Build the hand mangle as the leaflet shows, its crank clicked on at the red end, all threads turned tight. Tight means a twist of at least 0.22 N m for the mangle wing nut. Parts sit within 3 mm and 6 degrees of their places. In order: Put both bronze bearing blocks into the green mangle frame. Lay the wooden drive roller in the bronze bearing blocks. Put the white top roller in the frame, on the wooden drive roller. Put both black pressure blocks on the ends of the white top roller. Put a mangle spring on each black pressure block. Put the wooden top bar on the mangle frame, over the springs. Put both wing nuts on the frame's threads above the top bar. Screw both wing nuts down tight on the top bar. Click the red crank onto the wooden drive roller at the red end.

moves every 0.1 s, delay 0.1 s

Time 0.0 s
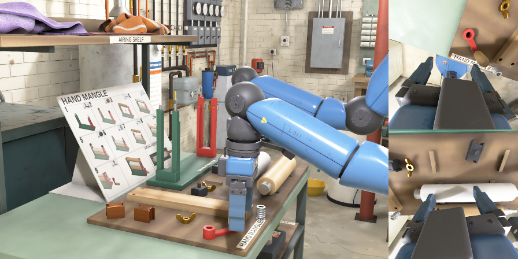C512 R533591558500600500525500597094e603549523 L521591456500600500525500597094e587555417

hold
R500497500 L500497500
R500490500e500491500 L500490500e500491500
R500482500e500482500 L500482500e500482500
R500477500e500478500 L500478500e500478500
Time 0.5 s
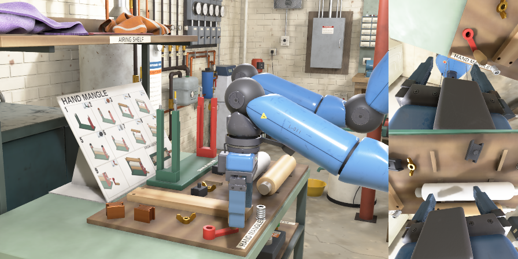C512 R533588558500600500525500597094e603548523 L521587457500600500525500597094e587553417

R501479500e500479500 L501479499e500479500
R501484500e501482500 L501484500e501482499
R500493500e501490500 L500493500e501490499
L500499500
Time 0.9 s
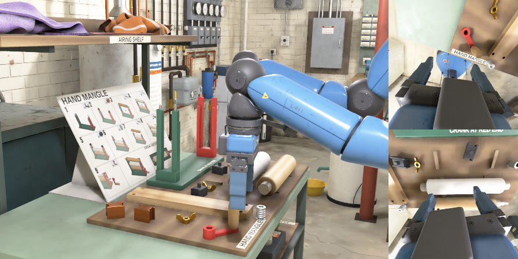C512 R533580558500600500525500597094e603539523 L521580457500600500525500597094e587544417

R500500500
hold
hold
R506495502 L502496504502501503500
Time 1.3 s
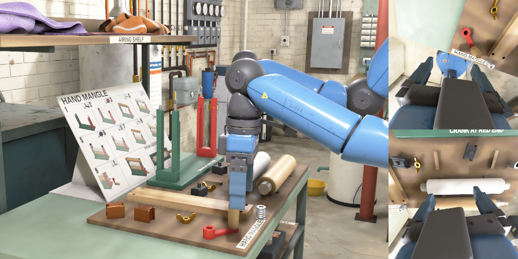C512 R533580558500600500525500597094e603538523 L521580457500600500525500597094e587544417

R513491505501501502500 L503492508504502506500
R522485510503503507500 L506486515507507510500
R531478514504505511500 L509479523509513514500
R538472518505506515500 L513471529509519516500
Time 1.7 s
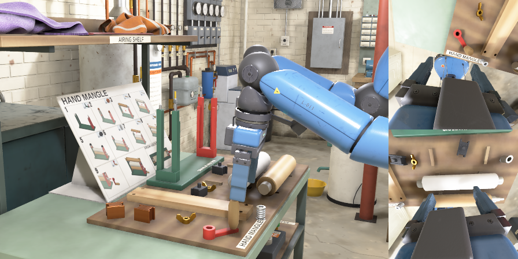C512 R540575561493600503528499596094e608541523 L523576462489599508533496594094e591545415

R542469520506507517500 L516466532508523518500
R540471519505506516500 L514469529507521518500
R534475517504505514500 L510474524506516517500
R524482512502503508500 L505482517505510512500
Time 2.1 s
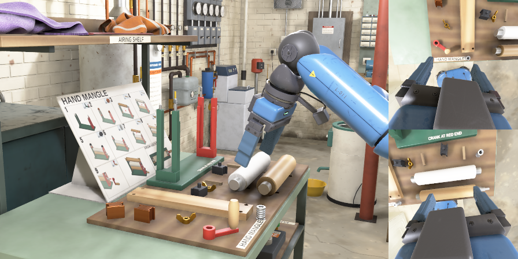C512 R557562569470595512537499593094e625547518 L529562474469591526561498579094e599548413

R514489507501502503500 L503489511504504507500
R506496503 L501495505
hold
hold
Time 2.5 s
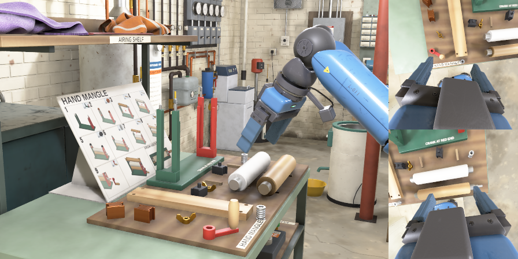C512 R563558572465593515539500592094e630549516 L531558478462587533566500575094e602548412

R500499500
hold
hold
hold
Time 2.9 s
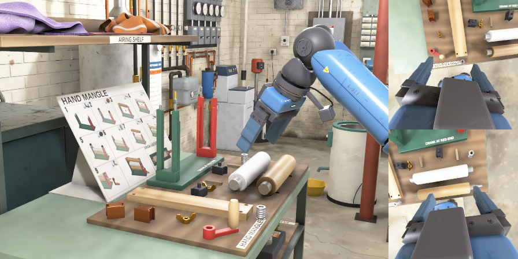C512 R563558572466593515539500592094e630549517 L531558478462587533566500576094e602548412

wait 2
B502499499
B506498496
B513496491
B520493487
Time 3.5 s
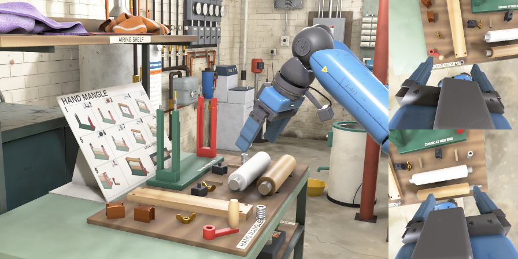C512 R563558573466593515540500592094e629549517 L530557480463587533566500575094e601548413

B526490484
B530489481
B532488478
B534487477
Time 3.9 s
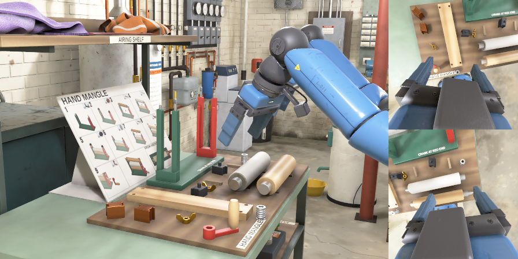C512 R559558585467593517545500589094e624549524 L521558494465587535570500571094e590548422

B534487478
B532488478
B529489480
B526491483
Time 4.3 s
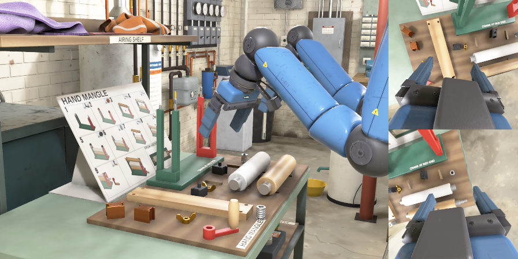C512 R556558600468593519551500586094e616549535 L512558512467587537575500566094e576548435

B521493486
R501499499 B515495490
B508497494
hold
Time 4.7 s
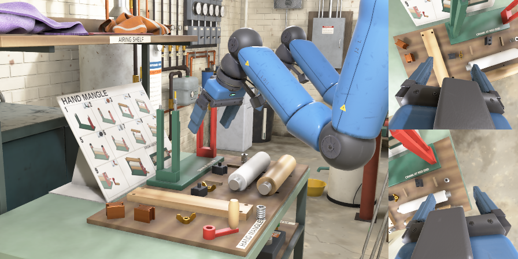C512 R554559609469593520554500584094e612549543 L507558522469587538577500564094e567548444

hold
hold
hold
hold
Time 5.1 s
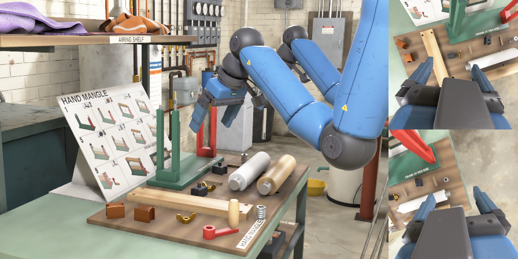C512 R556558608469593520554500584094e612549543 L508557522468587539577500563094e567548445

hold
R495502496500500500462 L497500495
R491503488501499500500 L495499486
R484504477501497500500 L490498472500498500500
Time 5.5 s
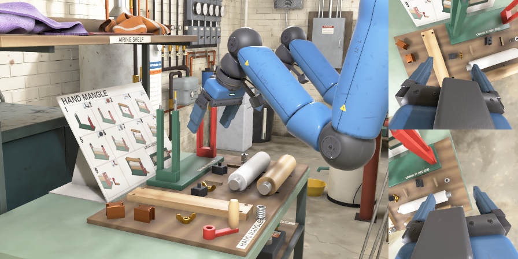C512 R553559608469593520554500584094e612549543 L506558521469587538577500563094e567549444

R477507466501493500500 L485498460499497499500
R472509457501487499500 L481498452499495499500
R469511453501482497500 L478498448499494499500
R469512451500479496500 L477498446499494498500
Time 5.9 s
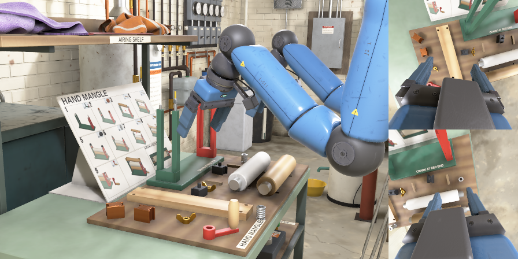C512 R543562592467593518542497591056e613549537 L499557503467587536574500568094e568549439

R470512450500477497500 L478497446498493498500
R471512449499476497500 L478498446498493499500
R471512448499476497500 L478498445498493499500
R471511449499476498500 L478497445498493499500
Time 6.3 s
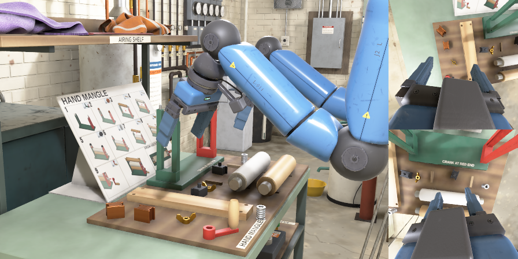C512 R529568571469595507508496600056e611550534 L489556479466589531567499574094e568550434

R471511449498476499500 L478497446499494500500
R471511448497476499500 L480498450499495500500
R470511449498476499500 L482498457499496499500
R470512450498476500500 L487498471499497500500
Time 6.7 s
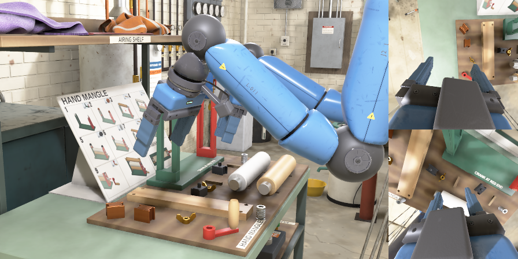C512 R516573548471596493472498596056e605549533 L480555457465589527560499580094e565550431

R469512451497475501500 L492499482
R468512452497475501500 L496499492
R466511453497476502500
R464511454497476503500
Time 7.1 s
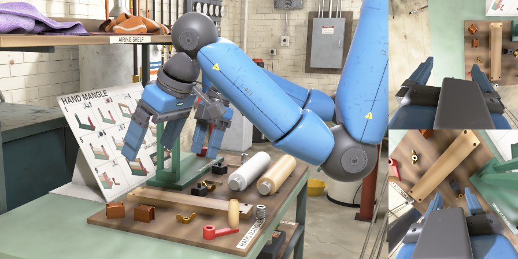C512 R502579527475595481440501580056e594546531 L476554450464590526559500581094e562549430

R462511456497476503500
R461510457497477503500
R461509458497480503500
R465508461497485503500
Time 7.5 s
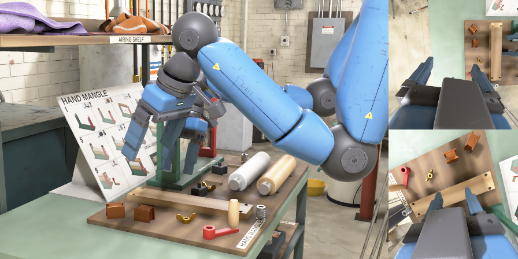C512 R486584508481593469416501554056e579539527 L476554450464590526559500581094e562549430

R470506466498491502500
R478503476499496501500
R486501486
R494500495
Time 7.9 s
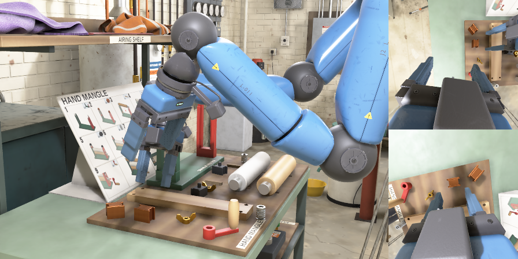C512 R474587494483592465410500543056e564529522 L476555450464590526559500581094e562549430

R498499500
hold
R500500501
hold
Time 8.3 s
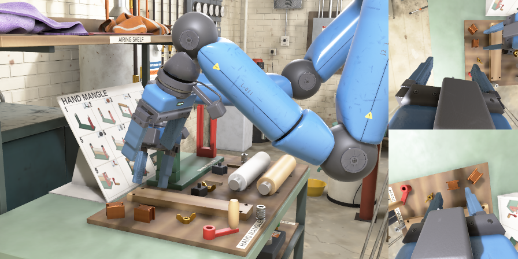C512 R473587494483592465410500543056e562527522 L476554450464590526559500581094e562549430

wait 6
L501500500
hold
hold
hold
R500504500
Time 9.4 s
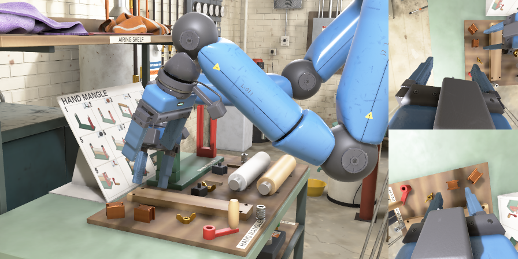C512 R473587494483592465410500544056e563528522 L476555450464590526559500581094e562549430

R500510500500499500500
R501518500
R501523500
R501523500
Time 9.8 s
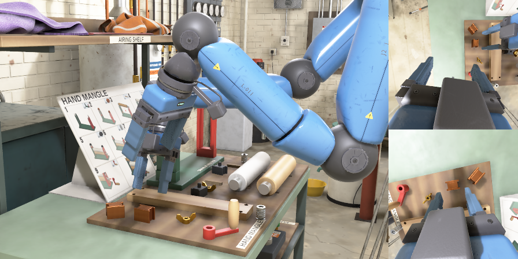C512 R473591494483592465410500543056e562527522 L477555450464590526559500581094e562549430

R500520500
R500515500
R500510500
R500505500
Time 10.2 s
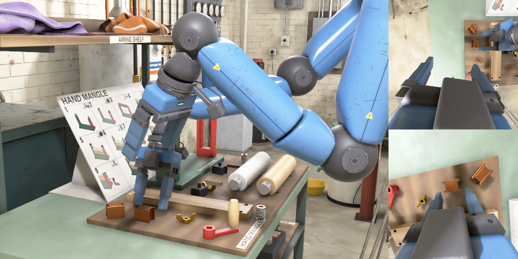C512 R473600494483592465410500543056e560525522 L476555450464590526559500581094e562549430

hold
hold
R500499500500500500474
hold
hold
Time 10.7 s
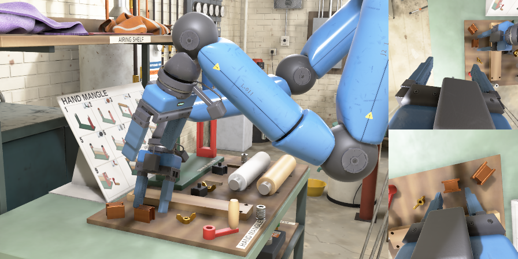C512 R473602494483592465410500543056e559525522 L477555450464590526559500581094e562549430

hold
hold
hold
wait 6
R501493500 L497503505500501499462
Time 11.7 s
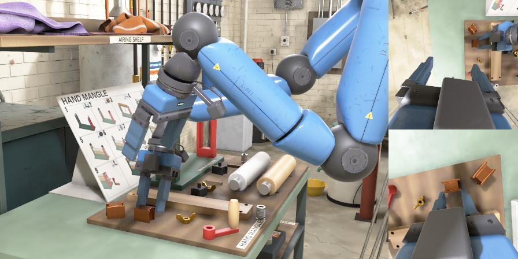C512 R473601494483592465410500543039e559525522 L477555450464590526559500581094e562549430

R501486500 L493509511499502499500
R502485503 L488517520498508499500
R506487508500500501500 L484523528498514499500
R514486518500500502500 L479529535498519498500
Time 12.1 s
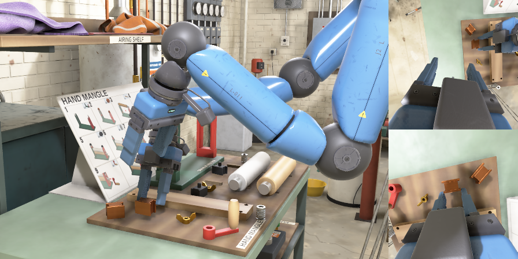C512 R474597495483592465410500543039e561527522 L473560456468591527566501575066e560549431

R523484529501500504500 L476533540498523498500
R530481538504500507500 L476534543498526499500
R534478544506500509500 L477533542499525500500
R535477547506500509500 L479530538500522500500
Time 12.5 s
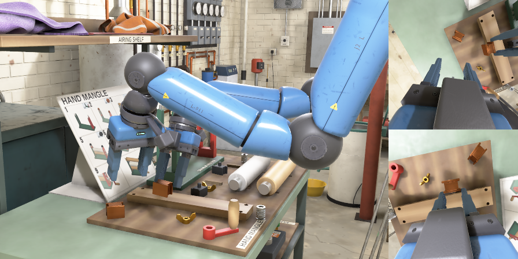C512 R485589508476592469410490543039e576538526 L462575474481592533588500548056e549545436

R534478548506500509500 L481525532501518500500
R533479548507500508500 L486518522501510500500
R533479548508500508500 L491511513500504501500
R533478548507500508500 L496505506500501501500
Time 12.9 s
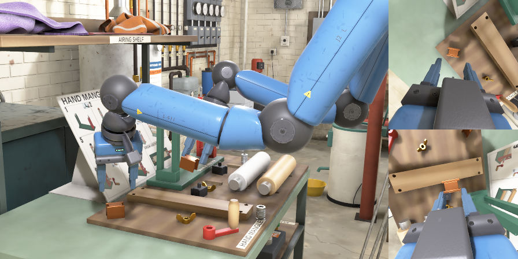C512 R500580529464591478412475541039e596546531 L455585486490592537596500528056e538540441

R533478549507499508500
R533478550507499508500 L500499500
R531478551507500508500
R530478551507500508500
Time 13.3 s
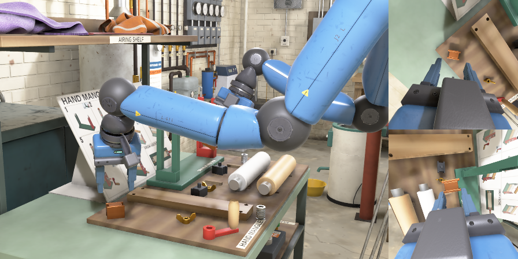C512 R515570550453587488416460537039e610550532 L455586488489592537596500528056e537539442

R529478551507500509500
R529478552507500509500
R529478551507500509500
R528480547505501507500
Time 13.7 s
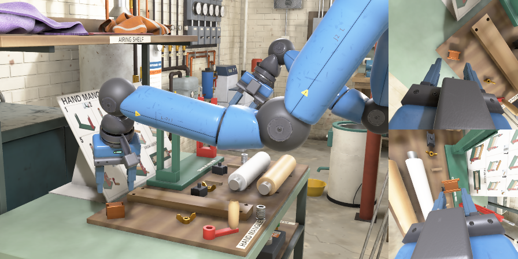C512 R528560572442582496422446532039e617550531 L454586488489592537596500528056e537539442

R526483542503501504500
R519487531502500502500
R512492519501500501500
R505496509
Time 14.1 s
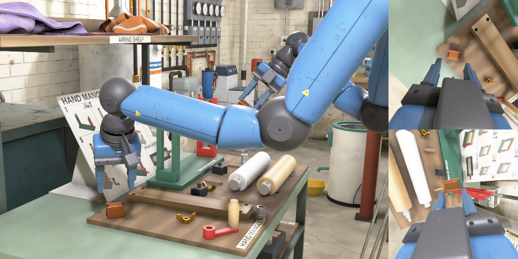C512 R538554587438578500425441530039e617550534 L455586488489592537596500528056e537539442

hold
R500499500500500501500
hold
hold
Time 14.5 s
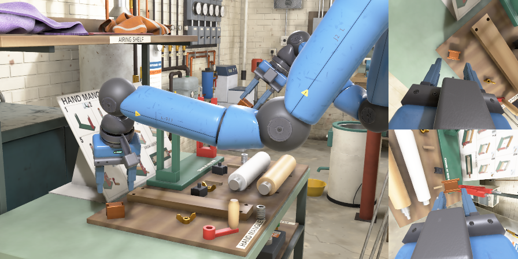C512 R539553589437578500426440530039e617550535 L454586487489592537596500528056e537539442

hold
hold
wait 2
L501504500
L501510500
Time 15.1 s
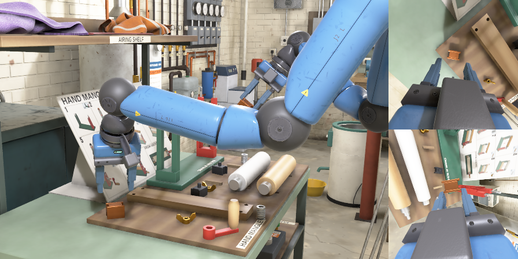C512 R539554589437578500426440530039e617550535 L454586488489592537596500528056e537539442

L501518500
L501523500
L501523500
L501520500
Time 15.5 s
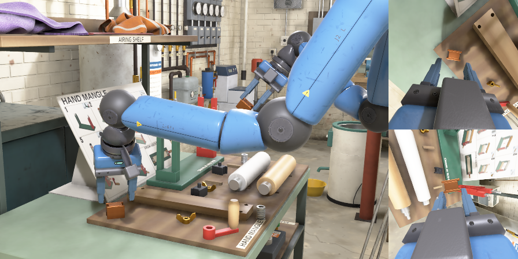C512 R539554589437578500426440530039e617550535 L455593488489592537596500528056e537540442

L500515500
L500510500
L500505500
hold
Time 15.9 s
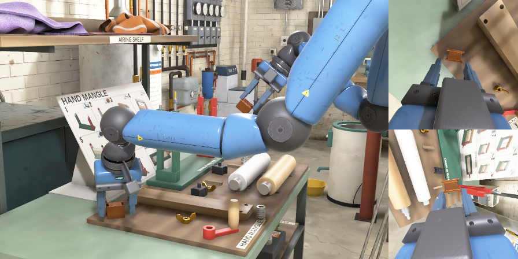C512 R539554589437578500426440530039e617550535 L455600488489592537596500528056e537540442

hold
L500499499501500500474
hold
L500499500500500500500
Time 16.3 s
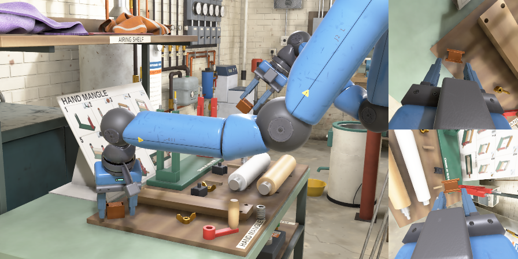C512 R539554589437578500426440530039e617550535 L455601488489592538596500528056e537540442

hold
hold
hold
hold
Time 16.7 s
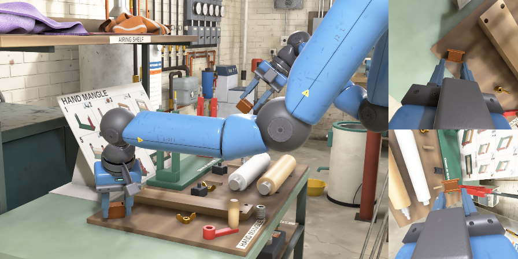C512 R539554589437578500426440530039e617550535 L455600488489592537596500528040e537540442

hold
L501494500
L501487499
L504477498
L509469496
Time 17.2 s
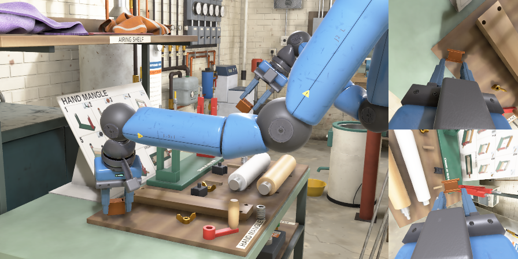C512 R539554589437578500426440530039e617550535 L455597488489592537596500528040e538540442

L516466493
L521468491
L518476492
L512485495
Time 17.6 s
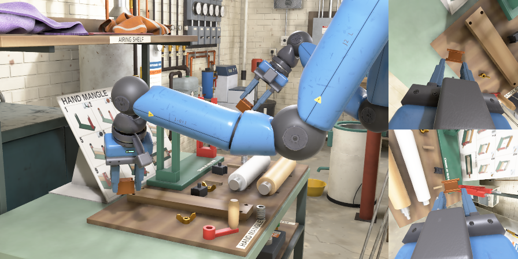C512 R539554589437578500426440530039e617550535 L462583485489592537596500528040e543543440

L506494498
hold
L500499500
hold
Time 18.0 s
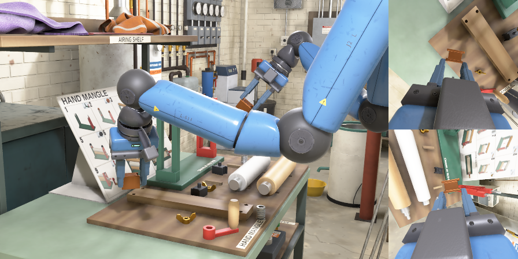C512 R539554589437578500426440530039e617550535 L464581484489592537596500528040e545544439

hold
hold
hold
hold
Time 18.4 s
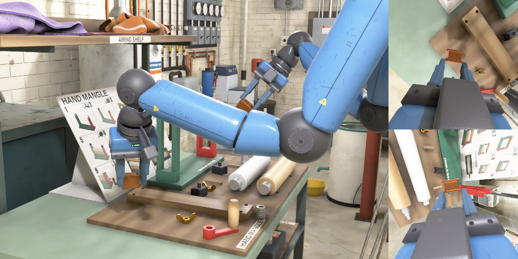C512 R539554589437578500426440530039e617550535 L464581484489592537596500528040e545544439

hold
B499498500
B497493500
B496484500
B494475500
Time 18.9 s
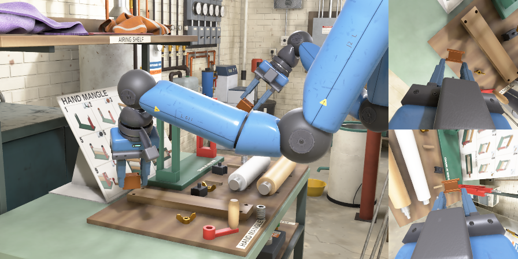C512 R540553590437578500426440530039e618550536 L465581485490592538596500528040e546544440

B492467501
B491462501
B490457500
B489454500
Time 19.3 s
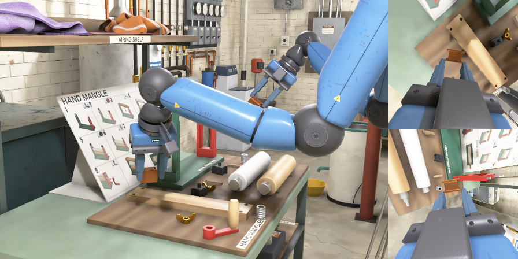C512 R549554602437578500426440530039e626550547 L475581497489592537596500528040e555544451

B488452501
B489452501
B489452501
B489455501
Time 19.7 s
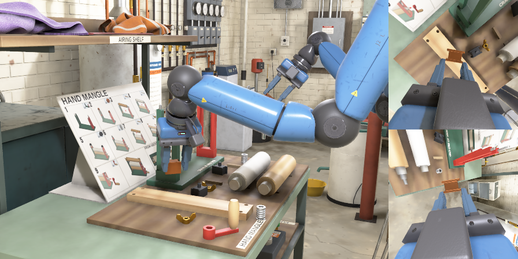C512 R563553619437578500426440530039e639550564 L488581514489592537596500528040e568544468

B490459500
B491464500
B493470500
B495478501
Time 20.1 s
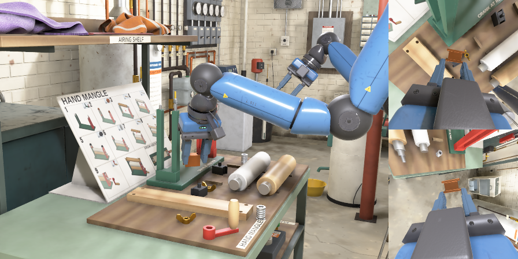C512 R574554634437578500426440530039e651550579 L499581529489592537596500528040e579544483

B497486500
hold
hold
hold
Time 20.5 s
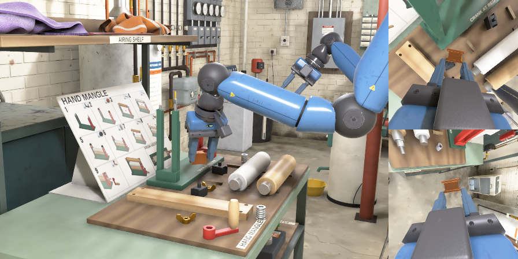C512 R577554638437578500426440530039e655550584 L502581533489592537596500528040e584544488

hold
hold
hold
R496497500500500501500 L505492503501500502500 B500500500
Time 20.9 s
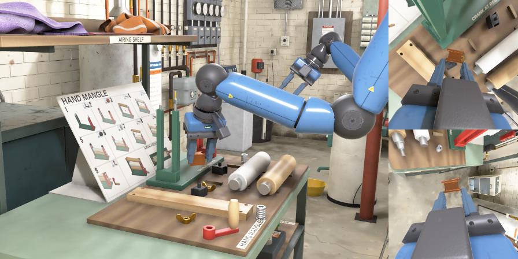C512 R576553637437578500426440529039e655550584 L502581532489592537596500528040e583544488

R487495496 L507485505502501504500
R475492490500501501500 L508473505503503508500
R463489485498501501500 L507459505504506512500
R454488482496501500500 L502447506505510514500
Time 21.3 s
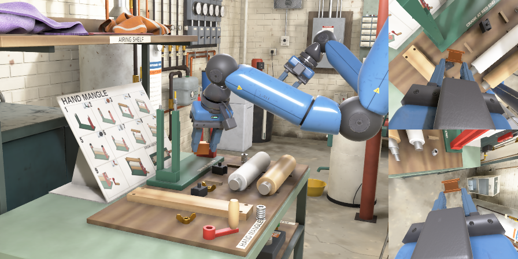C512 R568551635437577500426440530039e652550586 L505572534482590541596508525040e587545487

R450488481494501499500 L495441507504513515500
R449487481493501498500 L486440507502514515500
R448484482491500496500 L478442506500514513500
R448481484489499492500 L470447506498515510500
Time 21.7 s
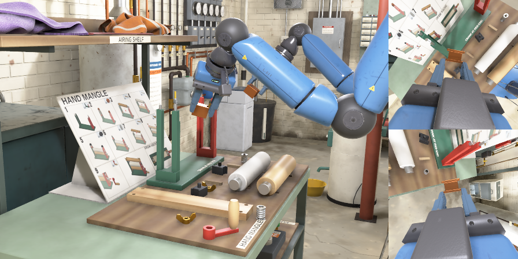C512 R546546627439579494425445537039e638546592 L501547537472582549596529507040e584544488

R450481485488499488500 L465454506496515506500
R454485487488498484500 L463467506495514500500
R459490488487497481500 L465479507494513496500
R466497489489497480500 L469494507494513493500
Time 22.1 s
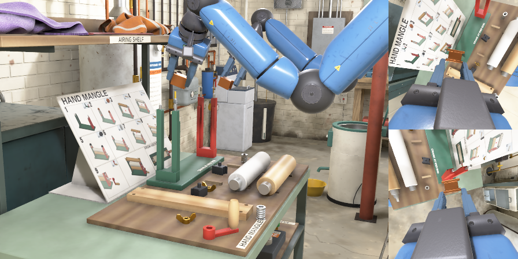C512 R524540621457587477415469542039e613533602 L486530540479584549593533484040e562531493

R474504490491497481500 L475508507493512491500
R484507493494498485500 L484521505493511488500
R492506495497498491500 L493528503493509485500
R498504498498499496500 L499524502494506486500
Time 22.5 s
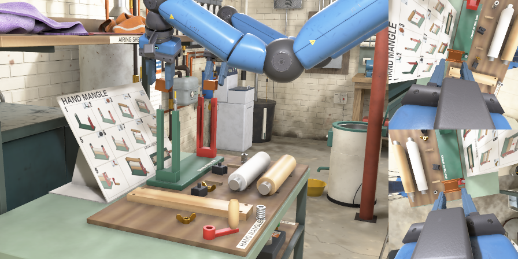C512 R513542618482592465409497541039e595515607 L476536543502591541592514464040e547515498

R501500499499500499500 L503515501496504490500
L504507500498502495500
hold
L501499499
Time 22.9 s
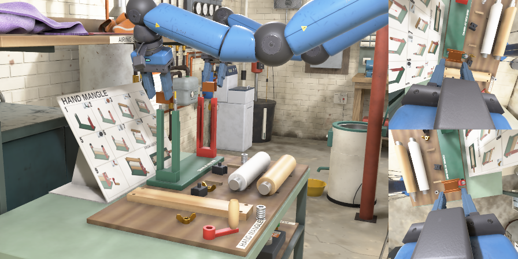C512 R513543617484592464409500541039e593512607 L476542544516592535591500459040e542506500

hold
hold
hold
hold
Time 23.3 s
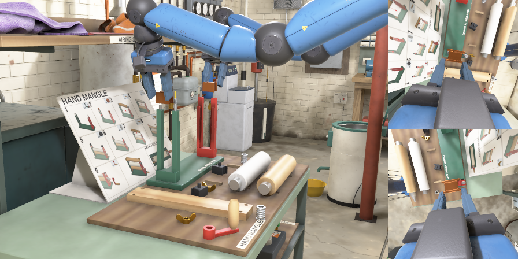C512 R513543617484592464409500541039e593512607 L476543543516592536591500459040e542506500

hold
hold
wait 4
R498503500499500500500 L505502500500500499500
R495507500 L509505501501500499500
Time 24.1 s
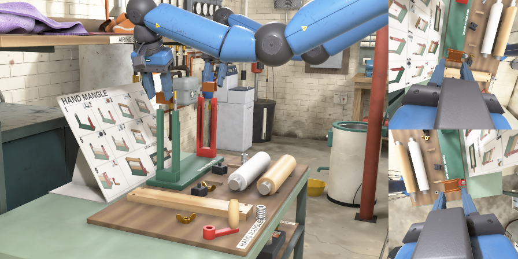C512 R513543617484592464409500541039e593512607 L476543543516592536591500459040e542506500

R496508500 L507507501
R499506500 L503507500
R501506500 L501506499
R501506500 L501506499
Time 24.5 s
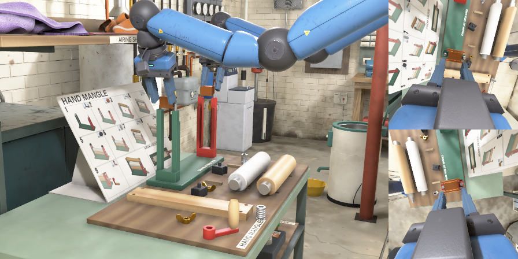C512 R511547618484592463409500541039e592511607 L478546544517592536591500459040e544509500

R501503500
R501501500 L500501500
hold
hold
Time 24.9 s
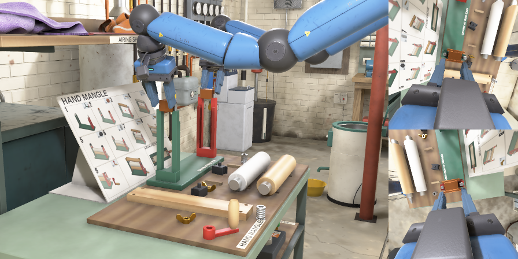C512 R511549618484592463409500541039e592512607 L478548544517592536591500459040e544510500

R501498499
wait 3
R501504500 L501504499
R501512500 L501512499
R501521500 L501521500
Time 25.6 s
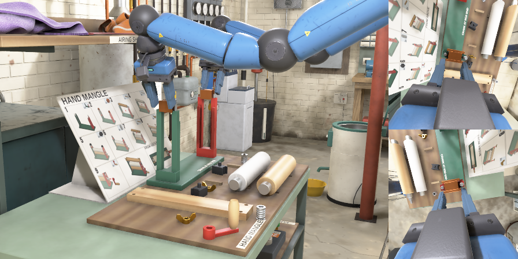C512 R512550618484592463409500541039e593512607 L478549544516592536591500459040e544510500

R501528500 L501527500
R501531500 L501531500
R501531500 L501531500
R501530500 L501531499
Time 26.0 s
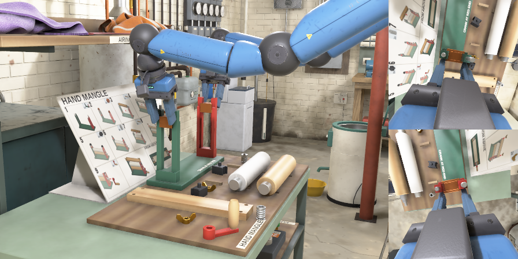C512 R512562618484592463409500541039e594514606 L478561544517592536591500459040e545511499

R501531500 L501531499
R501531500 L501530499
R500529500 L501529500
R500522500 L500523500
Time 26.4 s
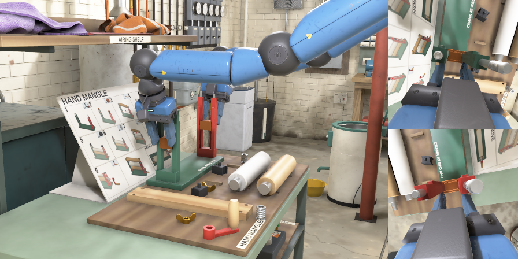C512 R512576618484592463409500541039e594514606 L478575544517592536591500459040e545511499

R500514500 L500514500
R501507499 L501506499
hold
L501499500
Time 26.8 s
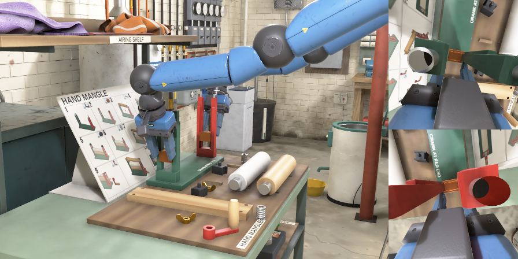C512 R511584618484592463409500541039e592511607 L478583544517592536591500459040e543507500

R501498500
hold
hold
hold
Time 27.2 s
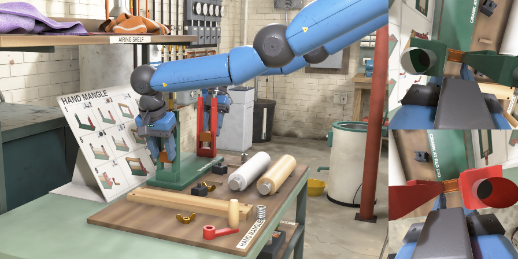C512 R512584617484592464409500541039e592511607 L478583544517592536591500459040e542507500

hold
hold
R501498500
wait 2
R501499500
R501503500e501505500 L500503500e499504500
R501510500e500513500 L500510500e499511500
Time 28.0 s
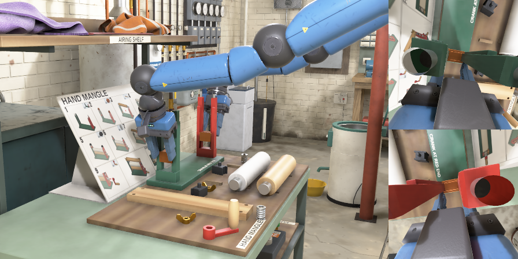C512 R512584618484592464409500541039e592511607 L478583544517592536591500459040e542507500

R501515500e500517500 L501515500e500516500
R500513500e500515500 L500512500e500515500
L500505500e500507500
Le500501500
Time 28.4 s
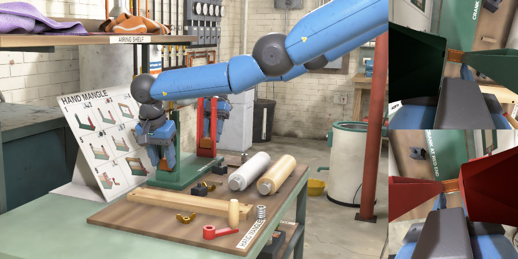C512 R512590618484592463409500541039e592517607 L478589544517592536591500459040e542513500

hold
hold
R501500499500500500515 L501500500500500500515
hold
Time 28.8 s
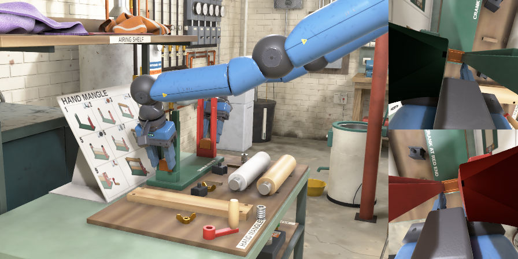C512 R512590618484592464409500541039e592517607 L478589544516592536591500459040e542513500

hold
hold
hold
hold
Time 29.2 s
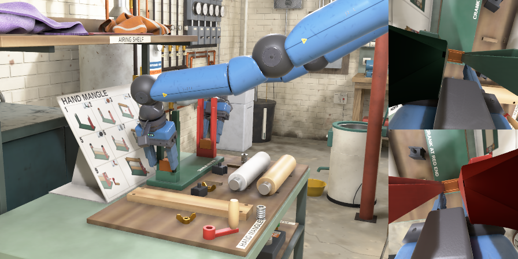C512 R512590618484592463409500541039e592517607 L478589544517592536591500459055e542513501

hold
hold
hold
hold
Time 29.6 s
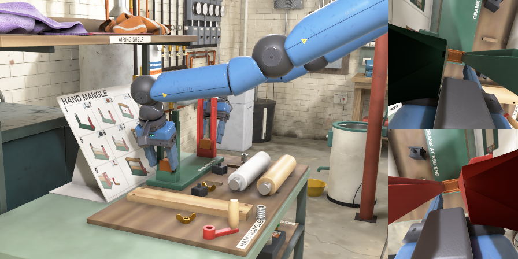C512 R512590617484592463409500541054e592517607 L478589544517592536591500459055e542513500

hold
hold
R500500500
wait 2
R502495505 L498495495
R504490509500500500516 L497490491
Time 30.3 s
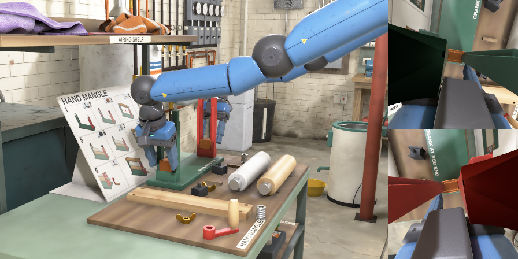C512 R512590618484592463409500541054e592517607 L478589544517592536591500459055e542513500

R507486511500500501500 L497488490500499501500
R510485511500501502500 L500490490500499502500
R515487505501501503500 L505490489501497504500
R519489498501500504500 L509490487501493505500
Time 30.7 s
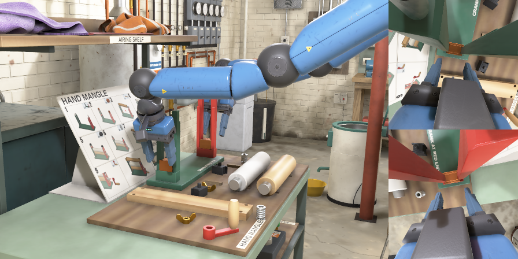C512 R515584622482591464409498542054e596522608 L477584539514592536592502460055e545518498

R523491493502500504500 L513489486501490505500
R527493487503501503500 L516487483501485505500
R531495481505501502500 L518485480500479506500
R534497476507501502500 L521483476500475505500
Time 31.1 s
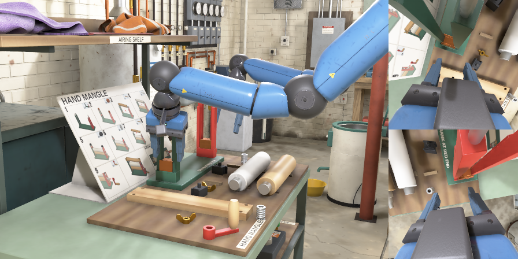C512 R526581618476592468410492542070e608536603 L483579532499592539597510478055e558534492

R537499470508501501500 L527479472502470503500
R538500465509501499500 L531476468503466501500
R538501461510501498500 L534475466504464499500
R537502458510501497500 L535475465505463499500
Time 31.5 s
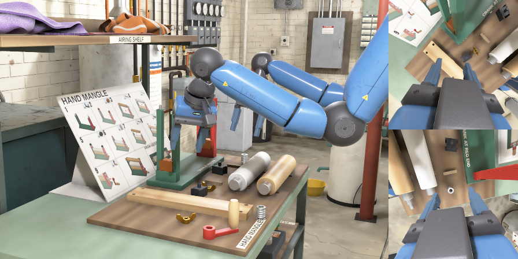C512 R541580605476595481411485542070e625548591 L495569519477591535596514525055e577547486

R534502455510501496500 L534475466507463500500
R530503454510501496500 L532476468509466500500
R527503452510501496500 L527478472510472502500
R524502452509501496500 L521482477508479503500
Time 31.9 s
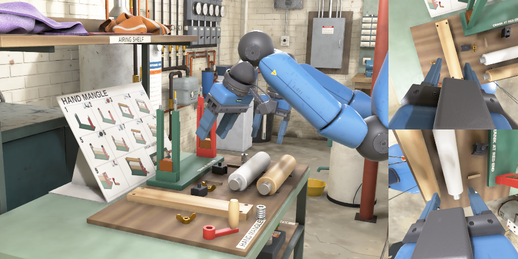C512 R556581585480598497411483542070e639554580 L509559505460587530570509571055e595554481

R520501456507500497500 L514488484505488502500
R516501463505500498500 L509493490502496501500
R511501475 L504497496500499500500
R508500486
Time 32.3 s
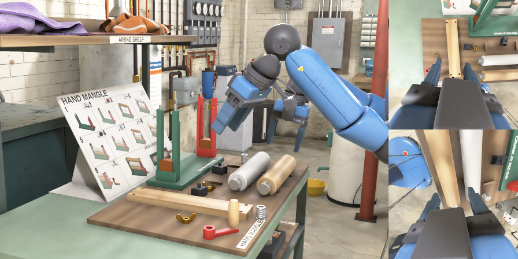C512 R564582566484598507410482540070e645555574 L515554498453583528558506581055e604556479

R504500495
R501500499
hold
hold
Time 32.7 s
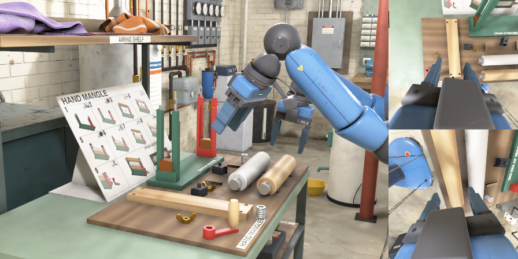C512 R565582564484599507410483541070e646556574 L515554498453584528558506581055e604556479

hold
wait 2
L499500500
hold
hold
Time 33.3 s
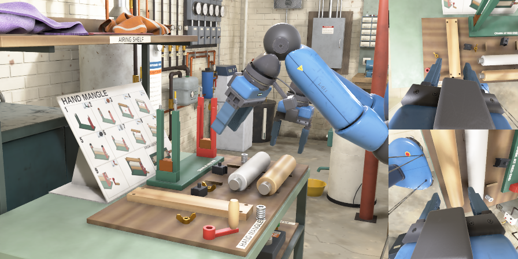C512 R565582564484599507410483541070e646556574 L514554498453584528558506581055e604556479

R498504496
R495509492
R492516487
R489521483501500500500
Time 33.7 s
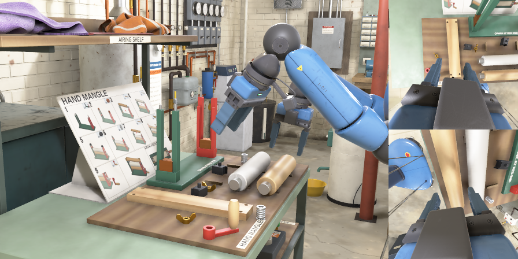C512 R564584563484599507410483541070e646556573 L514554498453584528558506581055e603556479

R489525487
R492526493
R495525498 L500500500
R497522501
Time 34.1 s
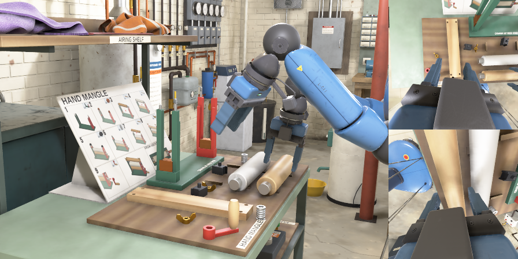C512 R559594557485598508410483540070e644555572 L514554498453584528558506581055e603556479

R498517502
R498512501
hold
R500501500
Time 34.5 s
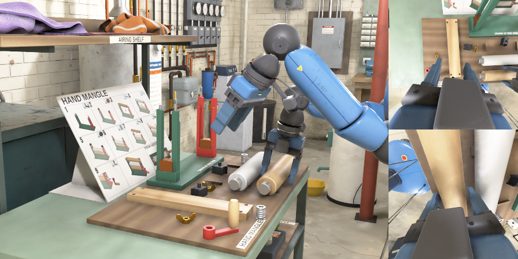C512 R558602558484598508410483540070e644555572 L514554498453584528558506581055e603556479

hold
R500500500500500500473
hold
hold
hold
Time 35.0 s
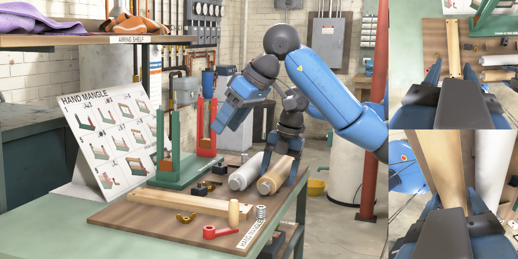C512 R558603558484598508410483540070e644555572 L514554498453584528558506581055e603556479

hold
hold
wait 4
R502493500
R502485499
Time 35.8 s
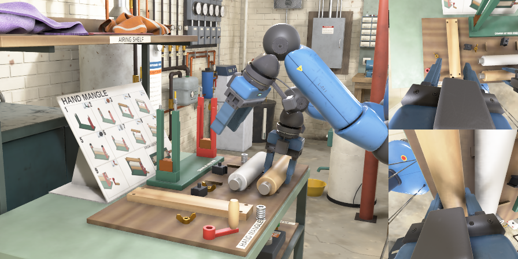C512 R558603558484598508410483540053e644555572 L514554498453584528558506581055e603556479

R499475499499500503500
R495466501499500505500
R485458506500500508500
R474452510500499509500
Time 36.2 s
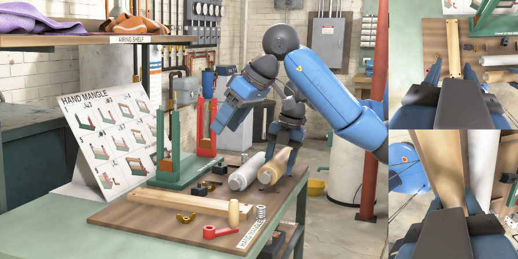C512 R558594558481598507411480541053e644555572 L514554498453584528558506581055e603556479

R466451513501499508500
R461451515502500507500
R460452516502501505500
R460454517502501503500
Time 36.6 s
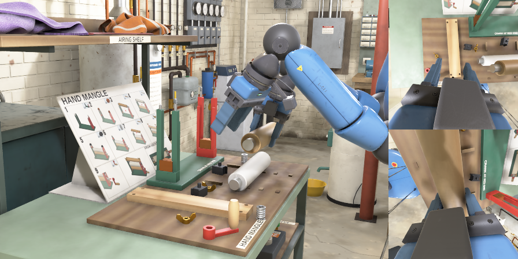C512 R544574564470595508413469539053e633552572 L514554498453584528558506581055e603556479

R460455517502500502500
R460456516502500501500
R459456517502501500500
R457458516502501500500
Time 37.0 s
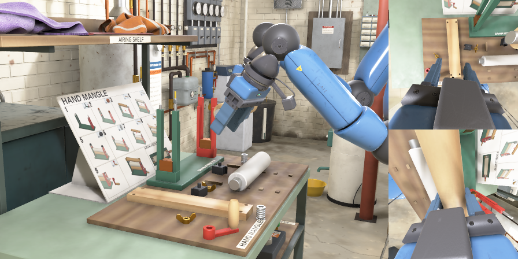C512 R526556572468594511414466539053e612543572 L514554498453584528558506581055e603556479

R455462515502500500500
R454468514502500500500
R458480511
R465492506
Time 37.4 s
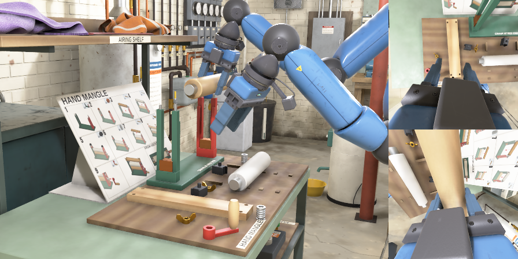C512 R506541579469594514414466538053e593526574 L514554498453584528558506581055e603556479

R476501503
R486504500
R495503498
hold
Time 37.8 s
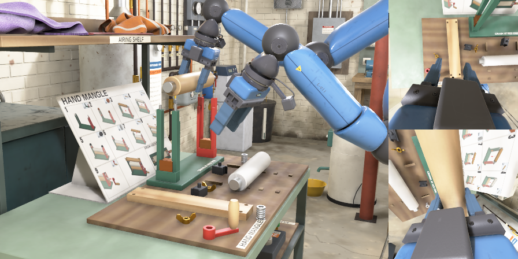C512 R494541582469594514414466538053e586517575 L514554498453584528558506581055e603556479

R502497499500500500500
hold
hold
hold
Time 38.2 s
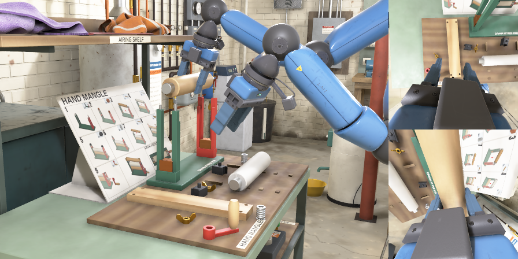C512 R493542581469594514414466538053e585517575 L514554498453584528558506581055e603556479

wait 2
R502496499
R502495498
hold
R502496499
hold
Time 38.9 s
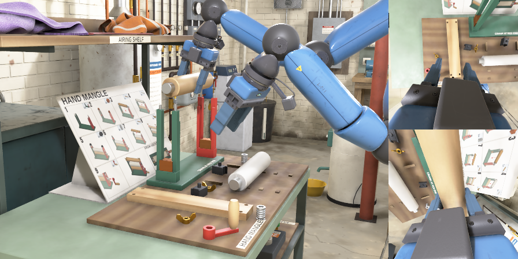C512 R494541581469594514414466538053e585517575 L514554498453584528558506581055e603556479

hold
R501504500
R502512500
R502522500501500500500
R501529500
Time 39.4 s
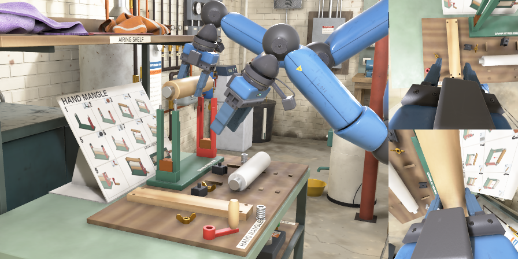C512 R494545581469594514414466538053e586518575 L514554498453584528558506581055e603556479

R502534500
R502534500
R502535499
R501534499
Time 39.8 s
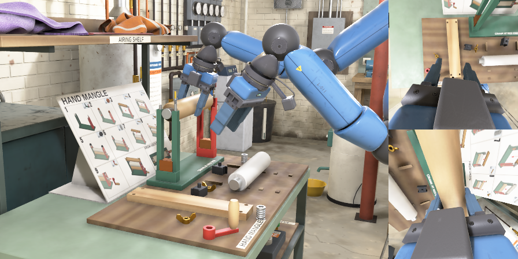C512 R494560581470594515414466538053e590523575 L514554498453584528558506581055e603556479

R502534499
R501533500
R501530500
R502524499
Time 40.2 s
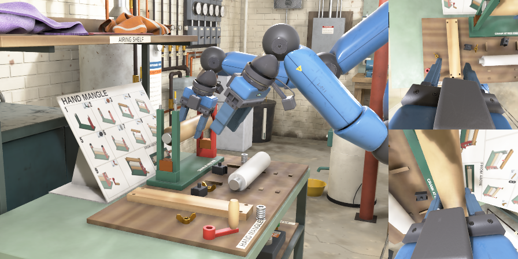C512 R494577581470594515414466538053e592525575 L514554498453584528558506581055e603556479

R502517499
R501511499
R501504500
hold
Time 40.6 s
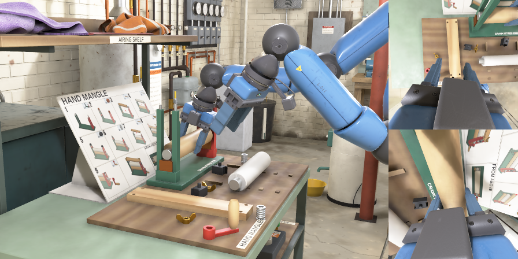C512 R494587581469594515414466538053e592525575 L514554498453584528558506581055e603556479

hold
R501499500
hold
hold
R501497500
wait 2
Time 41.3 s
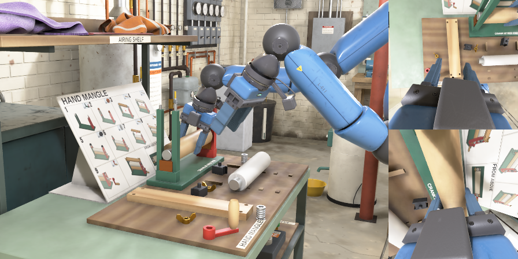C512 R494587581469594515414466538053e592525575 L514554498453584528558506581055e603556479

hold
R501497500
hold
R501497500500500500500
hold
R501499500500500500517
hold
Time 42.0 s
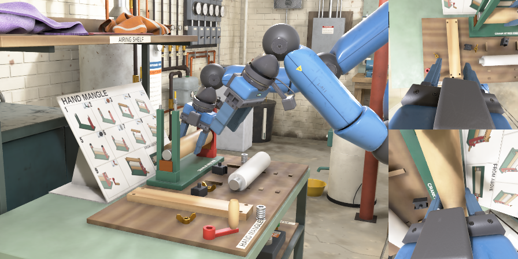C512 R494587581470594514414466538053e592525575 L514554498453584528558506581055e603556479

hold
hold
hold
hold
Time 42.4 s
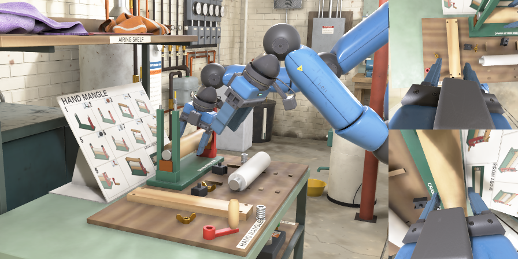C512 R494587581469594514414466538070e592525575 L514554498453584528558506581055e603556479

hold
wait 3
R500500500
R499501500501500501500
hold
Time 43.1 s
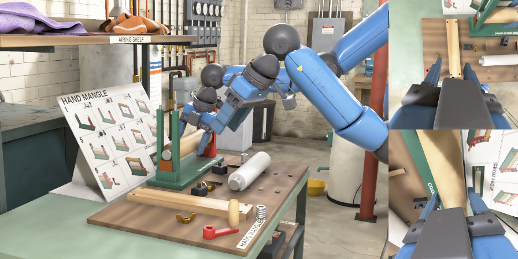C512 R494587581470594514414466538070e592525575 L514554498453584528558506581055e603556479

R500500500500500500500
hold
hold
R502495500
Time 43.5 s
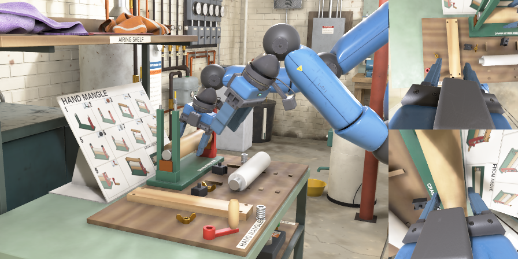C512 R494587581469594515414466538070e592525575 L514554498453584528558506581055e603556479

R504490498
R507481497
R510472496
R517472495
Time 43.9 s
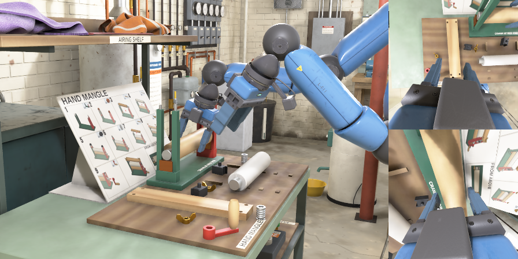C512 R495583581469594515414466538070e594527574 L514554498453584528558506581055e603556479

R526480494500500499500
R539491494499500497500
R553501494498500495500
R561509493497500493500
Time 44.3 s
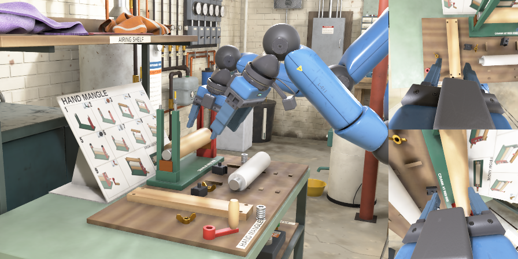C512 R507574578470594514414467539070e602535574 L514554498453584528558506581055e603556479

R563514493497500492500
R560515493497500492500
R555514493497500493500
R544511494498500495500
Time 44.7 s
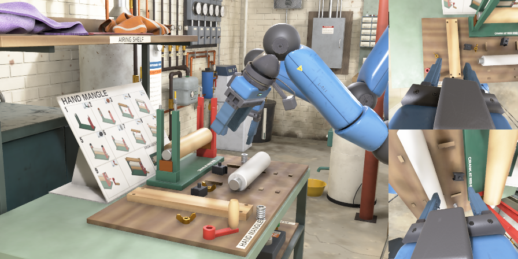C512 R533578575480597510411477540070e620547574 L514554498453584528558506581055e603556479

R529508496
R515505498
R506502499499500499500
hold
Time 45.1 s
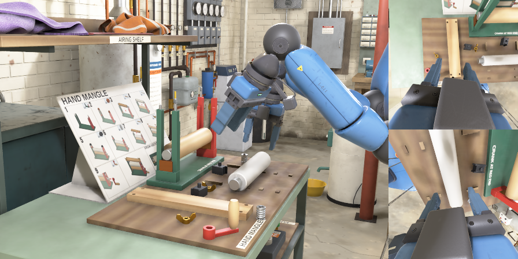C512 R547582573483598508410482540070e631552574 L514554498453584528558506581055e603556479

hold
hold
hold
R498504497
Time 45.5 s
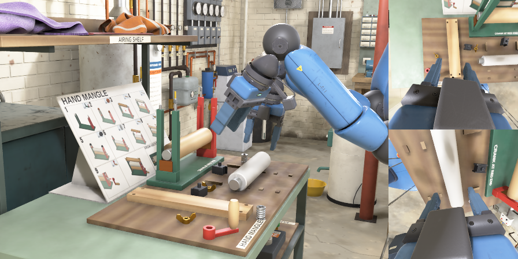C512 R547582572484598507410483540070e631552574 L514554498453584528558506581055e603556479

R495509492
R491516486
R488522483
R489525487
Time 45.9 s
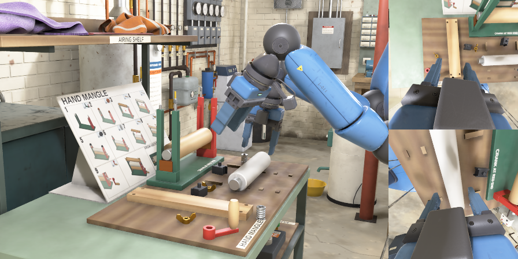C512 R545586569484598507410483540070e630551573 L514554498453584528558506581055e603556479

R492526493
R495524499
R497522501
R498517502
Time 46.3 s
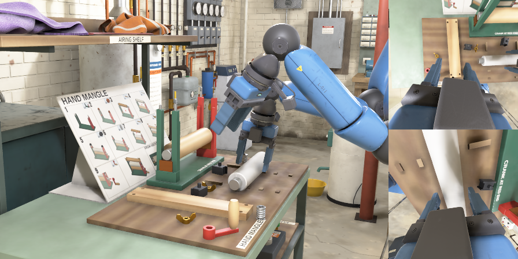C512 R541597566485599507410483540070e628551572 L514554498453584528558506581055e603556479

R498512501
R498506500
hold
hold
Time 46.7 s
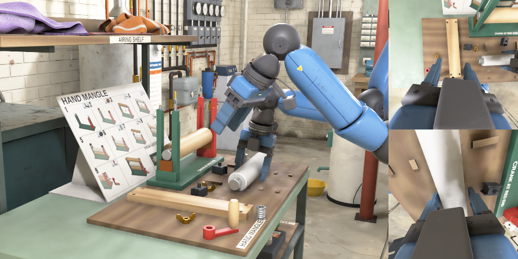C512 R540603566484598507410483540070e628551572 L514554498453584528558506581055e603556479

R501499500500500500473
hold
hold
hold
hold
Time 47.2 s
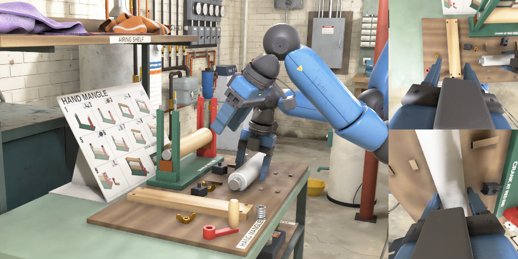C512 R540603566484598507410483540059e628551572 L514554498453584528558506581055e603556479

R500500500
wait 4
R499500500
hold
hold
R500494500
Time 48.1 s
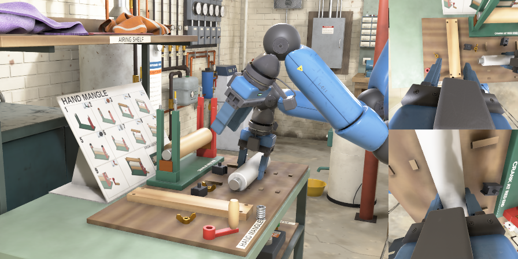C512 R540603566484599507410483540053e628551572 L514554498453584528558506581055e603556479

R501488499
R500483499500501502500
R498480500500502503500
R494473501498508505500
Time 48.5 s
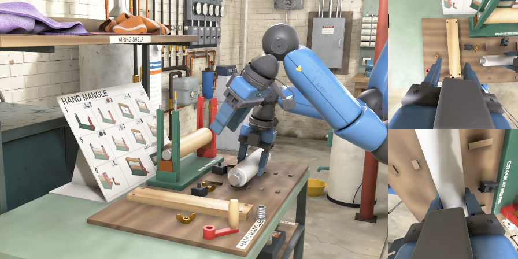C512 R540599566483598507411482541053e628551572 L514554498453584528558506581055e603556479

R489468502496516507500
R486468503494525508500
R485470504493532509500
R486471504491534509500
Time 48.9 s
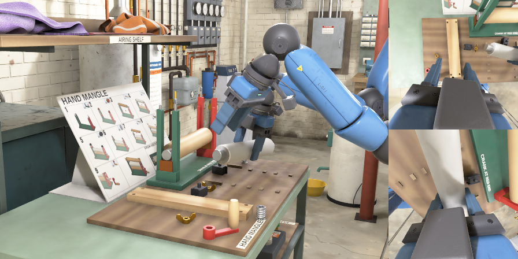C512 R535586567475597507429477567053e626550572 L514554498453584528558506581055e603556479

R487471503490534508500
R487470503490534508500
R487471504489534508500
R486471504488533508500
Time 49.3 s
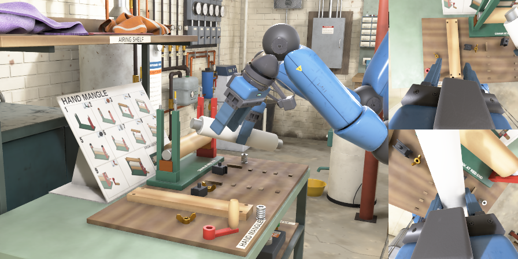C512 R528575569467594509477483596053e623548572 L514554498453584528558506581055e603556479

R486471504488533507500
R486471505488533506500
R486472505487533506500
R486472506487533507500
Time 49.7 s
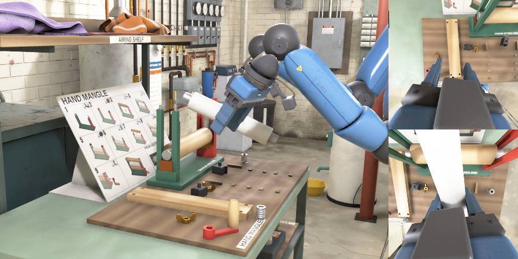C512 R522563571462592509528502596053e616545572 L514554498453584528558506581055e603556479

R486472506486533506500
R486472505486533505500
R486472505486533505500
R485474506486533505500
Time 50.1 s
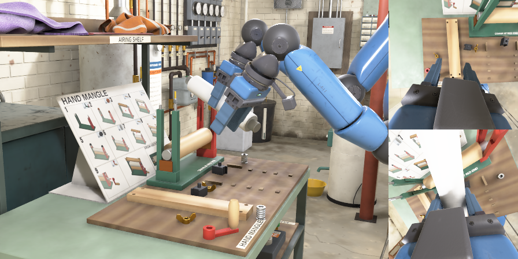C512 R515552574459591511570524567053e609540573 L514554498453584528558506581055e603556479

R484474507486533504500
R483475507486533504500
R483476507487534503500
R481480508487533502500
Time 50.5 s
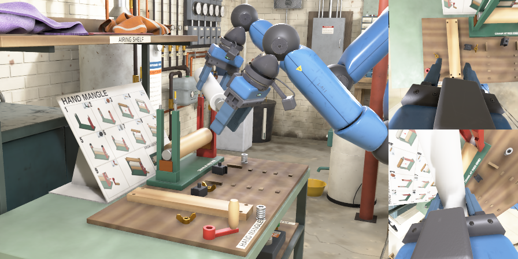C512 R507543577460591512591538517053e600533573 L514554498453584528558506581055e603556479

R479483508487532502500
R478492506490527501500
R479500505493520499500
R484504503496511497500
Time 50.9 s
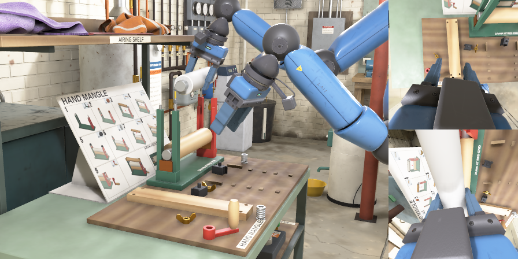C512 R498539581465593514587538469053e590523574 L514554498453584528558506581055e603556479

R490505500498504497500
R496502499500501499500
hold
R502496499
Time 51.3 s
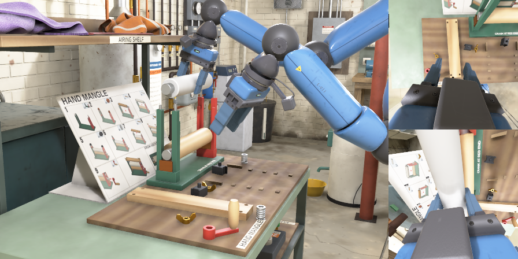C512 R493542582469594514586534462053e585517575 L514554498453584528558506581055e603556479

hold
hold
hold
R501497499500501500500
hold
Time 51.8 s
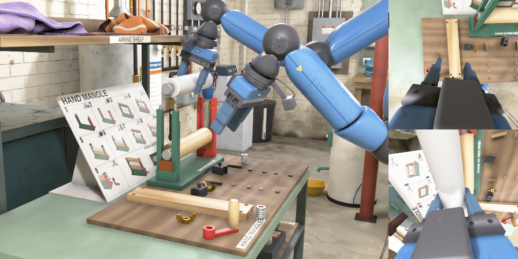C512 R493542581469594514586534462053e585517575 L514554498453584528558506581055e603556479

hold
hold
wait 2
R502496500
R503495500
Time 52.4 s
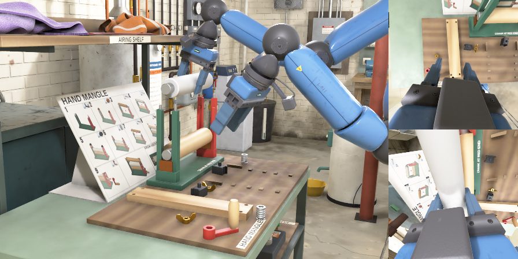C512 R493542581469594514586534461053e585517575 L514554498453584528558506581055e603556479

hold
hold
hold
R501503499
R501510499
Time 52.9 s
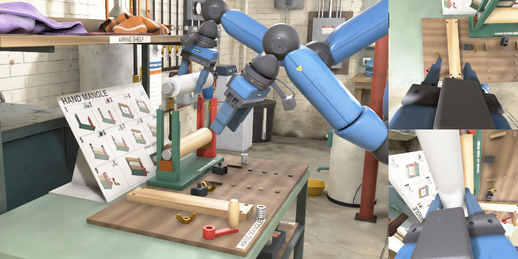C512 R494541581469594514586534461053e585517575 L514554498453584528558506581055e603556479

R502519498
R502525498499499501500
R502530499
R501530501
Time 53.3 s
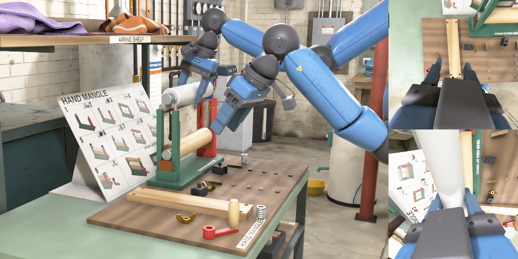C512 R494550581469594513586534462053e588521575 L514554498453584528558506581055e603556479

R501531500
R502530499
R502526499
R501519499
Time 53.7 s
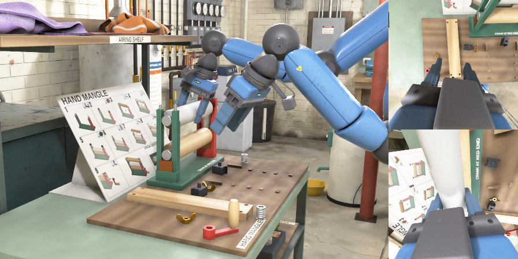C512 R494565581469594513586534462053e591524575 L514554498453584528558506581055e603556479

R501513499
R502508499
R502504499
hold
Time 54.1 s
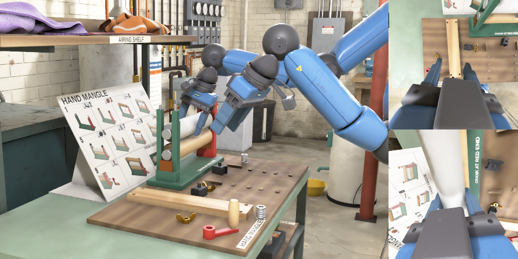C512 R494573581468594513586534462053e592526575 L514554498453584528558506581055e603556479

R501499499
hold
hold
R501497500500500500500
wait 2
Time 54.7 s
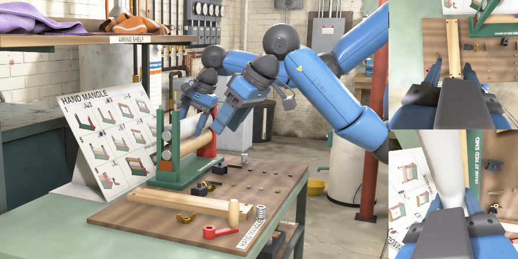C512 R494573581469594514586534462053e592526575 L514554498453584528558506581055e603556479

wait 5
R501499500500500500517
hold
hold
hold
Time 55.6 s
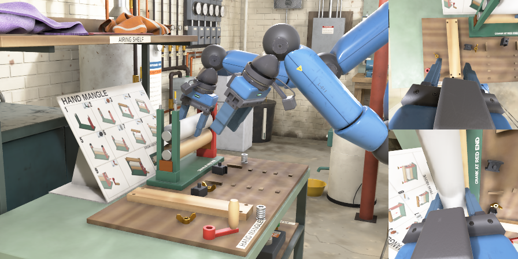C512 R494573581469594514586534462053e592525575 L514554498453584528558506581055e603556479

hold
hold
hold
hold
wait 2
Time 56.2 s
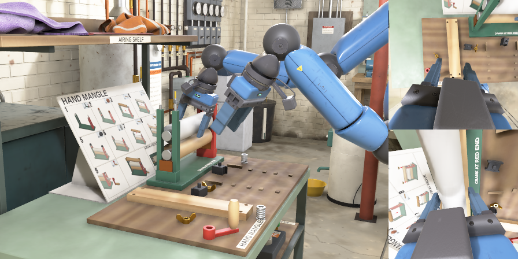C512 R494573581469594514586534462070e592526575 L514554498453584528558506581055e603556479

R500500499
R500501499499500500500
hold
hold
R500499500
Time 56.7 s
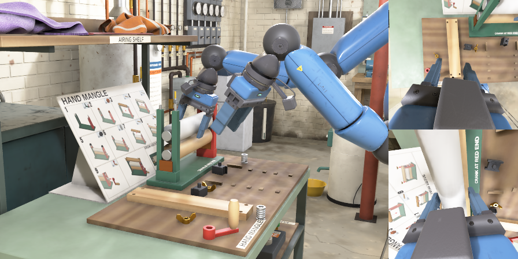C512 R494574581469594513586534462070e592525575 L514554498453584528558506581055e603556479

R502494499
R504488498
R507480497
R509474497500500500474
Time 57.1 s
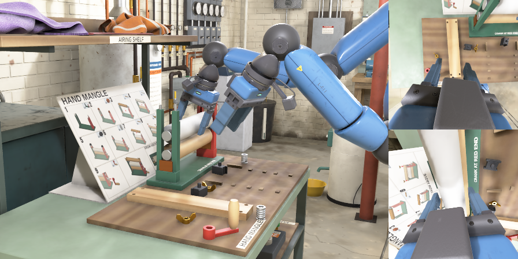C512 R495570580469594513586534462070e592526575 L514554498453584528558506581055e603556479

R509476499501497500500
R509483503503493499500
R512487511506485496500
R516489517509478495500
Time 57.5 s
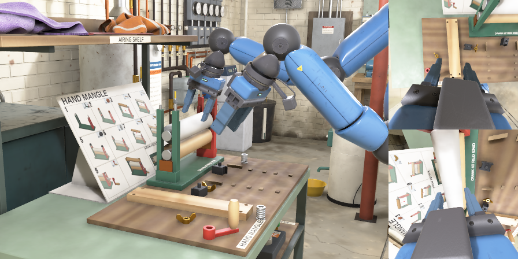C512 R499561581469594513589534470046e594528575 L514554498453584528558506581055e603556479

R518492520510475495500
R517495520510476495500
R513497516507483496500
R509498510504491498500
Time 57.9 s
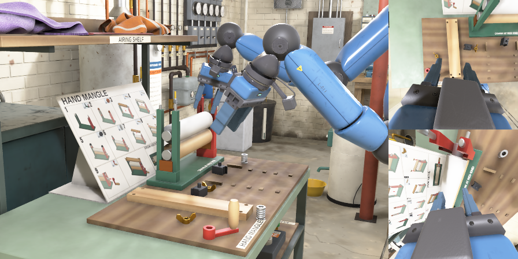C512 R506558589470594516595529507044e598532578 L514554498453584528558506581055e603556479

R504499505
R501499502500499500500
hold
hold
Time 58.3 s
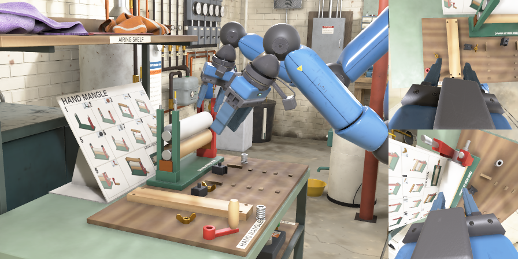C512 R508557591470594516595528513044e599533579 L514554498453584528558506581055e603556479

hold
B499506500
B497516500
B494528499
B492536499
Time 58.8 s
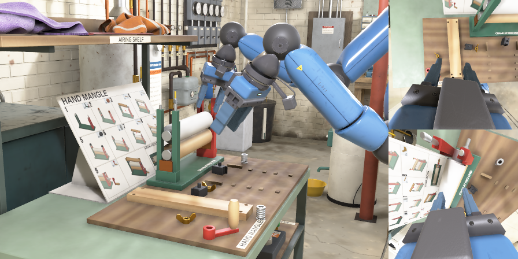C512 R508558589470594516595528513044e598533576 L514554497453584527558506581055e603556476

B491541499
B491542499
B492539499
B494531499
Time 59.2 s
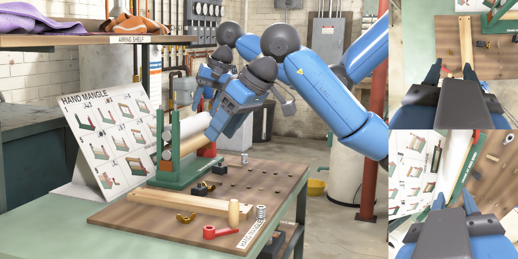C512 R504557571471594516595528513044e595533559 L510554478453584528559505581055e599556459

B496521499
B498511499
hold
hold
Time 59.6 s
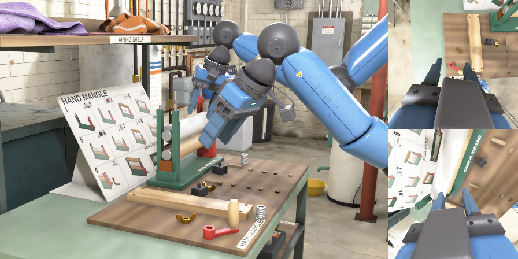C512 R502557561471594517595527512044e593533549 L507554468453584529559505581055e597556448

hold
hold
hold
R500500498 L499501499500500500490 B500500500
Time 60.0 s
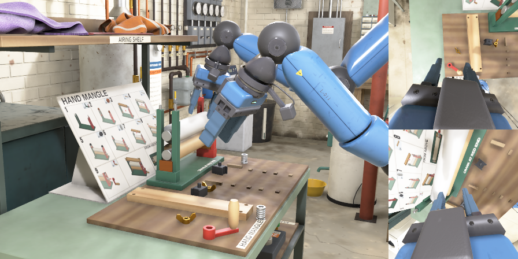C512 R502558562471594516595528512044e593533549 L508554470453584528559506581055e597556449

R504505502501498499500 L499503505500501500500
R509511507502495498500 L498506514498503499500
R515519513505487497500 L498512525495510497500
R519526518508477495500 L497517532492518496500
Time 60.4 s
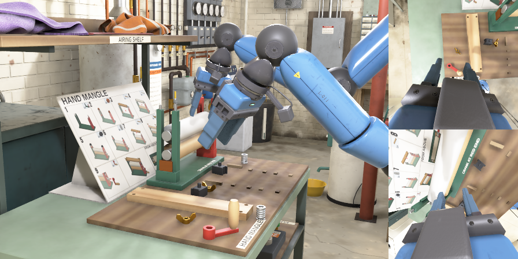C512 R504560563472594517595526516044e595534549 L507556472454584528560506579055e596556449

R521535522511470493500 L496522537489526496500
R521539524513467493500 L495524541489533496500
R519538522512468493500 L495524543490536496500
R516533520510474494500 L495524543492537497500
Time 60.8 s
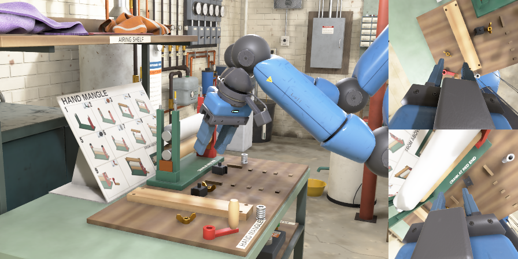C512 R513574572473594520582512557044e605542552 L505565488470591529586512550045e588554454

R512525515506484496500 L495523544494538497500
R508517509503492497500 L495522544496538496500
R503507504 L496520543499538495500
R501502501 L496520542501536495500
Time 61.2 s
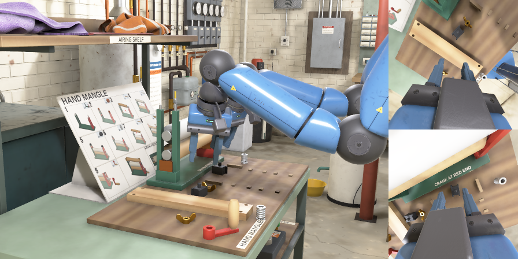C512 R518586578474594521564500577044e611546553 L503575507493595530599509494045e576549462

L496518539502531495500
L497516534502525495500
L498512524501515496500
L499508515500506498500
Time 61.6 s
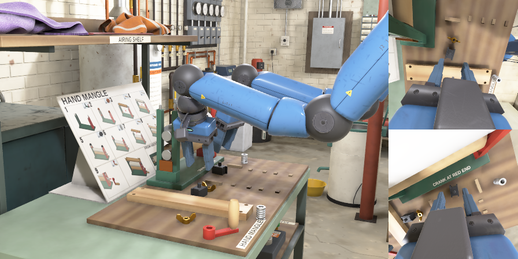C512 R518586579474594522563500577044e611546553 L502584524516594529586502449045e564541472

L500504507
hold
L500499499
R500499500
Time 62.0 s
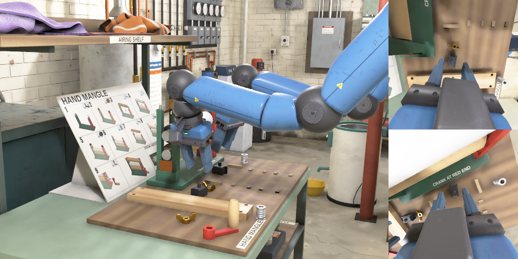C512 R518586579474594522563500577044e611546553 L502586529519594528583500444045e561538474

hold
hold
hold
hold
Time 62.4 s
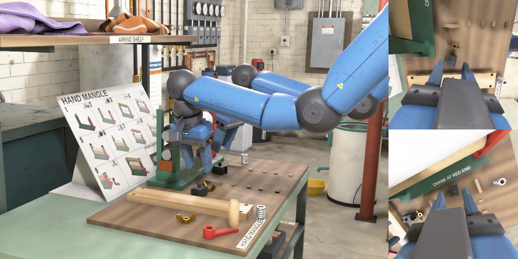C512 R518586579474594522563500577044e611546553 L502586529519594528583500444045e561538474

R500504500 L500504500
R500510500 L500510500
R501519500500501500500 L500518501
R500524500 L500524501
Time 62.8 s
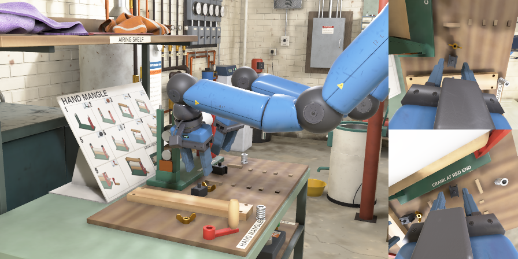C512 R518589579474594522564500577044e611546553 L502589529519594528583500444045e561538474

R500524500500501501500 L500524500
R500521500 L500520500
R501516499 L501515500
R501510499 L501510500
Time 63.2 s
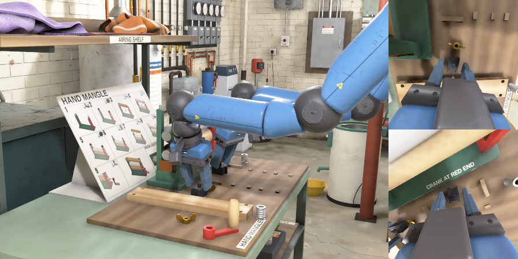C512 R518599579474594522565500576044e613546553 L502599529519594528583500444045e561538474

R501505500
L500501500
hold
R500499500500500500472 L500500500500500499472
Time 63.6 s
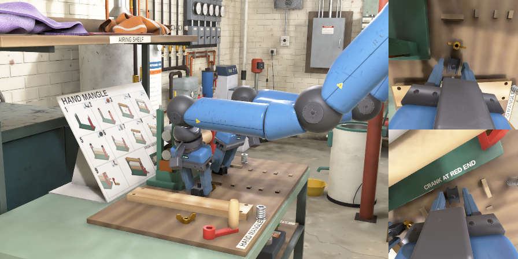C512 R518601579473594522565500576044e613547553 L502601529519594528583500444045e561538474

hold
hold
hold
hold
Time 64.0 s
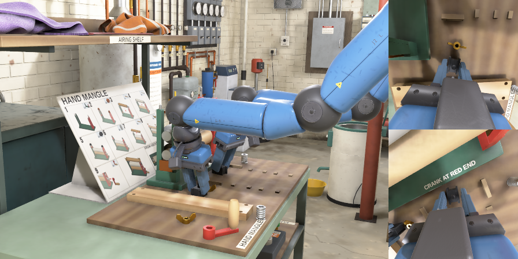C512 R518601579473594522565500576030e613546553 L502601529520594528583500444027e561538475

hold
hold
hold
R500493500 L500493500
R500486500 L500486500
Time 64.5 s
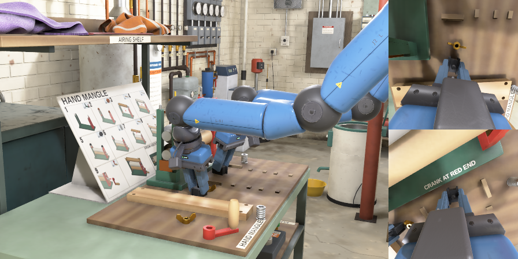C512 R518601579474594522565500576026e613546553 L502601529520594528583500444026e561538475

R500478500500499501500 L502483500501499502500
R501470502501498503500 L504481500502497504500
R502459505501495505500 L507472501504491507500
R501451509502492506500 L508461502505484509500
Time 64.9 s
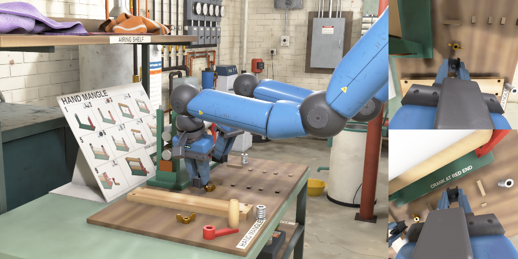C512 R518590579470593522563502578026e614547553 L503593529514594531585505448026e564540473

R500446514502490505500 L507451504505475508500
R500445518502490503500 L504444506506467506500
R498445521502490501500 L498441509506463504500
R496448524502490500500 L493440511507463501500
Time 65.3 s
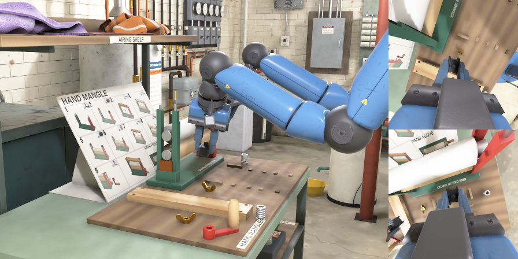C512 R519566586461590520550503586026e613546556 L505571531488591539598518487026e575547469

R494450527501492499500 L487441514507463498500
R492453529500495497500 L481443516507464496500
R490461531500498496500 L475446518506464495500
R489470533499500496500 L471451520506464494500
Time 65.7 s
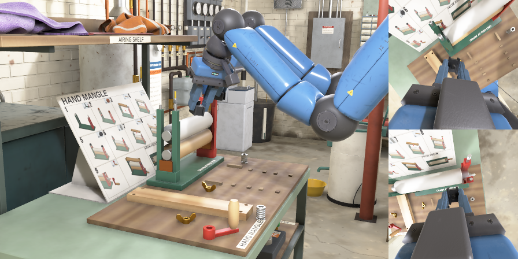C512 R516545598461591516541501591026e602538565 L499545537470588537590513542026e570543476

R490486530499500496500 L467461521505467494500
R491499525499500496500 L465473521504470493500
R492508517499500497500 L469490518502475494500
R495509510499500498500 L476505513501480495500
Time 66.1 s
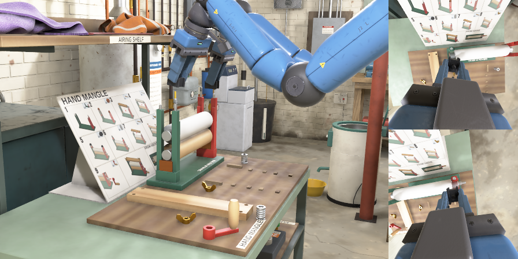C512 R512540610467593514541500591026e593528573 L484530546464590525560502580026e557527490

R498505504 L485520508500485495500
L493528503498489495500
R501499499 L500526500497493496500
L502518499498497497500
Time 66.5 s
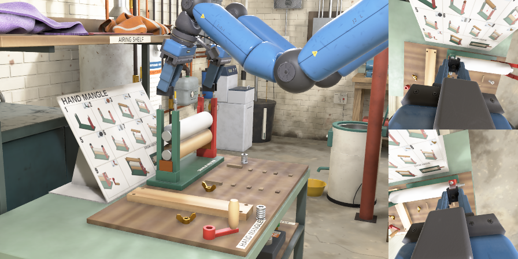C512 R511543612469594514541500591026e593526575 L479539550467593516542500591026e554520495

L502510499499500498500
hold
L501500500
hold
hold
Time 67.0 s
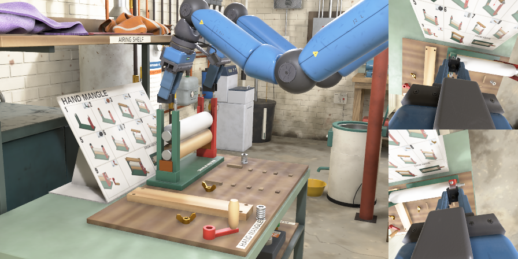C512 R511543612469594514541500591026e593526575 L479543550469594514541500591026e554520495

hold
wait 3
R497504501 L503504499
R494509502 L505508498
R495509501 L503509498
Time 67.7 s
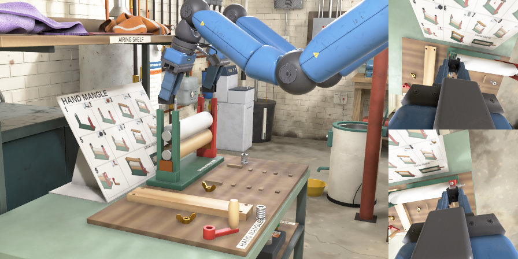C512 R510544613469594514541500591026e593526575 L480544549469594514541500591026e554521494

R498507500 L501507499
R500507500 L500507499
R501507500 L501507500
R501505500 L501505500
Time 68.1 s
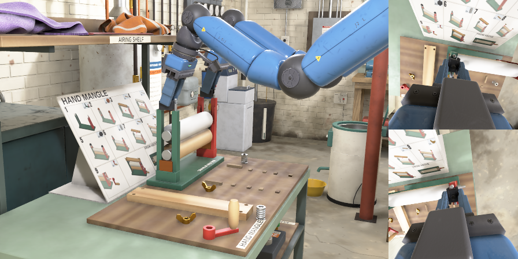C512 R509548613469594514541500591026e593527575 L480548549469594514541500591026e556523493

hold
hold
hold
R500507499 L500506500
R500515499 L500514500
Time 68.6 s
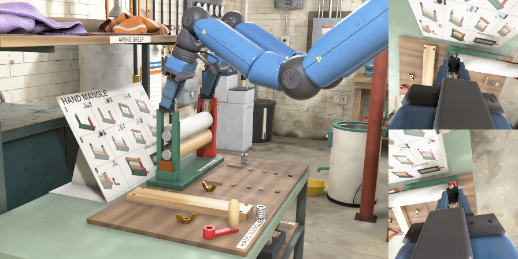C512 R509549613469594514541500591026e593527575 L480549549469594514541500591026e556524493

R501522500 L500522500
R501524500 L500525500
R500521500 L501522499
R500515500 L501515499
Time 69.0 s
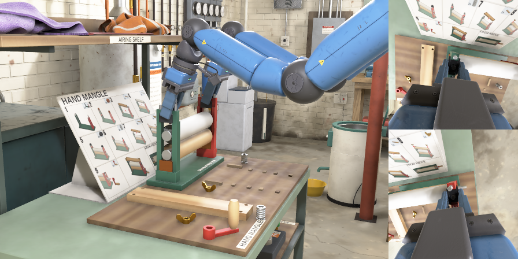C512 R509557613469594514541500591026e596530573 L480557549469594514541500591026e557526492

R500508500 L500508500
hold
hold
hold
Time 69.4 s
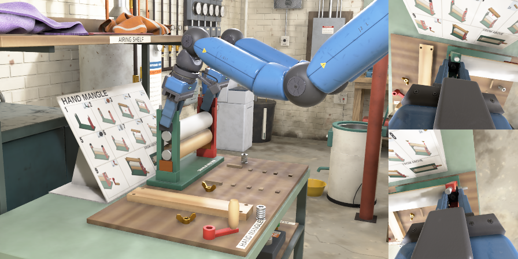C512 R509562613468594514541500591026e597531573 L480562549468594514541500591026e558527491

hold
R500500500500501500514 L500501500500499500514
hold
hold
hold
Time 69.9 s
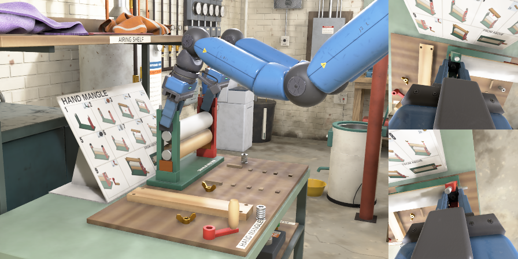C512 R509562613468594514542500591026e597531573 L480562549468594514540500592033e558527491

hold
hold
hold
hold
R502494499 L502493499
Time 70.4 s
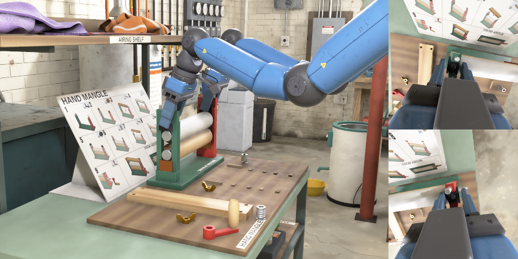C512 R509562613469594514542500591040e597531573 L480562549468594514540500591040e558527491

R504487498 L505486498
R507480497501500502500 L508478497501501502500
R508474496503500505500 L510472496504501505500
R511467495505500510500 L513463494507500509500
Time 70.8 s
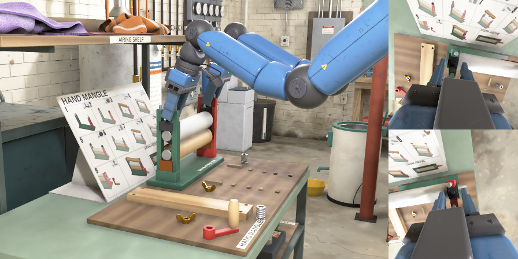C512 R511555612466593515542500591040e597532573 L482555548466593516541499591040e559528491

R515462494506500514500 L518456491508500511500
R519467494505500511500 L524458486508501510500
R522478494503500507500 L528466482506501508500
R522495494 L529481478503500505500
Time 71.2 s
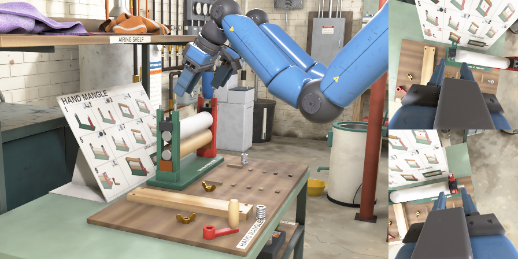C512 R518541609452585522542500591040e604538570 L491537543454584527542494590040e566535486

R522511495 L530497474
R522529497499500497500 L531515470
R522543497498500494500 L532529468499500498500
R521551497496500491500 L531539467497499496500
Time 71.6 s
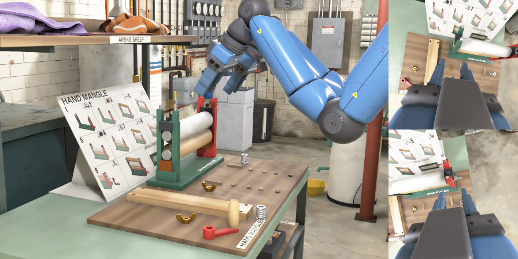C512 R527549607453585522542500591040e612544566 L505539531451583528543494590040e575544478

R519553497495499489500 L529544468495499494500
R516550499495499490500 L527547470494500493500
R514545501496500492500 L525547471494500493500
R514540502498500494500 L525546470494499492500
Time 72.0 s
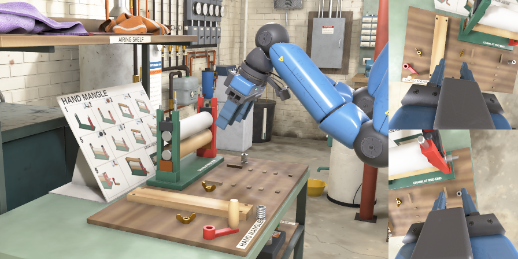C512 R535571606465593515541500591040e620548564 L517558517458588522542497591040e590553465

R513534503499500497500 L526541469495499492500
R510525502 L528532467496500494500
R505516501 L528525466497500495500
R502507500 L526525469498500497500
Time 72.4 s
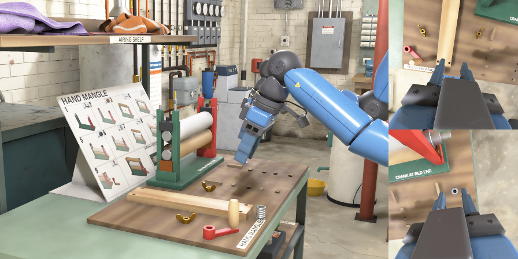C512 R540585607469594513541500591040e625550562 L528574503467593516541499591040e603556453

L521527474499500498500
L515523482499500499500
L508515490
L503508496
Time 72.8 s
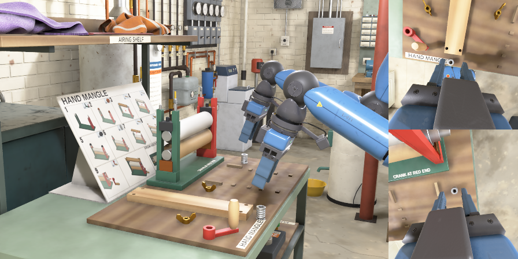C512 R540586607469594514541500591040e626551562 L537585493469594514541500591040e616556444

R500500501 L501502499
hold
hold
hold
R500504500 L500505500
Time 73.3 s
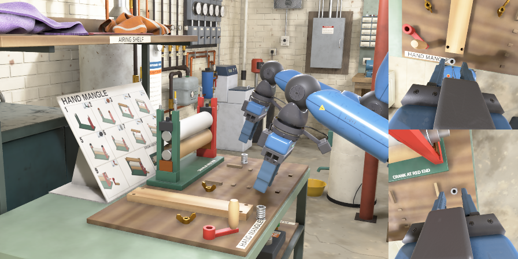C512 R540586607469594513541500591040e626551562 L537586492469594514541500591040e618556443

R500511500 L500511500
R500519500 L500518499500500501500
R500524500501500501500 L500523499
R501524500 L500524500
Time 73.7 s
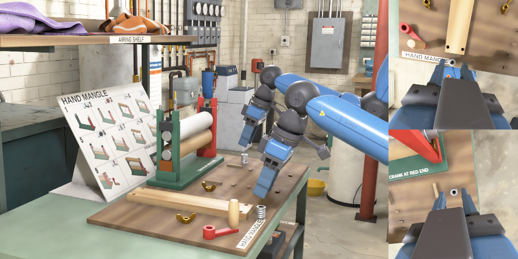C512 R540590607469594513541500591040e627551562 L537590492469594514541500591040e620556442

R501520500 L500520500
R500515500 L500515500
R500511500 L500511500
R500506500 L500506500
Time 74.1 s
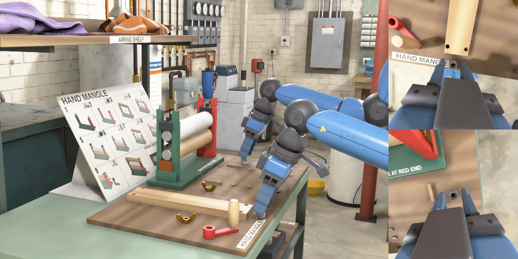C512 R540599607469594514541500591040e628552561 L537599492469594514541500591040e621556441

R500501500
hold
R500499500500500500472 L500499499500500500472
hold
hold
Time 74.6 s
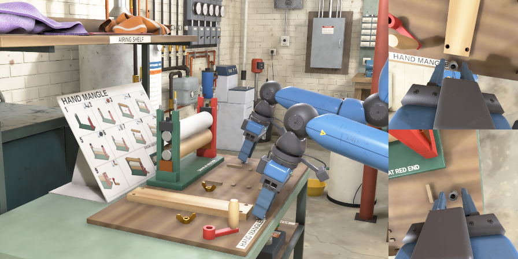C512 R540601607468594514541500591040e628552561 L537601492469594514541500591040e622556441

hold
hold
hold
hold
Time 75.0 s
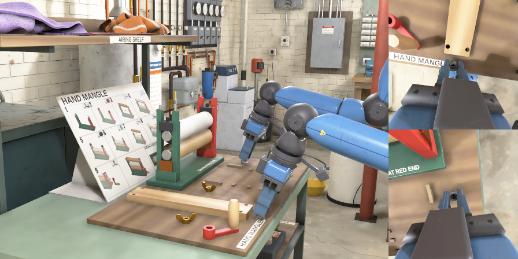C512 R540601608469594514541500591020e628552561 L537601492469594514541500591020e622556441

hold
R501493500 L501493500
R500485499 L500486501
R499473499 L498479501501500502500
R498461499 L495473502502500503500
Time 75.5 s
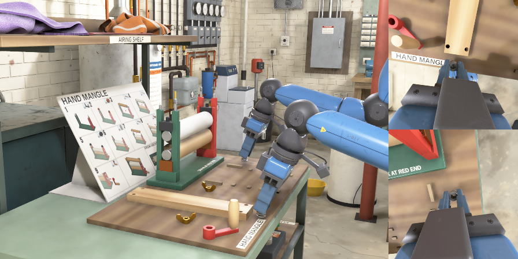C512 R540598607468594514541500591020e628552561 L537598492469594514541500591020e621556441

R496451499 L486464506503500504500
R493446498500500501500 L476457511503500505500
R489444499 L469455516503500505500
R486444500501500501500 L466457519502500504500
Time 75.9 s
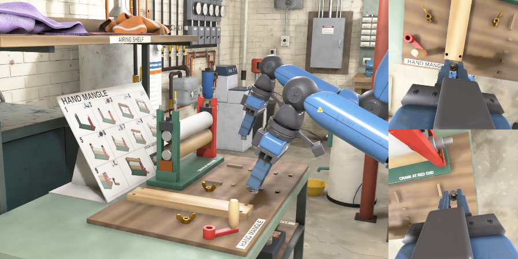C512 R538578607467593515541500591020e624550563 L531583495463591518541499591020e616556444

R482445502501500502500 L464460521501500503500
R479447503 L463462523501500502500
R475449505500500501500 L462463525
R471454506 L463465526
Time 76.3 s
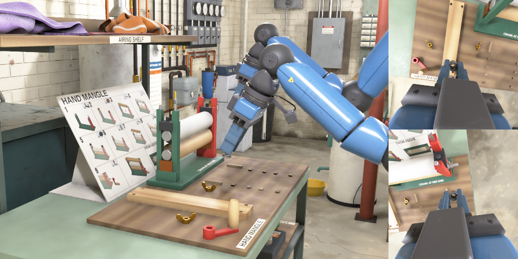C512 R531554608465593516541500591020e611543568 L515565504459589520541499591020e597555456

R468466507500500500500 L463467528500500499500
R468480507500500499500 L463468530499500498500
R471496507499500499500 L464470532499500498500
R475507505499500499500 L464472533499500498500
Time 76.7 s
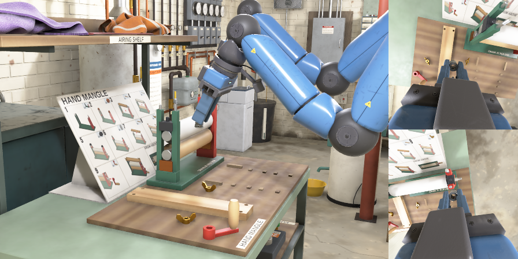C512 R518539611466593515541500591020e596530574 L499551517460590519541499591020e575547471

R484512503499500499500 L465474536498500497500
R492511501500500499500 L467478538498500497500
R497507500 L473485539499500497500
R500502500500500500500 L480493537499500498500
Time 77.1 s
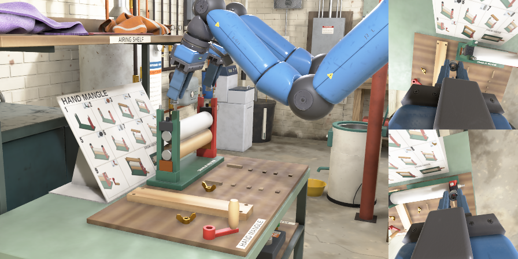C512 R510543613468594514541500591020e592526575 L484540533465592516541499591020e558531485

L491504531499500499500
L500512524499500499500
L505514515
R500499499 L507511507500500499500
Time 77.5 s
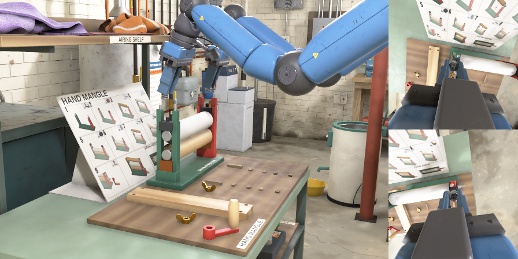C512 R509544613468594514541500591020e592526575 L479540547468594514541500591020e554521494

L505507502
hold
hold
hold
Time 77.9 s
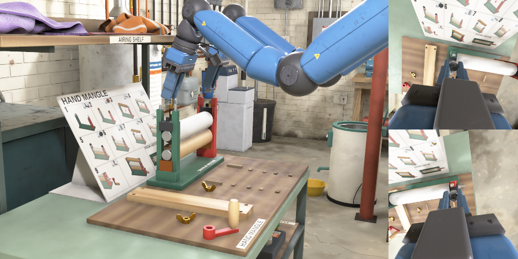C512 R509543613468594514541500591020e592526575 L481544549469594514541500591020e555522494

hold
hold
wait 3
R500504500 L500504500
R500509500 L500510500
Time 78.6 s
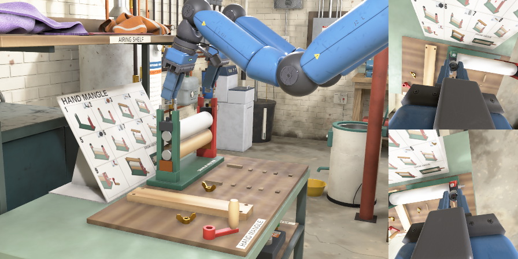C512 R509544613468594514541500591020e592526575 L481544549469594514541500591020e555522494

R500515500 L500515500
R500518500 L500518500
R500517500 L500517500
R500514500 L500514500
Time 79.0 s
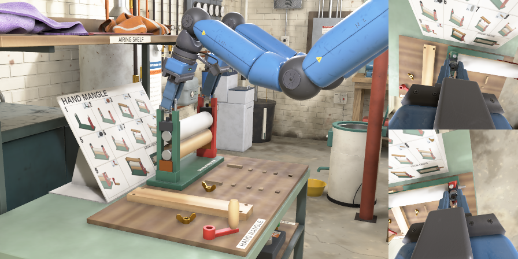C512 R509551613469594514541500591020e594528574 L480551549469594514541500591020e556524493

R500511500 L501510499
R501509500 L501508499
R501505500 L501505500
L500502500
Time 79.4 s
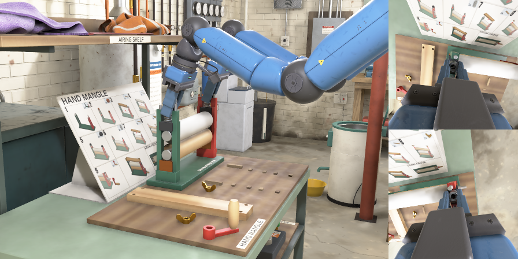C512 R509555613468594514541500591020e595529573 L480555549469594514541500591020e557526492

R500500500
hold
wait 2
R500500500500500500516 L500501500500500500516
hold
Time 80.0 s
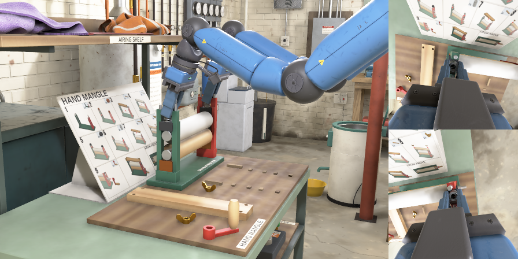C512 R509556613468594514541500591020e595529573 L480555549469594514541500591020e557526492

hold
hold
hold
hold
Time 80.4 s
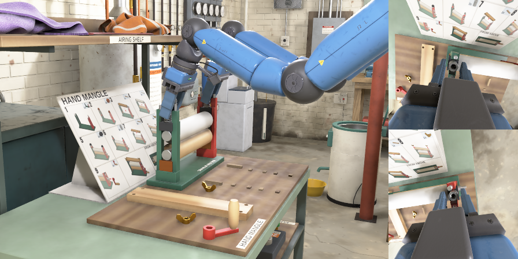C512 R509556613468594514541500591036e595530573 L480556549469594514541500591036e557526492

hold
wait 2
R502494499 L502493499
R504488498 L504487498500500500540
R507481497 L506484498500500500540
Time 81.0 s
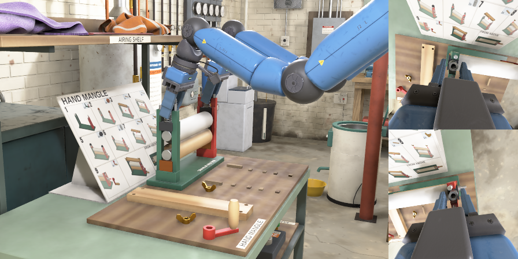C512 R509555613468594514541500591036e595530573 L481555549469594514541500591036e557526492

R510475496501500502500 L508485497500500500540
R515471495502499505500 L512493493500500501540
R521473494503498506500 L517503487500500501540
R529481494504497506500 L524511480501500501528
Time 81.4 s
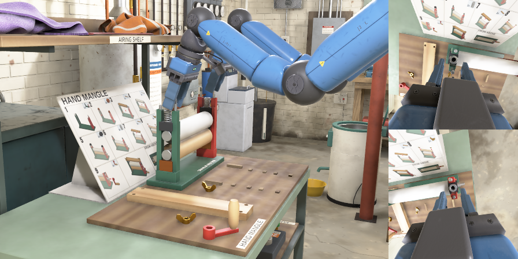C512 R513545611465592515540500591036e597531573 L484550547468594514541500591050e559527491

R536493495504496506500 L531517473501500502500
R544505496503495505500 L535522468501500502500
R550514497503494504500 L536524465501500502500
R552518500502494502500 L533526463500499502500
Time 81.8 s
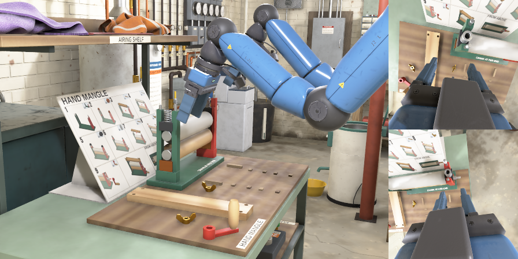C512 R529541609456588518535498594036e609541570 L496557536466593516541499591076e570541481

R552519501502494501500 L530529462
R552517503502495501500 L524531460500499501500
R552514504502495502500 L518532460500499502500
R548512504502495502500 L512531462500499502500
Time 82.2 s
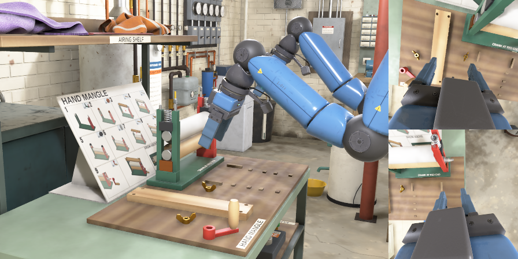C512 R552549608451586517527496596036e629551564 L509569519463592516540500592078e587552466

R541511502502496502500 L507527467501499501500
R528509501 L503519477
R516506501 L501512486
R507504501500500500500 L500506494
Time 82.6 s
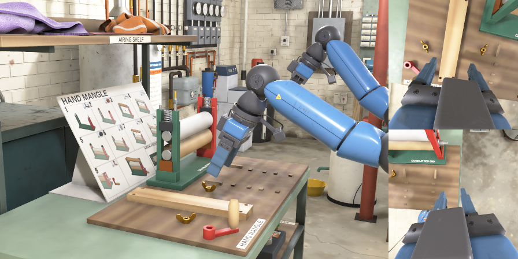C512 R569553609448584517522494597036e644556557 L513580505461591517539500592078e598556455

hold
hold
hold
hold
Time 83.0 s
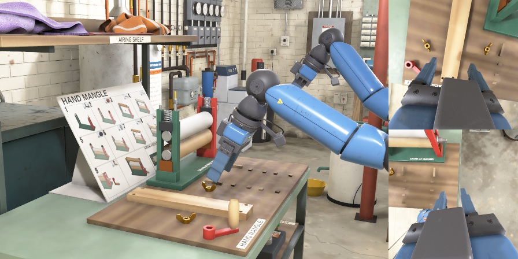C512 R571554609447583517521494598036e645556556 L513582503461591516539500592078e600556454

L496506501
L491515503
L485525506500500501500
L481532509
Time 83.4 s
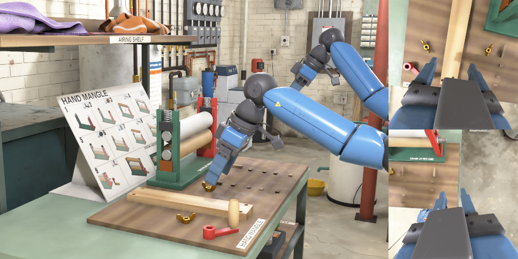C512 R571554609448584517521494597036e645556556 L511585504461591516539500592078e599556455

L484533507
L491530504
L497523501
L500515500
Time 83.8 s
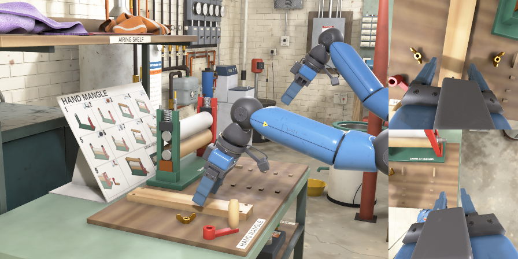C512 R571554609448584517522494597036e645556556 L504599507461591516539500592078e596555457

hold
L501502500
L500500500
L500500500500500500472
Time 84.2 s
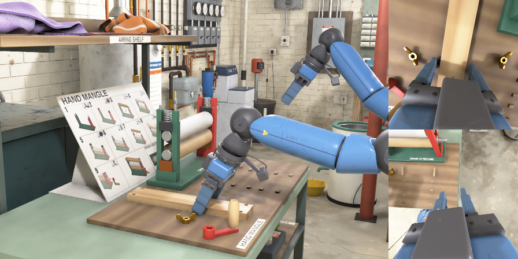C512 R571554609448584517522494597036e645556556 L504603507460590516539500592078e596555456

hold
hold
hold
hold
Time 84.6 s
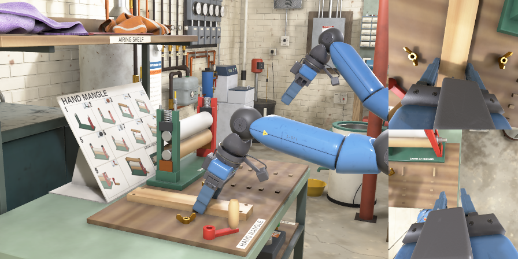C512 R571554609448584517522494597036e645556556 L504603507461590516539500592060e596555456

hold
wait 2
L500493500
L500486500
L498482501502500504500
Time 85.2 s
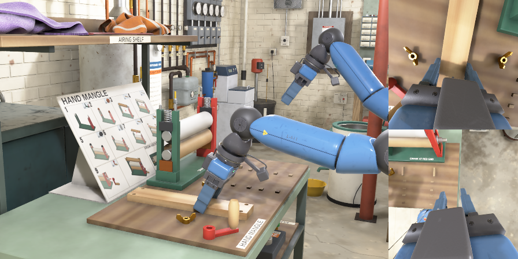C512 R571554609448584517522494597036e645556556 L505602507461591516539500592060e596555456

L498479502504500508500
L499470504508500514500
L499460506511501520500
L502450511513501523500
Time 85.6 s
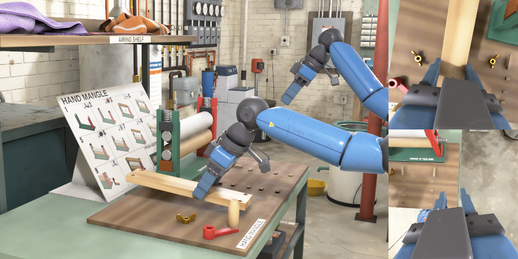C512 R571554609448584517522494597036e645556556 L504593508451584522539498592060e600556454

L505443516514501523500
L508444520513502518500
L510451522510503513500
L510460521505505508500
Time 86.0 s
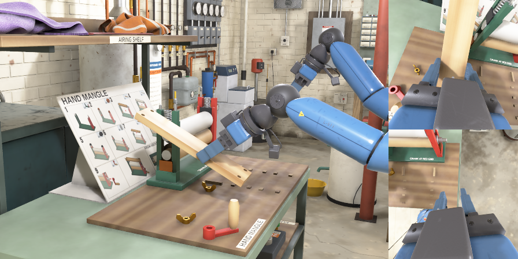C512 R571554609448584517522494597036e645556556 L506570514429559538542493591060e611557448

L510468519498509504500
L510471521490516502500
L509472525484524502500
L504475529481528502500
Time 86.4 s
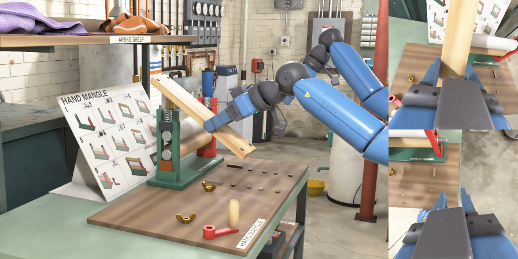C512 R571554609448584517522494597036e645556556 L511555523431555547555498583060e607557450

L498480532480530501500
L494485534481531499500
L492488535483532498500
L492490534484533497500
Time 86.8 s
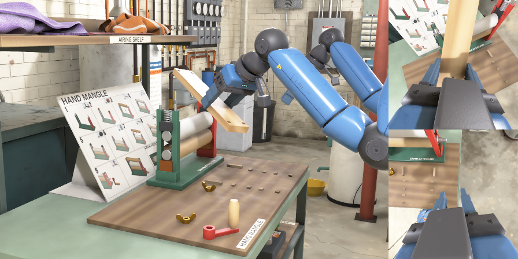C512 R571554609448584517522494597036e645556556 L511546537454570555586519548060e588553465

L493491533486533496500
L494491532488533495500
L495491532490532494500
L495491530491528492500
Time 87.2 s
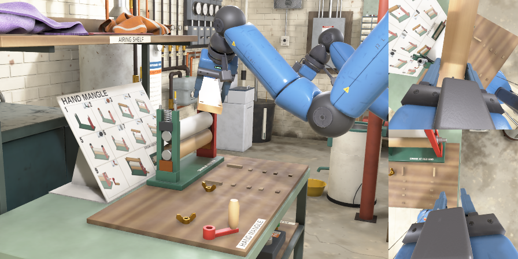C512 R571554609448584517522494597036e645556556 L508543552487584552598518494060e567539481

L495492526492522491500
L497494519494513492500
L499496512496505494500
L500498504498501497500
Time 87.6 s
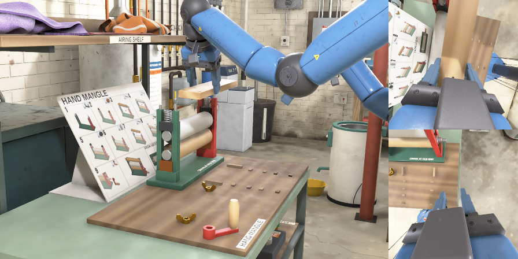C512 R571554609448584517522494597036e645556556 L506540564515590541592503460060e554521494

L500498500
hold
hold
hold
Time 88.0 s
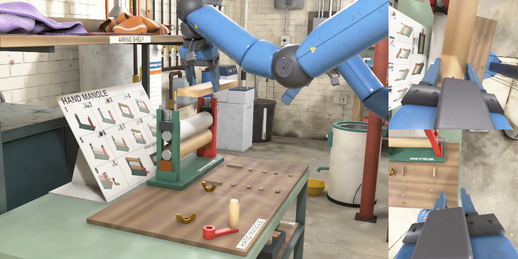C512 R571554609448584517522494597036e645556556 L506539565517591539591500459060e552518496

hold
hold
hold
hold
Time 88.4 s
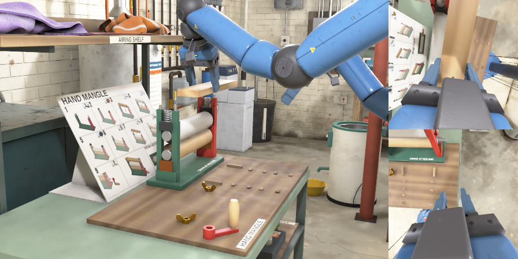C512 R571554609448584517522494597036e645556556 L506539565517591539591500459060e552518496

hold
hold
L501499499
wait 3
L495499502501500500500
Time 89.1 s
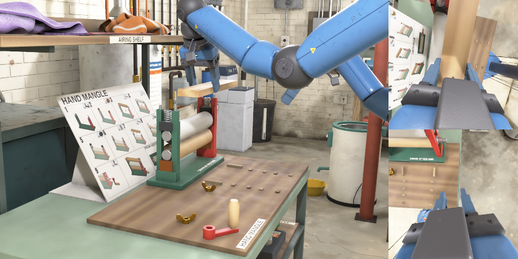C512 R571554609448584517522494597036e645556556 L506539565517591539591500459060e552518495

L489499505
L479499509
L472500512501500500500
L472501512
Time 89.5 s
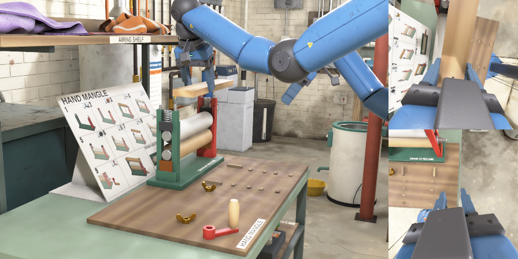C512 R571554609448584517522494597036e645556556 L501540567517590539591500459060e549513497

L477502510
L486505506
L495508502
L500512499
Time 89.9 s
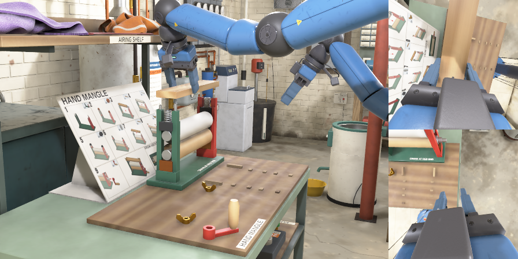C512 R571554609448584517522494597036e645556556 L491542571518590539591500459060e543500500

L501515499
L500515500
L500512500
L500506500
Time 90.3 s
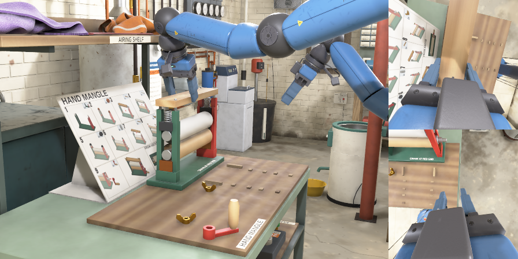C512 R571554609448584517522494597036e645556556 L491548571517590539591500459060e544502499

hold
hold
L501500500500500500517
hold
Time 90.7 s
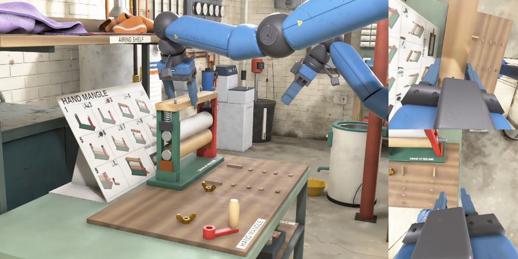C512 R571554609448584517522494597036e645556556 L491550571517590539591500459060e544502499

hold
hold
hold
hold
hold
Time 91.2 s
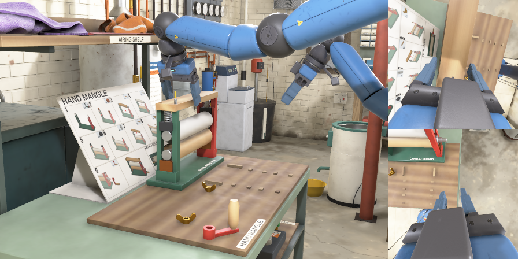C512 R571554609448584517522494597036e645556556 L491550572517590539591500459077e544502499

hold
L500493499
L500485499500500500460
L502480498501499501460
L505479496502497502460
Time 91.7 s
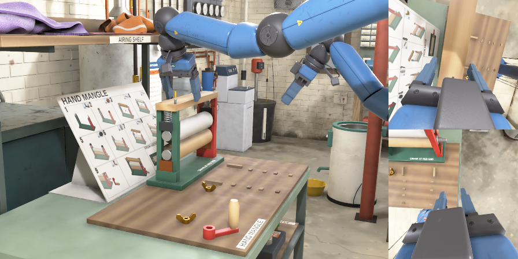C512 R571554609448584517522494597036e645556556 L491546571517590540591501459077e544501499

L511484489501492501463
L518489483500487500500
L524498475499480498500
L530509467498474495500
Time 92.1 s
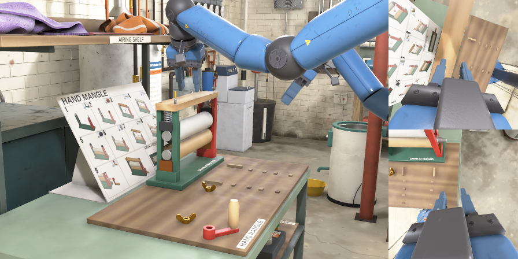C512 R571554609448584517522494597036e645556556 L496539566509590543596503474034e549513496

L532521463497471493500
L529532462495469491500
L525539465494470490500
L521538470494474490500
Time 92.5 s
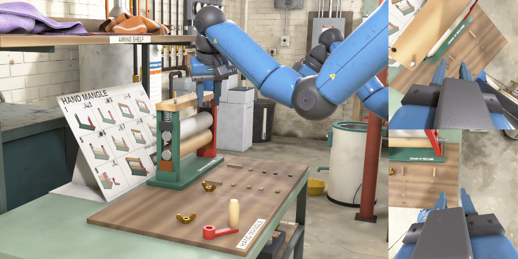C512 R571554609448584517521494597036e645556556 L509550550500592540598492518034e562534485

L517531477495481492500
L513521484497490495500
L508513490498497498500
hold
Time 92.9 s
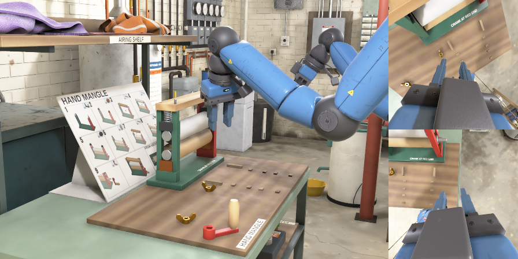C512 R571554609448584517522494597036e645556556 L515562540500594534590485541034e571543478

hold
hold
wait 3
L500500501
hold
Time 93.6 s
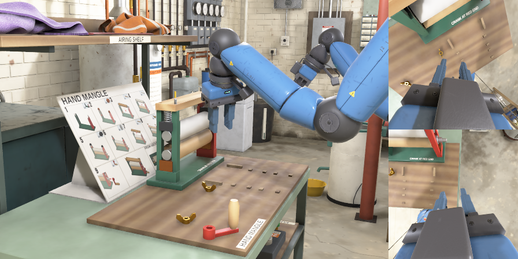C512 R571554609448584517522494597036e645556556 L516562540500594534590485541034e572543477

hold
hold
B500503500
B501514500
B503529500
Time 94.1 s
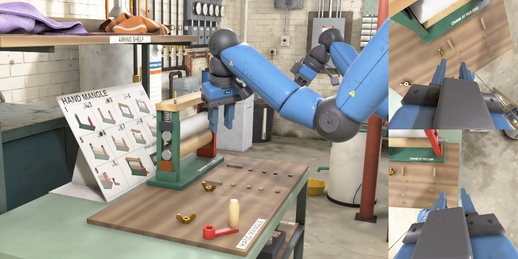C512 R571554609448584516522494597036e645556555 L516562540500594534590485541034e572543477

B505542500
B505549500
B505550501
B504543501
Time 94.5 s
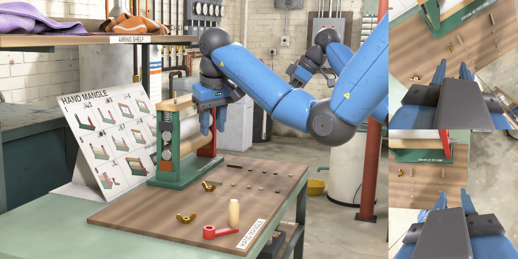C512 R563554596447583516521495598036e637556541 L508562527500594533590485541034e564543463

B503529500
L505499506499500500500 B501512499
hold
hold
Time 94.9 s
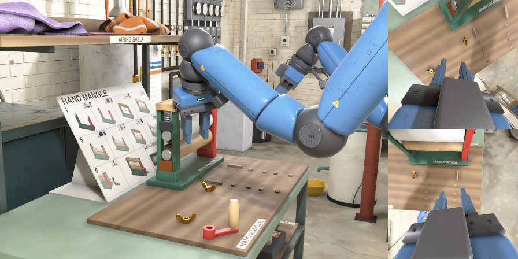C512 R554553580448584517521493597036e630556529 L499563511501594534590484541034e557543450

hold
hold
hold
hold
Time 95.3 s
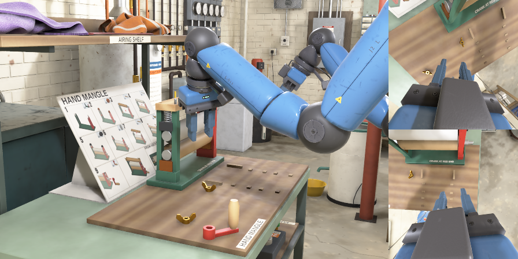C512 R557554585447583516522495597036e631556530 L502562516501594533590485541034e557543452

hold
hold
L502499504
R501500501500500500497 L501500501
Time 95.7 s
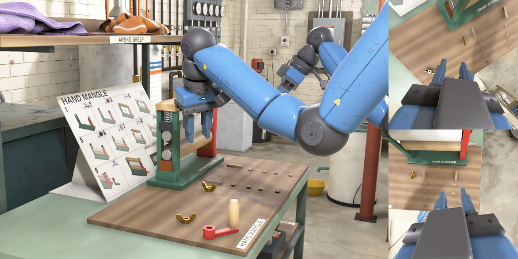C512 R556554583448584517521494597036e630556530 L500563513501594534590484541034e557543451

R496502496500500500497 L499504496500498500500
R491505491500500499497 L497508490500496499500
R484510484498502497500 L496514485498487497500
R477516477496504495500 L495518483496477494500
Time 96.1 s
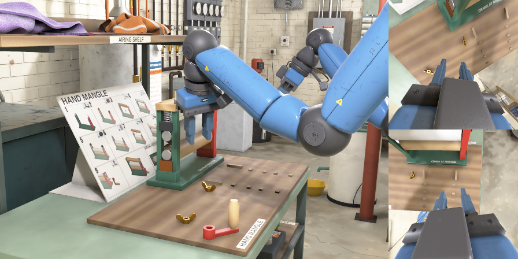C512 R555555582448584516522494597036e630556529 L500564513500594533589484544034e558544450

R471522472493507492500 L495521481494470493500
R468526469491509489500 L496522479493466492500
R466527466491510488500 L496522477493464492500
R465527465492511487500 L495521476492464493500
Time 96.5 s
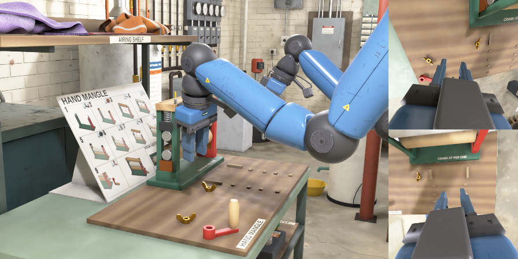C512 R542565570460591513531500595033e624555530 L498573504498597525561482577034e560546447

R465526464492511487500 L495521476491464494500
R466526464492511487500 L496520476491464495500
R466526465493512487500 L497519477492466496500
R466525466494512487500 L497518478492469496500
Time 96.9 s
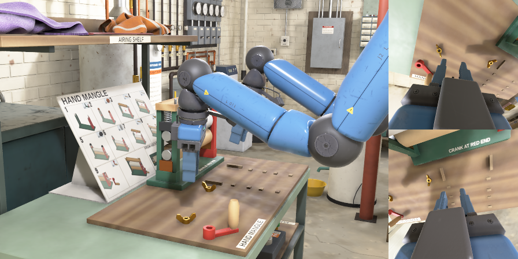C512 R527577555481598506547504588033e608551530 L496582494497599511509490599034e561547445

R469522469495509489500 L497514482494478497500
R472520473497507492500 L497510487496489498500
R479515480498504495500 L499506492498496499500
R487508487
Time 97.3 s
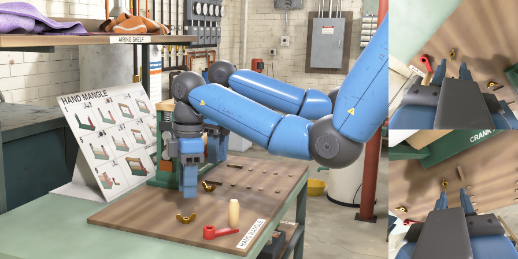C512 R513587542499600501560500580033e591543528 L494589486500600501476499597034e561547444

R494503494
hold
hold
R500500500500501500500
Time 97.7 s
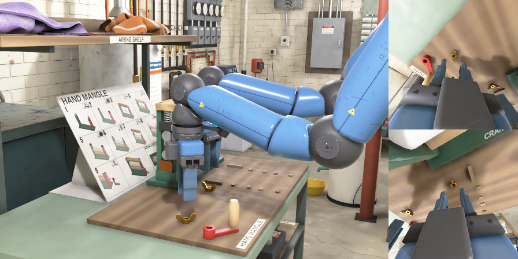C512 R509589538500600500561500579033e587540528 L494590485500600500475500597034e561547444

R500500500
hold
hold
hold
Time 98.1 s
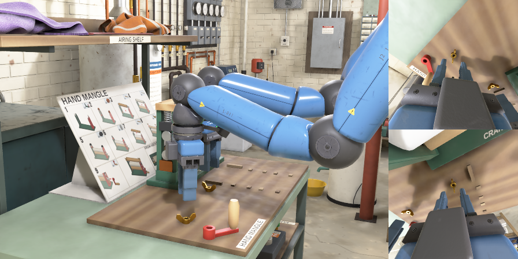C512 R509590538500600500562500579033e587540528 L494590485500600500475500597034e561547444

hold
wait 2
R499500499 L499500499
hold
hold
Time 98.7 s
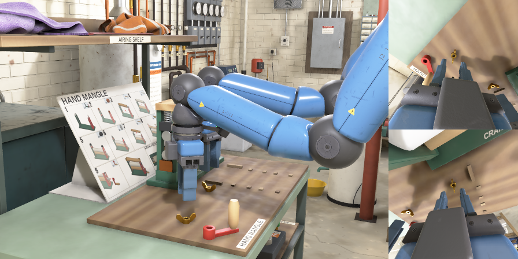C512 R509590538500600500562500579033e587540528 L494590485500600500475500597034e561547444

hold
R500504500 L500504500
R500510500 L500510500
R500518500499499500500 L500518500
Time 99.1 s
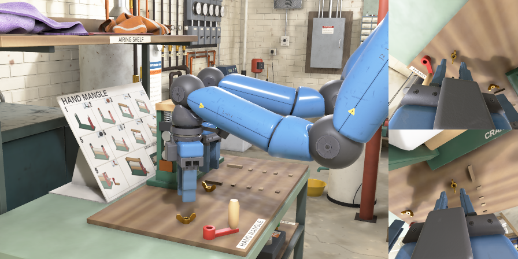C512 R509591538500600500562500579033e587540527 L494591485500600500475500597034e561547443

R500523500 L500523501
R500523500500500501500 L500524501
R500520500 L500520500
R501516500 L500515499500500500500
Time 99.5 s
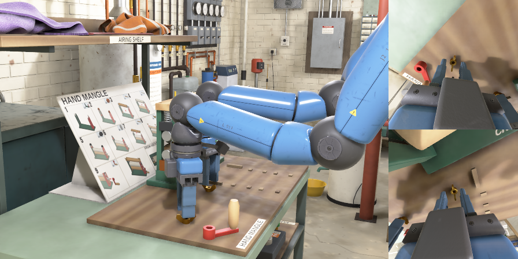C512 R509600538500600499561501579033e588540528 L494601485500600500475500597034e562548443

R501510500 L500510500
R501505500 L500505500
hold
R500500500
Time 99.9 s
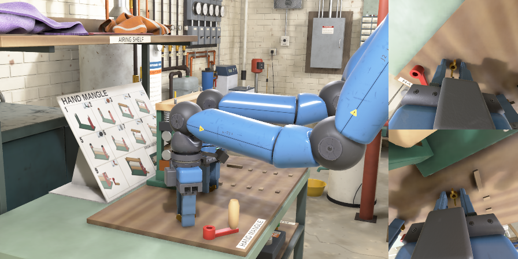C512 R509604538500600500561501579033e588541528 L494604485500600500475500597034e562548443

R500500500500500500476 L501499500500500500475
hold
hold
L500500500
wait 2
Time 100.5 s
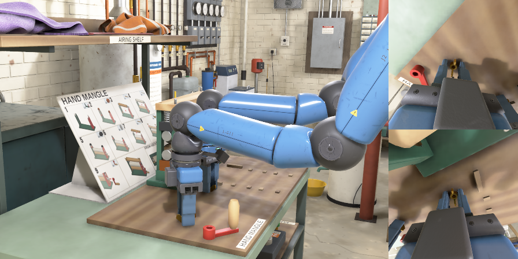C512 R509605538500600500561501579017e588541528 L494604485500600500475500597022e562548443

hold
hold
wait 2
R500492500
R500485500 L500499500
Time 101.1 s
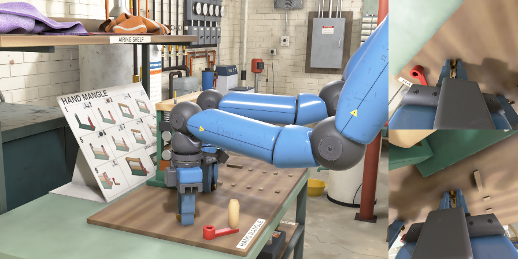C512 R509604538500600500561501579017e588541528 L494604485500600500475500597017e562548443

R500481503500499502500 L500494500
R501478507501496504500 L500487500
R502469514502489508500 L500482502501500502500
R502461520504481511500 L499478505502499503500
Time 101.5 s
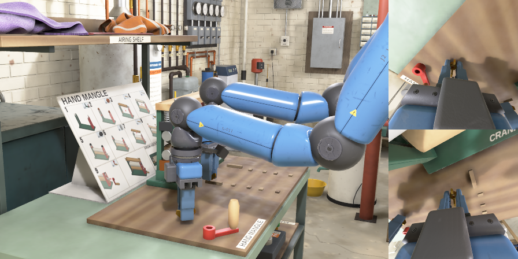C512 R509595540495600500557503582017e590542528 L494601485500600501475499597017e562548443

R503457522507473513500 L497473513504494505500
R502455522510467513500 L493467523506487507500
R502454523513466512500 L491463532508479507500
R500454523515466511500 L489461537509472505500
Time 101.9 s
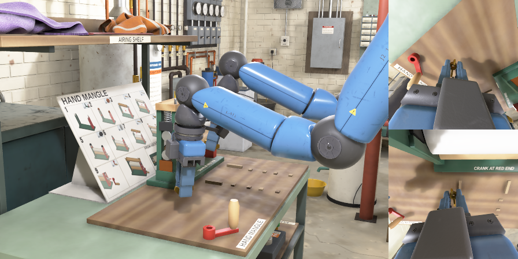C512 R510576550474597506517499599017e597546530 L492588493490599507462490592017e562548444

R499454524517466509500 L488461540509469503500
R499454526519466507500 L488461541509469500500
R497456530520466504500 L489460541509468498500
R496459534521467500500 L490460539508468496500
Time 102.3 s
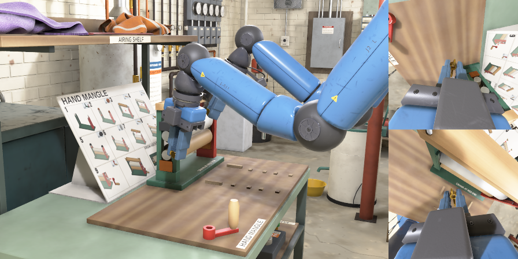C512 R510556561458590513468472591017e599546533 L487571510483598514426478563017e556542453

R494465540521468496500 L490459537505468493500
R493472544520468492500 L491459536502469491500
R492481547517467487500 L494461533500473491500
R491488549514467483500 L497464529497477491500
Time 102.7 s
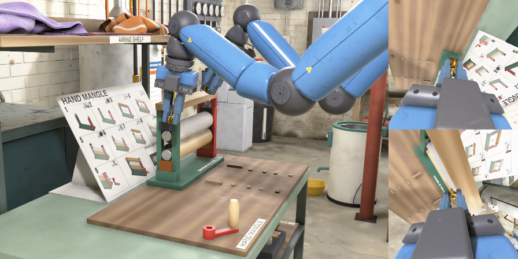C512 R508542579458589518428455553017e591540541 L483553527487598512403485521017e546528467

R492495548509469480500 L502471525495486492500
R494499544503472478500 L506478522494494493500
R496501536497479480500 L507487516495499495500
R497501530494487482500 L505493511497500496500
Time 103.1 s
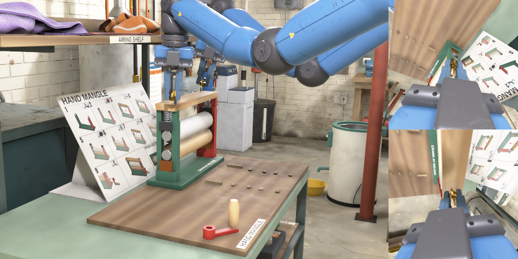C512 R505540599480597511403479512017e578524555 L485542538497600502400497504017e539509480

R498501522494493485500 L503498506
R499500514495497489500 L502498502500500499500
R500501506497499494500
hold
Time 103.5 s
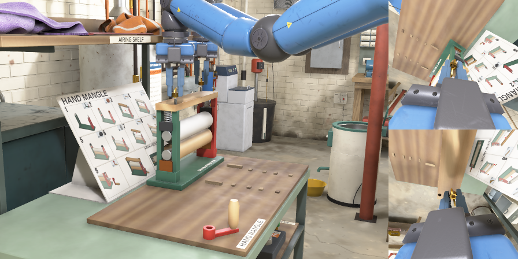C512 R504541608500600501400500503017e570503565 L486541540500600500400500504017e538503483

hold
hold
L500500500
R500500500
hold
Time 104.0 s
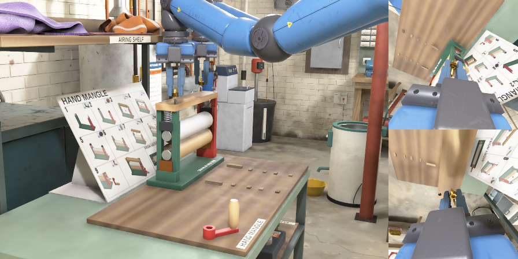C512 R504541608500600500400500503017e569502566 L486541540500600500400500504017e538503483

hold
hold
R501500505 L501500505
R501501510 L501501510
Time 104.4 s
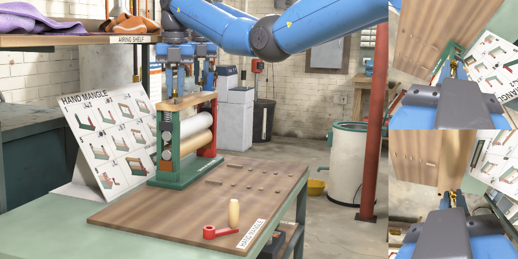C512 R504541608500600500400500503017e569501566 L486541540500600500400500504017e538503483

R500502515499501500500 L500501515
R500503516 L500502516
R500505511 L500505511
R500507504 L500507504
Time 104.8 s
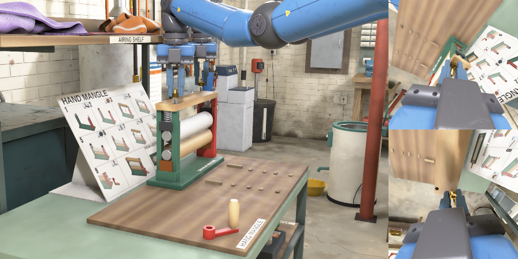C512 R504542615501600499400501504017e569496569 L486542546500600500400500504017e538496486

R500506500 L500507500
R500507499 L500507499500500500500
R500505500 L500506500
R500503501
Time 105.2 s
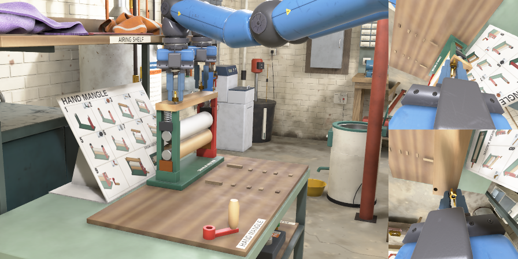C512 R504545615500600500400500504017e569496570 L486545546500600500400500504017e538496487

L501501501
hold
hold
R500501500500518500500 L500501501500519500500
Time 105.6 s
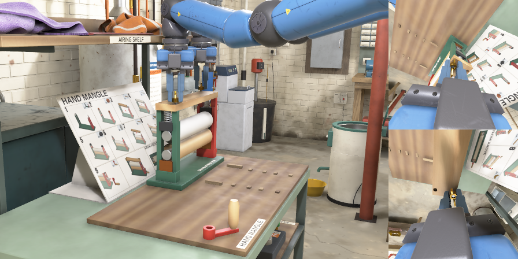C512 R504545615501600500400501504017e569496570 L486545546500600500400500504017e538496487

R500501500500538500500 L500501501500538500500
R500501500500548500500 L500501501500548500500
R500501500500550500500 L501501501500551500500
R500501501500551500500 L501501501500552500500
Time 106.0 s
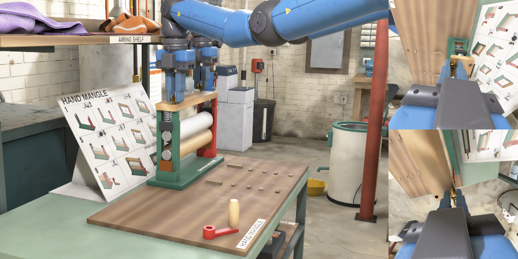C512 R504545615500600500418500557017e569496570 L486545546500600500417500556017e538495487

R500501501500552500500 L501501501500552500500
R500501501500552500500 L501501501500553500500
R499501501500551500500 L501501501500553500500
R499501501500552500500 L501501500500552500500
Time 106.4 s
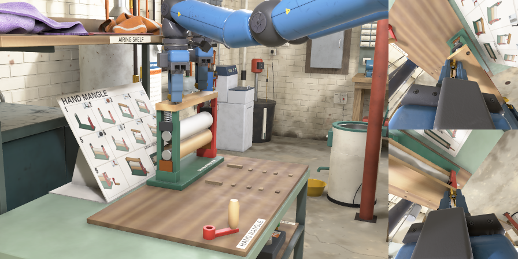C512 R504545615500600499481501598017e569496570 L486545546500600500481500598017e538495487

R500501501500552500500 L501501500500552500500
R500501502501552500500 L501501500500553499500
R500501502501552500500 L501501500500553499500
R500501502500551501500 L501501500500552500500
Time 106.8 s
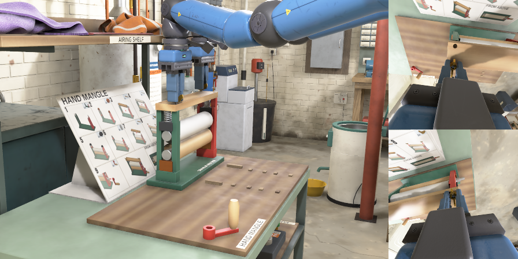C512 R504546615500600500556500583017e569496570 L486545547500600500555500583017e538496487

R500501502500552500500 L501501500500552500500
R500501502501552500500 L501501500500553500500
R500501502501551500537 L501501499499552500537
R500501502500549500500 L501501499499550500500
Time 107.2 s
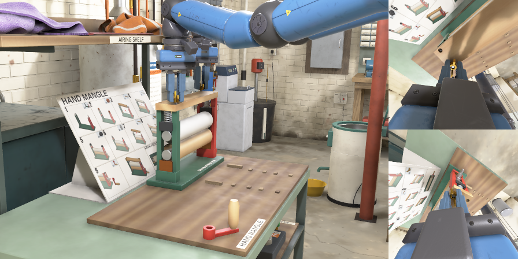C512 R504546615500600500598500520017e569496570 L486545547500600501598500520017e538496487

R500501502500541500500 L501501499499541499500
R500501502501506500500 L501501500500507499500
R500500501501470500500 L500500500500471500500
R500499499500452500500 L500500499500452500500
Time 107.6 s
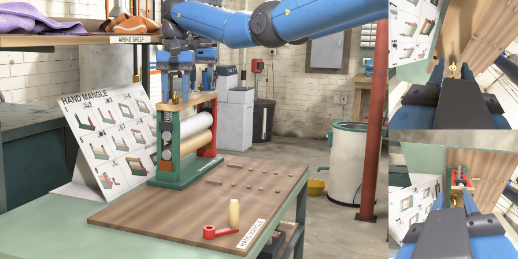C512 R504546616500600500600500490051e569496570 L486546547501600500599499490050e538496487

R500499499500446500500 L500499499500446500500
R500499499500445501500 L500499499500445500500
R501500499500445500500 L500499500500445500500
R501500500500445500500 L500500500500444500500
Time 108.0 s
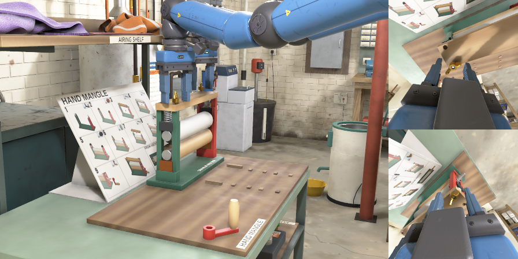C512 R504546615499600500576500565054e569496570 L486546546500600500576500565054e538496487

R500499500500444500500 L500500500499444500500
R500499500500444500500 L501500500499445500500
R500500499500445500500 L501499500500445500500
R500500499500445500500 L501500500500445500500
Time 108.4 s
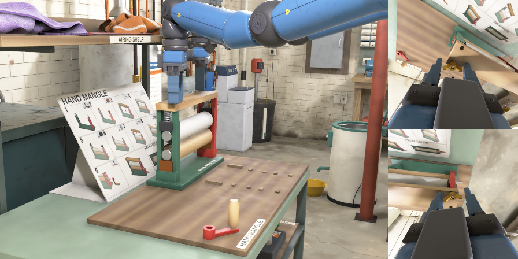C512 R504546615500600500502500600054e569496570 L486546547500600500503500600054e538496487

R501499499500445500500 L500499500500445500500
R501499500500445500500 L500499500500445501500
R500500500500445500460 L500500499500445501460
R500500500500447500460 L500500500500447500460
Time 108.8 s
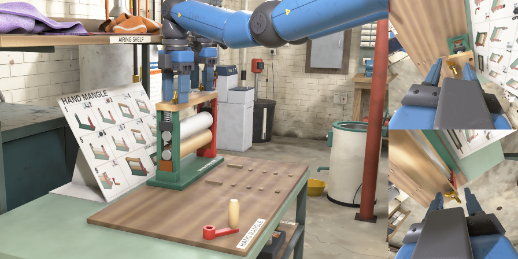C512 R504546615500600499428501569054e569496570 L486546547500600500428500569054e538496487

R500499500500457500460 L500499500500457500460
R500499500500492500463 L500499500500492500500
R500499499501529501500 L501500499500529500462
R500500499501548501500 L501500500500548500500
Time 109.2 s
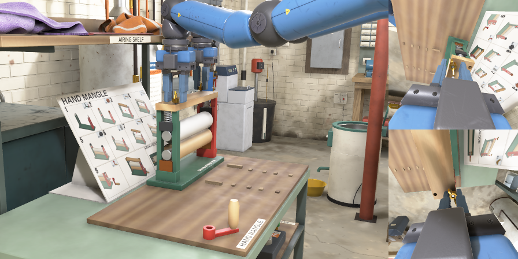C512 R504546615501600499409501541016e569495570 L486546547500600500409500541025e538495487

R499500500500554500500 L500500500500554500500
R499500500500556500500 L500500500500556500500
R499500500500556501500 L500500500500556500500
R499500500500556501500 L500500500500556499500
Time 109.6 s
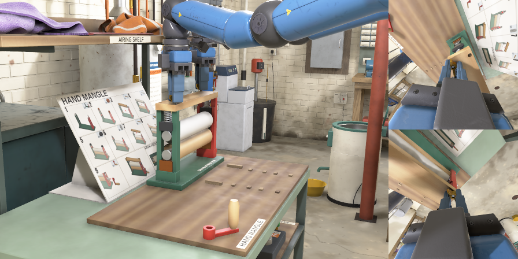C512 R505546615500600500467500594016e569496570 L486546546499600500467500594016e538496487

R498500501500555500500 L500501500500555499500
R498500501500556500500 L500501500500555500500
R498500501501556501500 L500501500500556500500
R498500502501556501500 L500501500500556500500
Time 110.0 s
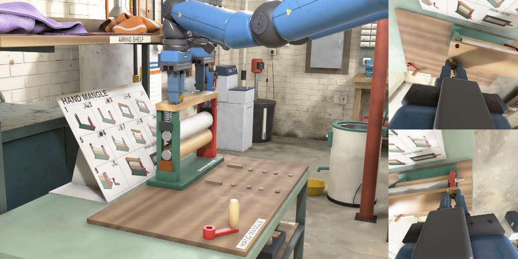C512 R504546615500600499548500588016e569496570 L486546546500600500548500588016e538496487

R498500502500556500500 L500501500500555500500
R499500502501555500500 L500501500500555500500
R499500503501555500538 L500501501500555500538
R499500503501553500500 L500501501500553500500
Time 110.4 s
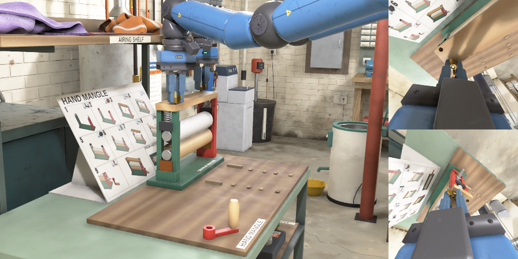C512 R504546614500600500597500524016e569497570 L486546546500600500597500524016e538496487

R500500503501544500500 L500501501500544500500
R500500503501508500500 L500501501500508500500
R500500503501471500500 L500500501500471500500
R500500500500452500500 L500499500500452500500
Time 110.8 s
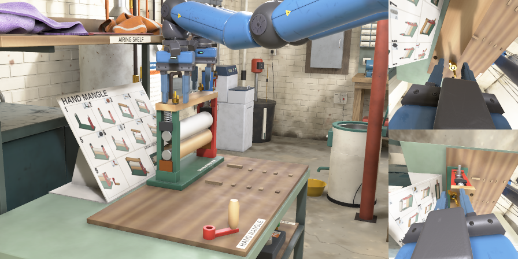C512 R504546615500600500600500490038e569496570 L486546547500600500599500490052e538496487

R501499499500446500500 L501498499500446500500
R501499499500445500500 L501499499500445500500
R501500499500445500500 L500500499500444500500
R500499500500445500500 L500499500500444500500
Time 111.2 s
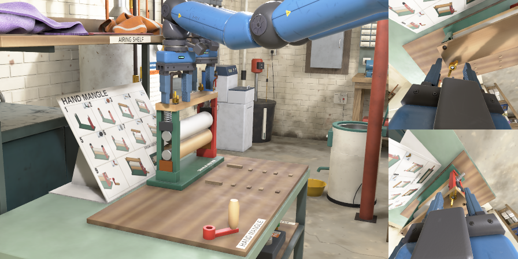C512 R504546615500600500576500565054e569496570 L486546547500600500576500565054e538496487

R500500500500444500500 L500499500500445500500
R500500500500444500500 L500500500500445500500
R500500500500445500500 L500500500500445500500
R500499500500445500500 L500499500500445500500
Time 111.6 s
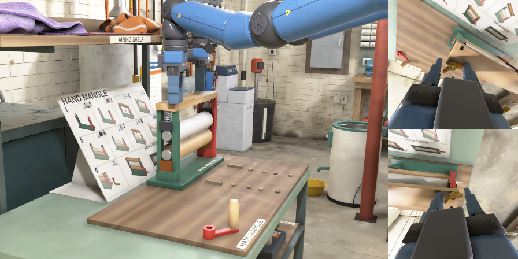C512 R504546615500600500502500600054e569496570 L486546547500600500503500600054e538496487

R501499499500445500500 L501499499500444500500
R501499499500445500500 L501500499500444500500
R500500500500445500460 L500500500500445500460
R500500500500447500460 L500499500500448500460
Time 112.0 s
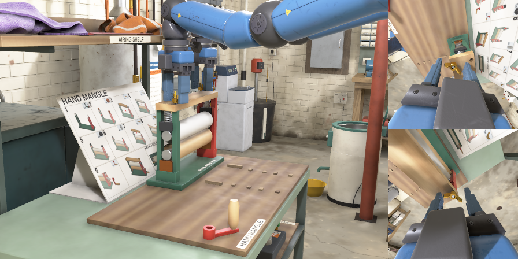C512 R504546615500600500428501569054e569496570 L486546546500600500428500569054e538496487

R500500500500453500460 L500500500500454500460
R500499500500472500500 L500500500500471500460
R500499500500490501460 L500499500500490501472
R501499500500498501473
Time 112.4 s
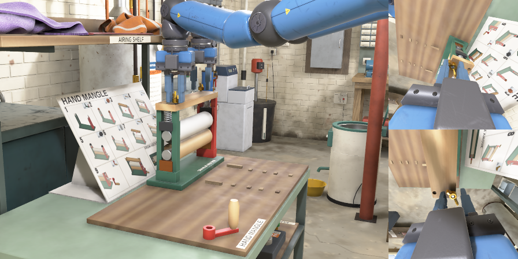C512 R504546615500600500402501521028e569495570 L486546547500600500402500521017e538495487

R501500500500500500500
L500500500500500500500
hold
hold
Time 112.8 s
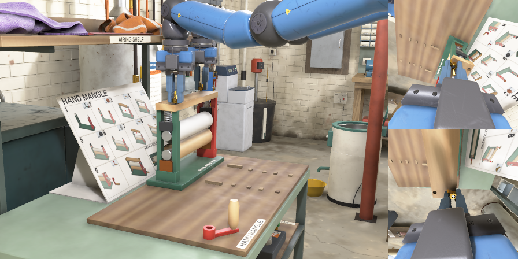C512 R504546615500600500402500520016e569496570 L486546547500600500402500521016e538496487

R500500500500521500500 L500500500500521500500
R500500500500542500500 L500500500500542500500
R500500500500551500500 L500500500500551500500
R500500500500554500500 L500500500500553500500
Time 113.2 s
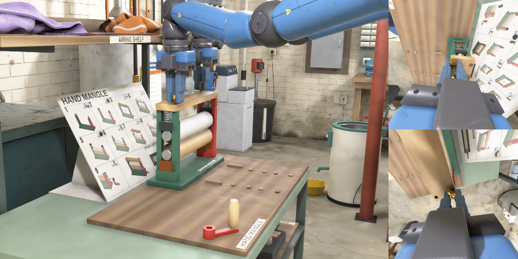C512 R504546615500600500418500557016e569496570 L486546547500600500418500558016e538496487

R499500500500555500500 L500500500500555500500
R499500500500555500500 L500500500500556500500
R499500501500555500500 L500500500500556500500
R499500501500556500500 L500500500500555500500
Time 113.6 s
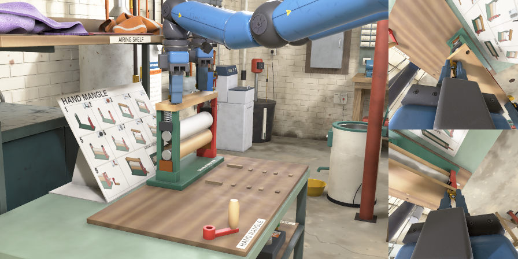C512 R504546615500600500487500599016e569497570 L486546546500600500487500599016e538496487

R499500501500556500500 L500500500500555500500
R499500501500555500500 L500500500500555500500
R499500502500556500500 L500500500500556500500
R499500502500556500500 L500500500500556500500
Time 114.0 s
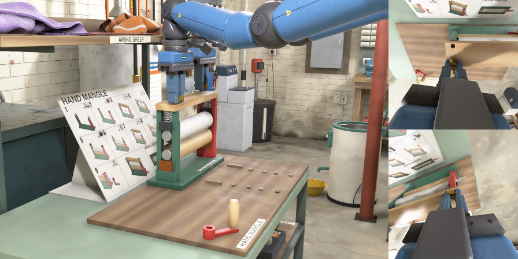C512 R504546615500600500565500576016e569497570 L486546546500600500565500576016e538496487

R499500502500555500500 L500500500500555500500
R499500502501555500538 L500500500500555500538
R500500502501553500500 L500500500500553500500
R500500502500544500500 L500500500500543500500
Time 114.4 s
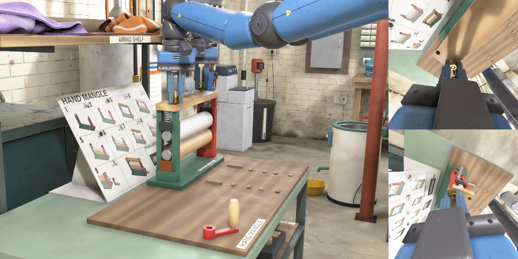C512 R504546615500600500600500504016e569497569 L486546546500600500600500503016e538496487

R500500502500508500500 L500500500500508500500
R500499500500471500500 L501500500500471500500
R500499499501452500500 L501499500500452500500
R500499499500446501500 L501499500500446500500
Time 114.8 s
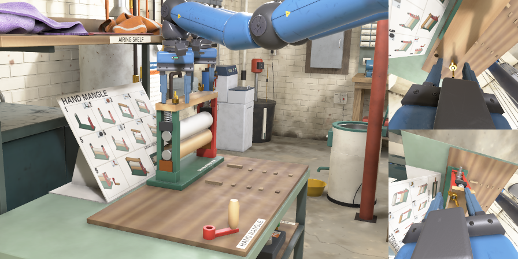C512 R504546615500600500600500508054e569496570 L486546547500600500600500508054e538497487

R501500499500445500500 L500499500500445500500
R501500500500445500500 L500500500500445500500
R500500500500444500500 L500500500500445500500
R500499501500444500500 L500500500500444500500
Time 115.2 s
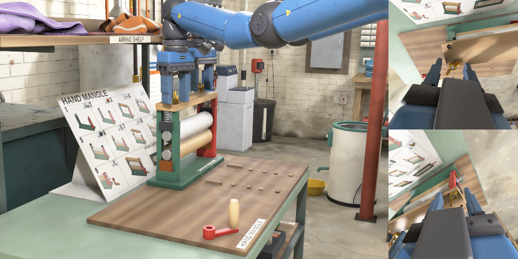C512 R504546615500600500561500579054e569497570 L486546547500600500561500579054e538496487

R500499500500445500500 L500499500500445500500
R501500499500445500500 L501499499500445500500
R501500499500445500500 L501499499500444500500
R500499500500445500500 L500500500500445500500
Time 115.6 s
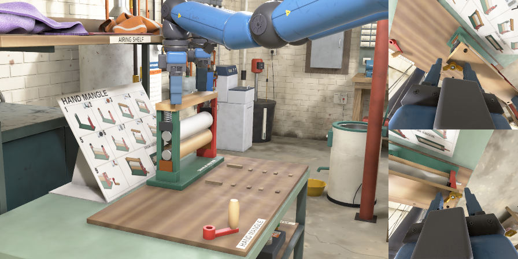C512 R504547615500600499482501598054e569496570 L486546546500600500482500598054e538496487

R500499500500444500500 L500499500500445500500
R500500500500445500460 L500500500500445500460
R500500500500448500460 L500500500500447500460
R500499500500457501460 L500500500500457500460
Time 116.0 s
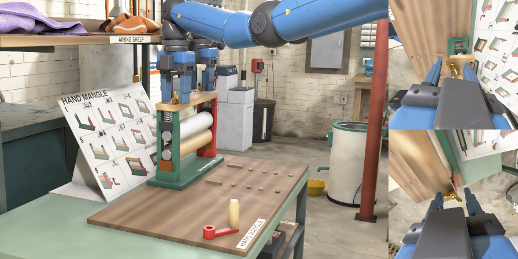C512 R504546615501600499415501553052e569496570 L486546547500600500415500553054e538496487

R501499499500492501463 L501500499500492500500
R501500499501529500500 L501499499500529500468
R500500500501548500500 L501499500500548500500
R500500500500554500500 L500500500500554500500
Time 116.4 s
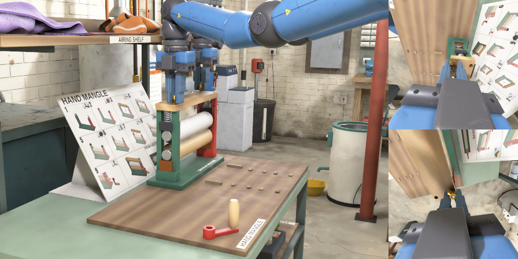C512 R504546615500600500418500557016e569497570 L486546546500600500418500557016e538496487

R500500500500556500500 L501500500500556500500
R500500501500556500500 L501500500500556500493
R499500501500556500500 L501500500500556500500
R499500501500556500500 L501500500500556500500
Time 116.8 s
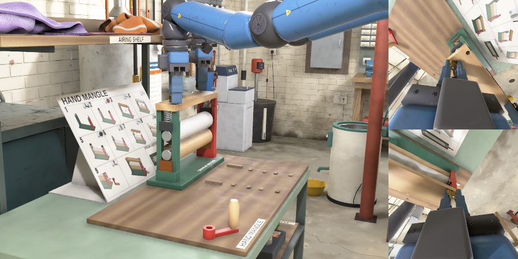C512 R504546615500600500487500599016e569497570 L486546546500600500487500599016e538496487

R499500501500555500500 L501500500500555500500
R499500501500555500500 L501500500500555499500
R499500501500555501500 L501500500500555499500
R500500502501556501500 L501500500500556500500
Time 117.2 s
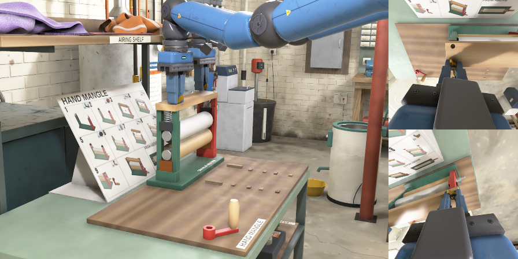C512 R504546615500600499565500576016e569496570 L486546546500600500565500576016e538496487

R500500502501556500500 L501500500500556500500
R500500502500555500538 L500500500500555500538
R500500502501553500500 L500500500500553500500
R500500502501543500500 L500500500500543500500
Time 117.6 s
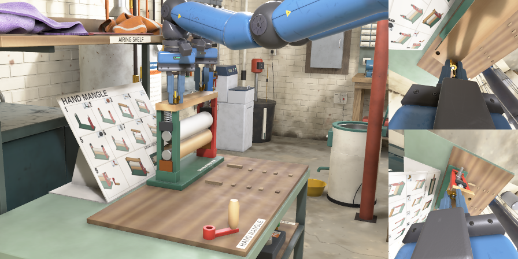C512 R504546615500600500600500504016e569497570 L486546546500600500600500503016e538496487

R500500502500508500500 L500500500500508500500
R500500501500471500500 L500499500500471500500
R500499500500452500500 L501499500500451500500
R500499499500446500500 L501499500500446500500
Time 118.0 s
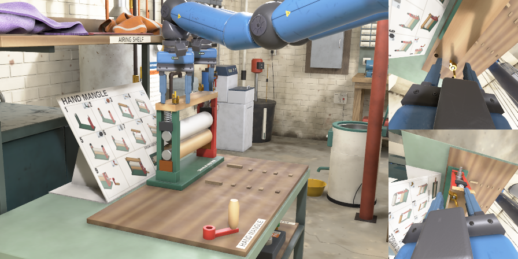C512 R504547616500600500600500508054e569497570 L486546547500600500600500508054e538497487

R500499499500445500500 L500500500500445500500
R501500499500445500500 L500499500500445500500
R501500500500444500500 L500499499500444500500
R500500500500444500500 L500500500500444500500
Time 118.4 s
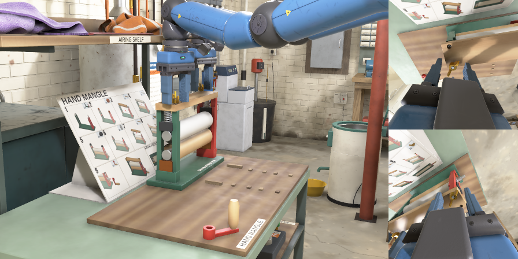C512 R504547615500600500561500579054e569496570 L486546547500600500561500579054e538496487

R500499500500445500500 L500500500500445500500
R500499500500445501500 L501499500500445500500
R501499500500445501500 L501500499500445500500
R501500499500444500500 L501500500500445500500
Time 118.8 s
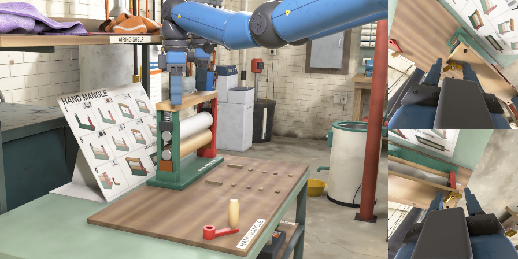C512 R504547615499600499482500598054e569496570 L486546547500600500482500598054e538496487

R500500499501444500500 L500499500500445500500
R500499500501445500460 L500499500500445500460
R501500500500448500460 L500500499500447500460
R500500500500457500460 L500500500500456500460
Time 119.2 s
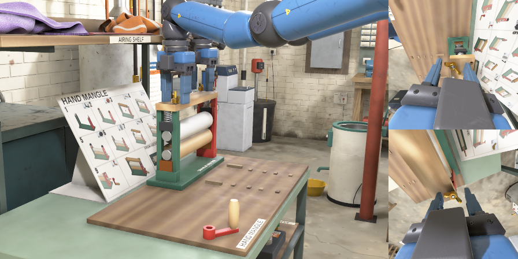C512 R504547615500600500415500553054e569497570 L486546547500600500415500553054e538496487

R500500500500492500500 L500500500500492500500
R500499499500529500460 L501499500500530500460
R501499499500548500472 L501500499500548500500
R500499500500554500500 L500500499500554500500
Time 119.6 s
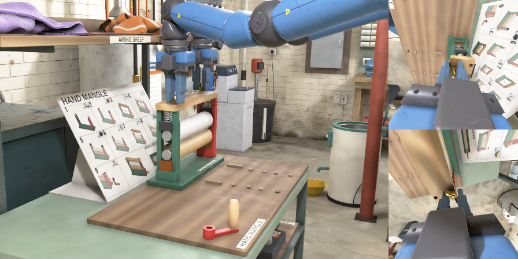C512 R504547615500600499418500557017e569496570 L486546547500600500418500557017e538495487

R500499501500556500500 L500500500500555500500
R500499501500556500500 L500500500501555500500
R500499501500556500500 L500500500501556500500
R500499501500555500500 L500500500500556500500
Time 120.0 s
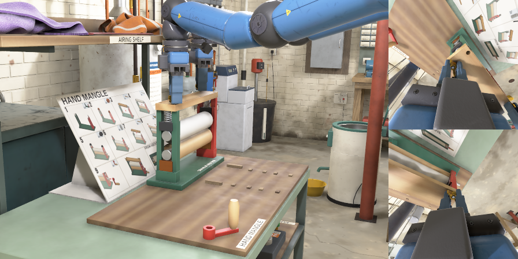C512 R504547615500600499487501599016e569497570 L486546546500600500487500599016e538496487

R500500501500555500500 L500500500500556500500
R500500501500556500500 L500500500500556500500
R500500501500556500500 L500500500500555500500
R500500501500555500500 L500500500500555500500
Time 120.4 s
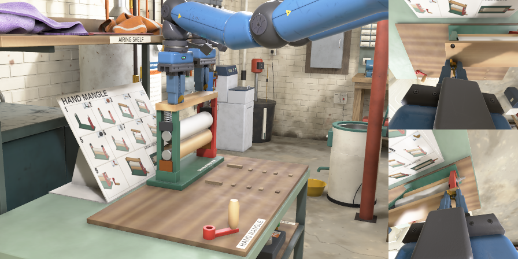C512 R504547615500600500565500576016e569497570 L486546546500600500565500576016e538496487

R500500501500556500500 L500500500500556500500
R500500502500555500538 L500500500500555500538
R500500502500552500500 L500500501500552500500
R500500502500547500500 L500500501500546500500
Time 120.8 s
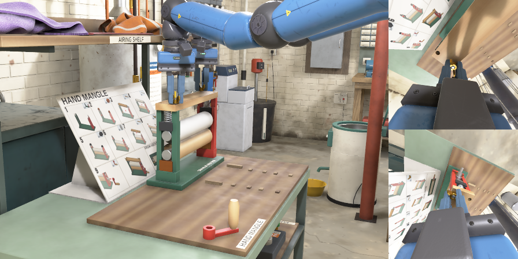C512 R504547615500600500600500504016e569497569 L486547546500600500600500503016e538496487

R500500502500529500500 L501500501500529500500
R500499500500510500500 L501500500
hold
L500499499
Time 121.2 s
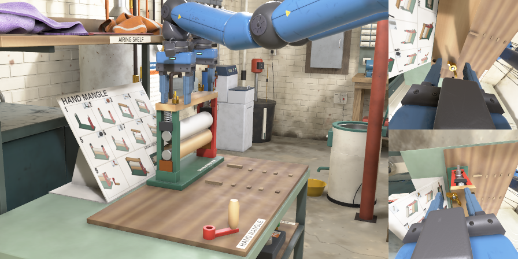C512 R504547616500600500595500469054e569497570 L486547547500600500595500469054e538496487

hold
L500499500500500500500
hold
hold
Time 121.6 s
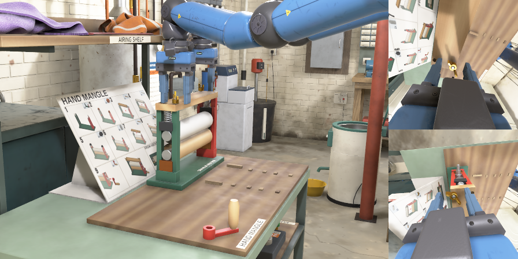C512 R504547615500600500595500469054e569497570 L486547546500600500595500469054e538496487

hold
R501500500500480500500 L501500499500480500500
R501500500500459500500 L501500499500459500500
R500499500500449500500 L500500499500449500500
R500499500500446500500 L500499500500446500500
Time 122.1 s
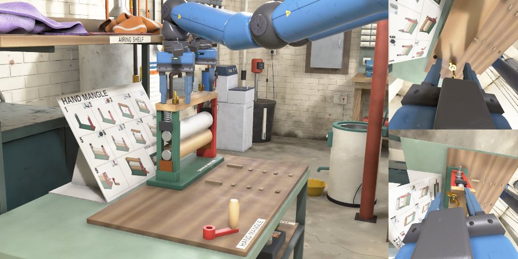C512 R504547615500600500600500499054e569497570 L486547546500600500600500499054e538496487

R500500499500445500500 L500499500500445500500
R500500499500445500500 L500499500500445500500
R500499500500445500500 L500500500500445500500
R501499500500444500500 L500500500500444500500
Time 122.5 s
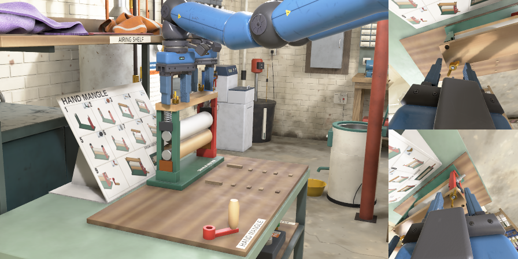C512 R504547615500600500569500572054e569497570 L486547546500600500569500572054e538496487

R501500500500444500500 L501500500500444500500
R500500500500445500500 L501499500500445500500
R500499500500445500500 L501500499500445500500
R500499499500445500500 L500500499500445500500
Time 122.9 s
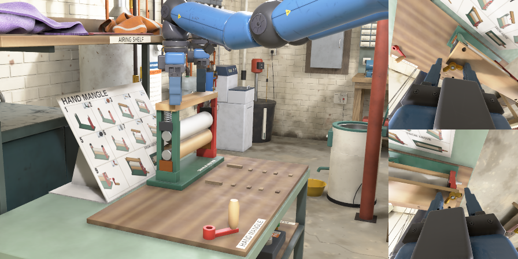C512 R504547615500600499492501600054e569496570 L486547547500600500492500600054e538496487

R501500499500445500500 L500500500500445500500
R501500500500445500460 L500499500500445500460
R500500500500447500460 L500499500500447500460
R500499500500457501460 L500499500500457500460
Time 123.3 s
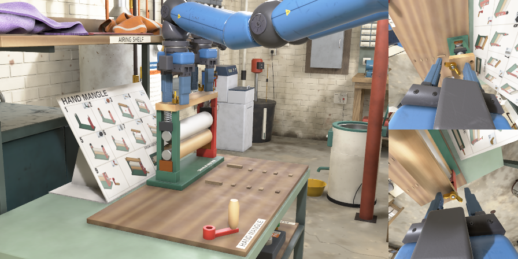C512 R504547615500600499421501561054e569496570 L486547547500600500421500561054e538496487

R500499499500492500463 L500500500500492500500
R501500500501529500500 L501500499500529500500
R500500500501548500500 L501499499500548500471
R500500500500555500500 L501500500500554500500
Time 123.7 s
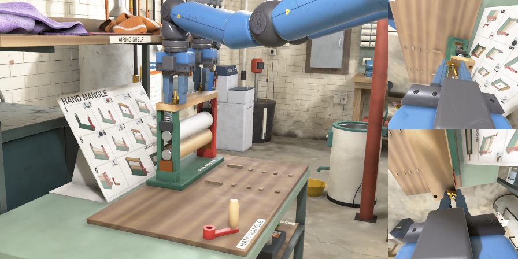C512 R504547615500600500412501548016e569496570 L486547547500600500413500549024e538496487

R500500500500556501500 L501500500500556500500
R500500501500556500500 L501500500500556500500
R499500501500556500500 L501500500500555500493
R499500501500556500500 L500500500500555500500
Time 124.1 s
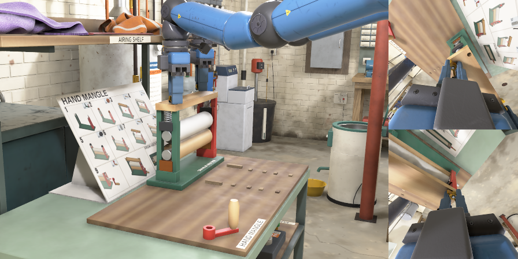C512 R504547615500600499476501597016e569497570 L486547546500600500477500597016e538496487

R499500501500555500500 L501500500500556500500
R499500501501555500500 L501500500500556500500
R499500501501555500500 L501500500500555500500
R499500502501556501500 L501500500500555500500
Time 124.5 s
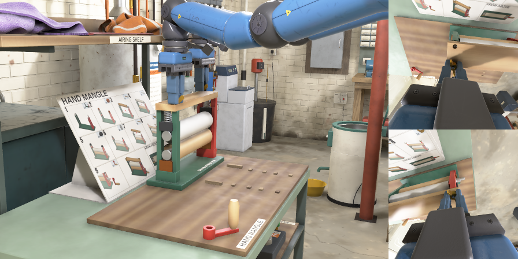C512 R504547615500600499556500583016e569497570 L486547546500600500557500582016e538496487

R500500502501556501500 L501500500500556500500
R500500502501555500538 L501500500500555500538
R500500502501553500500 L500500500500552500500
R500500502501543500500 L500500500500543500500
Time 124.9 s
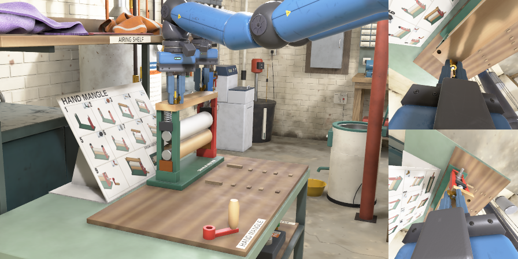C512 R504547615500600500599500514016e569497570 L486547546500600500599500513016e538496487

R500500501500508500500 L500500500500508500500
R500499500500471501500 L500500500500471500500
R500499500500452501500 L500499500500452500500
R500500499501446500500 L501499499500447500500
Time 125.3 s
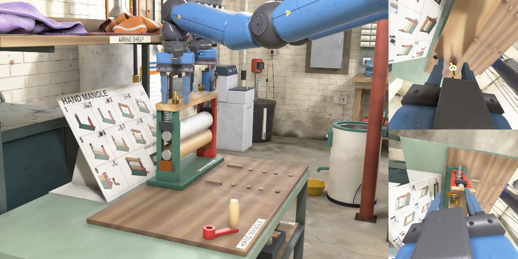C512 R504547615500600500600500499054e569497570 L486547547500600500600500499053e538496487

R500499499501445500500 L501499500500445500500
R501500499500445500500 L500500500500445500500
R500499500500444500500 L500499500500445500500
R500499500500444500500 L500500500500444500500
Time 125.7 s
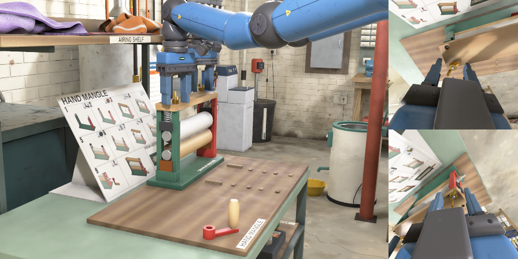C512 R504547615499600500569500572054e569498570 L486547547500600500569500572054e538496487

R500499500500445500500 L500500500500444500500
R501500500500445500500 L500500499500444500500
R501500500500445500500 L501499499500445500500
R500500500501445500500 L501499499500445500500
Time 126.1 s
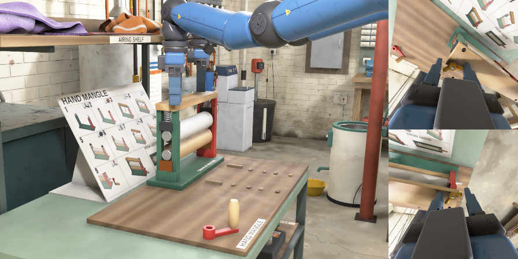C512 R504547615499600499492501600054e569497570 L486547547500600500492500600054e538496487

R500499500501444500500 L501500500500445500500
R500499499500445500460 L500500500500445500460
R500500499500447500460 L500499500500447500460
R501500500500456500460 L500499500500457500460
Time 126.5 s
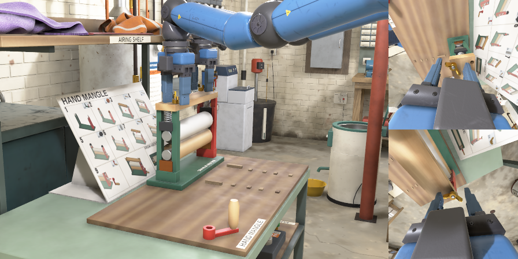C512 R504547615500600499421500561054e569496570 L486547546500600500421500561054e538496487

R501500500500492500460 L500500500500492500500
R500499500500530500500 L500500500500529500468
R500499500500549500500 L501500500500548500500
R500499500500554500500 L500500500500554500500
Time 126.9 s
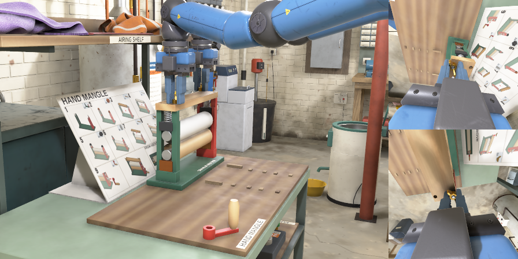C512 R504547615500600499413500549016e569496570 L486547546500600500413500549017e538496487

R500499500500555500500 L500500500500555500500
R499499500500556500500 L500500500501556500493
R499499500500556500500 L500500500501556500500
R499499501500555500500 L500500500500555500500
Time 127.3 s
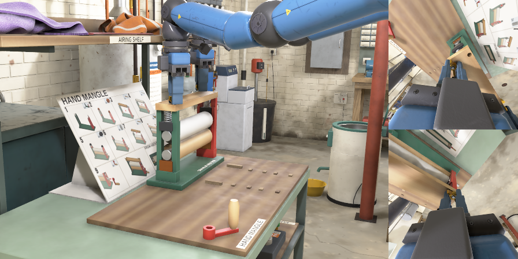C512 R504547615500600499477501597016e569497570 L486547546500600500477500597016e538496487

R499499501500555500500 L500500500500555500500
R499499501500556500500 L500500500500556500500
R499499501500556500500 L500500500500556500500
R499499502500555500500 L500500500500555500500
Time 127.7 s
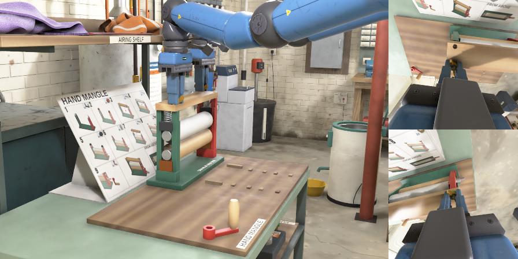C512 R504547615500600500557501582016e569497570 L486547546500600500557500582016e538496487

R499499502500556500500 L500500500500555500500
R500499502500555500538 L500500500500555500538
R500499502501553500500 L500500500500553500500
R500499502500544500500 L500500500500544500500
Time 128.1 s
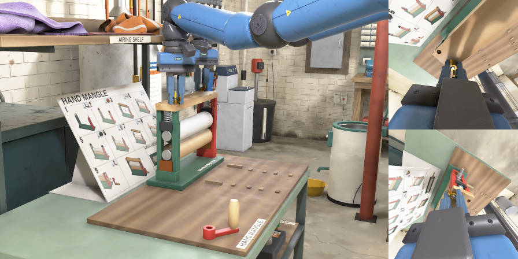C512 R504547615500600500599500514016e569497569 L486547546500600500599500514016e538496487

R500499502500508500500 L500500500500508500500
R500500501500471500500 L500500500500471500500
R500500500500452500500 L501499500500452500500
R500499500501446500500 L501499500500446500500
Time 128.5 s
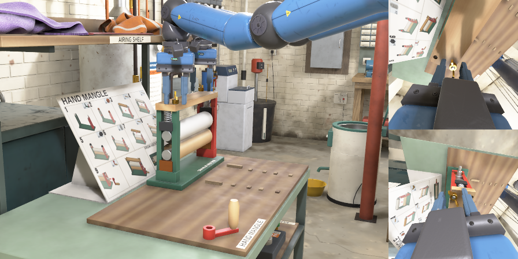C512 R504547615500600500600500499048e569497570 L486547547500600500600500498043e538497487

R500499499501445500500 L500499500500445500500
R501500499500444500500 L500499500500444500500
R501500500500444500500 L500500500500444500500
R501500500500445500500 L500500500500445500500
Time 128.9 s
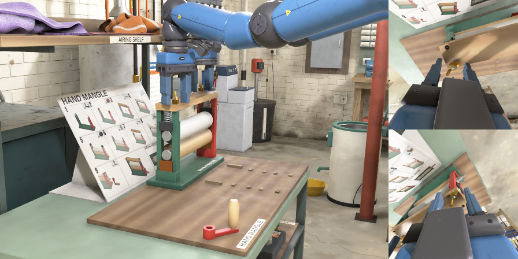C512 R504547615499600500569500573054e569497570 L486547546500600500569500573054e538496487

R500500500500445500500 L500500500500445500500
R500499500500445500500 L501500499500445500500
R500499499500445500500 L501499499500445500500
R500499499500445500500 L500499500500445500500
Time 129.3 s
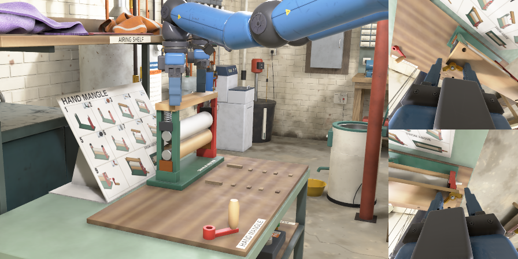C512 R504547615499600499492501600054e569497570 L486547547500600500492500600054e538496487

R500499500501444500500 L500500500500444500500
R501500500501445500500 L500500500500445500500
R501500499500447500500 L500500500500447501500
R500500500500453500500 L500499499500453501500
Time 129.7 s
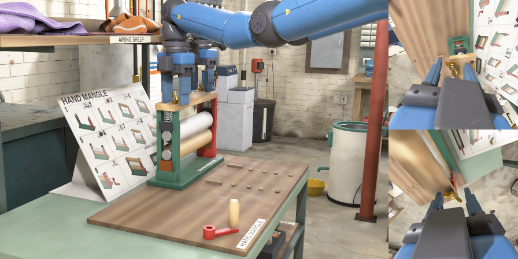C512 R504547615500600500421500561054e569497570 L486547547500600500421500561054e538496487

R500499500500472500500 L501500499500472500500
R500499500500490500500
L500499500500499500500
hold
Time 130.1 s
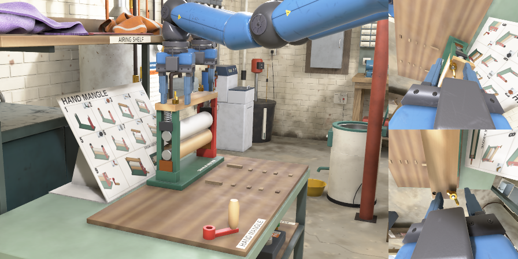C512 R504547615500600500402500520054e569496570 L486547546500600500402500521054e538496487

hold
R501500499500501500460 L501500500500500500460
R501500499500501500460 L501500500500501500460
R500500500500501500460 L501500500500501500460
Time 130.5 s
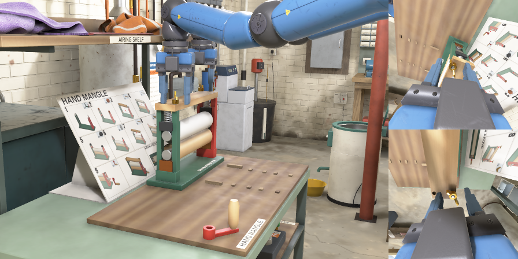C512 R504547615500600500402500521054e569496570 L486547546500600500402500521054e538496487

R500499500500505500500 L500499500500504500500
R500499500500520500469 L500499500500520500460
R500500500500536500500 L500500499500537500473
R500500500500546500500 L500500499500546500500
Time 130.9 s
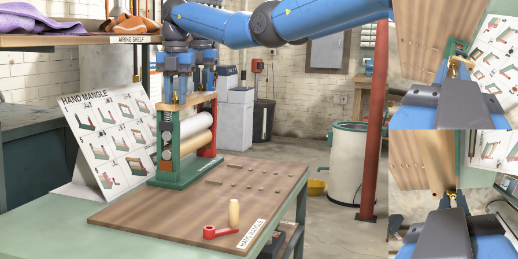C512 R504547615500600499406501534016e569496570 L486547547500600500406500534021e538496487

R500500500500550500500 L500500500500549500500
R500500500500552500500 L500500500500551500500
R500500500500552500500 L500500500500551500500
R499500501500551500500 L500500500500551500500
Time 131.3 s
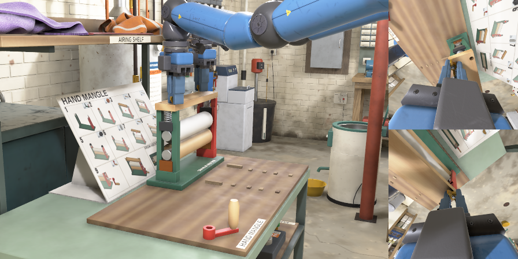C512 R504547615500600499453501588016e569497570 L486547546500600500452500588016e538496487

R499500501500551500500 L500500500500552500500
R499499501500552500500 L500500500500552500500
R499499501500552500500 L500500500500551499500
R499499501500552500500 L500500500500551500500
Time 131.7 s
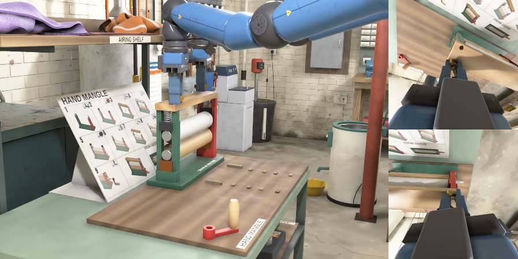C512 R504547615500600499528501596016e569497570 L486547546500600500528500596016e538496487

R499499501500551500500 L500500500500551500500
R499499502500549500500 L500500500500549500500
R500499502500545500500 L500500500500545500500
R500499502501538500500 L500500500500538500500
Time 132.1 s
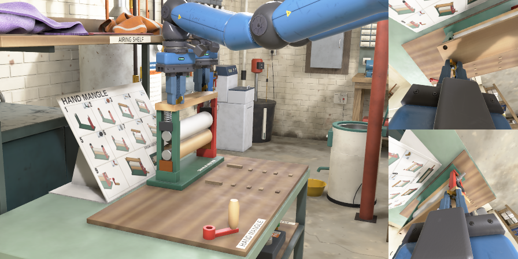C512 R504547615500600500587500550016e569497570 L486547546500600500586500551016e538497487

R500499502501532500500 L500500500500531500500
R500499502500528500500 L500500500500528500500
R500499502500527500500 L500500500500528500500
R500499502501528500500 L500500500500528500500
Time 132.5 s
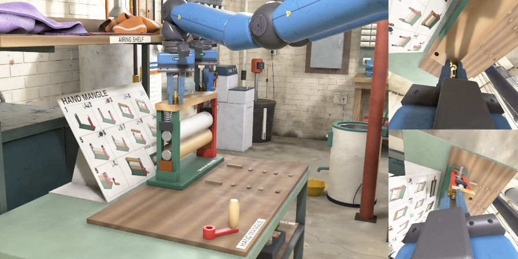C512 R504547615500600500600500501016e569497569 L486547546500600500600500502016e538497487

R500499502501528500500 L500500500500527500500
R500499502501528500500 L501500500500527500500
R500499502501528500500 L501500500500528500500
R501499502500527500500 L501500500500528500500
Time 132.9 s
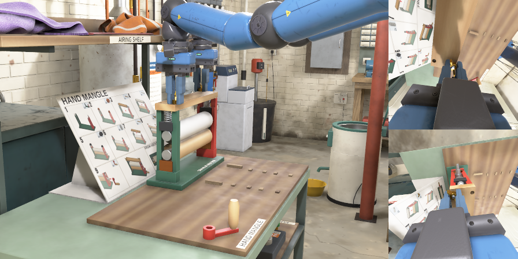C512 R504547615500600500592500460016e569497569 L486547546500600500592500461016e538497487

R501499502500526500500 L501500500500527500500
R501499502501521500500 L501500500500520500500
R501499502501514500500 L501500500500514500500
R501500500500498500500 L501500500500498500500
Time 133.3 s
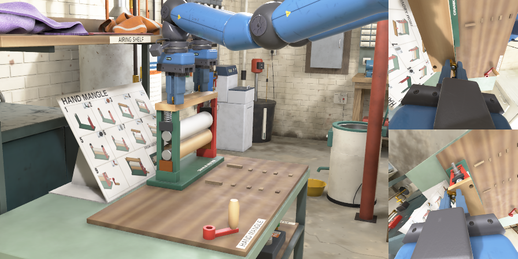C512 R504547615500600500572500431016e569497569 L486547546500600500573500432016e538497487

hold
hold
hold
hold
R501500500500502500500
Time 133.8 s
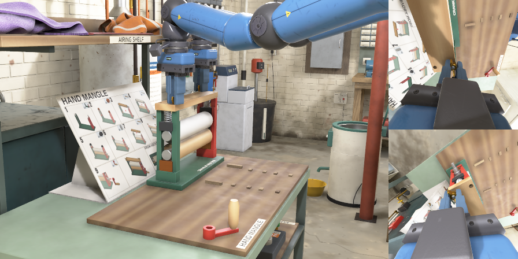C512 R504547615500600500573500431016e569498569 L486547546500600500573500432016e538497487

R501500500500506500500
R501500500500509500500
R501500500500510500500
R501499500500498500500 L501499500500500500500
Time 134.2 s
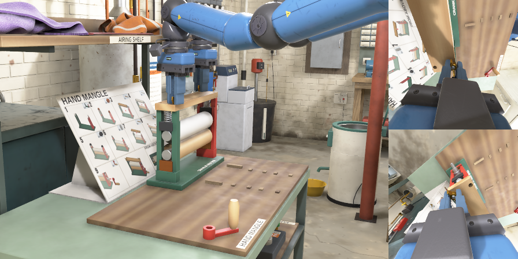C512 R504547615499600500567500426016e569498569 L486547546500600500574500432016e538497487

hold
hold
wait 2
R500499500500499500520 L501499500500500500520
hold
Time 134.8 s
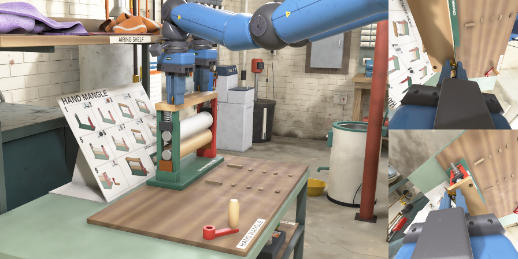C512 R504547615500600500569500428016e570498569 L486547546500600500574500432016e538497487

hold
hold
L500500500
R501500499
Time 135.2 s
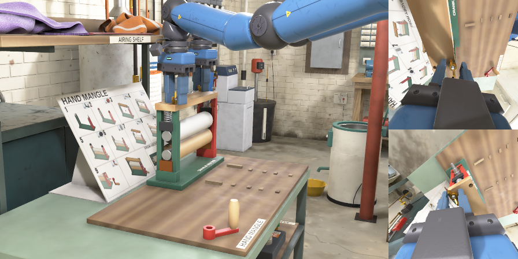C512 R504547615500600500569500428033e569497570 L486547547500600500574500432036e539497487

hold
hold
hold
hold
hold
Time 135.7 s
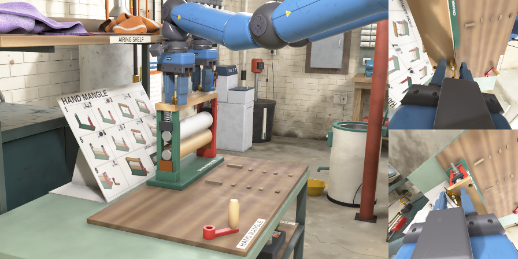C512 R504547615500600500570500428036e569498569 L486547547500600500574500432036e538497487

L501499500
R501499501
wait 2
R500500499
hold
R500495500 L501495500
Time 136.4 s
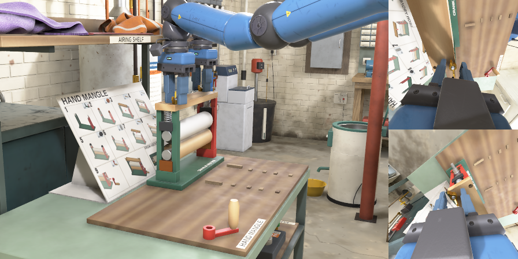C512 R504547615500600500570500428036e570498570 L486547547500600500574500432036e539497487

R500487500500500500508 L501488500
R500482499501500501500 L500483499501500501500
R500480499502500503500 L500481498502500502500
R499478493503498506500 L500483493504498504500
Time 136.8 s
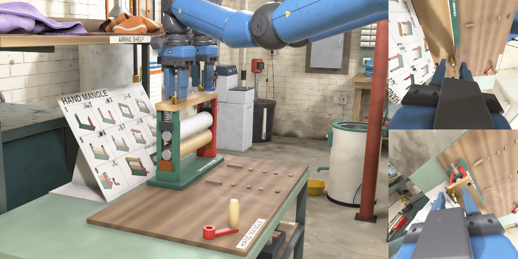C512 R504543615499600501570502428044e569498569 L486542547499600501574502432036e539497487

R502488486504496508500 L500487486506495507500
R502493480506493509500 L500493480508493509500
R504496473509486510500 L500499471509490511500
R506500466510480510500 L500505463510487511500
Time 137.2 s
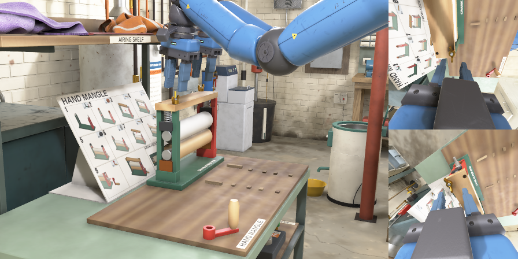C512 R504537609486599509575516436044e573509565 L486537540487599511578517439036e541510481

R508504458511476509500 L501509461510486510500
R510509450513471507500 L502512461509486509500
R513514446514468503500 L502511467507489506500
R515518446514467499500 L501508476504493503500
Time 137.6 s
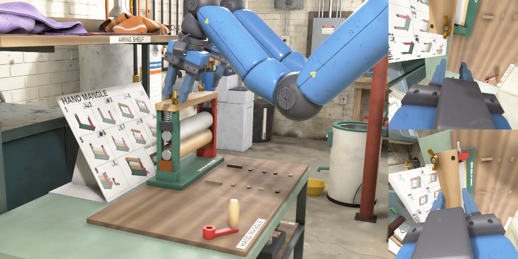C512 R508540589469593518590535474044e582529551 L486541524470593521584536460036e549530467

R515522448513467496500 L500505487502497501500
R515527450513467494500
R513529456512471493500
R510528464510477494500
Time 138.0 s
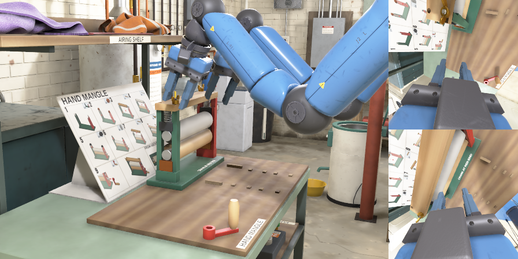C512 R514550567466592520592529527044e594543536 L486543519468592523585539465036e552536462

R506523472507485496500
R504517481503493498500
R501510489501497499500
hold
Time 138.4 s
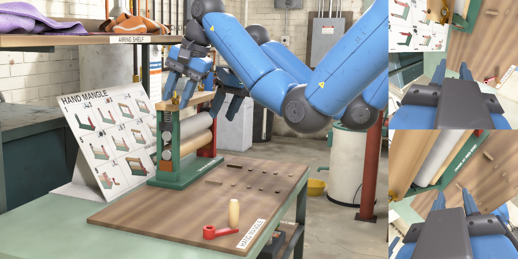C512 R517559556466592522586521546044e602548529 L486543519468592523585539465036e552536462

hold
hold
hold
B502502500
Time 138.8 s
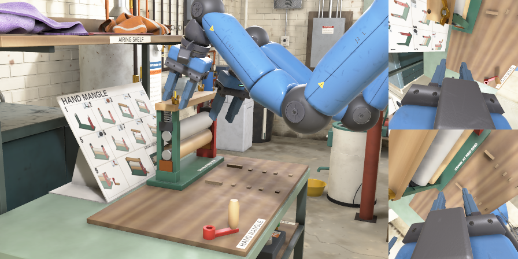C512 R516559555466592522586520547044e602548528 L486543519468592522585539465036e552536462

B508509500
B515517500
R497501498 L496501498500500500500 B520522501
B520521501
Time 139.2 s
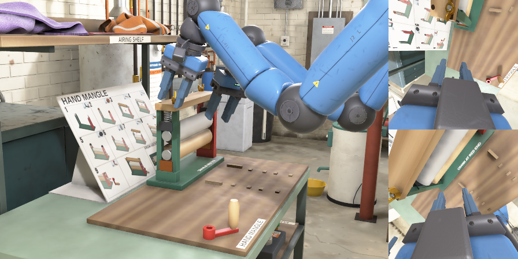C512 R512559553466591522586521547044e598548527 L481542517467592522585539465036e548536460

B515516501
L501500500
hold
hold
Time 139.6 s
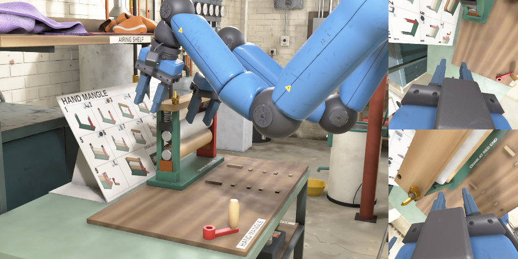C512 R501560548467592522586519547044e588548523 L470544512468592523586538465036e539536456

hold
hold
hold
hold
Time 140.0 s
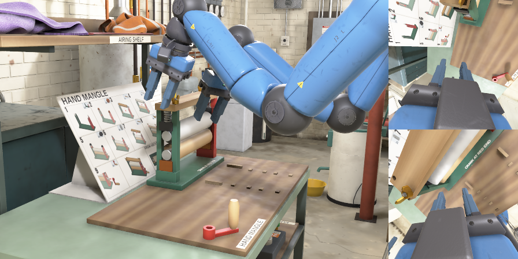C512 R505559550466592522586521547044e590548523 L475542514467592522585539465036e540536456

hold
hold
hold
R502501495500499500500 L504499494
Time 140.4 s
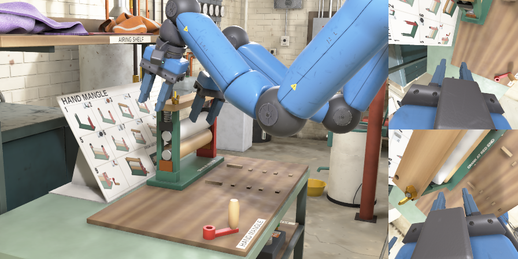C512 R503559549467592522586520547044e589548523 L472543513467592522585539465036e540536456

R499505485501498498500 L501501484501499501500
R496510473503492495500 L499503470502496501500
R496512463506485492500 L500505457503493500500
R499513457509477489500 L502505447505487500500
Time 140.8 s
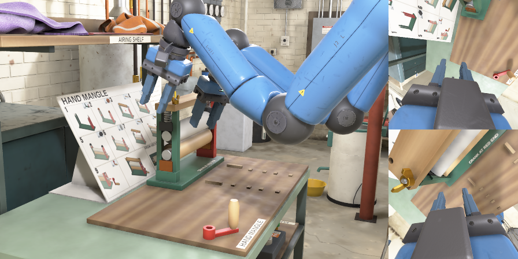C512 R503562542469593522582515555044e589549521 L473544504465591523586540469036e541539452

R502513454510470487500 L504505443507482501500
R503514454510466486500 L506505442508480501500
R502514454509466486500 L506505442509480501500
R500515454507466486500 L505505442509480500500
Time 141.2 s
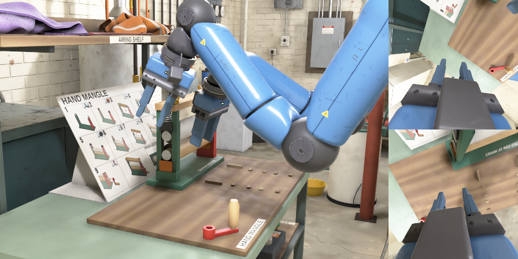C512 R503569521478595524550490586044e588548513 L475546479459588523590543497036e548547438

R499516454506465486500 L504506441509480499500
R499516454505465486500 L503506441509480499500
R499516454504466485500 L504506441510480500500
R500516455503466483500 L505505441510480500500
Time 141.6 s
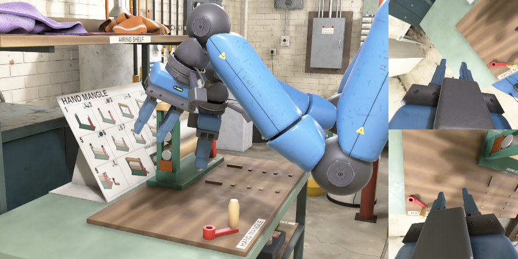C512 R502576501487596523496476597044e584546506 L476548453452585522586540531036e558553425

R502516456502467482500 L505505441510480500500
R504516458500468480500 L505505442510481500500
R505516459499470479500 L505506442511481500500
R508514462500476480500 L504506442511482500500
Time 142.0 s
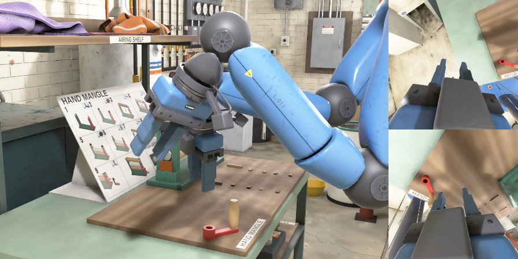C512 R503583482504597522444484581044e576539497 L478551427446582521573532561036e568556417

R511512466500483482500 L504505442511483500500
R510509474500491487500 L505505446508488500500
R508505485501497493500 L504504454504493500500
R505502493 L503502467502496500500
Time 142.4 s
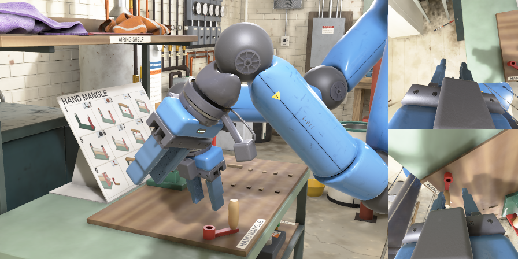C512 R506588469522594525426499567044e567529488 L479553403442579521558522579036e572556413

L502501481
L501501492
L501500498
hold
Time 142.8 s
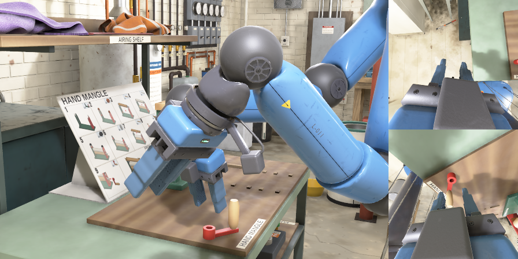C512 R507588468523594525426500567044e566528487 L480554395441578521556521580036e571556411

hold
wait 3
R500500500
hold
R499500500
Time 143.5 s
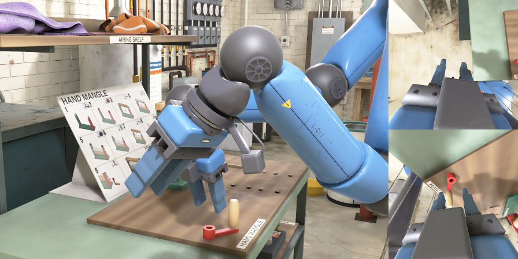C512 R507588468523594525426500567044e566528487 L480554395441578520556521580036e571556411

hold
hold
R501504500
R501510500
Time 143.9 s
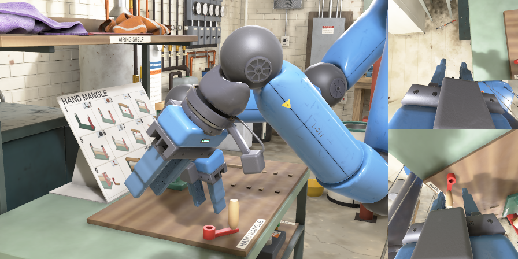C512 R507588468523594525426500567044e566527487 L480554395441578520556521580036e571556411

R501518500500499499500
R500523500
R500523500
R500520500
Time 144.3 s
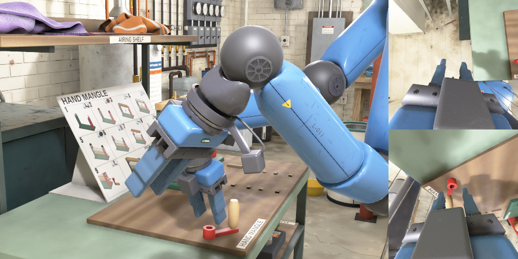C512 R507596468524594526425500567044e565526486 L480554395441578520556521580036e571556411

R500515500
R500510500
R500505500
hold
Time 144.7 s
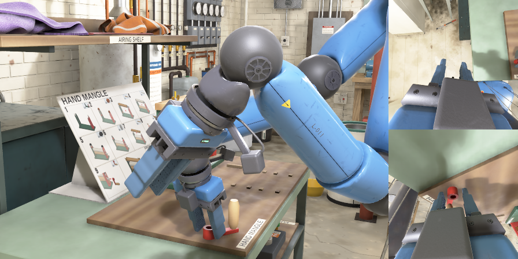C512 R507603468524594526425500567044e562523485 L480554395441578520556521580036e571556411

hold
R500500500500499500472
hold
hold
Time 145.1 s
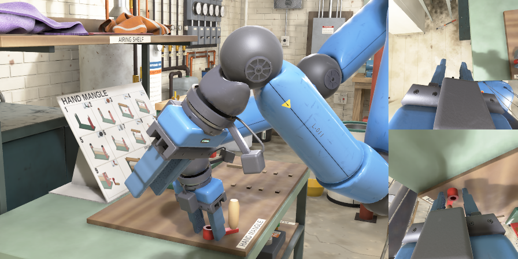C512 R507603468523594526425500566044e562523485 L480554395441578520556521580036e571556411

hold
hold
hold
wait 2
R500494500
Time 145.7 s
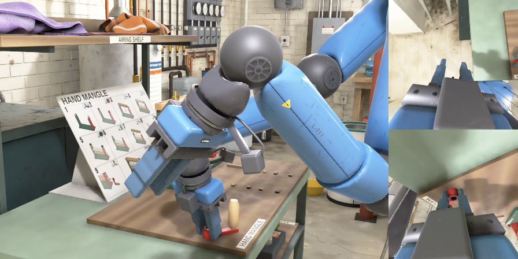C512 R507603468523594526425500566025e562522485 L480554395441578520556521580036e571556411

R500488500
R500484502498500501500
R499483506496499502500
R498483514492497504500
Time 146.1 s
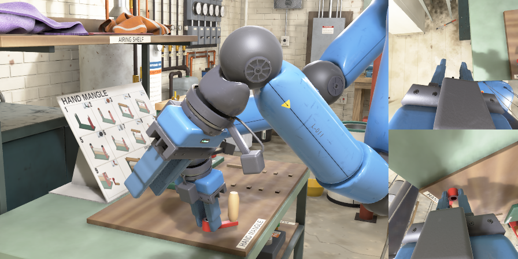C512 R507598468522595524425501566025e565526486 L480554395442578520556521580036e571556411

R497484521488496506500
R496486527486495507500
R494488528485495508500
R494491523489496506500
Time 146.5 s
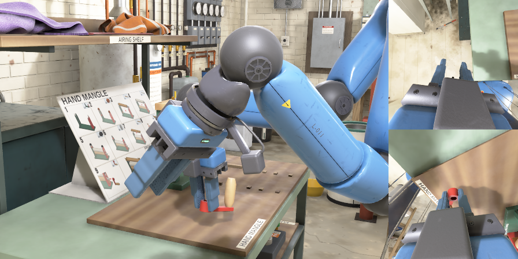C512 R505592478511599507420505560025e574538497 L480554395441578521556521580036e571556411

R496494516495498503500
R498496508
hold
hold
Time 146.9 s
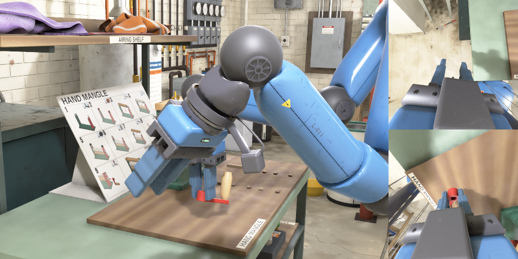C512 R504590484506600499418505558025e577541503 L480554395441578520556521580036e571556411

hold
hold
B501496500
B502487500
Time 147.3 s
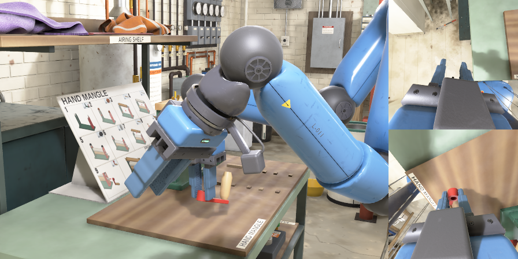C512 R504590484506600500418505558025e577541503 L480554395441578520556521580036e571556411

B503475501
L501498504499500500500 B504464501
B506454500
B507446500
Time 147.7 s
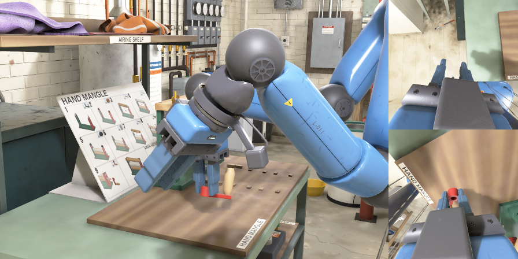C512 R507590494506600500418505558025e580541512 L483554405442579521556521580036e574556420

B507441500
B507437500
B507435501
B508436501
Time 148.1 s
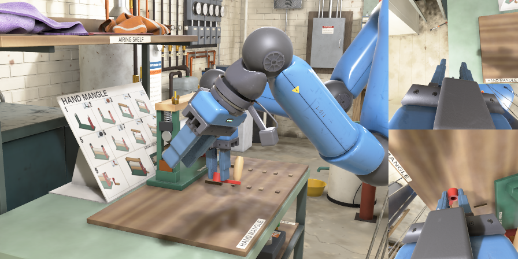C512 R515590521506600500418505558025e588541537 L491554432442579520556521580036e582556445

B507438501
B507442500
B506448500
B505456500
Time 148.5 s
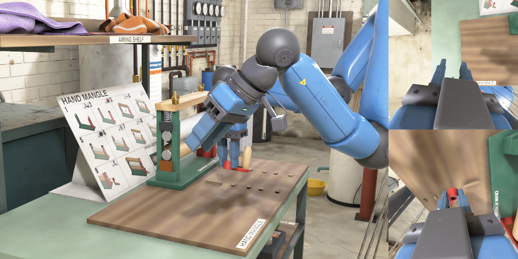C512 R523590547506600499418505557025e596541563 L500553458441579520556521580036e590556471

B504465500
B503476500
B502487500
hold
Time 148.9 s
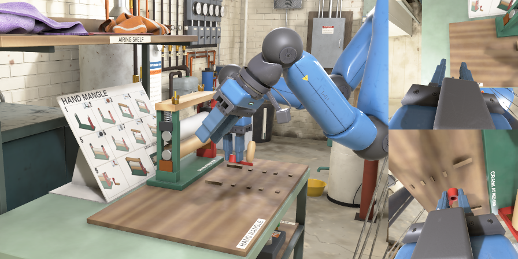C512 R528590561506600499418505557025e601541579 L504553472441579519556522580036e595556487

hold
hold
hold
hold
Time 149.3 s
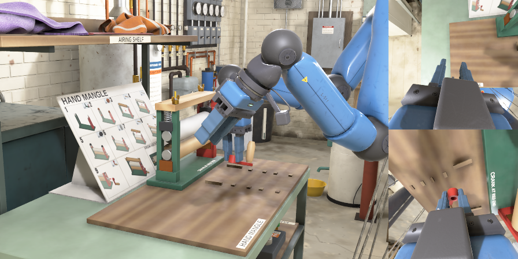C512 R527590560506600500418505557025e601541579 L503554470442579520556521580036e595556488

hold
R503499508 L498501507500501500540 B500500500
R505499514498499502500 L493504513500502499540
R508499524493498506500 L488507523499508496540
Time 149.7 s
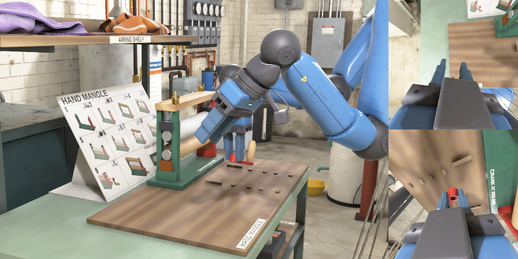C512 R528589562506600499418505557025e601542580 L503554473442579520557521580036e595556488

R511497534488496509500 L485509534498516494540
R515490542481493513500 L482510546498525493526
R518483546476490518500 L480511553499532492500
R522479547474489520500 L479512556502536493500
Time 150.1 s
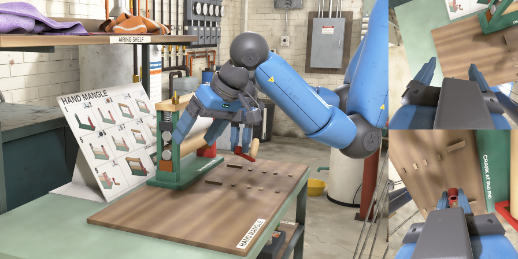C512 R534586577489597476413502549025e614549590 L496559489457584533579517559082e587555487

R523478545474490521500 L479513555505537495500
R521480545475491521500 L478513553509537497500
R516483545476492521500 L479512552512535498500
R505490542479493519500 L481511547513532498500
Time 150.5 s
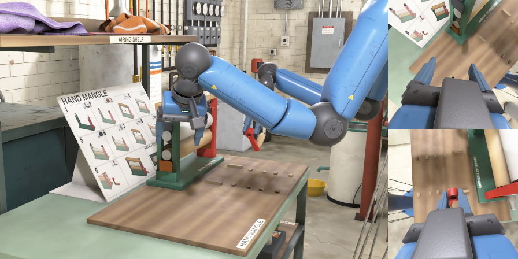C512 R544578598467573440408489537025e632555599 L487565514489582556599507509082e569549489

R495496538482495517500 L483510542513528497500
R486500535485496515500 L484508537513524496500
R477504532487497515500 L485507534511520496500
R469507528490499512500 L488506528508514496500
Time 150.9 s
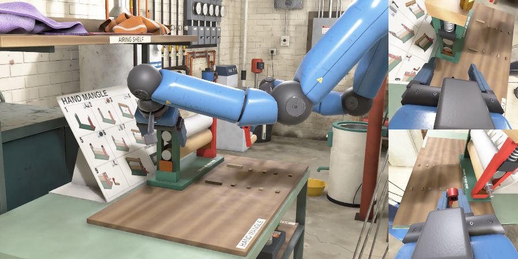C512 R540576614457544421410474535025e629553608 L480569532520570569595503469082e550538492

R463511524494500507500 L491504519504508496500
R459512520498501504500 L495502511501503497500
R462512515501501502500 L498501505500501499500
R468510510502501501500
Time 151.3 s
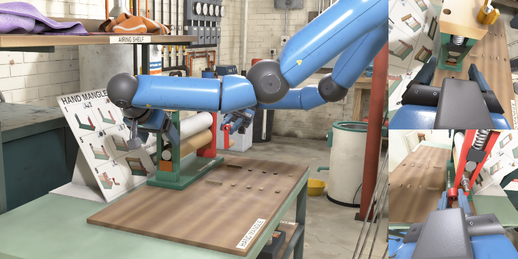C512 R524581625453532418413467538025e614543622 L477571540531565570591500459082e539526496

R478507506
R487504503501501500500
hold
R499500500
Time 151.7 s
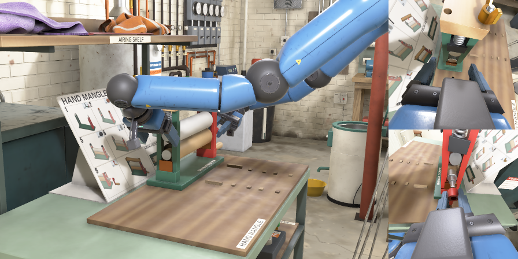C512 R515584628451532419414466538025e602533630 L477571540531565570591500459082e538526496

hold
hold
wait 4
R501499500500500501500
hold
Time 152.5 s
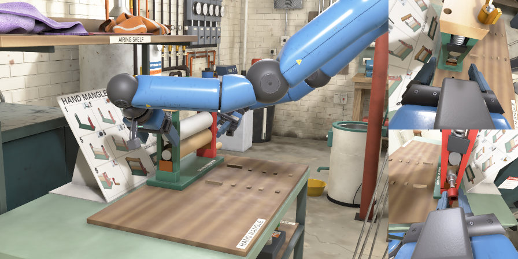C512 R515584628451533419414466538025e601533630 L477571540531565570591500459082e538526496

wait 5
R501499500
hold
hold
R499498496 L502504505
R497497491 L505509511
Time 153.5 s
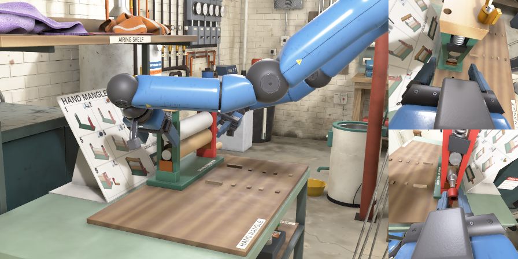C512 R516584628451532419414466538025e602533630 L477571540531565570591501459082e538526496

R496498489 L508516518501500499500
R496499490 L510519522
R496499489 L509517519
R495499488 L506511512
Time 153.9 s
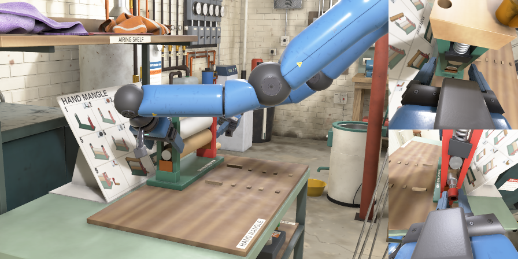C512 R514584623451533419414466538025e602535627 L480578549532564570591500459082e540528499

R498499492 L503505505
R500498497
hold
L501499500500500500473
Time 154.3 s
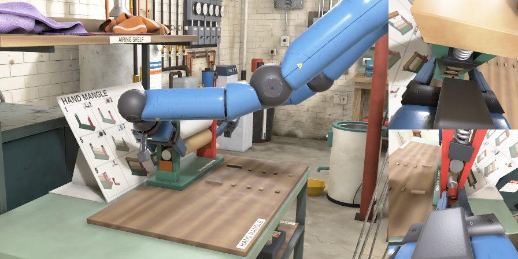C512 R513584621451533419414466538025e602536625 L481580551532564570591500459082e541529500

R501498500500500500500
hold
hold
hold
hold
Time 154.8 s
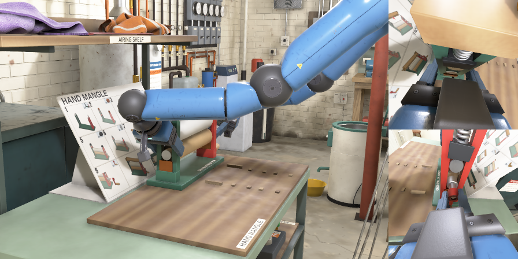C512 R513584621451533419414466538025e603536625 L481580551532564570591500459066e541529500

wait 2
R500498498
R499498495
R498498493
R497498491 L500499500
R496498489
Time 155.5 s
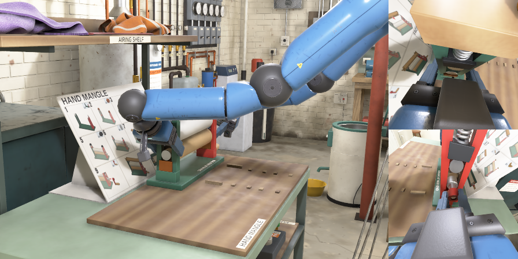C512 R512584620451533419414466538025e603536625 L481580551532564570591500459066e541529500

R496498488
R496498487
R495498486
hold
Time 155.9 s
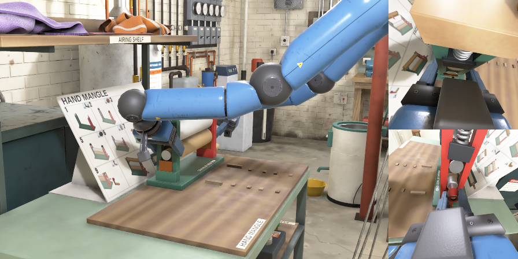C512 R512584620451534420414466539025e603537624 L481580551532564570591500459066e541529500

hold
R494499485
R493499482
R493498481
R492498479
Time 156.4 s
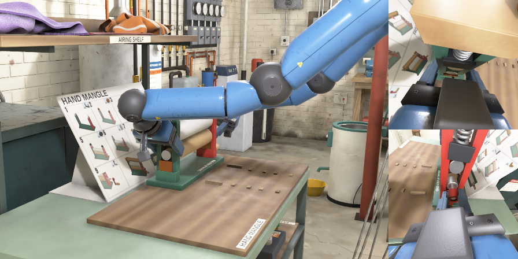C512 R512584620451534420414466539025e603537624 L481580551532564570591500459066e541529500

R491498477
R491498475
R491498475
R492498476
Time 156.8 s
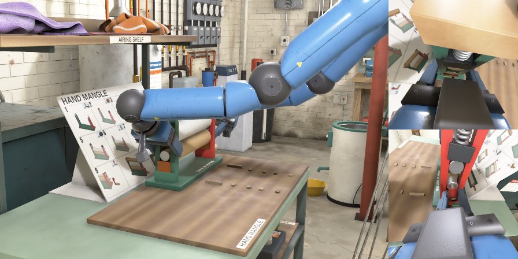C512 R511584618451535420414467538025e603537623 L480580549531564570591500459066e540528500

R493498477
hold
hold
hold
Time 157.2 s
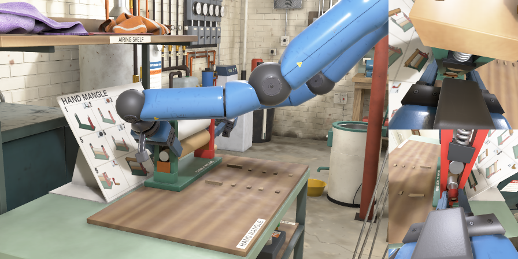C512 R510584617451535420414467538025e603537622 L480580548531564570592500460067e540528499

R496498483
R498498487
R500498492
R502498496
R503498500
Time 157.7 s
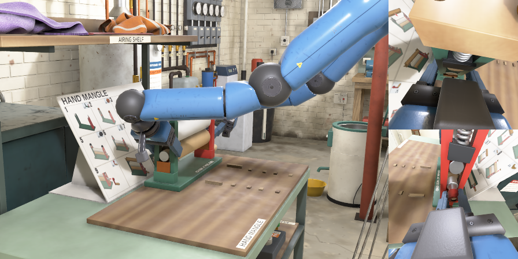C512 R510584617451535420414467538025e603537623 L480580549531564570592500460066e541528499

R504498503
R504498503
hold
hold
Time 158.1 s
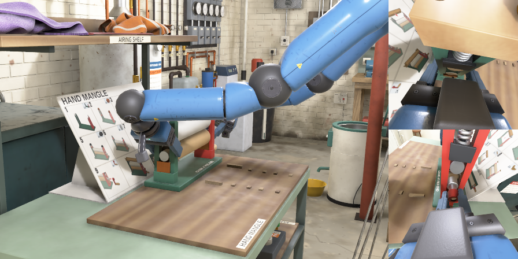C512 R511584617451534419414466538025e602536623 L480580549531564570592500460066e541529500

R504498506
R505498507
R505498507
hold
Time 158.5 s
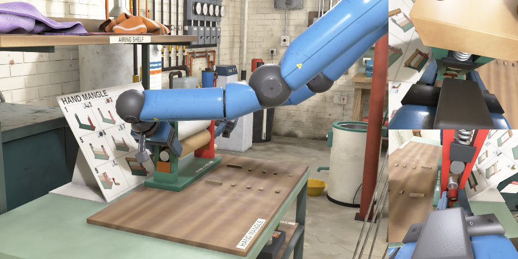C512 R511584618451533419414466538025e602536624 L480580549531564570592500460066e541529500

hold
R502499503 L502498502500500500500
hold
hold
R503499504
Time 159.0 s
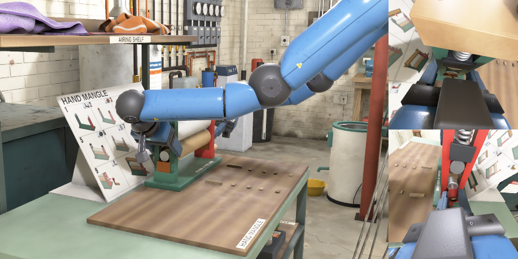C512 R511584618451533419414466538025e602536624 L480580549531564571592500460066e541528500

R503499504500500500519 L503498504500500500516
hold
hold
L502499503
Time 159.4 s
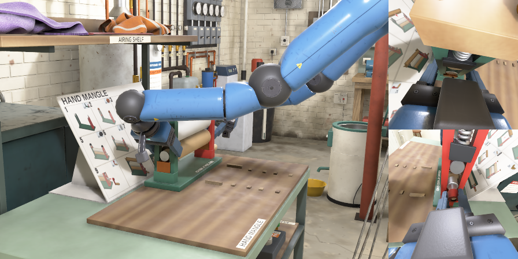C512 R511584618451534419414466538025e602536624 L480580549531563571591500460072e541529500

hold
hold
hold
hold
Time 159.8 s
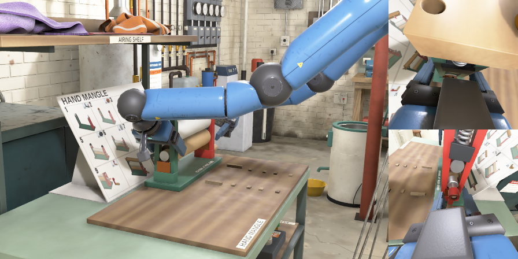C512 R512583619451533419414466538044e602536624 L481580550531564570591500460082e541529500

hold
hold
R500500499 L501499499
R500500499500500501500 L500499499499501500500
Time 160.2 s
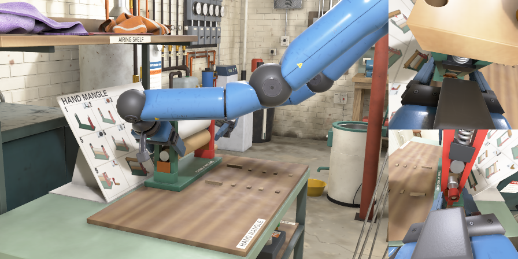C512 R511584618451533419414466538044e602536624 L481580549531564571592500460082e541529500

L500499499
hold
hold
R505497508 L499496498
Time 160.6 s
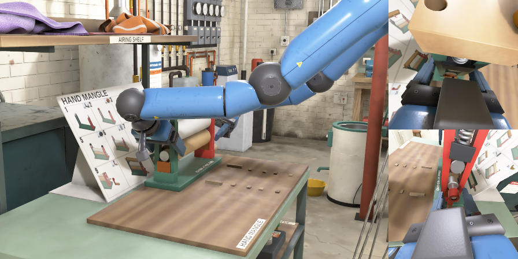C512 R511584618451533419414465538044e602536624 L481580549532564570591499459082e540528500

R511494517 L498491494
R514491523 L494484486
R516489524 L492480480501500501500
R521486518 L493480479501499503500
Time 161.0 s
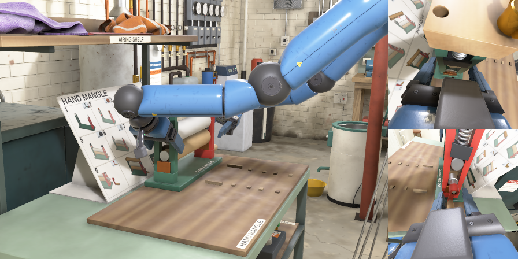C512 R515582624451533419414465538044e604536626 L479576546532564570591499459082e540527499

R525484508 L497484482502499505500
R530482498 L505486483503500511500
R534481492 L513485483505500518500
R531484491499500500500 L520484483506501521500
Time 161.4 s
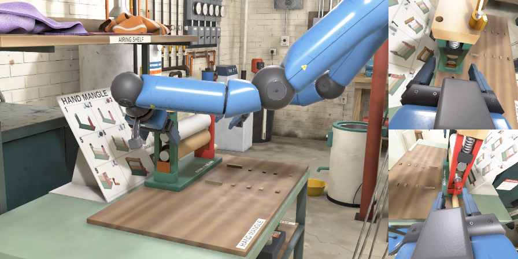C512 R525575629451533419414465538044e614543624 L478569538525565572591509460082e543531494

R523488493 L525484484505501522500
R512494496 L522488487504501518500
L515492492503500510500
R499500500 L507496497501500504500
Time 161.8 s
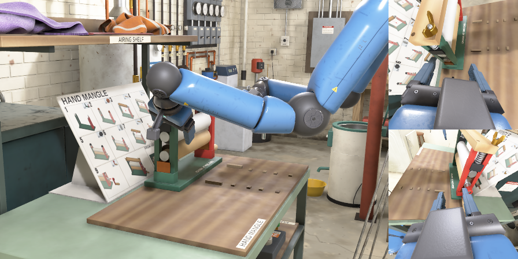C512 R536570626451533419414465538044e622548618 L487562530506564577583539461082e561544490

hold
L500500500
hold
hold
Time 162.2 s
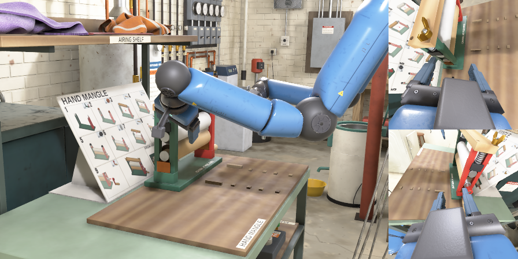C512 R535570626451533419414466538044e622548618 L488561530503563577582543462082e563546490

hold
hold
R500500501 L501500501
hold
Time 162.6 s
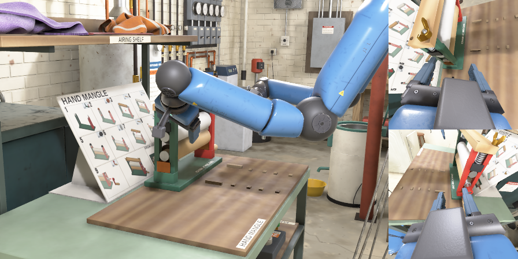C512 R536570626451533419414466538044e622548618 L489561530503563577582543462082e563546490

hold
hold
hold
hold
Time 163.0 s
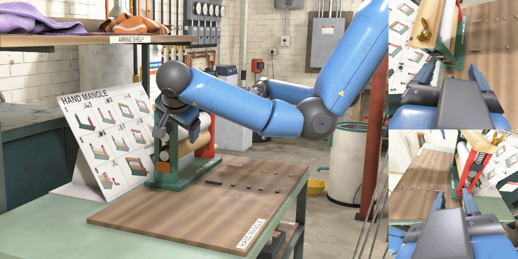C512 R536570626451533419414466538044e622548618 L489561530503563577582543462082e564546490

hold
hold
hold
hold
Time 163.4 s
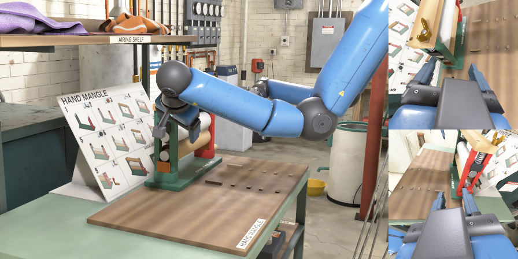C512 R536570626451533419414466538044e622548618 L489561530503563577582543462082e564546490

hold
hold
hold
hold
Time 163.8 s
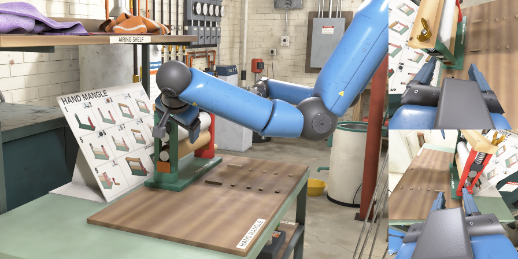C512 R536570626451533419414466538044e622548618 L489561530503563577582543462082e564546490

done
